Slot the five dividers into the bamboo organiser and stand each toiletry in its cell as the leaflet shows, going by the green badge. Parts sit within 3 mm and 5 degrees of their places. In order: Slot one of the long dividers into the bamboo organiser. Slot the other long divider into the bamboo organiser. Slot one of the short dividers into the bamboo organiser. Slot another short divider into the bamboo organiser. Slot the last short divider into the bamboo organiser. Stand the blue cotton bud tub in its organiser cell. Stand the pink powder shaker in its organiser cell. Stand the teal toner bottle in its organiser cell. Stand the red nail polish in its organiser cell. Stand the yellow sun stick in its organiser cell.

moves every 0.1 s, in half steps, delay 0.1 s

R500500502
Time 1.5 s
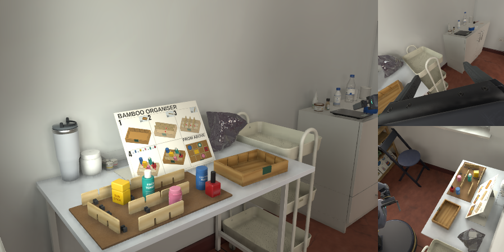C515 R672563557503536593599490501110e697462511

B501501500
B505504500
B510509500
B515514500
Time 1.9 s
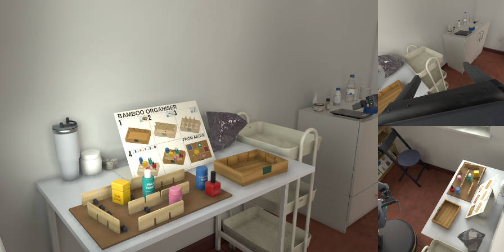C515 R671563556503536593599490501110e696462511

B520518500
B525522500
B529525500
B532529499
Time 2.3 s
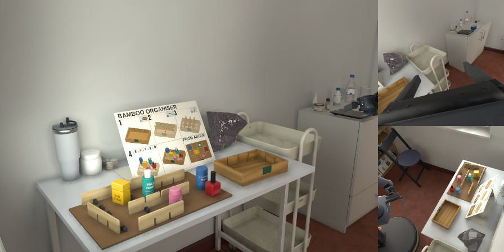C515 R659563550503536593599490501110e686462506

R500500500 B536533499
B541537500
B544538500
B546541499
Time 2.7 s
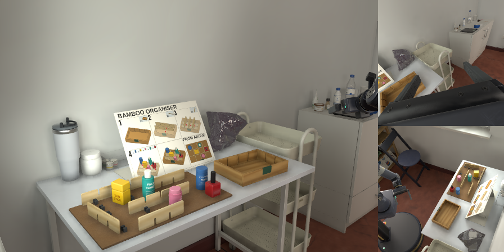C515 R640563540503536593599490501110e667462496

B549544499
B552546500
B552546500
B554548500
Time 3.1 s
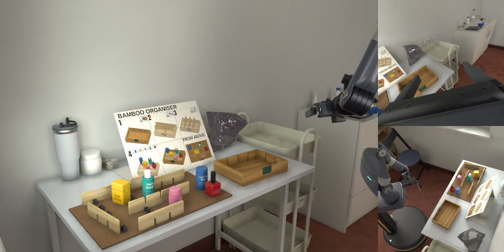C515 R614563527503536593599490501110e642462483

B555549499
B555549499
B555549500
B554548500
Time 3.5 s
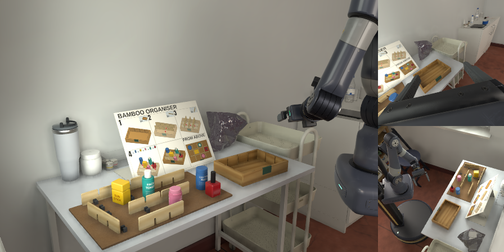C515 R586563513503536593599490500110e614462469

B551546499
B550544499
B548542500
B545540500
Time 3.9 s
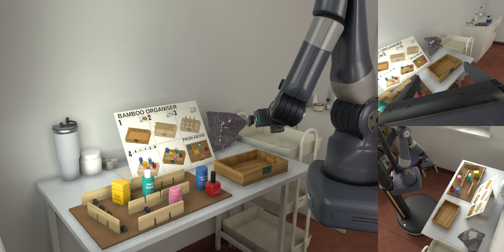C515 R559563499504536593599490500110e587462455

B543539500
B539535500
B536532499
B530527499
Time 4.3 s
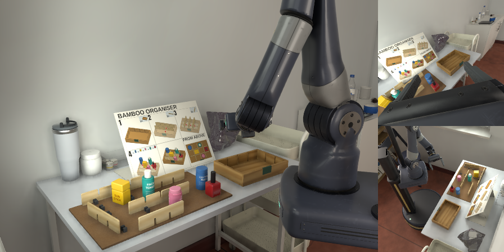C515 R537563488504536593599490500110e564462444

B527523500
B523520500
B517516500
B512511500
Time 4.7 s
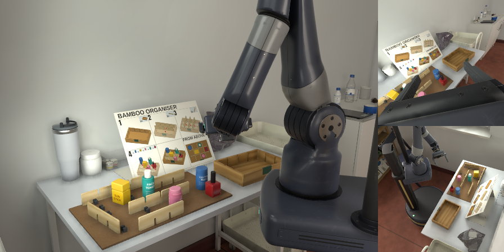C515 R523563481504536593599490500110e548462436

B508507500
hold
hold
hold
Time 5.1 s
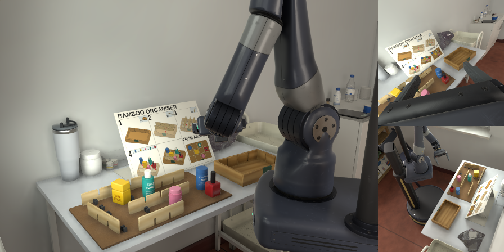C515 R521563480504536593599490500110e546462434

hold
R498502500
R484508500496496499500
R464518499490492500500
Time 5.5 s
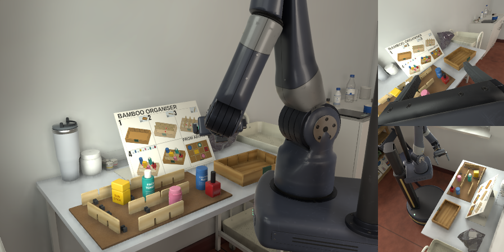C515 R520564480503537593599489501110e545462434

R435532498484486498500
R413542497480480499489
R392548498475474498500
R380548498475470498478
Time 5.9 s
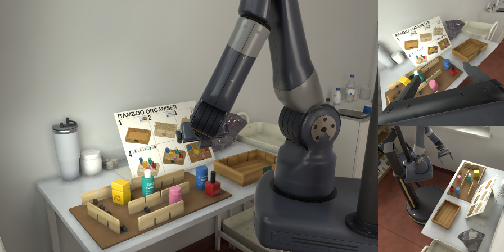C515 R505571480494548587599489513104e541464435

R376544499476466500500
R373542501478462499483
R377536504480462499500
R374534507480458499483
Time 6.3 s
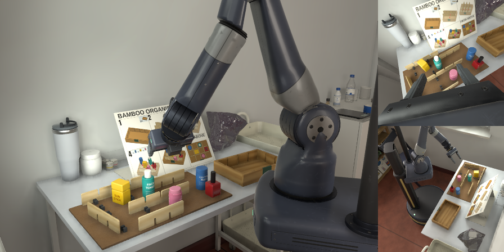C515 R478581479475562574592492539074e531467439

R372532511482454501500
R373528517486452500484
R376524523488448500500
R379522528490442500484
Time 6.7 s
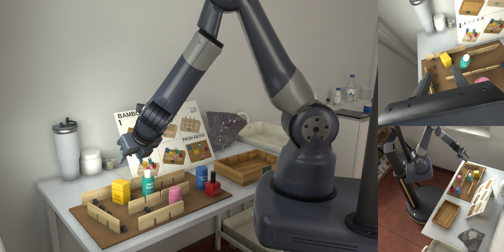C515 R448589483452572551571498571049e520474449

R390522535492440499500
R407518538496442499483
R435514538498450498500
R461510534500460500500
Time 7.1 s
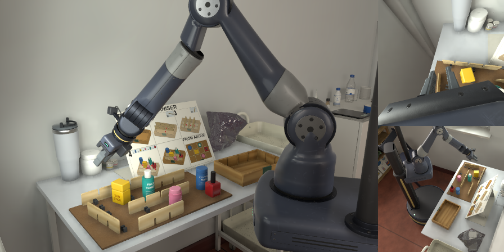C515 R429594490438574527540500591023e514481458

R470506529502466500500
R473508532502464500500
R479516548502454498500
R489524562504444497500
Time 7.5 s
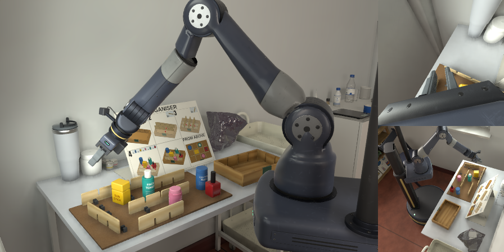C515 R422597498434575506509499600023e510488472

R509532571505440495500
R529536574505442493500
R550540575503442493500
R566544575501444494500
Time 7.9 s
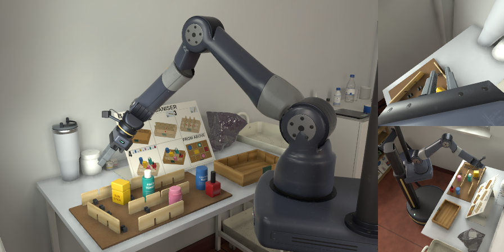C515 R425604512439578483470497595023e510497485

R573548570501450492500
R565544553501462492500
R547540531499474494500
R524528513499486496500
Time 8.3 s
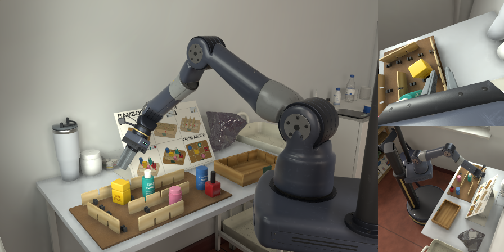C515 R439614526452580465440499580023e513510500

R511516504500494498500
hold
hold
hold
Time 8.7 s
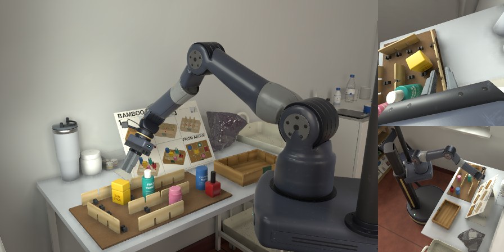C515 R441617527455581462436500577023e513514503

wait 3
R502496498
hold
hold
R501508494
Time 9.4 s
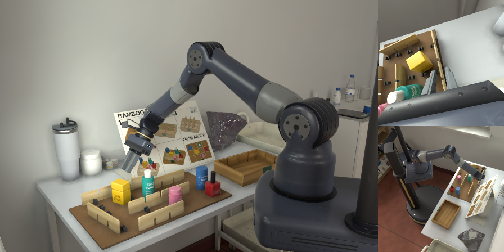C515 R441617526455581462436500577023e513514503

R498520488
R493534483500502500500
R491542479
R489540481
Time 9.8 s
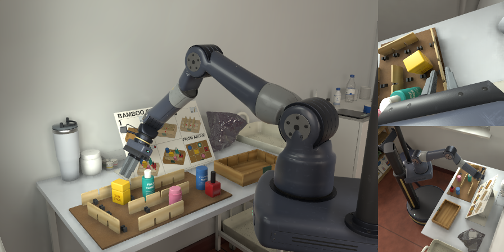C515 R440623524455581463437500578023e511516503

R488532486
R491520491
R495512495
hold
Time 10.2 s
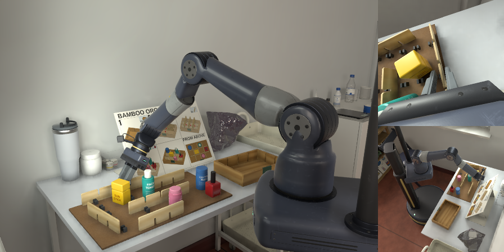C515 R437629521455581463437500578023e508521502

R500500498
R502498498500500500477
hold
R502498500
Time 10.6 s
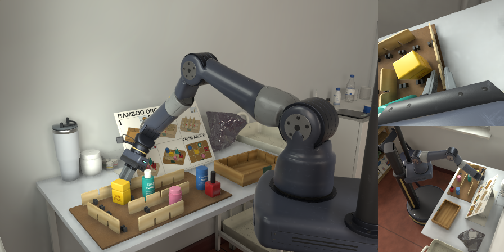C515 R437629521455581463437501578015e508522502

hold
hold
hold
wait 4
R502486500
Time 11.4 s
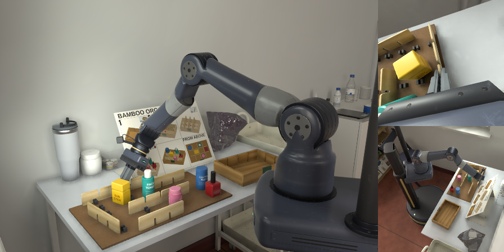C515 R437629521455581463437500578004e508522502

R504472499
R515454504498502500500
R529442508498508500500
R556436520496522499500
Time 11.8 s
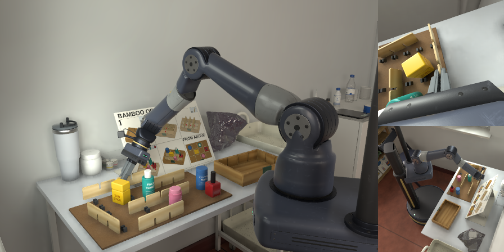C515 R439623522454581463438501579004e510518502

R581436530491536497500
R588444535491548497500
R584454534491556497500
R574466531491558497500
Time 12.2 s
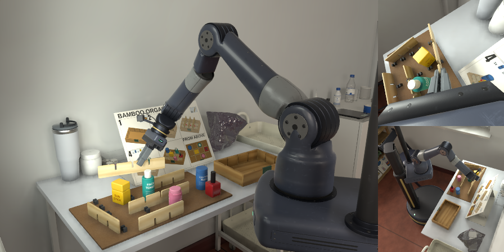C515 R455610528446580474464506593004e521501501

R570470532491560497500
R565474529493556497500
R565476529495558497500
R565478529497560496500
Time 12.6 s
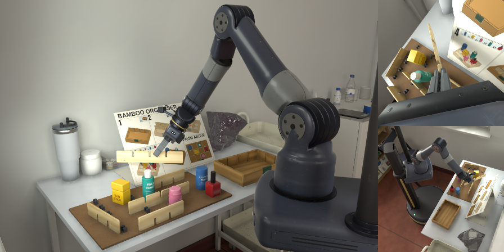C515 R470604535440580495508512599004e532489499

R565478529498558498500
R569478530498560498500
R571480530497560496500
R571482530499558496500
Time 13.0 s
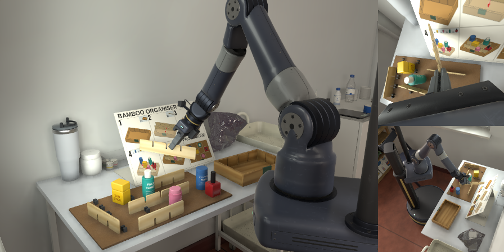C515 R487599542447582523555513582004e541478492

R573482529500558498500
R573484529500558498500
R575486529502560498500
R577488529502560498500
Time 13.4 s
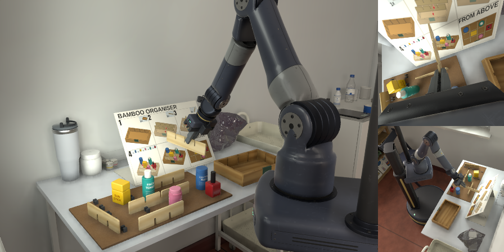C515 R501596548460582541583512555004e545474489

R577488529502558498500
R577490529502560498500
R577490527502560498500
R577494525502558498500
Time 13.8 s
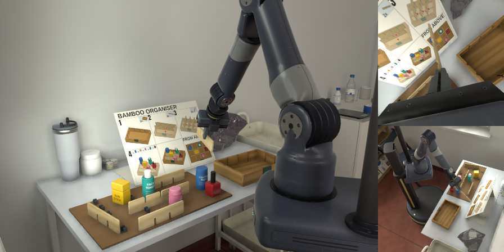C515 R518594554484582554599511513004e548472486

R577496525502558498500
R577500525500560500500
R576502523500560500500
R580508522500560498500
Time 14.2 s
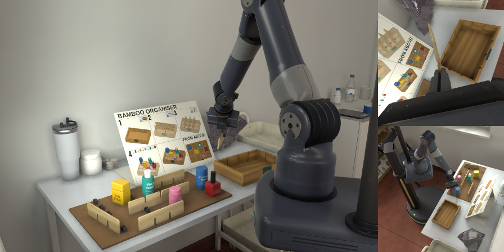C515 R535593559509582556595510469004e549472487

R583512524499560496500
R586528523497558496500
R588542523497556496500
R576562519493544495500
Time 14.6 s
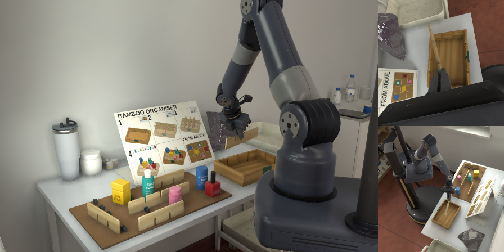C515 R553598564534583545573507432004e550476494

R554574512491530493500
R527568504493516495500
R508548501495506497500
R502524500
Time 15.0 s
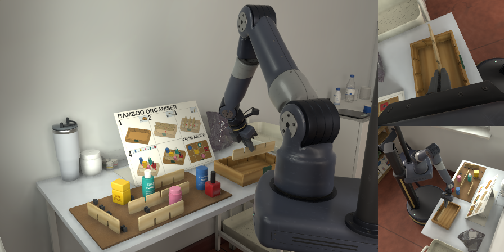C515 R563612566545583532557501418004e550488507

R500506498
hold
hold
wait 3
R502500500
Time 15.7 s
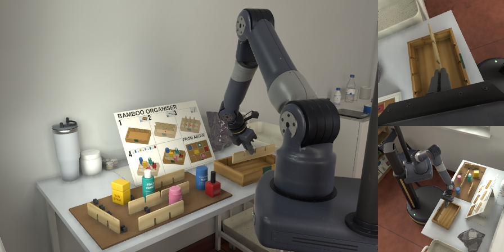C515 R563614566545583532558500418004e549490509

R504504497
R504506497500502502500
R506506497
R506506497498502500500
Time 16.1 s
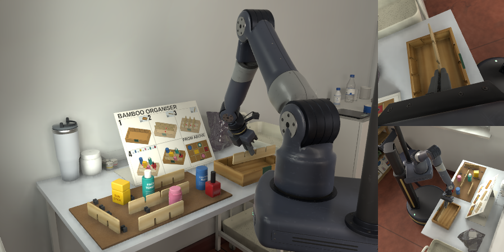C515 R564615566545584532557500418004e550491510

R505506495
R504504497
R502504498
R500506498
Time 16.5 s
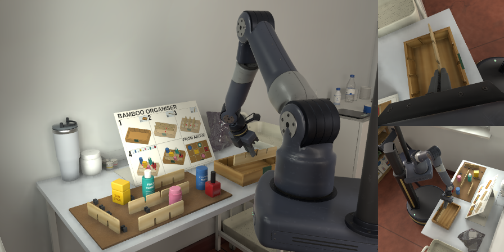C515 R565617565545584530557499418004e550492511

R500506498
R502506500
R504508501
R504508501502500498500
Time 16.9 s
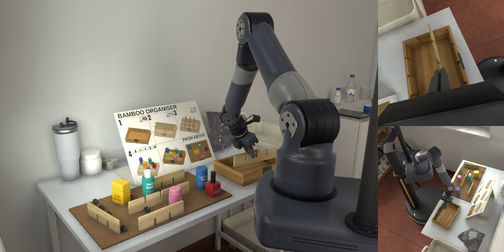C515 R565618565545584530557500417004e550493512

R500508500503500495500
R500508498
R500508498502500498500
R500508498502500498500
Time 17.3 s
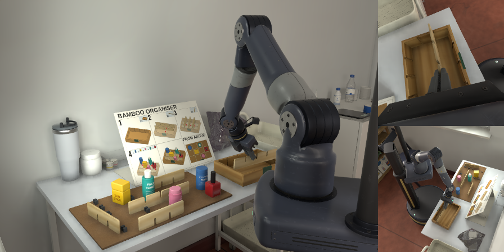C515 R565620565547582532556499417004e548495513

R498508498
R498508498502500500500
R498508498
R500510498
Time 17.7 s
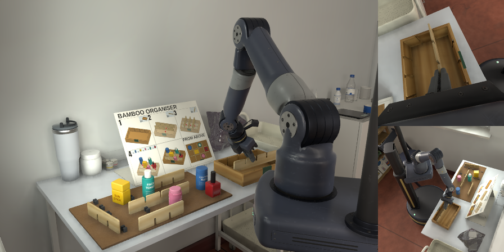C515 R565622565548581533556500417004e548497514

R500510500
R500510500
R500510498
R500510498
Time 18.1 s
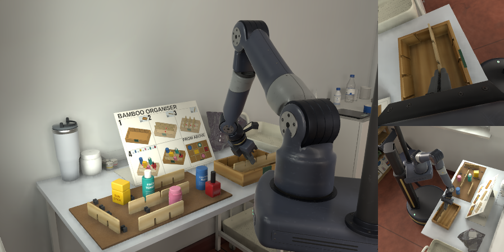C515 R565625565548581533556500417004e547498515

R500510500
R500510500
R500510500
R500508498
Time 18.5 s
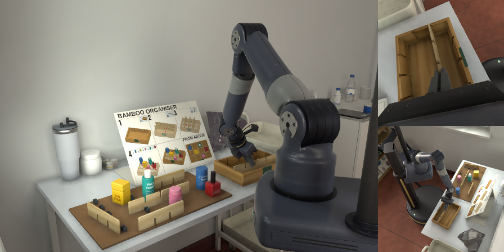C515 R565627565548581532556500417004e547500516

R500508498
R500510500
R500510500
R500508500
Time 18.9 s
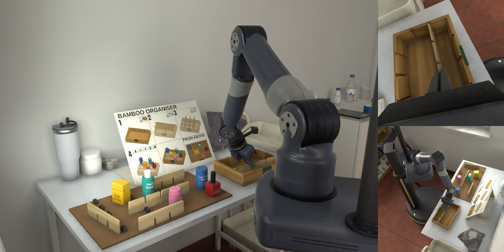C515 R565629565548581533556500417004e546502517

hold
hold
R500500500500500500500
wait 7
R500500500500500500513
hold
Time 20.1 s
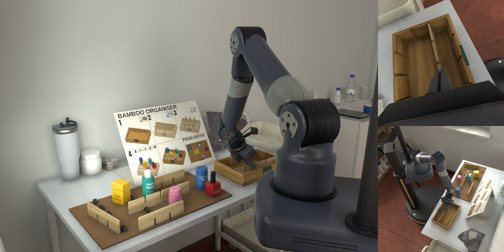C515 R565630565549581533556500417004e546503517

hold
R502498498
hold
hold
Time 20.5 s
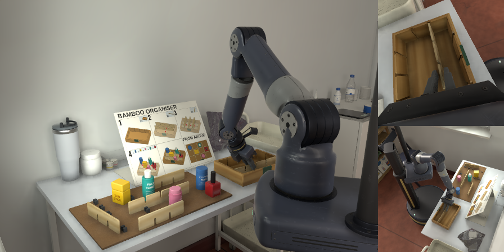C515 R564630565549581533556499417017e546503518

hold
R500488498
R500474498500500502500
R498456498
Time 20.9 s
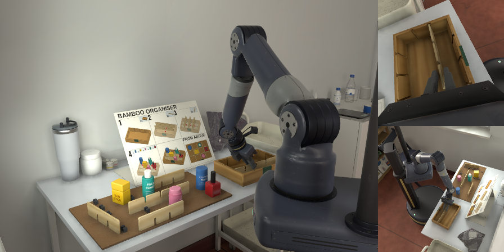C515 R564628565548581533556500417017e546502517

R493444495500498500500
R473442482498484500500
R453450473496468501500
R445464468494454501500
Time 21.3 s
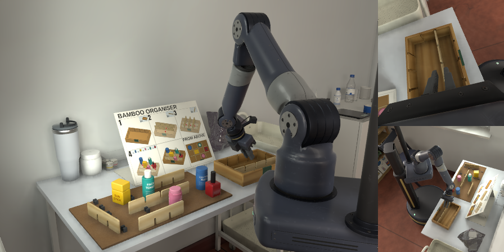C515 R559616562543582537566499425017e546490508

R445478470490446501500
R449484471488444502500
R454488475490444501500
R458492476490444501500
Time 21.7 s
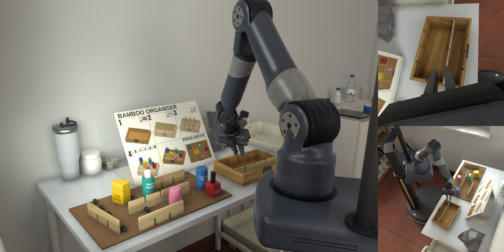C515 R547612556525586545591495459017e546483501

R458494476490442501500
R458494476492442501500
R458494474492442503503
R458496474492442503500
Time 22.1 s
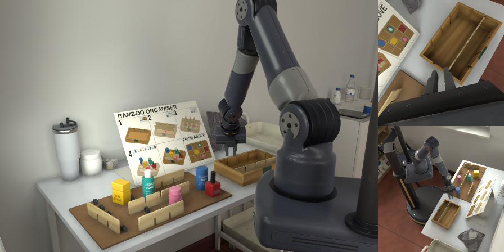C515 R539611552507588546600495496017e547480498

R458496474494442503500
R457496472494442503500
R457496470494442503500
R464496477496450503500
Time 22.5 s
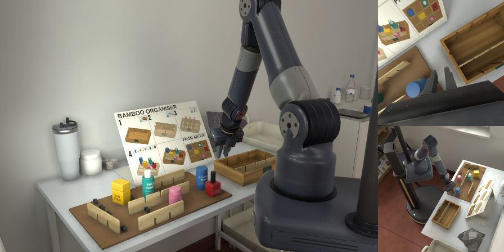C515 R530610546485590540592497539020e549478495

R469498480498458502500
R471498480501460504500
R466498477499454504500
R464498473499446504500
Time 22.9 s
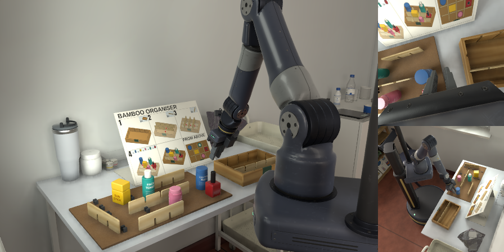C515 R522610541471590532574500567020e550477495

R461500470499442504500
R461500470501442506500
R461502470501442506500
R463502471501442506500
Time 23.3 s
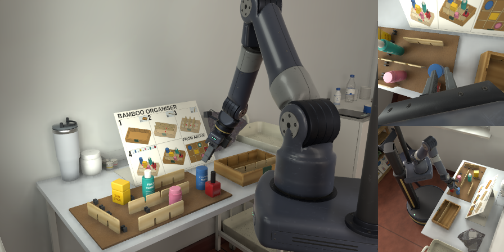C515 R514610534458589516538502593020e550478497

R463502469501442506500
R465502469501442506500
R465504469501442508500
R465504469501444508500
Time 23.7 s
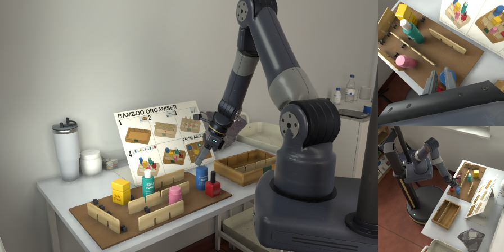C515 R506610528451587496495502600020e548481499

R460508466499442508500
R456512462499442506500
R453520459499448506500
R451526457499454504500
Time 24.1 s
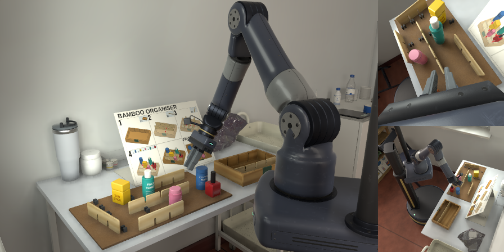C515 R495614519454584472449500586020e540488503

R465530467498472502500
R477530479498488500500
R491518491
R497506496
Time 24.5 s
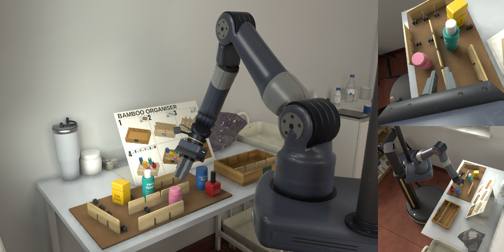C515 R490619514457584465438501578020e534493504

R502500498500500502500
hold
hold
R500498500
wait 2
R498508498
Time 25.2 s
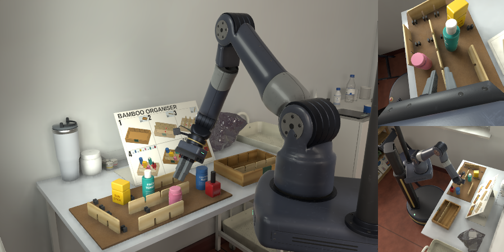C515 R490619514457583465438501578020e534494505

R495518497500500498500
R491528493
R486534490
R486532490
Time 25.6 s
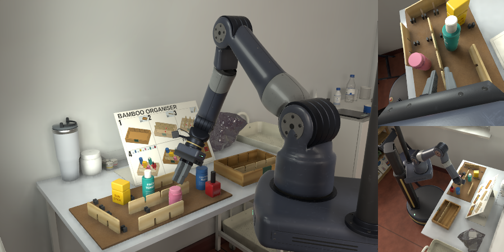C515 R488623514458583465438501578020e532496506

R491526491
R495516493
R497510494
hold
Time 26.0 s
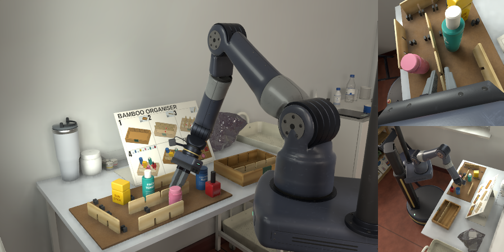C515 R486629512458584465438501578020e528501507

hold
R500498500500500500480
hold
hold
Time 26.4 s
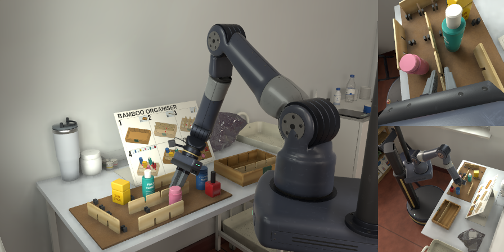C515 R486629512458584465438501578010e528501507

hold
hold
hold
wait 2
R502486500
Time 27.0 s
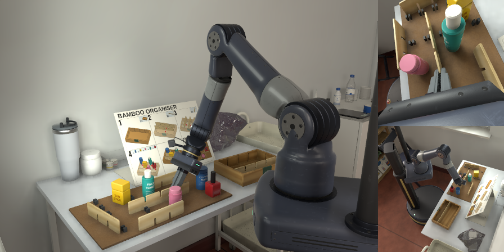C515 R486629512458584465438501578004e528501507

R502470500
R502448498
R502432498
R502414498
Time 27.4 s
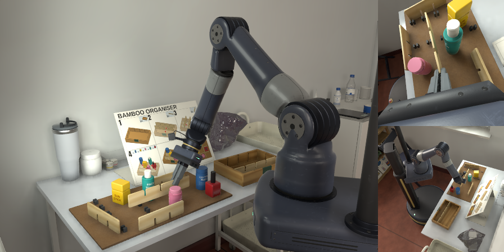C515 R486619512458584465438501578004e531493503

R504404501
R515416516502510502500
R529432532505524503500
R539454545505540503500
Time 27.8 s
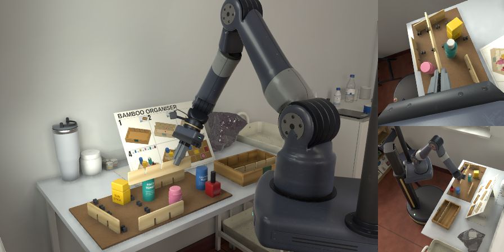C515 R488603514455584469442500582004e537483496

R542468550505552503500
R540478549502558502500
R537484545502560500500
R535490541500560500500
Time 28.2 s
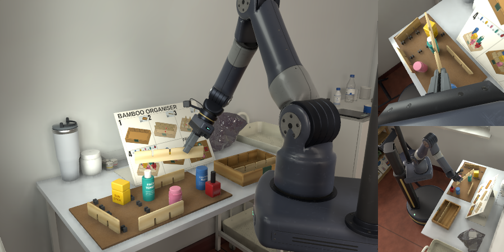C515 R497597526446584494483497599004e548475491

R534490539500562500500
R534492539500560500500
R534494539500558500500
R536494539500558500500
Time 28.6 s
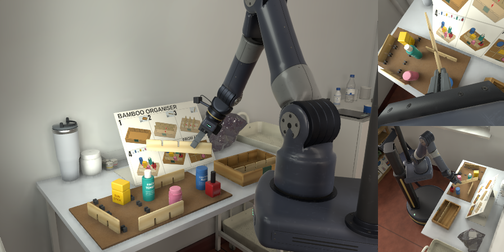C515 R504595533447584515524497597004e551472488

R538494539500560500500
R538494539500560500500
R538496539502558500500
R540498538500560500500
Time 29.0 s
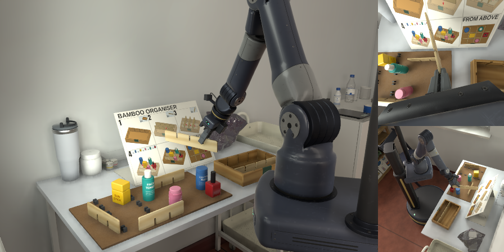C515 R512594542459584536563497577004e553470485

R542500538500560500500
R542500538500560500500
R544502536500560502500
R542502536500560502500
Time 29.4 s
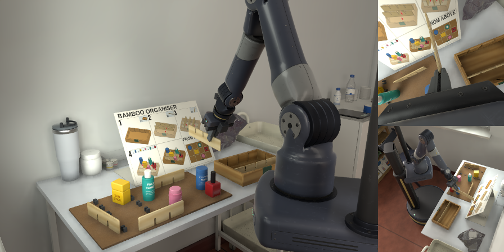C515 R521595550479584550591498542004e551470485

R542502536500560502500
R542504534500560502500
R541506532500560502500
R539508530500558502500
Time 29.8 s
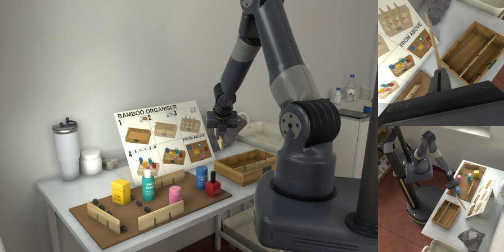C515 R531596558502584554600499497004e549473488

R539510529500558502500
R541512528501560504500
R541516528501560504500
R543522530499558504500
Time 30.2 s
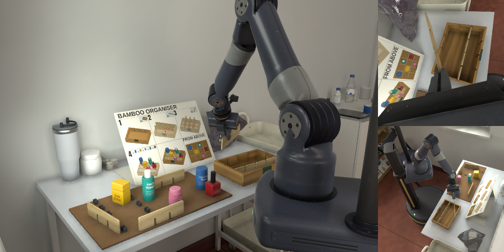C515 R539598564524584548588501453004e546477493

R543530530499556504500
R541548528496552503500
R538562527494544499500
R523558517496524499500
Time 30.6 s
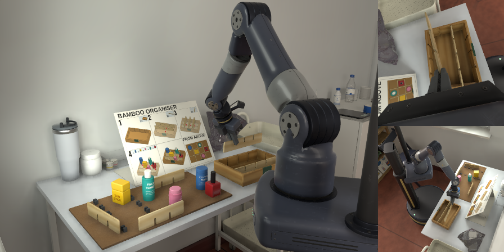C515 R549609572541586531559500420004e545490507

R509544505498508500500
R502524500
hold
hold
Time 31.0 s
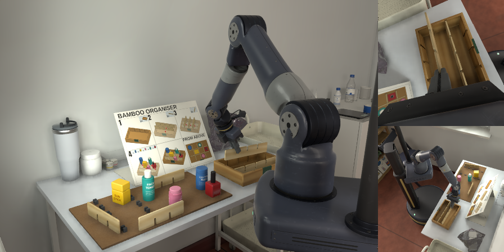C515 R550615572542586528556500417004e544495511

R500498498
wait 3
R500502498500500498500
R499506496502500498500
R499508496
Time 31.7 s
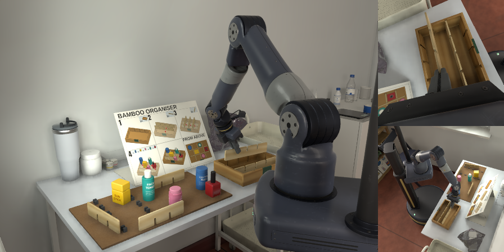C515 R550616572542586528556499417004e544495511

R501506496
R502506498
R500506500
R502506500
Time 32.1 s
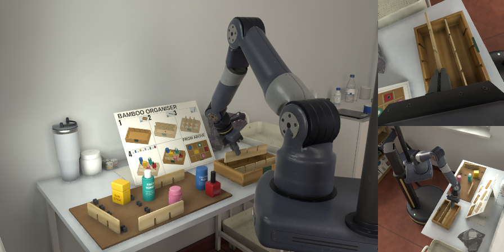C515 R550618572543586529557500418004e543496512

R504506501502500498500
R504508501
R500506500502500498500
R502506498502500498500
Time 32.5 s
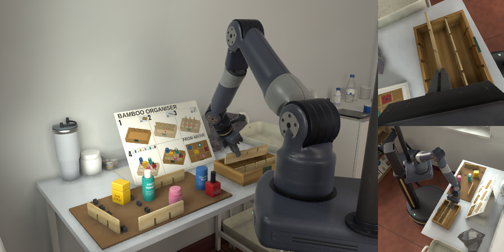C515 R550619572544585529556500417004e543498513

R502504498502500498500
R500506498
R500508498502500498500
R500508498
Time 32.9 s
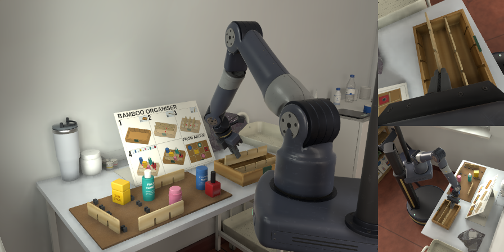C515 R550621572545584530556499417004e542499513

R498508498
R498508498
R500508498
R500508498
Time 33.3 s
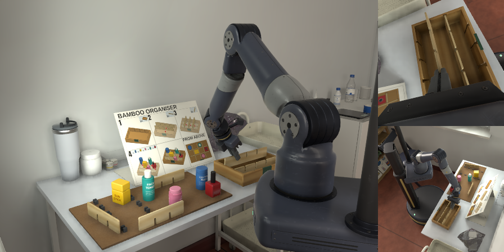C515 R550623572545584531556499417004e541501514

R500508500
R500510500
R502510498
R502510498
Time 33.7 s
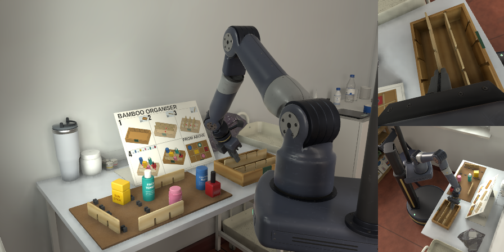C515 R550626572545584531557499418004e540503515

R500510498
R500508500
R500508500
R502510498
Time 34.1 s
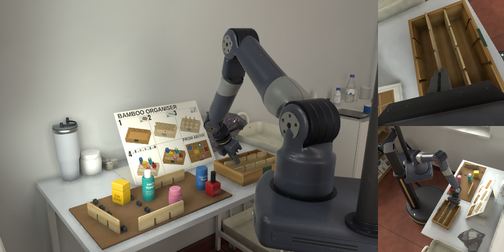C515 R550627572545584531557499418004e540504516

R502510498
R500510498
R500508500
R500506500
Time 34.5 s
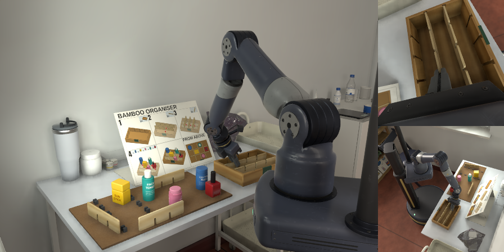C515 R550630572545584531556499417004e540506517

hold
hold
R500500500
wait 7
R500498500500500500513
hold
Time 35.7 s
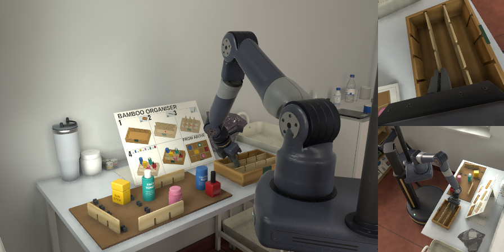C515 R550630572546584530556499417004e539506517

hold
R502500498
hold
hold
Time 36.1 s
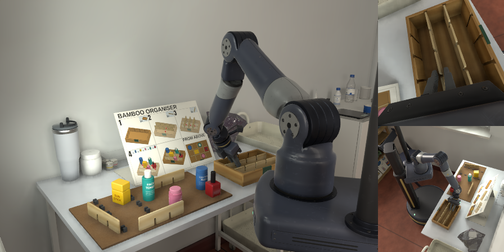C515 R550630572546584530556499417017e539506517

R500496498
R500488498502500500500
R502476498
R499456496
R495442491500496500500
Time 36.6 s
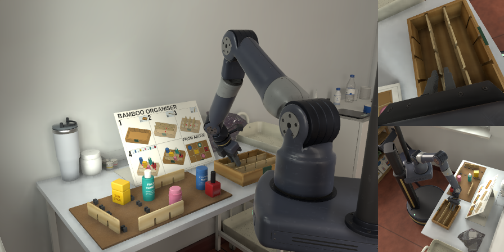C515 R550628572546583531556500417017e540505516

R479440469498484498500
R463446445493470497500
R454456434491456497500
R451466433490446498500
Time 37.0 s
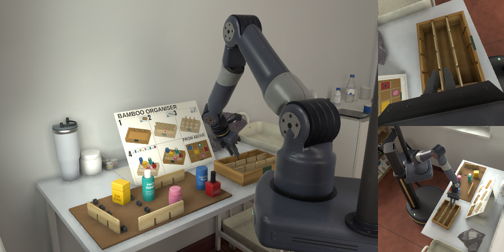C515 R546616565543584535566498425017e539493507

R456478440489444496500
R459484445489442496500
R462486451490442498500
R462486451490442500500
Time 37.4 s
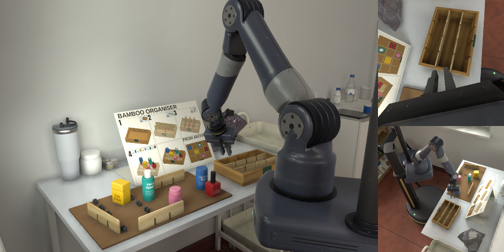C515 R536610552528586543591491459017e538483497

R462490451490442500500
R462492449491440497503
R462492449494442499500
R460490449494442501500
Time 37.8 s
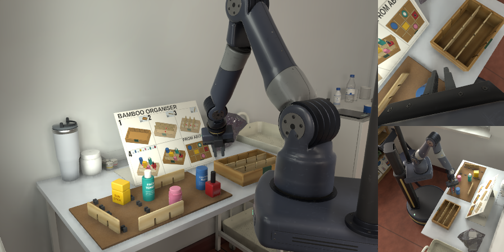C515 R526607540507589545599488509020e540476488

R462492449492442501500
R462494447494440499500
R461496445496440501500
R464498447496444501500
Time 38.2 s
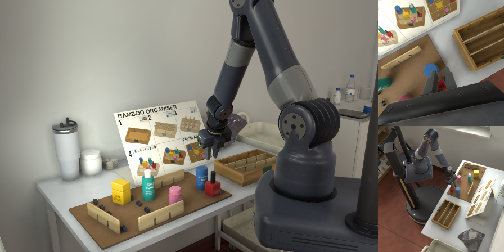C515 R519606531490591541588489546020e542473484

R474498463496460503500
R485498478496478503500
R492498485498486500500
R492498487498486500500
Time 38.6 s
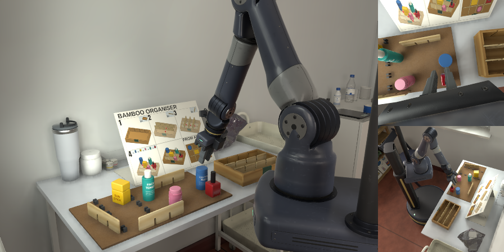C515 R513605522478592533570491571020e542472481

R490500485498484500500
R490500487500484502500
R492500487500486502500
R489500483500484502500
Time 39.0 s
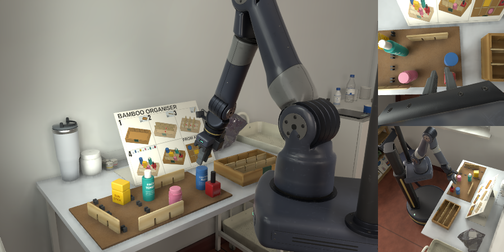C515 R510605519474592530561492579020e542471481

R477500467501468504500
R466500451499450506500
R463500443499442506500
R463502443497440507500
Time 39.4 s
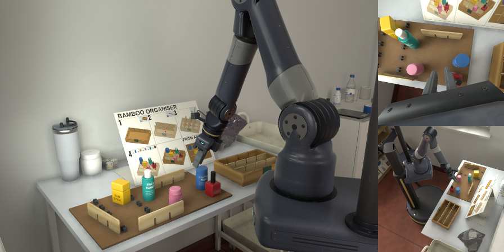C515 R505605511464591520536494593020e541471480

R465504443497440507500
R465506443497440507500
R463508441497442509500
R462510439497442509500
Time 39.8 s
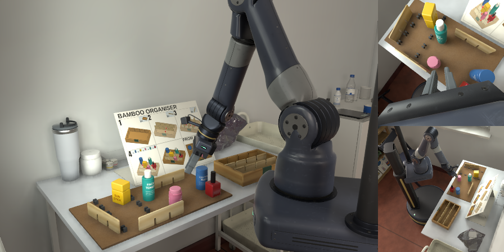C515 R496606498455589499492497600020e538473481

R460516433495442509500
R457522430495442507500
R453536430493448505500
R456548436492458501500
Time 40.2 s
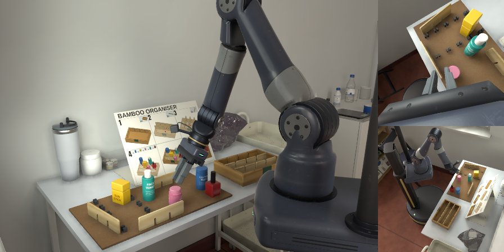C515 R489610486455587480455497589020e531477482

R469548456496474499500
R482538476498490500500
R493520491498498500500
R498506498
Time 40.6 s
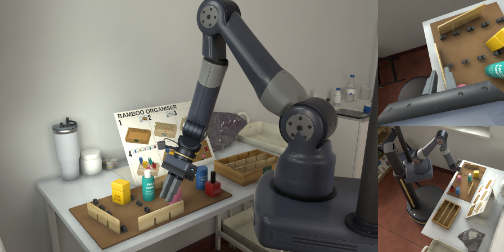C515 R481620476460586467437500578020e519487484

hold
hold
R502498500
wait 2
R498512498
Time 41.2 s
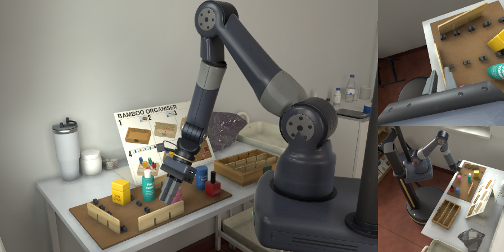C515 R481620475460586467437501578020e519487484

R493526495
R490536489
R488536488
R491528491
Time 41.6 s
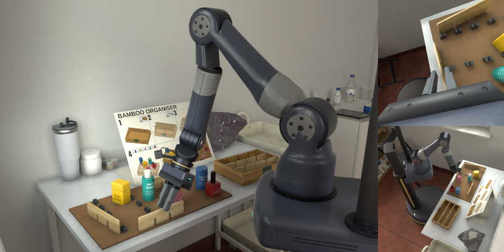C515 R479626474460586467437501578020e515492485

R495516495
R500506498
hold
hold
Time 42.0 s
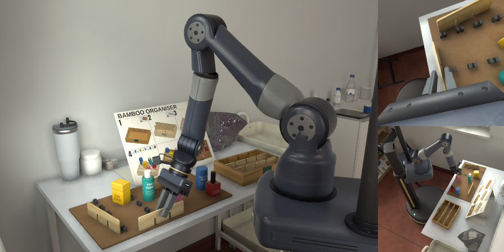C515 R478630473460586467437501578020e511496485

R500498500500500502480
hold
hold
R502500500
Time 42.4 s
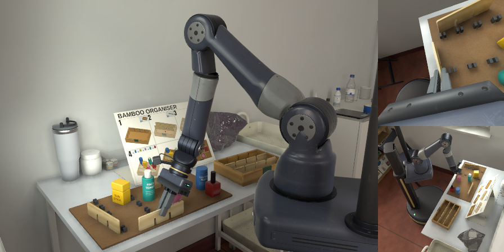C515 R478630473460585467437500578005e511496485

hold
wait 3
R502486500
R502470500
R507450507
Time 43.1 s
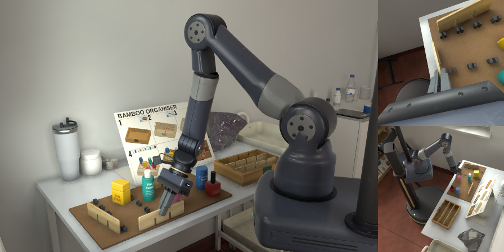C515 R478629473460585467437500578004e512495485

R515436518500502500500
R535430543500510498500
R555432571500522498500
R568444589500536498500
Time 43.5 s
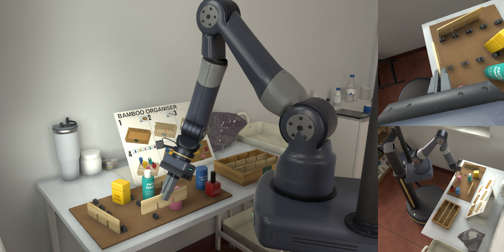C515 R481616478459586468440500580004e522484483

R571460594502548498500
R574470600502556498500
R574478600502560498500
R573484596502560498500
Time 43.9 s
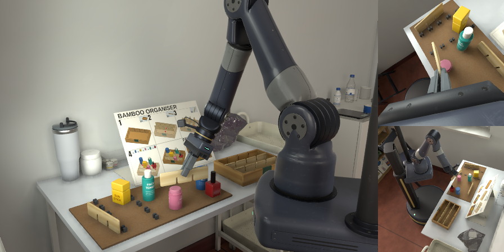C515 R496606498452586484469501595004e540475486

R574490598501562496500
R576494598499562496500
R576496600499562496500
R578498601502562498500
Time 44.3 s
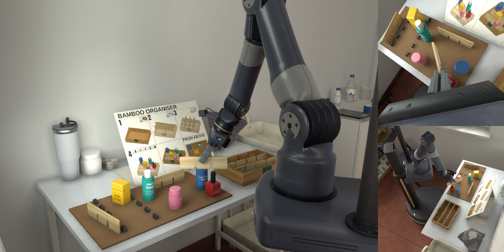C515 R512604519451587506514501599004e552473489

R580502603502562498500
R582506601499564496500
R580510599497562496500
R580514599500554498500
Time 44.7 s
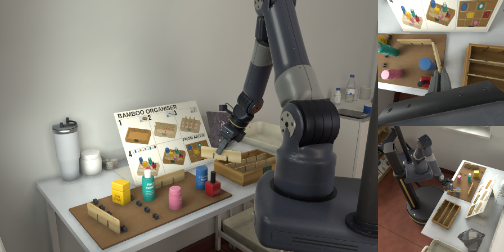C515 R529604540461588526557501582004e560474494

R582522599500544498500
R574530590500532498500
R560538574500518498500
R535542545
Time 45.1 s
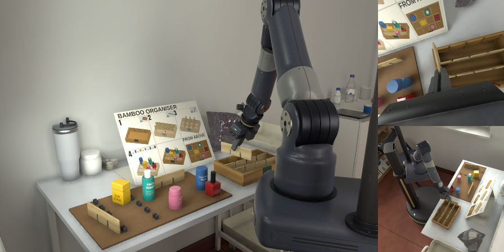C515 R546609561472589536580501559004e566480503

R515540520
R505524505502502500500
hold
hold
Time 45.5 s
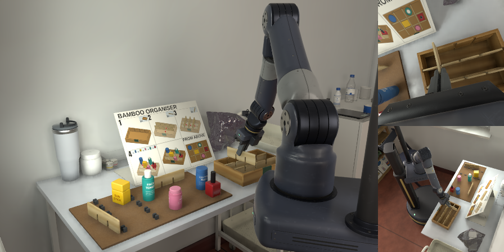C515 R551616567474589538583501556004e568487510

hold
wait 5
R498500500
hold
hold
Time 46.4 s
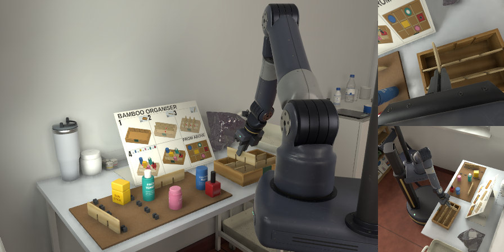C515 R551616567474589538583500556004e568487510

hold
R500502498
R500506498
R498508498500498500500
R498506498
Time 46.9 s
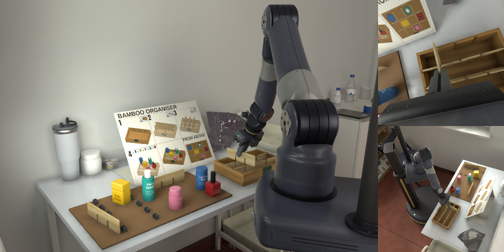C515 R551617567474589538582500557004e568488511

R500506498
R500508498
R500508500
R498506502502500500500
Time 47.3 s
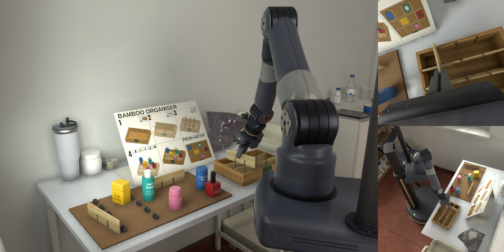C515 R551619567473589538582500557004e568489512

R498506500502500502500
R498508500505500505500
R498510500507500505500
R500510500
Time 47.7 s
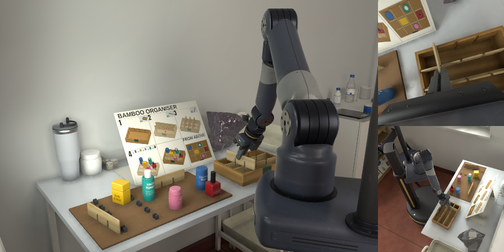C515 R551621567472587540582500557004e569491514

R500508498504500501500
R500506498
R500508498502500502500
R502508498
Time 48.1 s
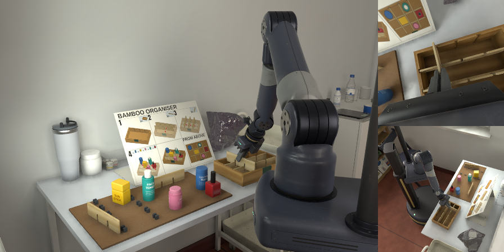C515 R551623567471586542582500557004e569492515

R500510498
R500510498
R500510498
R500510498
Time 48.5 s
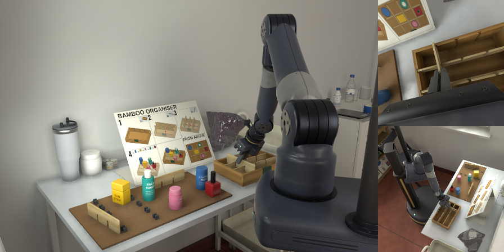C515 R551625567471586542582500557004e569494516

R500510498
R500510498
R500510500
R500510500
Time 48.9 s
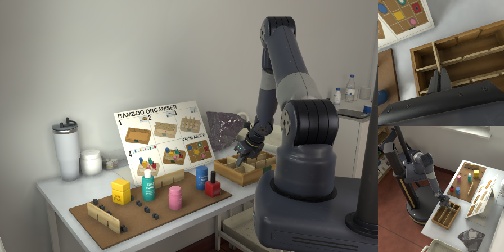C515 R551627567471586542582500557004e569496517

R500508498
R500508498
R500510498
R500510500
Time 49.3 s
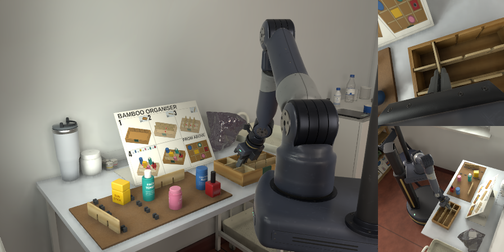C515 R551630567471586542582500557004e569498519

R500508498
hold
hold
R500500500
hold
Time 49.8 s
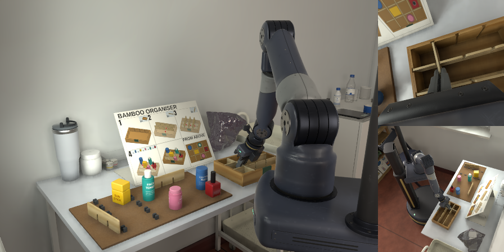C515 R551630567471586543582500557004e569498519

hold
hold
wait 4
R500500500500500500513
hold
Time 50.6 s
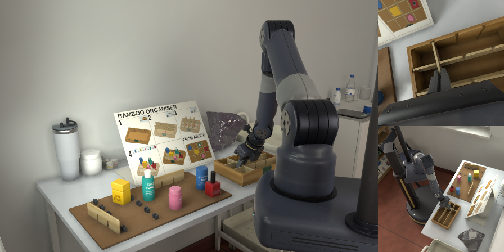C515 R551630567471586542582500557005e569499519

hold
R500498498
hold
hold
R500496498
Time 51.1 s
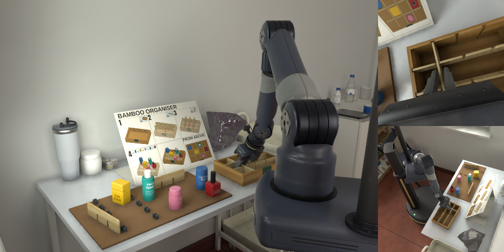C515 R551630567471586542582500557017e569498519

R500488498
R500478498
R498458498
R491440495502498500500
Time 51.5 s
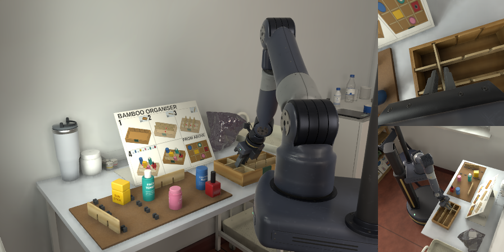C515 R551627567471586542582500557017e569496518

R471434480502494500500
R444436464502490500500
R422448449502488500500
R406460439498488500500
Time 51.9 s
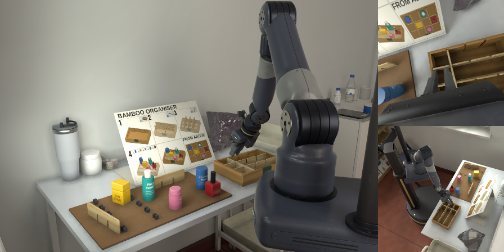C515 R542613562469585542579499561017e565485508

R401470432496490499500
R402478428495492497500
R402486426495496497500
R402490426493498497503
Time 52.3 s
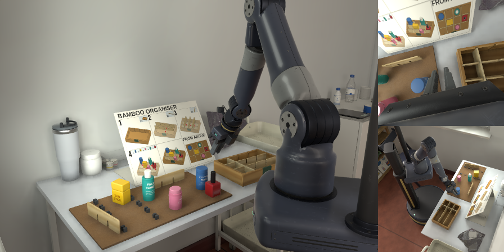C515 R521607547468587538575499566017e553478497

R406492425495496497500
R414494428497496496500
R439498446
R469500472
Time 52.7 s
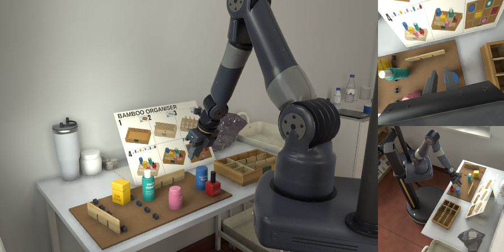C515 R502606532470589535574498568020e540475487

R486500486
R488500488500498500500
R486500486
R486500486
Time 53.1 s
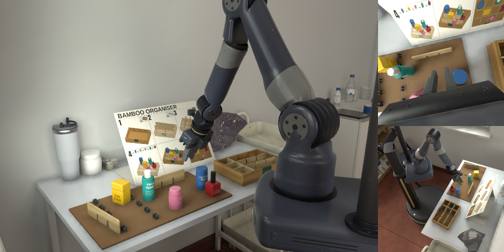C515 R497606528470589534573498568020e536475483

R486500488
R486500488
R488500486
R488500486
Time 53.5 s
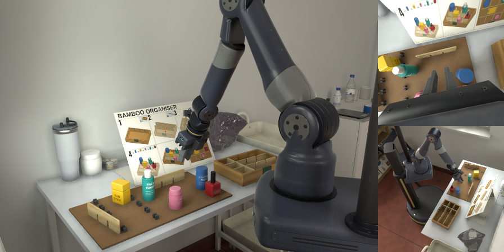C515 R495606525470589534573498568020e535475482

R486500486502500500500
R485500484
R462500465
R434502437502498502500
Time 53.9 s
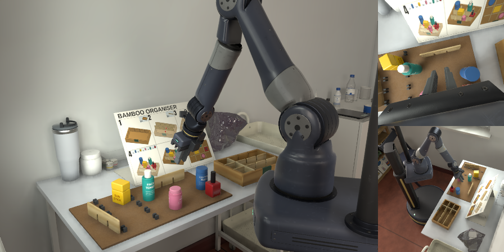C515 R489606520471589535573498568020e531476479

R417504420504498501500
R414506414504498501500
R416508412505500503500
R415510410505502505500
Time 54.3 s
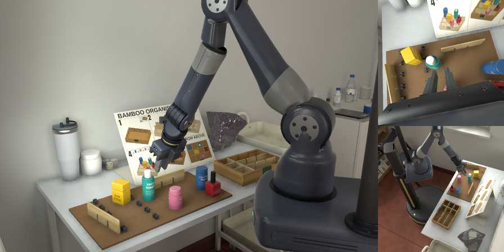C515 R473607505470588537572496569020e522477470

R418510411505500507500
R418512411503498508500
R420518411503496508500
R422522411503494508500
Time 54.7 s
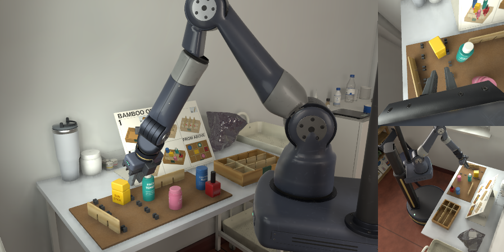C515 R455610486466585540573497569020e511482457

R427526418501492508500
R437530435499490506500
R451534457499492504500
R470532486
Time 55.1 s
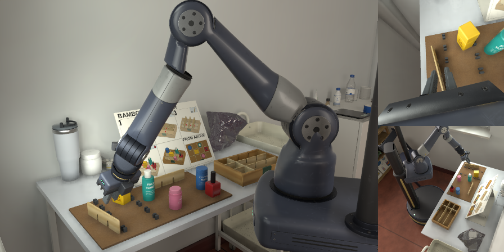C515 R440617470460583539568499573020e502491446

R486522500
hold
hold
hold
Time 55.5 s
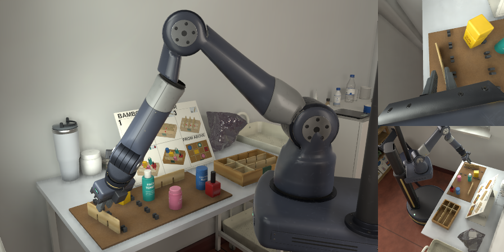C515 R437621469459583539568499573020e498496445

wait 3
R503498504
R505498503
hold
hold
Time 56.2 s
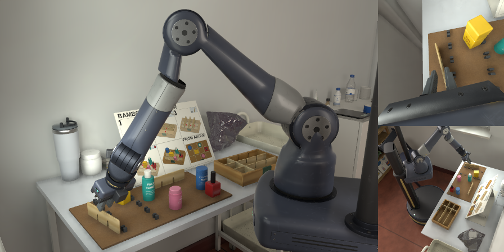C515 R437621469459583539568499573020e498496445

R499506506500498500500
R496514513
R493524517
R490530514502500502500
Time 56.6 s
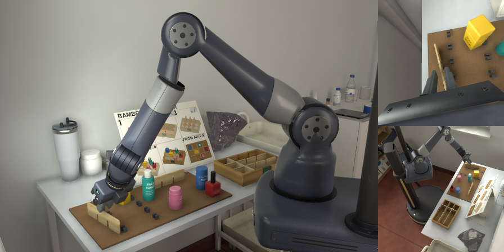C515 R436623471459583538567499574020e497497446

R490532512
R491526509
R495516509
R497508505
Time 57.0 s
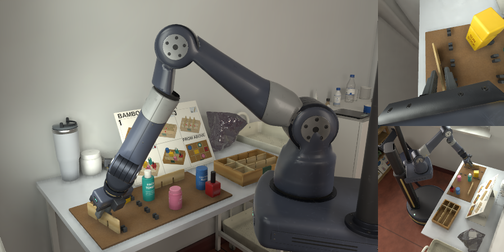C515 R434629473458582539567499574020e493503448

hold
R502500502
R502498502500500500480
hold
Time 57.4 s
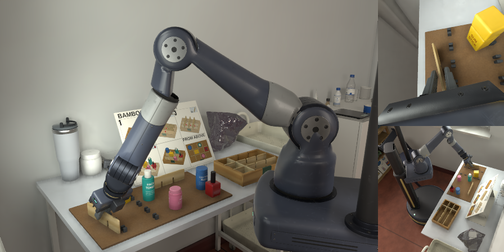C515 R433630474458582539567499574020e493505448

hold
hold
hold
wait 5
R502486502
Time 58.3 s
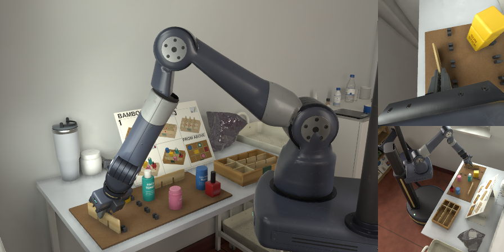C515 R433630474458582539567499574004e493505448

R502470502
R505450503498500502500
R510434511499502504500
R527420532501504504500
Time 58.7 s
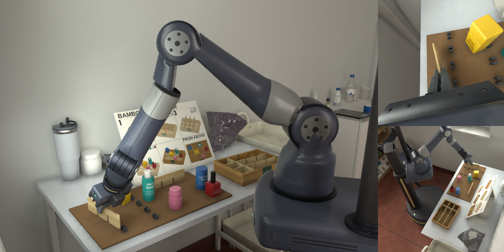C515 R434622474457582539567500574004e497497449

R547418554501506504500
R563430571500506502500
R573446582500506498500
R578460585499504496500
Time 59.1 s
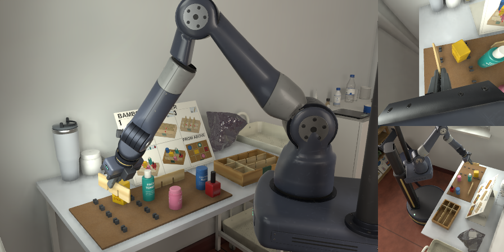C515 R442608484457581540570501572004e507486454

R584468586499502496500
R586476586499500496500
R590482587499500494500
R592486585497500494500
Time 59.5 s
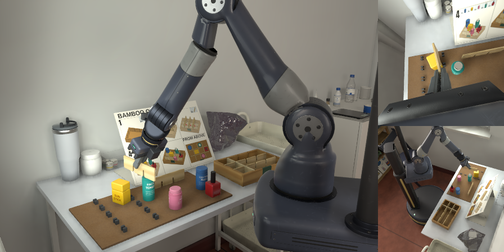C515 R460601503460582540571500571004e520477464

R591490581497502496500
R593494581499502496500
R597496582499502496500
R597500578497504496500
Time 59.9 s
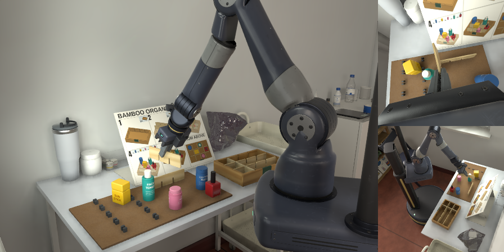C515 R479598521463584539571499570004e532473475

R599502576
R600504576498504498500
R602506575
R602508572500504498500
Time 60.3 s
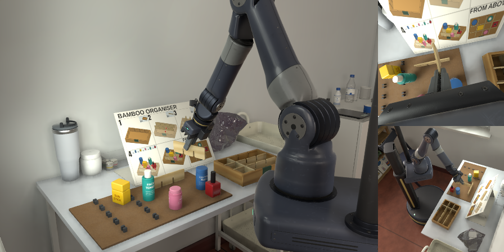C515 R503599540465586537573500568004e546473487

R602510570500504498500
R603514567500504500500
R605514567
R605516565502504500500
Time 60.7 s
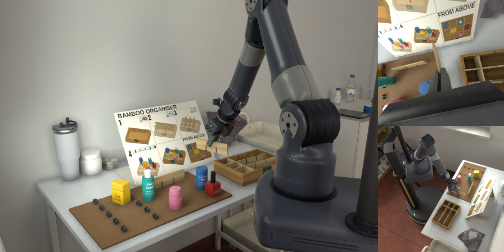C515 R522601553466586538574500567004e555475494

R605520563502506500500
R606524561502510500500
R604528557502512500500
R595534550500512498500
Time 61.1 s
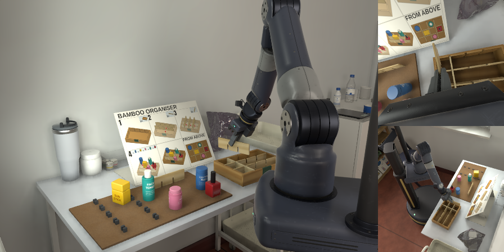C515 R545606567467585540577500564004e568481504

R581538540500512498500
R550538525500510500500
R524536511498506500500
R505522503
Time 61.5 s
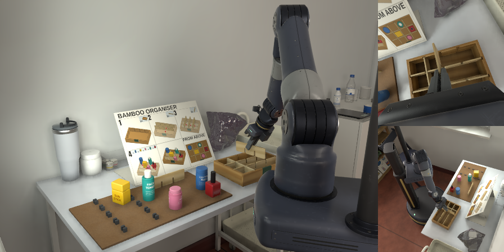C515 R562614576470586542582501557004e577489512

R500506500
hold
hold
hold
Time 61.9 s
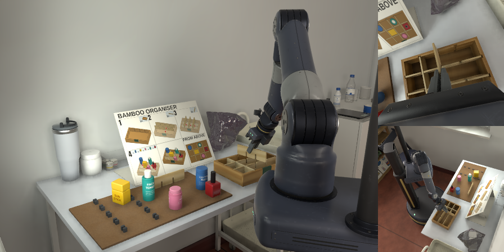C515 R563617576471586542583501556004e577491513

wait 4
R497500496
hold
hold
hold
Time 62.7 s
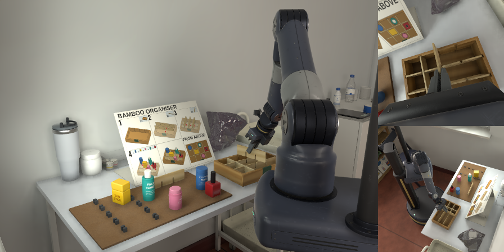C515 R563617576471586542583501556004e577491513

hold
R498502500
R498506500
R498508500500500498500
R498506498
R498506498
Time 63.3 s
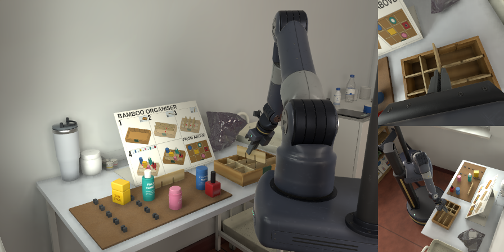C515 R563618576471586542583501556004e577492514

R500508498
R500510498
R498512500
R496512503500500500500
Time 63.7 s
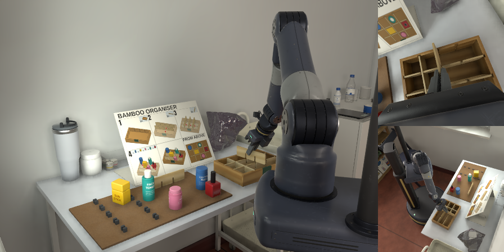C515 R563619576471586542582500557005e577492515

R494514503502500502500
R500500500500500500500
hold
hold
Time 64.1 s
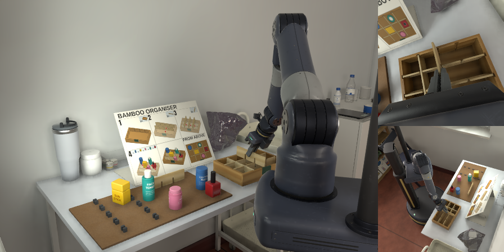C515 R563620576470585543583500556005e577493515

hold
hold
hold
R500488498
R500478498
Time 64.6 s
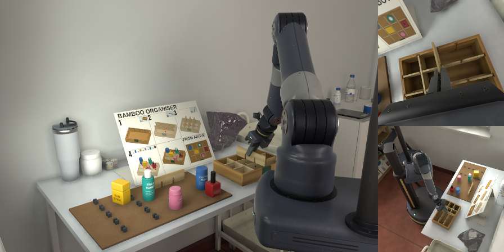C515 R562619576471586542583500556004e577492515

R500476498
R500478500
R500484500
hold
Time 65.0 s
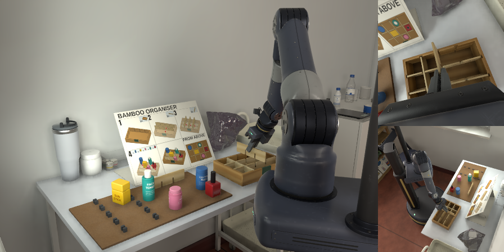C515 R563615576471586542583500556004e577490513

hold
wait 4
R500502498496500499500
R500504498493500495500
R500506500491500495500
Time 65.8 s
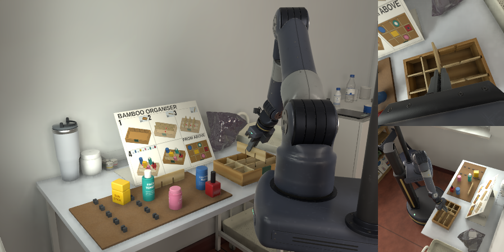C515 R563615576471586541582501557004e577489512

R502506500491500495500
hold
hold
hold
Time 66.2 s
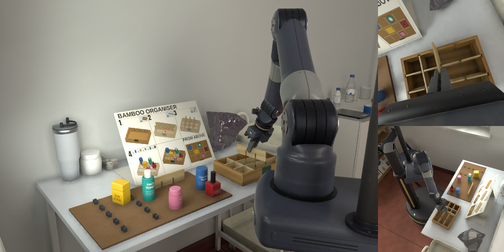C515 R563616576474589537582501557004e576490513

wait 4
R500500498
R500502498
R500506498
R500506498
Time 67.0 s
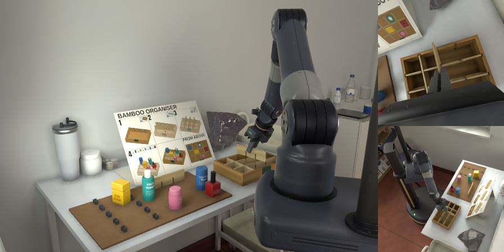C515 R563617576474589537582501557004e576490513

R500506498
R500506498
R500506498
R500506500
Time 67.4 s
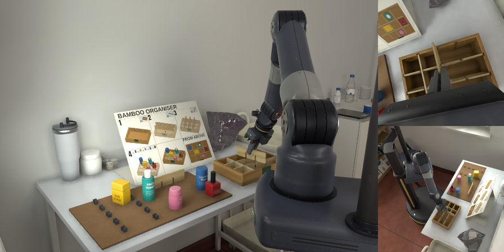C515 R563619576474589536582501557004e576492514

R498506500
R498506502502500502500
R498506500505500503500
R500508498505500503500
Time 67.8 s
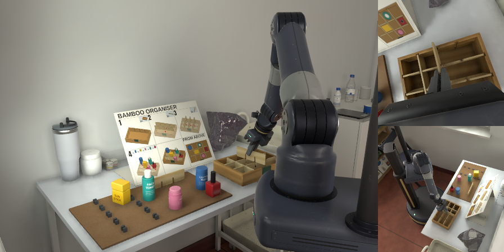C515 R563620576473588538583501556004e576493515

R500508498505500503500
R500508498505500503500
R502508498
R502508498502500502500
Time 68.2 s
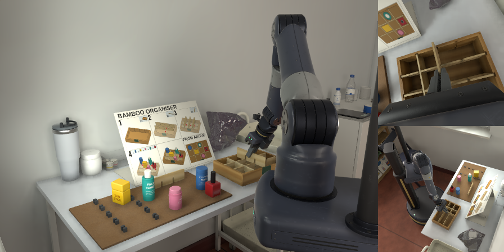C515 R563622576471587541583501556004e577495516

R500508498
R499508496
R500508498
R500510498
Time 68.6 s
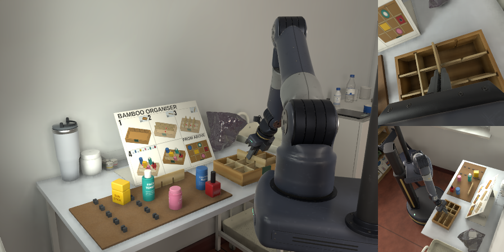C515 R563624576471586541583501556004e577496517

R500510498
R500508498
R500510498
R498510500
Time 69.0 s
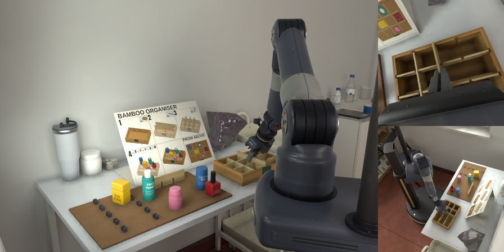C515 R563627576471586541583501556004e578498519

R498510500
R500508498
R500510498
R500510498
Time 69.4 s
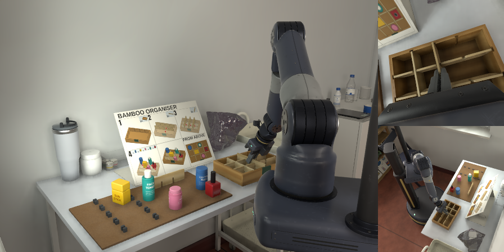C515 R563629576471586541583501556004e578499520

R500510498
R500510498
R500506498
R500502498
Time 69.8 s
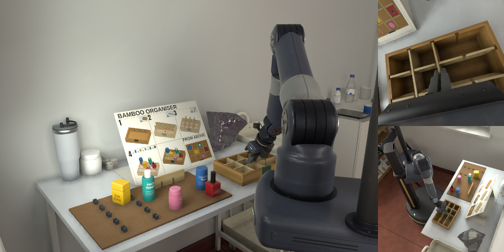C515 R563631576470586541583501556004e578501521

hold
hold
R500502498500500500513
hold
hold
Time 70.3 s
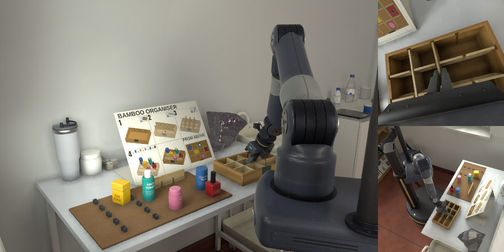C515 R563631576470586541583501556012e578501521

hold
hold
hold
R500486498
R500470498
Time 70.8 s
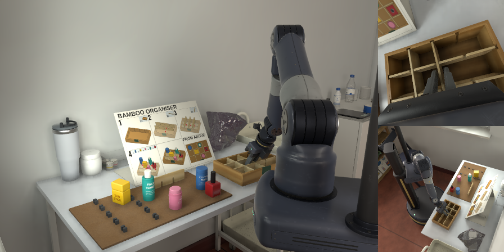C515 R563631576470586541583501556017e578502521

R498454498
R489442496
R464440487500492500500
R436446479500482500500
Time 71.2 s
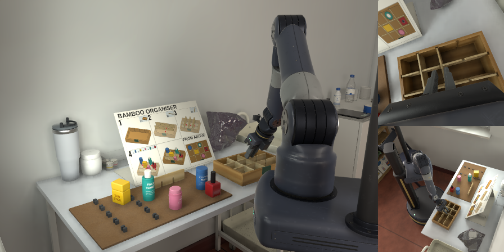C515 R561620575470586541582501557017e577495516

R417460472500466500500
R408470467502452502500
R408478465502444502500
R416484468500442502503
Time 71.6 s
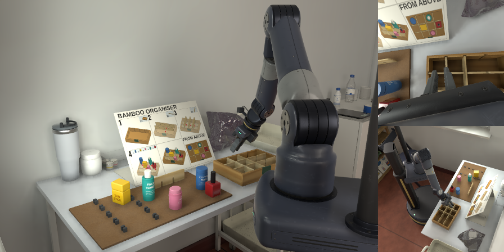C515 R543612569459585532563501578017e570488511

R423488469500440502500
R423492469501440504500
R424494469501442504500
R426496467500442502500
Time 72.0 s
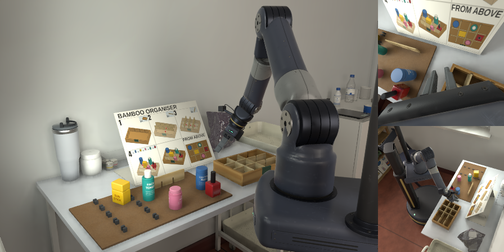C515 R524610562447584509518501598020e562489512

R424498465500440502500
R426500467501442504500
R428502466499442504500
R426502465498440502500
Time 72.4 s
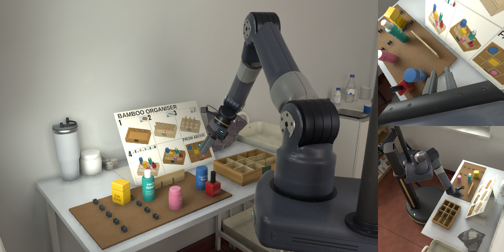C515 R510610556446584488479501598020e555493513

R422508463498442502500
R419514460499446504500
R417524458498456502500
R421532461500472502500
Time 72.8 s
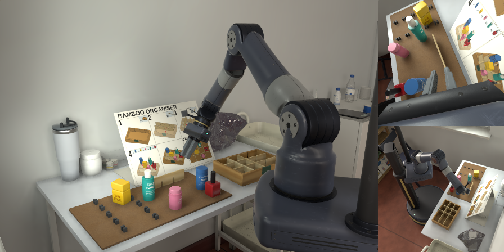C515 R490614547456582464438502579020e540503515

R445534472500486502500
R471530482
R491516491
hold
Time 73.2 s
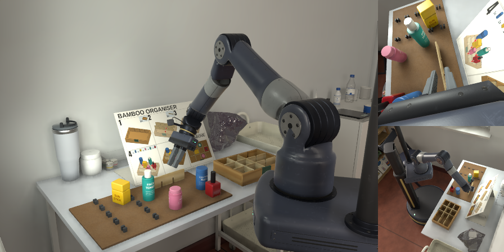C515 R482620542458582461433501574020e534508515

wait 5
R502498500
hold
hold
hold
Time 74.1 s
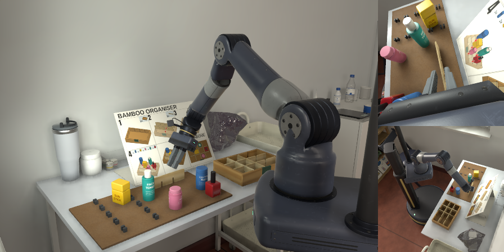C515 R482620542458582461434501575020e534508515

R495504493500504502500
R490512485500506502500
R485522482
R483530484500502500500
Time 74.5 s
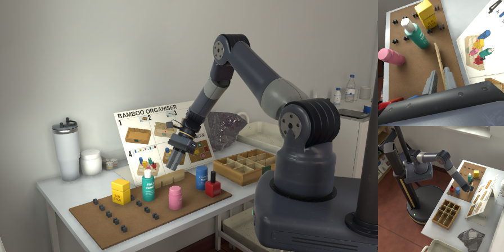C515 R481622541456582463436500576020e533508515

R486532486
R488528488
R493520491
R497512494
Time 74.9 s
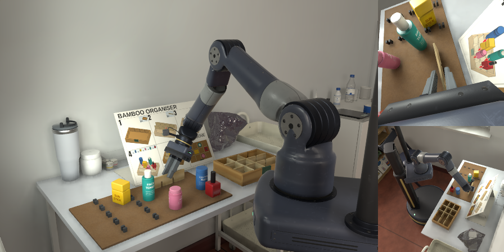C515 R477628538456582463436501577020e530513515

R500504498
hold
hold
R502498498500500500480
hold
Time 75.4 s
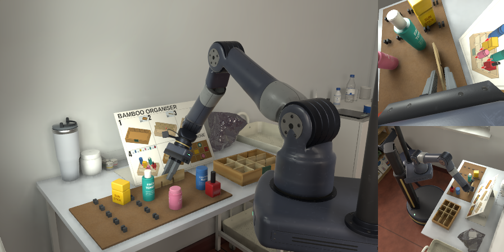C515 R477630538456582463436501577020e529514516

hold
hold
hold
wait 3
R500486500
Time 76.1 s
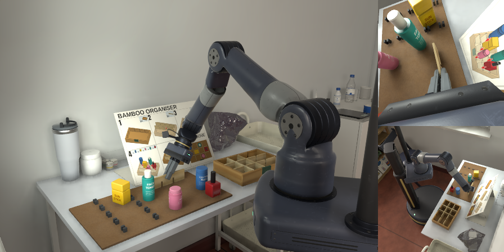C515 R477630538456582463436501577004e529514515

R502472500
R512456502500502502500
R528448510500504500500
R557446526500510500500
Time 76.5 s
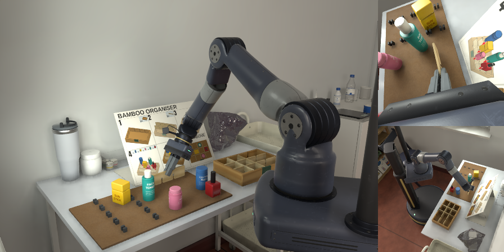C515 R478624538456582463436500577004e530510514

R580452536500520500500
R598460546500538500500
R603466549500550498500
R598474548499556496500
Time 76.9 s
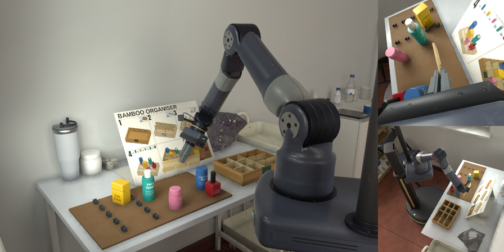C515 R494614545450582471450500587004e543499514

R592480547501558496500
R590484547501560496500
R594486546500560498500
R594488546500558498500
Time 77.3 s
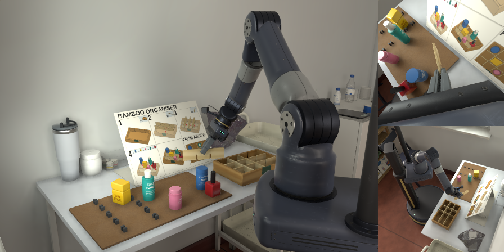C515 R514610556445583495492501600004e557491512

R594490546499558496500
R596490548499560496500
R598494546499560496500
R600496546499560496500
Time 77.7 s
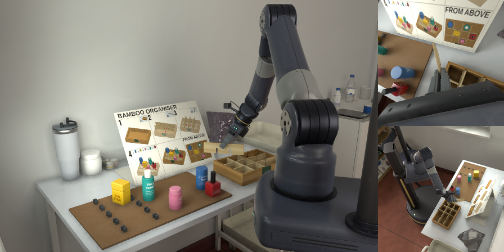C515 R535607566449584518535502594004e568487510

R600498544499558496500
R606504549500556498500
R608510548500548498500
R602520543498534498500
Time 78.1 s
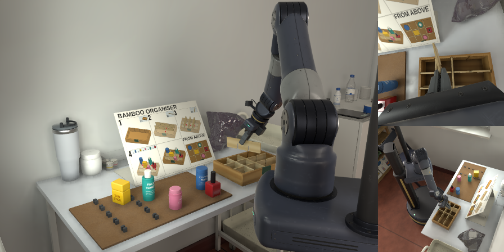C515 R557607577463585537572501570004e576486509

R582528534500518498500
R552536520500508498500
R519534507
R504522501
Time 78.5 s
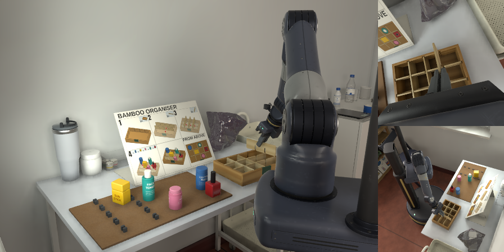C515 R575614584471586542583501556004e585494515

hold
hold
hold
hold
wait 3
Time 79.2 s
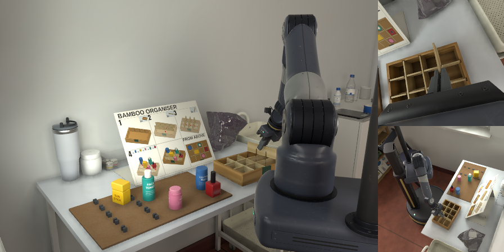C515 R576616585471586542583501556004e585494515

hold
R498498498
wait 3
R498502500
R496506501502500502500
R496508501
R500508498
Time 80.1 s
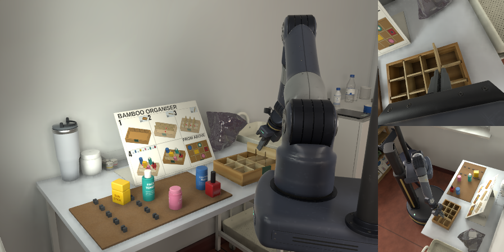C515 R575617585470585542583501556004e585495516

R500506498
R500506498
R498506500
R496506503502500500500
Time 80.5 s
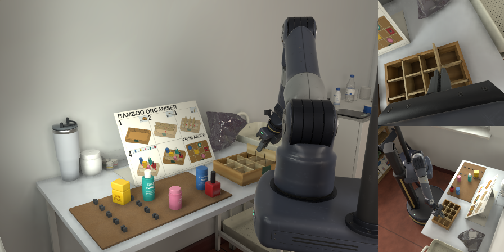C515 R575619585470585543583501556004e585496517

R496506503504498501500
R496508501507498505500
R498510500507500505500
R500508498
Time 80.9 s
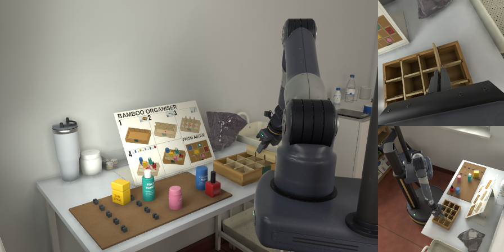C515 R575620585469584545582500557004e586498517

R500508498502500502500
R499508496503500504500
R499508496
R499510496
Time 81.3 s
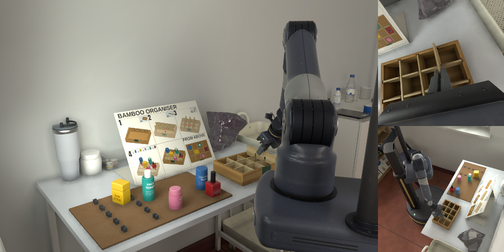C515 R575622585467582547582500557004e587499518

R498512498
R498510498
R498510498
R499510496
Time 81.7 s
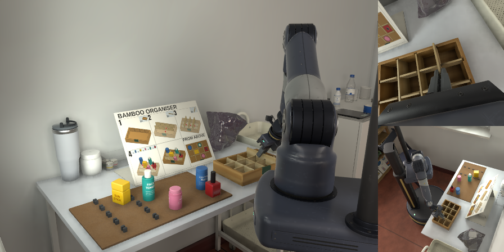C515 R575625585467582547582501557004e587501520

R498510498
R498510498
R498510498
R498510498
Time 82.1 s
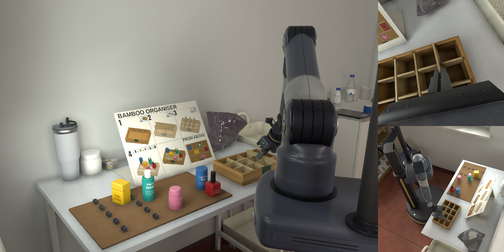C515 R575627585467582547582501557004e587503521

R498510498
R498510498
R497510496
R497510496
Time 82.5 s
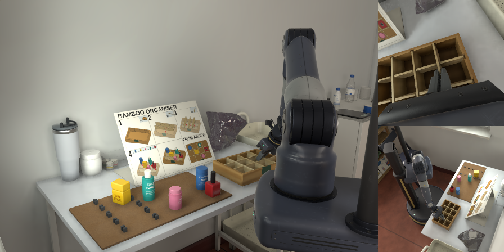C515 R575629585467582547582501557004e587505522

R498508498
hold
hold
R500500500500500500500
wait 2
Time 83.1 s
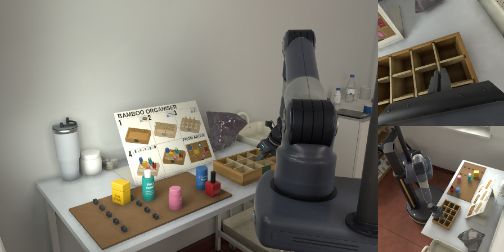C515 R575630585467582547582501557004e587505522

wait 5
R500498498500500500513
hold
hold
hold
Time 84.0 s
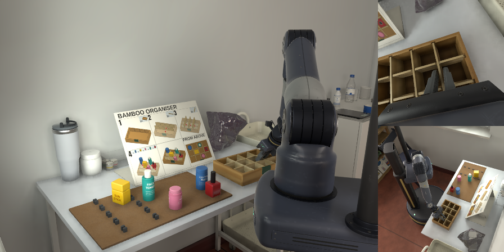C515 R575630585467582547582501557017e588505522

hold
hold
R500490498
R497476496
R495454495
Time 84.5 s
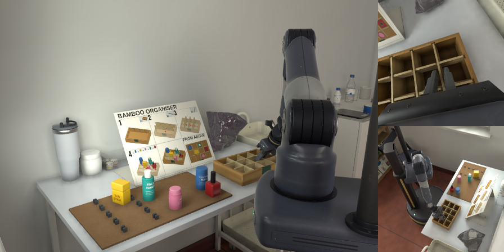C515 R575629585467582547582501557017e587505522

R490438489
R469434466500496500500
R445436444500488500508
R426444424500476498500
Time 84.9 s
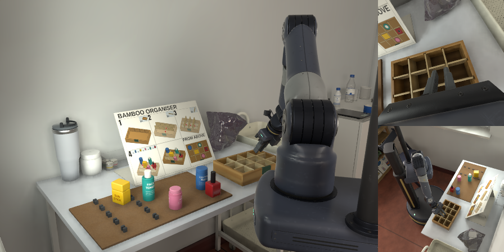C515 R571616580466582546581501559017e585495515

R414454412498466498528
R409466409498462498500
R405470405498458498530
R405478405498456498500
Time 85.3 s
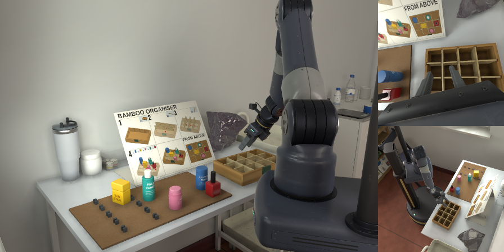C515 R552607561457583536564500577048e576482505

R403484406498456500500
R403490407498458500500
R404498411498462498500
R407512421498472498500
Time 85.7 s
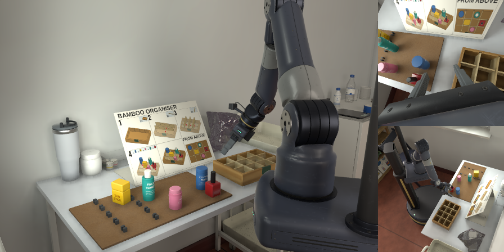C515 R531603541449584520537500593064e567476498

R416524438500482500500
R440534463
R465534485
R486520498
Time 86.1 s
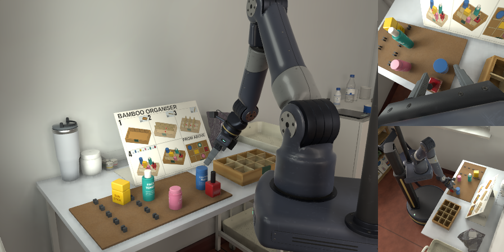C515 R516609530448584514527500596064e555478498

R496508501
hold
hold
hold
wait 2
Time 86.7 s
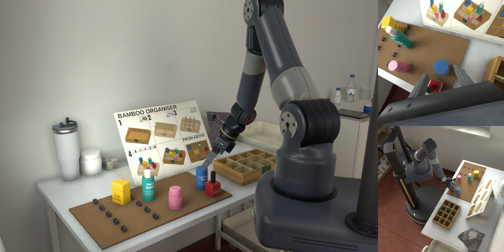C515 R515611530448584514527500596064e553480500

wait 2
R496508503498498500500
R491518505498496500500
R484532504
R480540503
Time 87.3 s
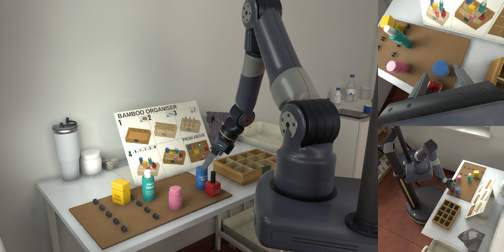C515 R514614531447584513525501597064e552482502

R481536505
R486528504
R492518501500500500500
R494512499
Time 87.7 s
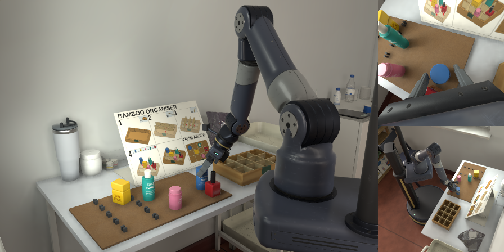C515 R510621532447584512525501597064e548488507

hold
hold
hold
R502500500500500500460
R500500500500500500460
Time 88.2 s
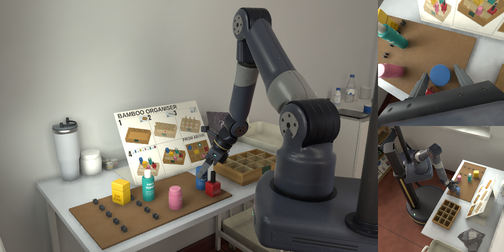C515 R510622532447584512525502597062e547490508

R500500500500500500460
R500500498500500500460
R500498498500500500460
R500498498500500500490
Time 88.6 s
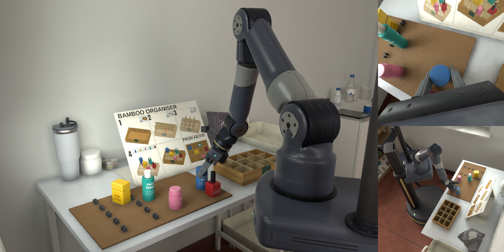C515 R509622532448584512525502597043e547490508

R502500500500500500490
R502500500500500500490
hold
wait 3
R500486500
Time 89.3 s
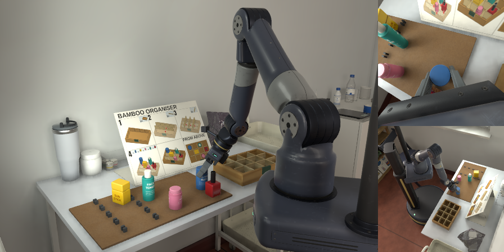C515 R510622532448584512525502597043e547490508

R502470502
R507454507500502500500
R515444520500506500500
R530442548500520500500
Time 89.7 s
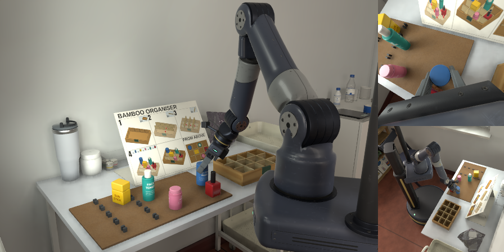C515 R511615533448584513526502596043e550483503

R546444576500536500500
R558454592500548500500
R561466598502556500500
R564478604502560500500
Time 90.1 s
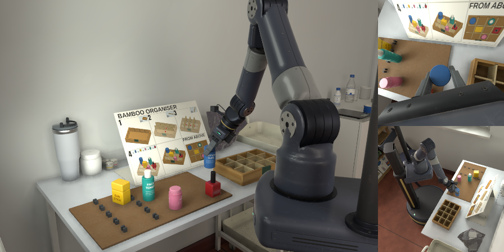C515 R521604550453584527552502585043e558478499

R564488602500556500500
R556506589500542500500
R547520572502528500500
R526532541502514500500
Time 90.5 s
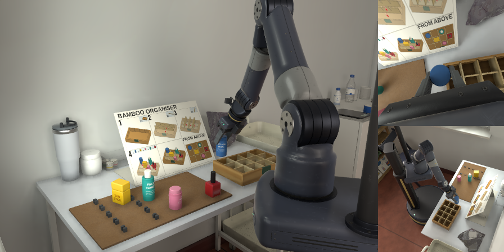C515 R533604571466584542579502561043e561482505

R511534517
R503524504
hold
hold
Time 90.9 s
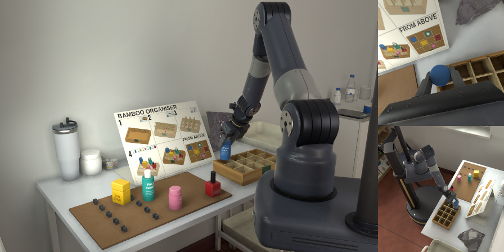C515 R536610575468584544581501558043e561486509

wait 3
R500498498
R499498496
hold
hold
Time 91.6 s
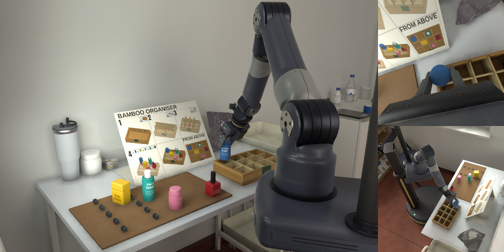C515 R536609574468584544581501558043e561486508

hold
R500502498502500498500
R502508498
R502516498502500498500
R502522500
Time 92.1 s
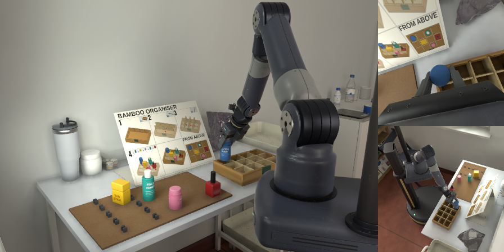C515 R536610574469584544581500558043e561486509

R500534500
R500544500
R500542498
R500532498
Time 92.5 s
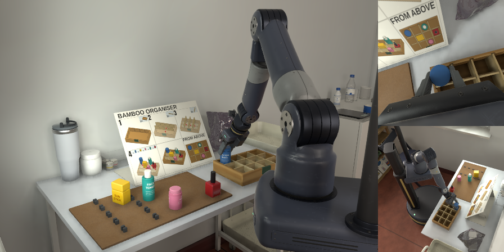C515 R536618574469584544581499558043e560492513

R500522498
R500510498
R502504498
hold
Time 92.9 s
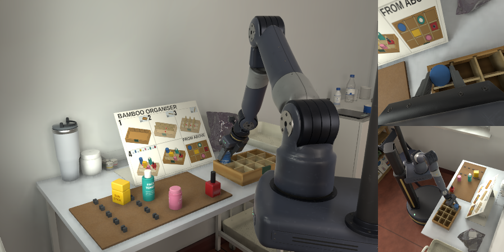C515 R536623574469584545581499558043e560495516

hold
R500498500
hold
hold
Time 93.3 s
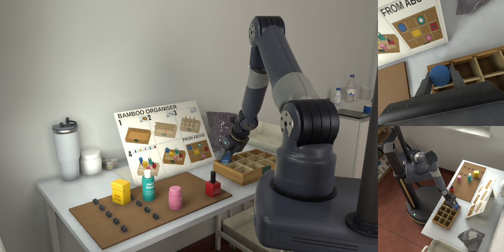C515 R536623574469584544581499558043e560495516

hold
R500500498500500500512
hold
hold
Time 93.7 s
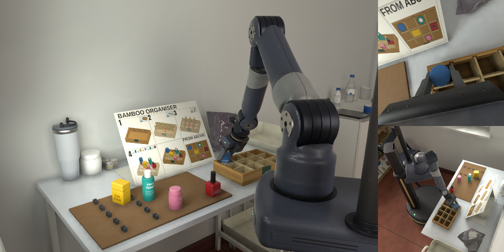C515 R536623574469584544581499558044e560495516

hold
hold
hold
R500486498
R500472498
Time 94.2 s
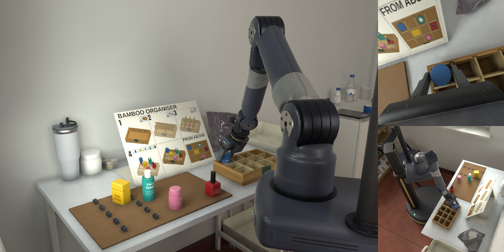C515 R536623574469584544581499558055e560495516

R502452498
R499434496
R494430485
R485436470500498500500
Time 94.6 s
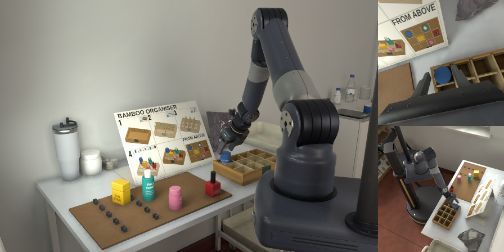C515 R536613574469584544581499558055e561488510

R471452440498498498500
R458464411493500497500
R448476395491506497500
R450486396493510495505
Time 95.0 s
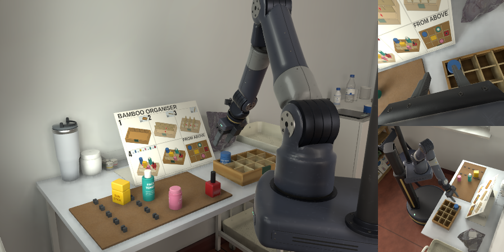C515 R530602562470585543581499559055e558477498

R464494424495508497500
R480498459498504498500
R488502474
R488500475500502500500
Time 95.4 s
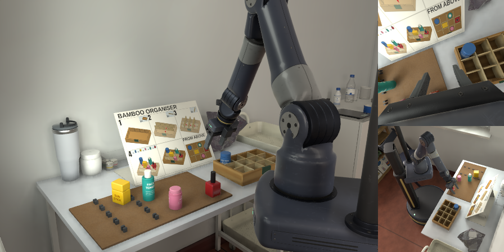C515 R522600546474587541584499554060e552472488

R488500475500502500500
R488500475500502500500
R488500477500502500500
R491500481
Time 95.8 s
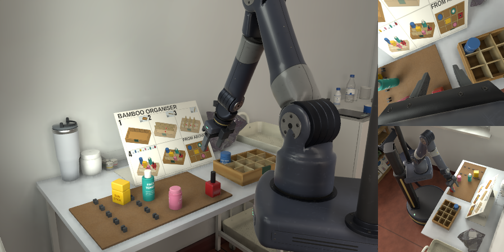C515 R520600540476588541585499553060e550471486

R494500487500500500500
hold
hold
hold
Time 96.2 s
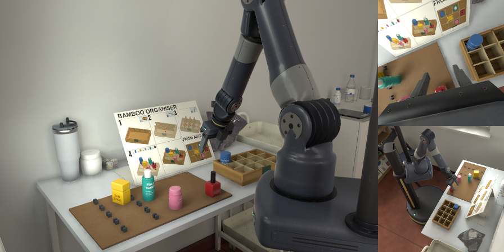C515 R518600538476588541585498552060e549471484

hold
hold
R502500500
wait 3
R491496483500500500500
R478494463500498500500
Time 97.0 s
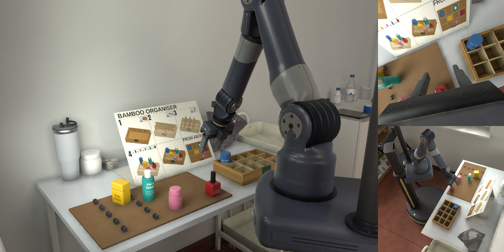C515 R518600536476588541585499552060e548470483

R464494435500494498500
R453498416500492498503
R450502409502492500500
R454506410504496501500
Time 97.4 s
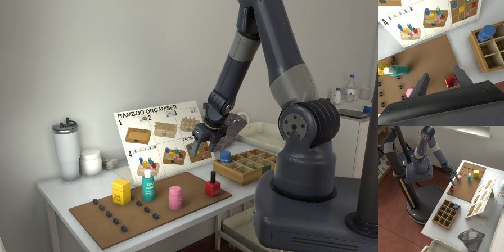C515 R510599523476588540583497556063e545469477

R452510410505498505500
R443516403503496510500
R442526408501494510500
R443540420499492508500
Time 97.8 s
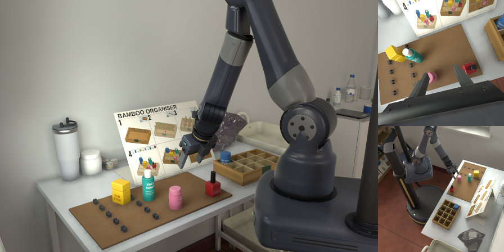C515 R499602503471586543581498558063e535469468

R453548446497494505500
R468548477
R484536498498498500500
R495516505
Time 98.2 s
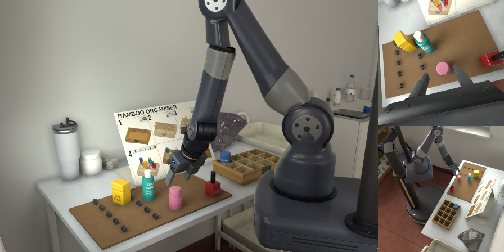C515 R490612493468586541579501561063e520477465

hold
hold
hold
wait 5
R503508506
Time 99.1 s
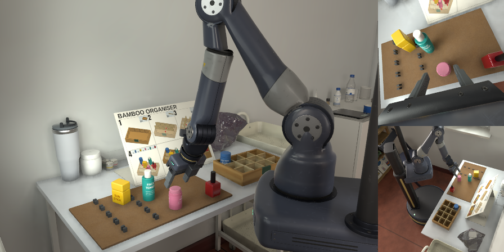C515 R489613494468586540579501562063e518479466

R503518510502500498500
R498528512
R494532513
R494532513
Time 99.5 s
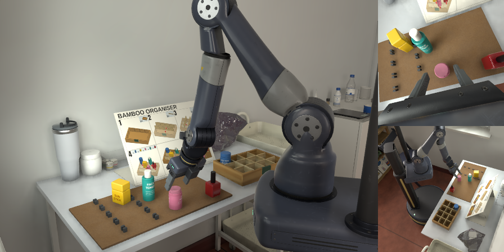C515 R489617495469586541579500562063e515482468

R495524509
R495516507
R499510504
hold
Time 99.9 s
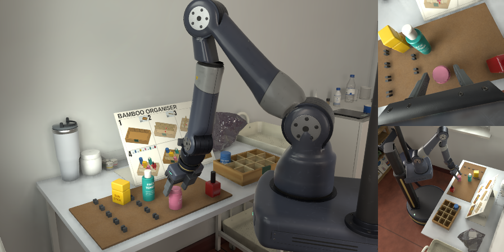C515 R488622498469586541579500562063e511488471

R500500500
R500500500500500500460
R500500500500500500460
R502500500500500500460
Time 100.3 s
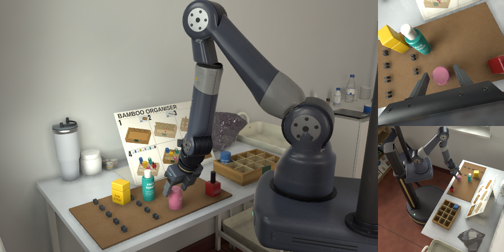C515 R488623498469586541579500562057e510488472

R502498500500500500460
R502500500500500500460
R502500500500500500490
R500500500500500500490
R500500500500500500490
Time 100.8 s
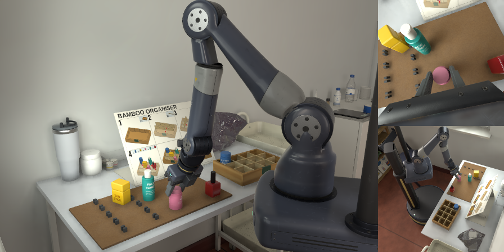C515 R488623498469586541579500562043e510488472

hold
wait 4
R502486502
R502472502
R507458509
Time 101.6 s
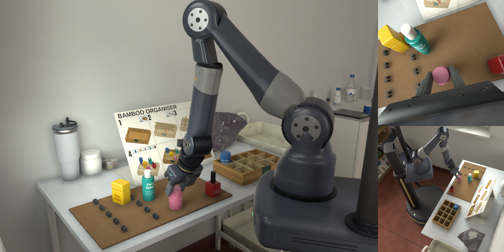C515 R488622498469586541579499562043e511487471

R517452522
R537452547500504500500
R555456571500510500500
R569462585500520500500
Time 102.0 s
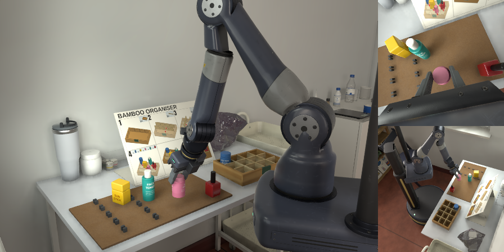C515 R492613503469586541580500561043e521479472

R576470590500528500500
R583476591502534500500
R588478590502540500500
R594480589502544500500
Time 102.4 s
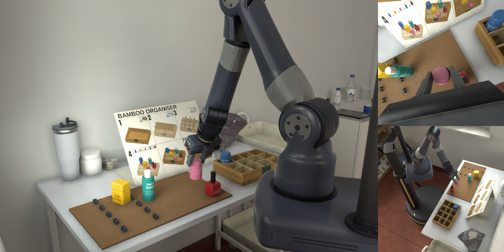C515 R507606522477586546589500545043e536474480

R596484585500544500500
R595488581500542498500
R601488580502544498500
R604492573502544500500
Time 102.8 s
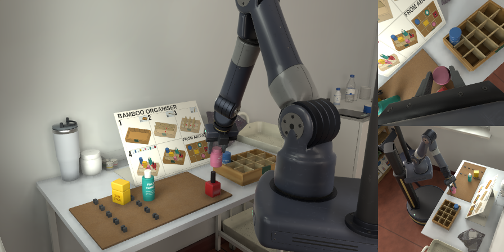C515 R527602540492586551599500515043e547472486

R606494571502544500500
R607496567500542498500
R608500560500540498500
R612506556500536498500
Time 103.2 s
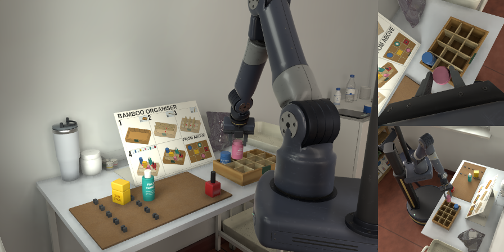C515 R550601555509586551599500483043e556474492

R609512552500528498500
R595520542502518500500
R580530532502510500500
R545534519
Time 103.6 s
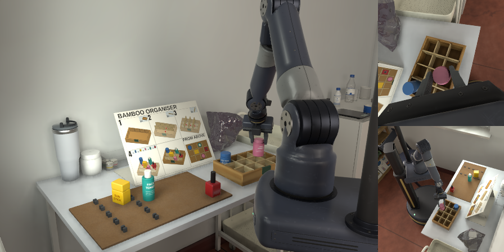C515 R573604567519586548593500463043e566478500

R519534507
R504522501
hold
hold
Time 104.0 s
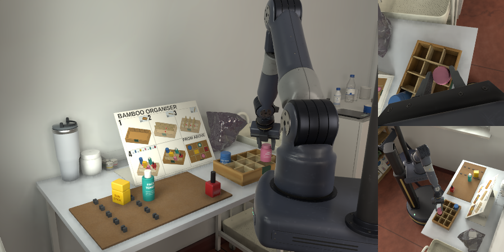C515 R579611569520585548592500462043e569483506

hold
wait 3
R498498498
hold
hold
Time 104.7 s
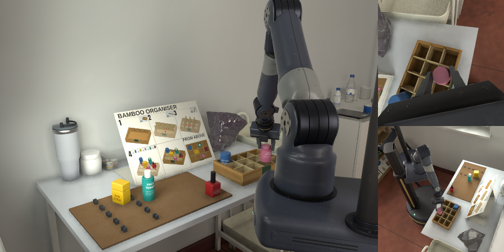C515 R579611569520585548592500462043e569483506

hold
R500510498
R500524498
R498538498498502500500
R498548498
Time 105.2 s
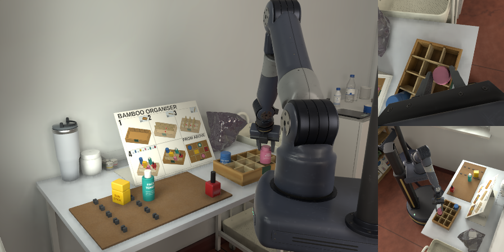C515 R579614569520586548592500461043e568486510

R500546498500500500500
R500534500
R500522500
R500514498
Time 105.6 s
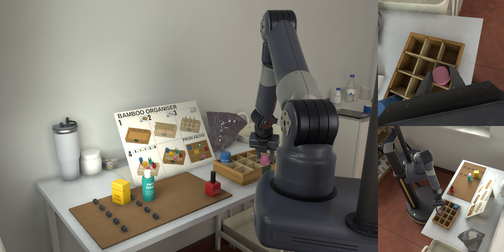C515 R579622569520586547592500461043e568492514

hold
hold
R500498500500500500500
hold
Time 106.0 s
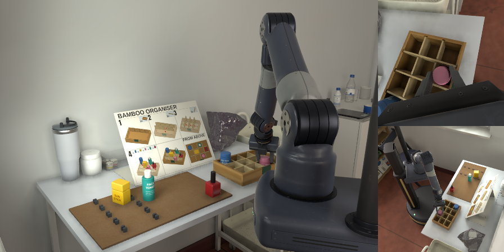C515 R579624569520585548592500461043e568493515

hold
R500500498
R500500498500500500512
hold
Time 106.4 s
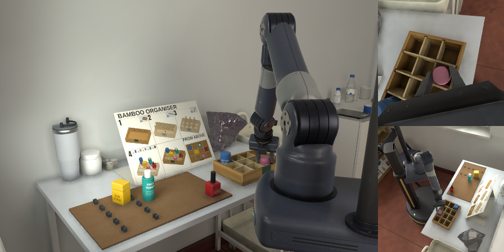C515 R579624569520585548592500461044e568493515

hold
hold
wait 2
R500486498
R499472496
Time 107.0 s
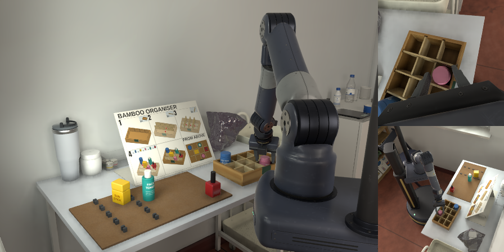C515 R579624569520586548592500461055e568493515

R488454488
R470440478500496500500
R444434462500490500500
R419438446500486500500
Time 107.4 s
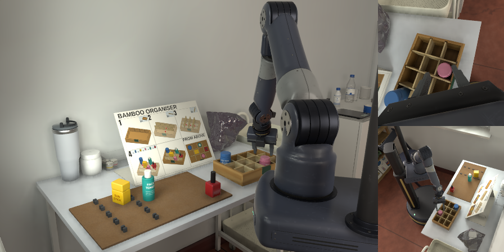C515 R572611565519585548593500464055e565482505

R406448437502478500500
R397456433502468500503
R392466429502464500500
R390474430500462500504
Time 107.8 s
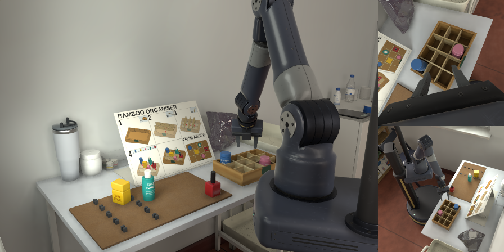C515 R550601550509585553599499485055e555473490

R391478432500460500500
R386480428502458502507
R386484428502458502500
R386488428500460502500
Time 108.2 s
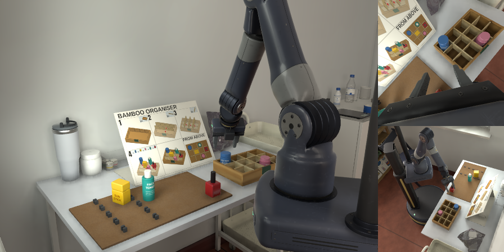C515 R530597537495584554599499511062e550469482

R386492428500460502500
R384494429502458502500
R386498430502460502500
R384500431500462502500
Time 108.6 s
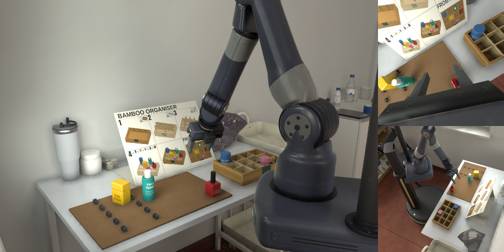C515 R505596522479583552592499540062e542468472

R383504433500468502500
R383510435500472502500
R393520445498482502500
R413526461498490502500
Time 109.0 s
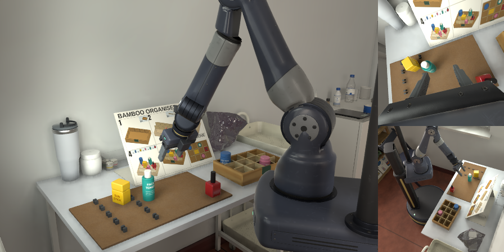C515 R481597508467583546581499559062e531471466

R440532481
R465532499500498502500
R485520506
R496506503
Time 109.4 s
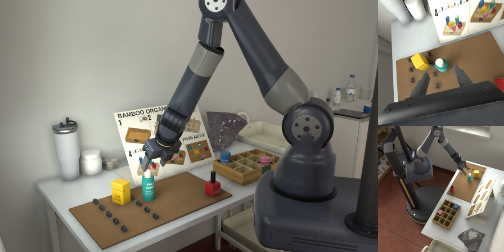C515 R469604505466582545579500561062e520477465

hold
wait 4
R502498502
hold
R502500502
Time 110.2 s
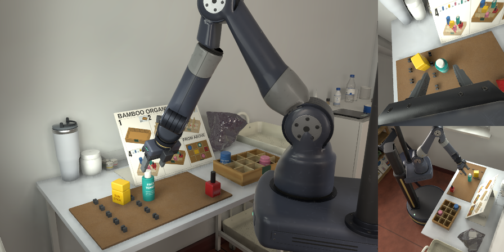C515 R469604505465582545579500561062e520478466

hold
hold
R499512504
R494528511
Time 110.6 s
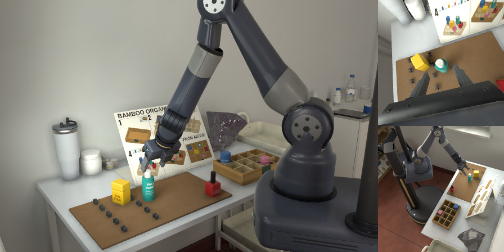C515 R469605505465582545579500561062e520478466

R487546520
R482556525
R482556525
R485546520
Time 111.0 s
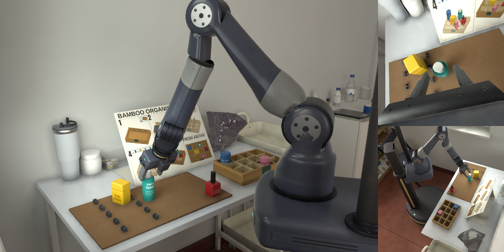C515 R466616510465582545579500561062e512486471

R492530513
R497516507
R498506502
hold
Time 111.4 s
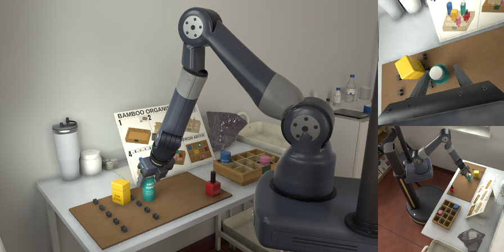C515 R464622512465582545579500561062e508492474

hold
R502498500500500500460
R502498500500500500460
R502498500500500500460
R500500500500500500460
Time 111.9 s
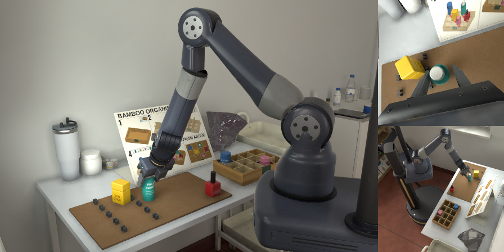C515 R464622512465582545579500561048e508493474

R500500500500500500460
R502500500500500500490
R502500500500500500490
R502500500500500500490
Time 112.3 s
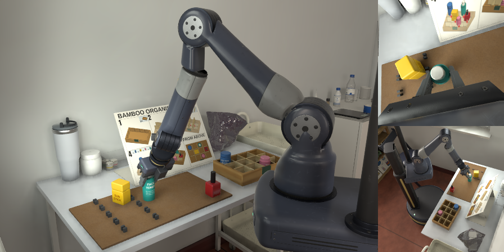C515 R464622512465582545579500561041e507493474

hold
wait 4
R502488502
R502472502
R505452505
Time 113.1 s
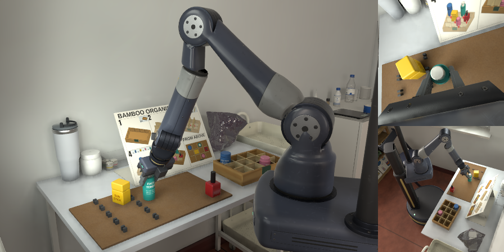C515 R464620512466582545579500561041e508492474

R516438510
R539432530500504500500
R562434551500508500500
R581444567500514500500
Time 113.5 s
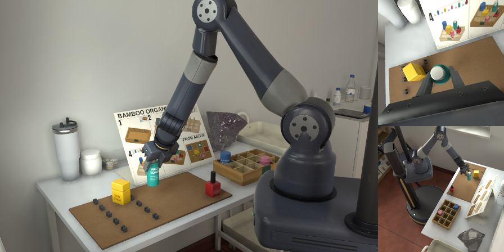C515 R469607517466582546580500560041e517483473

R590458573500522500500
R595468579500528500500
R597476578500532500500
R595482577502532500500
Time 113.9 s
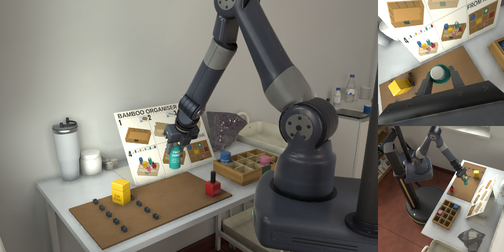C515 R489599533474583550589501545041e531475478

R597486578502532500500
R599488578500534500500
R599492578500534498500
R597496576502534498500
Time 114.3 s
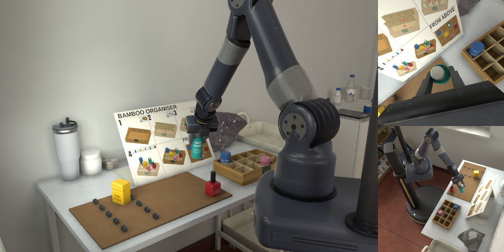C515 R510596550487583555598501522041e540474484

R596498574502534500500
R597500576500532500500
R599504578500532500500
R596506574500532500500
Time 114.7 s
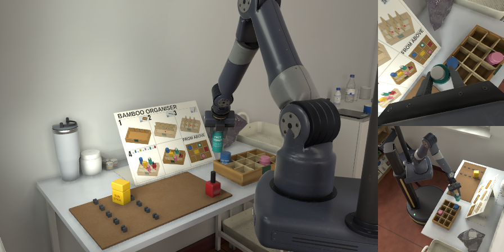C515 R531597566501583556600500498041e548475492

R596510574502530498500
R594516575502526498500
R590520571500520500500
R580528563500512500500
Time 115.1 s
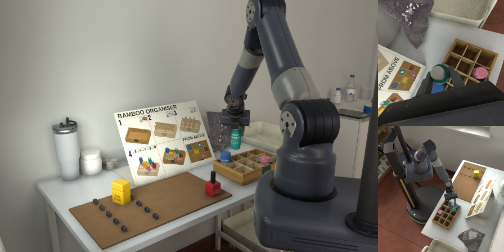C515 R551600582513583555597500477041e555481502

R567534553502506500500
R539536532
R514534514
R502520502
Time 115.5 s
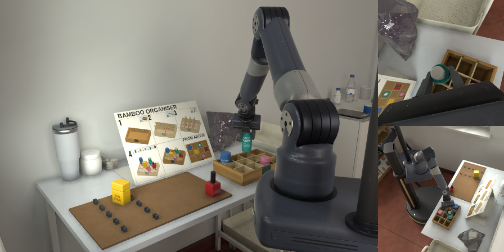C515 R563607592515582554596500473041e561489511

R500506498
hold
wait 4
R499498496
hold
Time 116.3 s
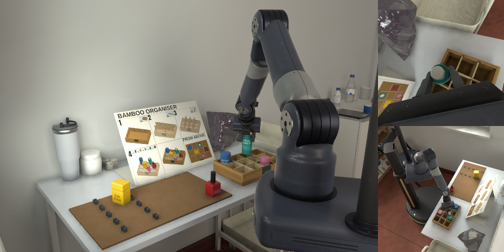C515 R563609592515582555596500473041e561491513

R498498498
hold
hold
R499500496500502500500
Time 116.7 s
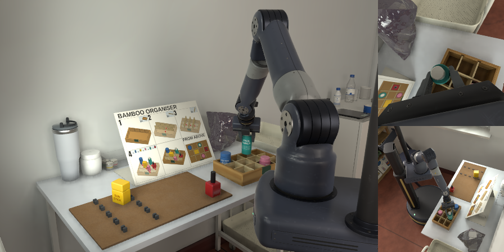C515 R563609592515582555596500473041e561491513

R499504496502502498500
R499512496
R499522496
R500534498
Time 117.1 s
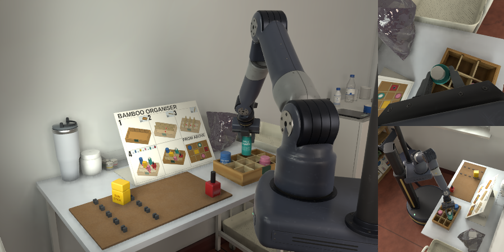C515 R563611592517582555596499472041e560492513

R500544498
R500540500
R500530498
R500520498
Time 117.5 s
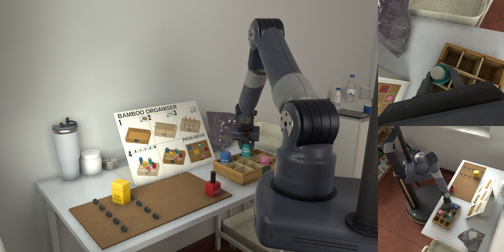C515 R563619592517582555596499472041e560498518

R500510498
hold
R502500498
hold
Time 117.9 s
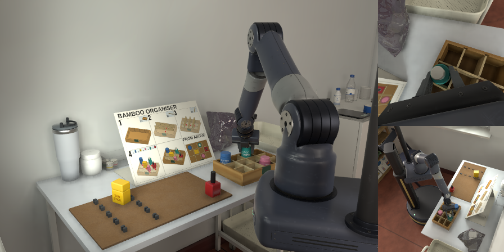C515 R563622592517582555596499472041e559500519

hold
R500502498500500500512
hold
hold
hold
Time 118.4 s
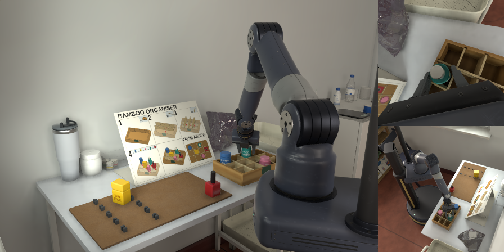C515 R563623591516582555596500472053e559500519

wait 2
R502486500
R500472500
R499454496
R497444490
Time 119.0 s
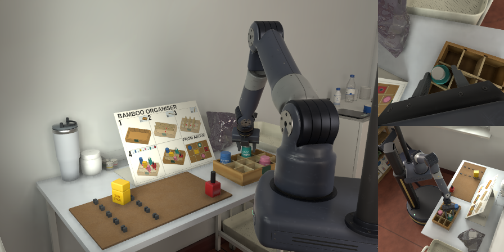C515 R563619592516582555596500472053e560496517

R486444472
R472450448498502500500
R456456424498504500500
R450464408498506500496
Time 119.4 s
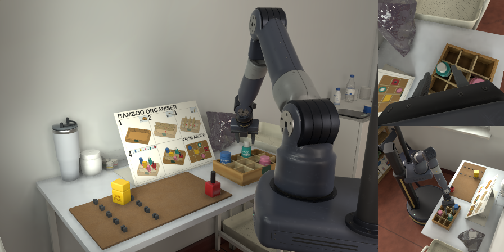C515 R559607584517582554596500471053e557485507

R446472399498506500500
R442478396498508500494
R442484396498508500500
R441488394496508501495
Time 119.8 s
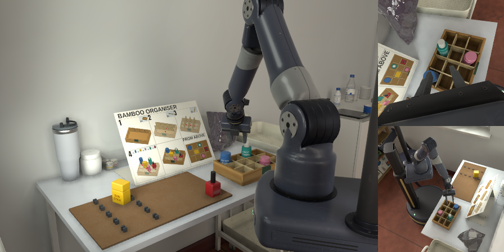C515 R548602565519583553594499467043e551478497

R444492395496508501500
R444494395496508503500
R441498394496508503500
R442502396496508501500
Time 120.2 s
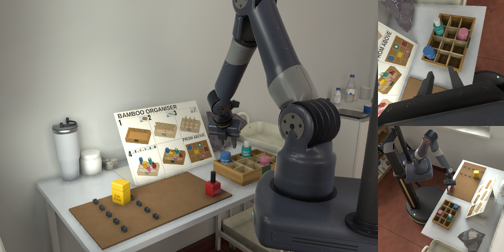C515 R536599542522584551592499462038e543473484

R442510396498508500500
R445516403498506500500
R456524422
R468532446
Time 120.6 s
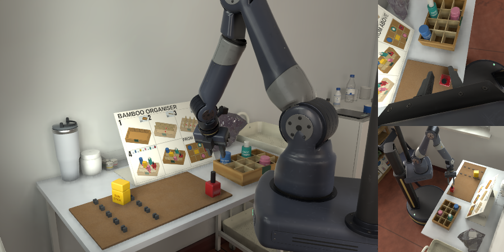C515 R524601521524584549590499457038e533472473

R484536474
R497532496498500502500
R503520504
R502508502
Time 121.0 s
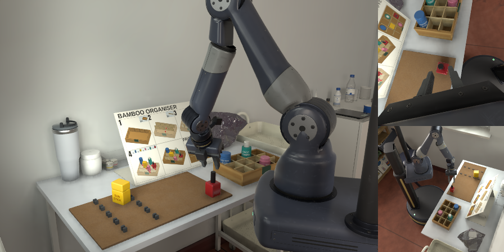C515 R519607514524584548590499456038e525477473

hold
hold
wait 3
R502498502
hold
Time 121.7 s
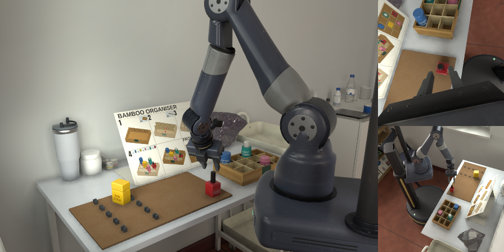C515 R520609514524585548590499457038e524477474

R502500502
hold
hold
R503510504500498500500
R503522510
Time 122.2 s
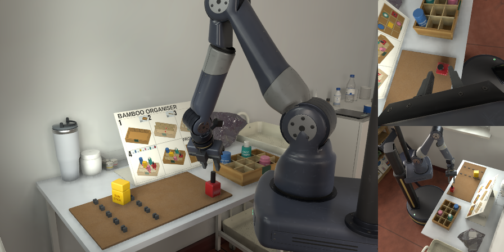C515 R520609514524585548590499456038e525477474

R506534515500498500500
R511542519
R511542519
R508534515
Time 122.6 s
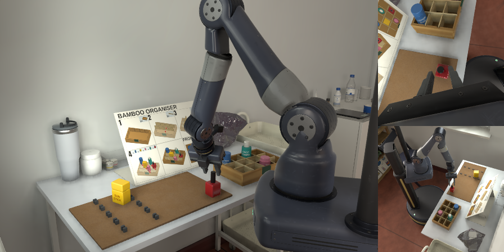C515 R521615517523584548591499458038e521483479

R505520509
R505512505
hold
hold
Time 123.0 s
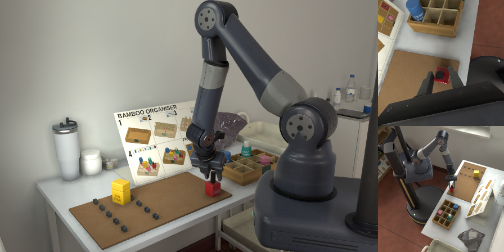C515 R522621520523585548591499458038e518487484

hold
R500500500500500500462
hold
hold
hold
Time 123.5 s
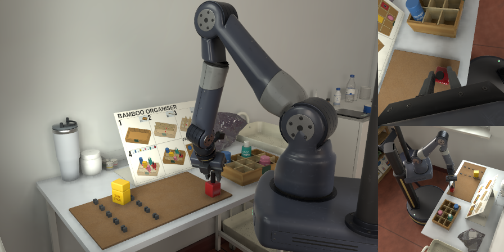C515 R522621520523585548591499458027e518488484

hold
hold
hold
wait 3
R502486500
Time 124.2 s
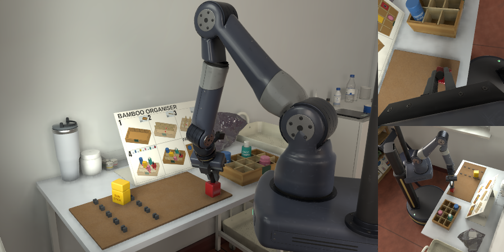C515 R522621520523584548591499458017e518488484

R504470501
R509454509
R519446521
R542446548
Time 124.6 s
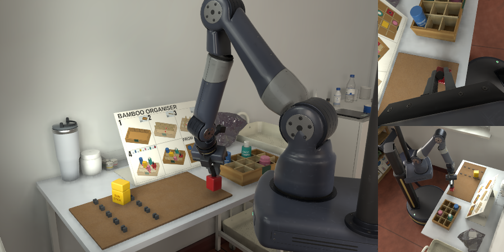C515 R523614521523585548591499458017e522483482

R563450571502502500500
R577458583
R582464589502502500500
R583470591500504500500
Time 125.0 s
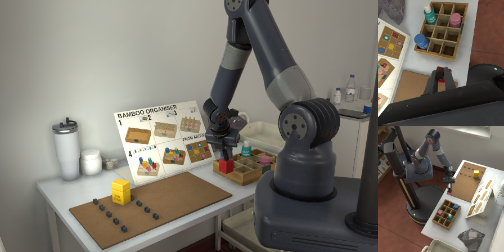C515 R537604537523585548590499457017e538475485

R583476593
R583480595502504500500
R583484593
R585488592502504500500
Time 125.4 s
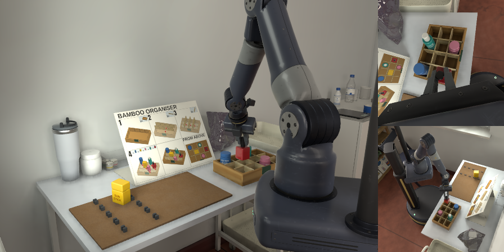C515 R555600557524585547589500455017e552474492

R585494594500504500500
R583500593
R581508591500502498500
R571518580
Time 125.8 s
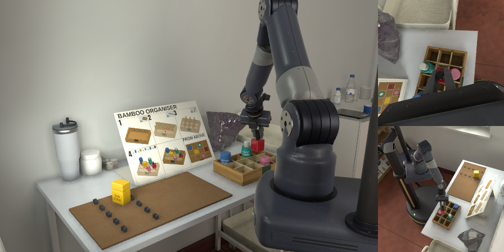C515 R576600579525585546588499452017e566481504

R559530568502502500500
R535536541
R513538516
R500522502
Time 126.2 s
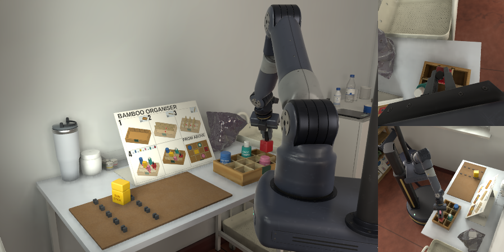C515 R584607589526585546588500452017e570489512

R498508498
hold
hold
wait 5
R498508498500494500500
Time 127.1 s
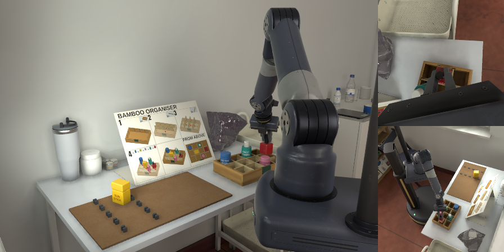C515 R584608589526585546588500452017e570490513

R498520498500490500500
R500536498
R500548498500498502500
R498546498
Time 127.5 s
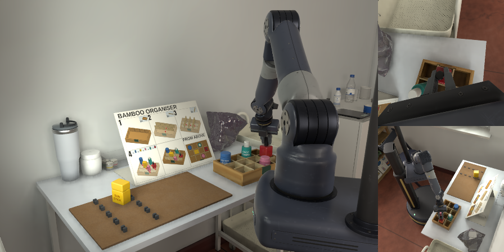C515 R584614589524585547590500456017e571494516

R498534498
R498522498
R500512498
hold
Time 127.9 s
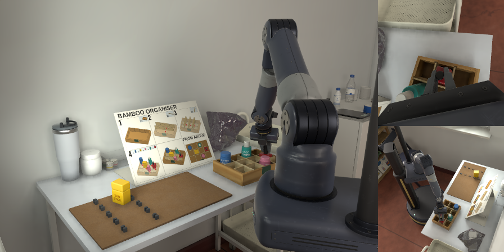C515 R584621589523585547590500456017e571498519

hold
hold
R500498500500500500512
hold
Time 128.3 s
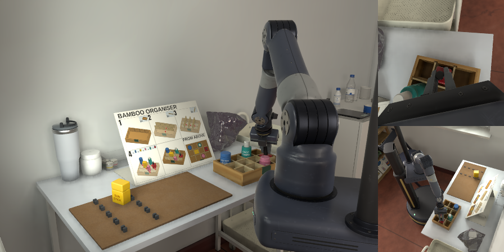C515 R584622589523585547590500456019e571498519

R500500498
hold
hold
hold
R500486498
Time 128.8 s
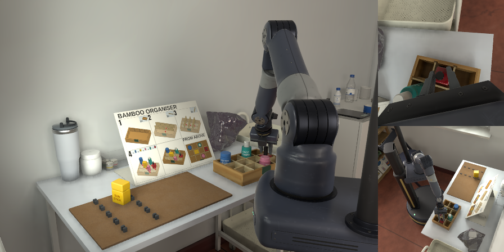C515 R584622589523585547590500456029e571498519

R500470498
R498450498502500500500
R491436495502498500500
R467432483502490500500
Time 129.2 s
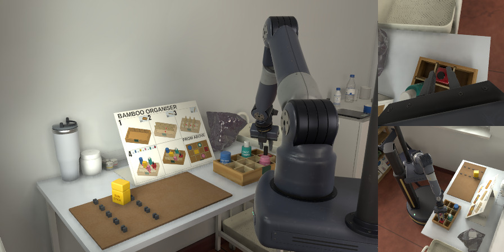C515 R584616589523585548590501456029e571494516

R439436471504480499500
R411446459504468499500
R395460451504456499500
R391472450504446499500
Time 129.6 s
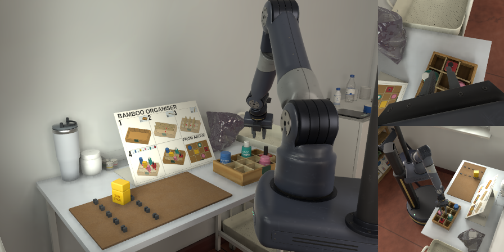C515 R572603584516583553595501469029e566483506

R395482451502442500503
R398488453502440502500
R402492454503440504508
R408496453503442504500
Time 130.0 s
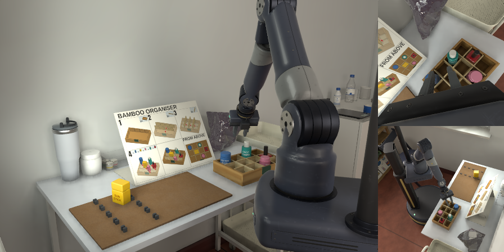C515 R546597572490582557599501516037e561476497

R408498453503440504509
R406498452501438506500
R410500451499440506508
R410500451499440506500
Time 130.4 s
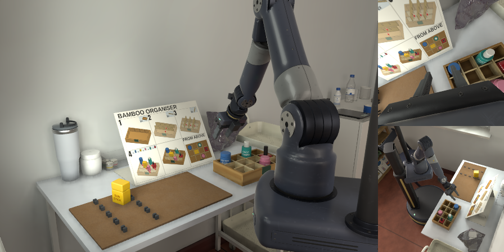C515 R529597564467580549585503552049e558475495

R412502451501440506508
R414502450501440506500
R416502450499440506507
R418504450499440504500
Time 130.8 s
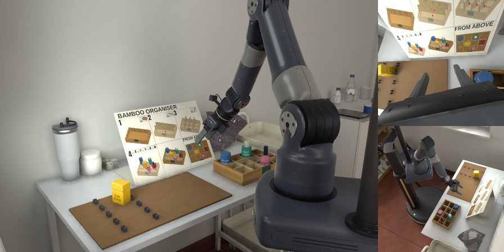C515 R510597553446579530555506584065e554477496

R422506451501440504500
R424506451501440504500
R426506453500440502500
R428508452500440502500
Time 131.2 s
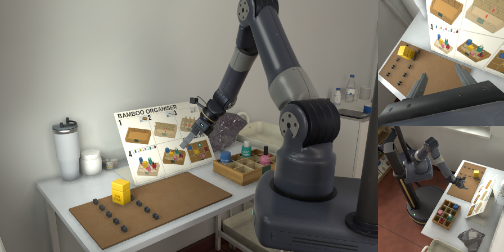C515 R492598543436577503513507599071e548481499

R432508454502442500500
R432508452504440499500
R434510453504442499500
R432512452504442497500
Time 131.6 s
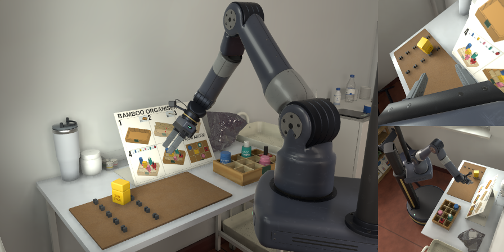C515 R477600532441577476468505595071e538487501

R426514451506442497500
R419520446508444499500
R414524442508448499500
R416528442508458499500
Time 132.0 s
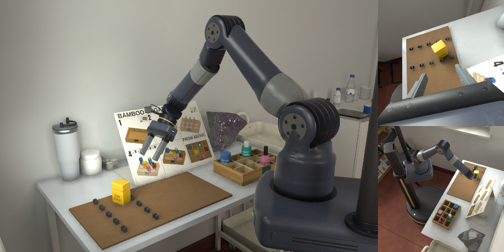C515 R461603522458580457431502572071e524497501

R428532450506470501500
R452534463502482502500
R474532476500492500500
R492518487
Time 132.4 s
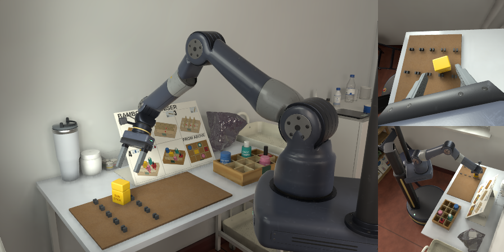C515 R445611511470582451415501552071e510509497

R499504496
hold
hold
hold
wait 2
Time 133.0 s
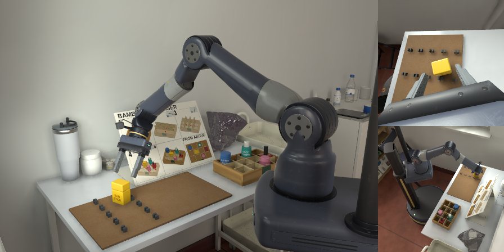C515 R444613510470582451415501552071e510509497

R504498499
hold
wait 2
R497504494
R494514489500502500500
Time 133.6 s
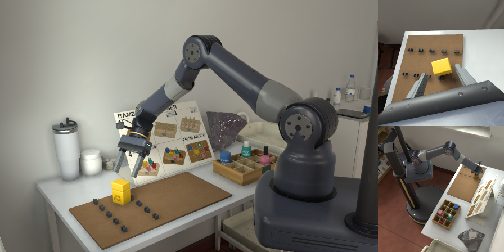C515 R444613510470582451415501552071e510509497

R491526483
R491532483
R492530485
R496524486
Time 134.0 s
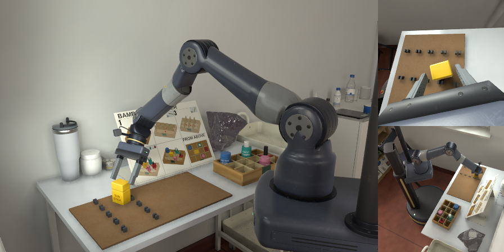C515 R442620506470582451415501553071e507513496

R497516490
R499508494
hold
hold
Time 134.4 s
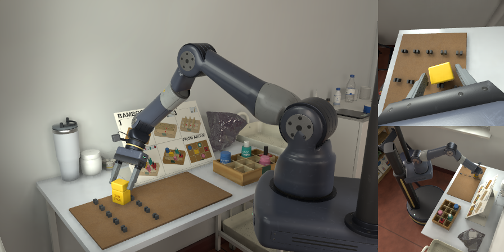C515 R441622505470582451415501553071e506515496

R500498500500500500460
R500500500500500500460
R502500500500500500460
R502498500500500500460
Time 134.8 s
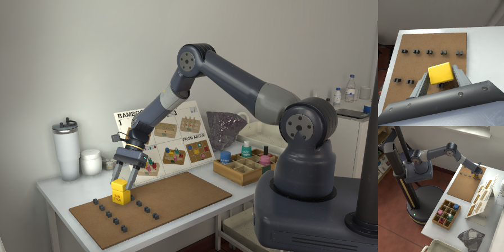C515 R441623505470582451415501553055e506515496

R502498500500500500460
R502498500500500502490
R502498500500500502490
R502498500500500500490
hold
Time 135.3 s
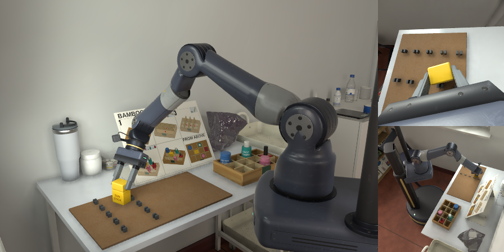C515 R441623505470582451415500553052e506515496

R502498498
hold
hold
hold
R502484500
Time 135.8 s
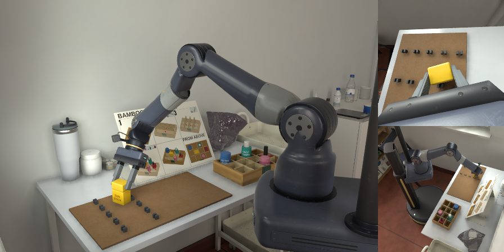C515 R441623505470582451415501553052e506515496

R504470501
R513456506
R526448514500502500500
R555444528500508500500
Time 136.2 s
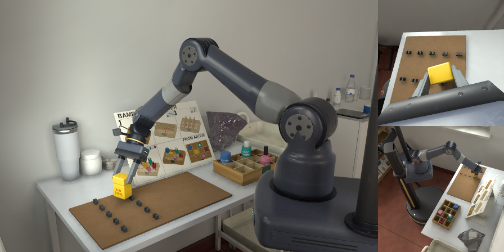C515 R443616506470582451415501553052e508511495

R579448543500516500500
R593456551500528500500
R598462556500540500500
R599466556500550500500
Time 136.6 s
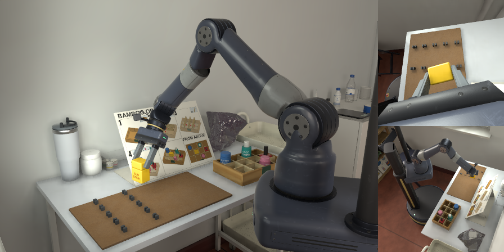C515 R460606515462582457426500567052e519498497

R595470554500556500500
R594474557500558500500
R589480555500556498500
R591482555500558498500
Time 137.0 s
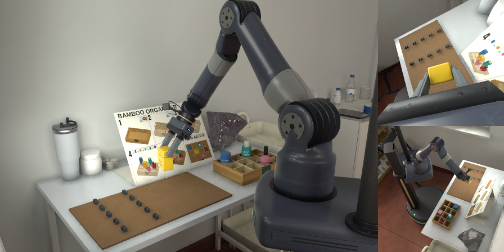C515 R480600527447582476459500591052e536485498

R593482555500558500500
R594484557500558500500
R596486558500560500500
R596490556500560500500
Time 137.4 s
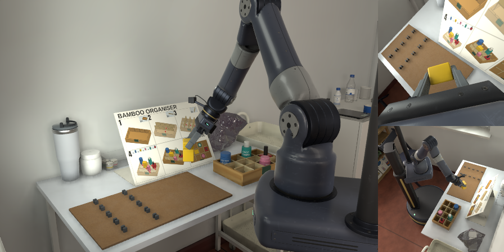C515 R500596540442582501502501600052e550478496

R599490556500560500500
R597494556500558498500
R600496558502560498500
R602502557502558500500
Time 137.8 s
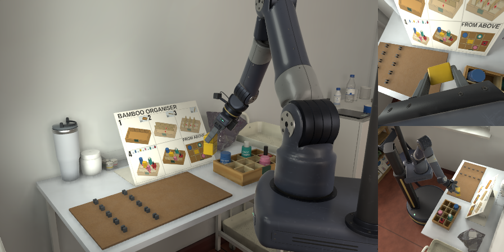C515 R521595552448582525545501589052e560474494

R608506558500556500500
R610514558500548500500
R606524557500540498500
R590540549500526498500
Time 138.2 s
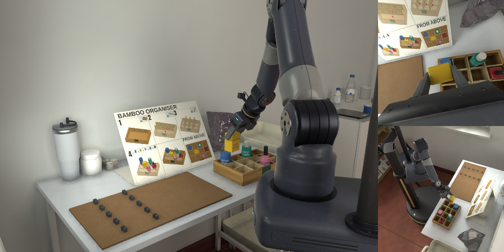C515 R545597564462582543576501565052e568475496

R568552536502514500500
R539554520502506500500
R513544508
R500524502
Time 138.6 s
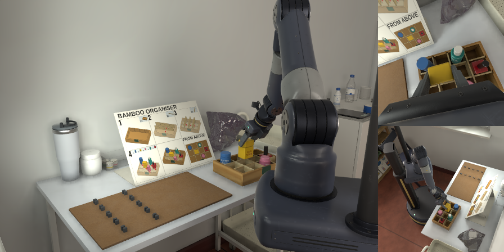C515 R557609571467582547582501557052e575484507

R498508498500500500500
R500498498
hold
hold
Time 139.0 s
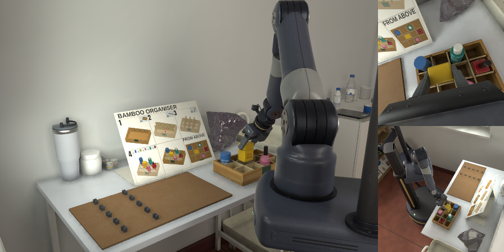C515 R557610571467582547582501557052e575485508

hold
hold
hold
R496500499
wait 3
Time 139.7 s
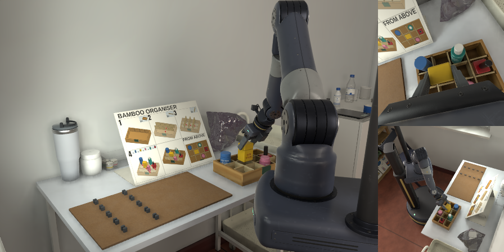C515 R557610571467582547582501557052e575485508

R500502498
R498506498500502498500
R498514498
R500524498
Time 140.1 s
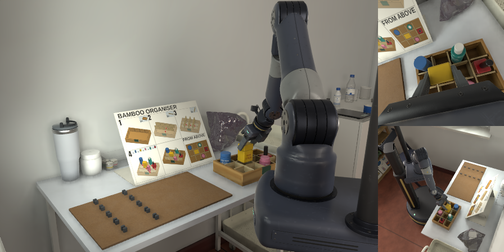C515 R557611571468582547583500556052e574485509

R500536498
R500544498
R500542498
R500532500
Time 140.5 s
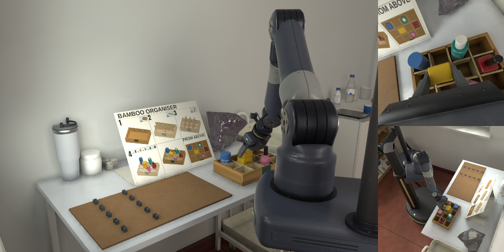C515 R557619571468582547583500556052e574491513

R500520500
R500512498
hold
hold
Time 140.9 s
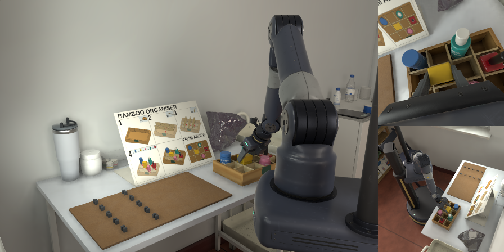C515 R557623571468582547583500556052e574495517

R500498500
hold
hold
hold
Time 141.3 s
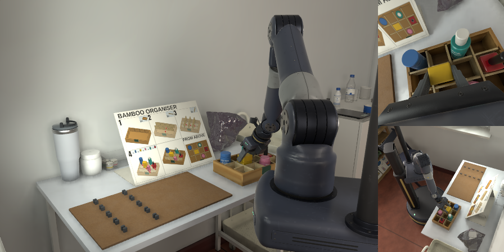C515 R557623571468582547583500556052e574495516

R500500498500500500512
hold
hold
hold
hold
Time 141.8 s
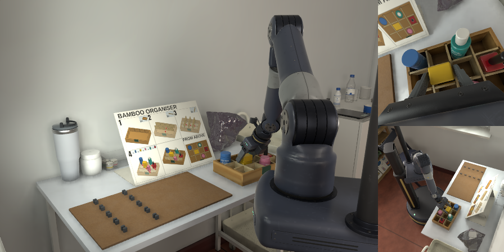C515 R557623571468582547583500556064e574495517

hold
R500486498
R501470496
R503446493
R507428491502500500509
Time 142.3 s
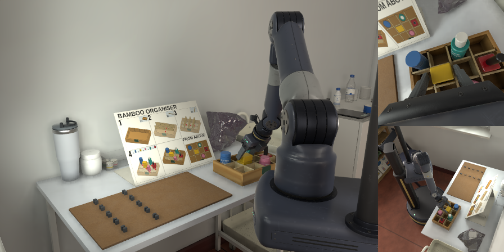C515 R557619571468582547583500556064e574492515

R515412478
R525404462500500500511
R531416451
R534434446
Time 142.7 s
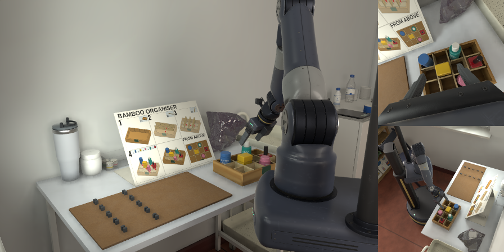C515 R561600565468582548583499556080e576478501

R528456455
R520474469
R510488484
hold
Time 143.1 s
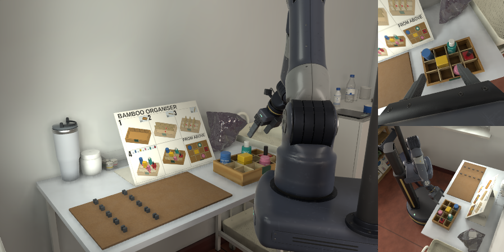C515 R566591557468582547583500556080e579470488

R500500500
hold
hold
hold
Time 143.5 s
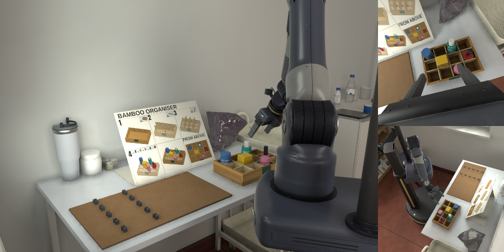C515 R567591556468582547583500556080e579469488

hold
hold
hold
hold
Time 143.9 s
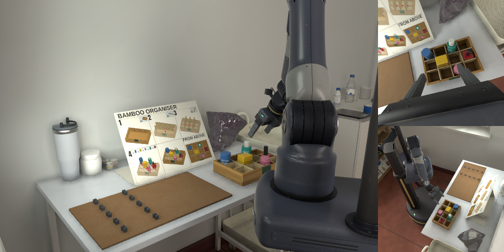C515 R567591556468582547583500556080e579469488

done
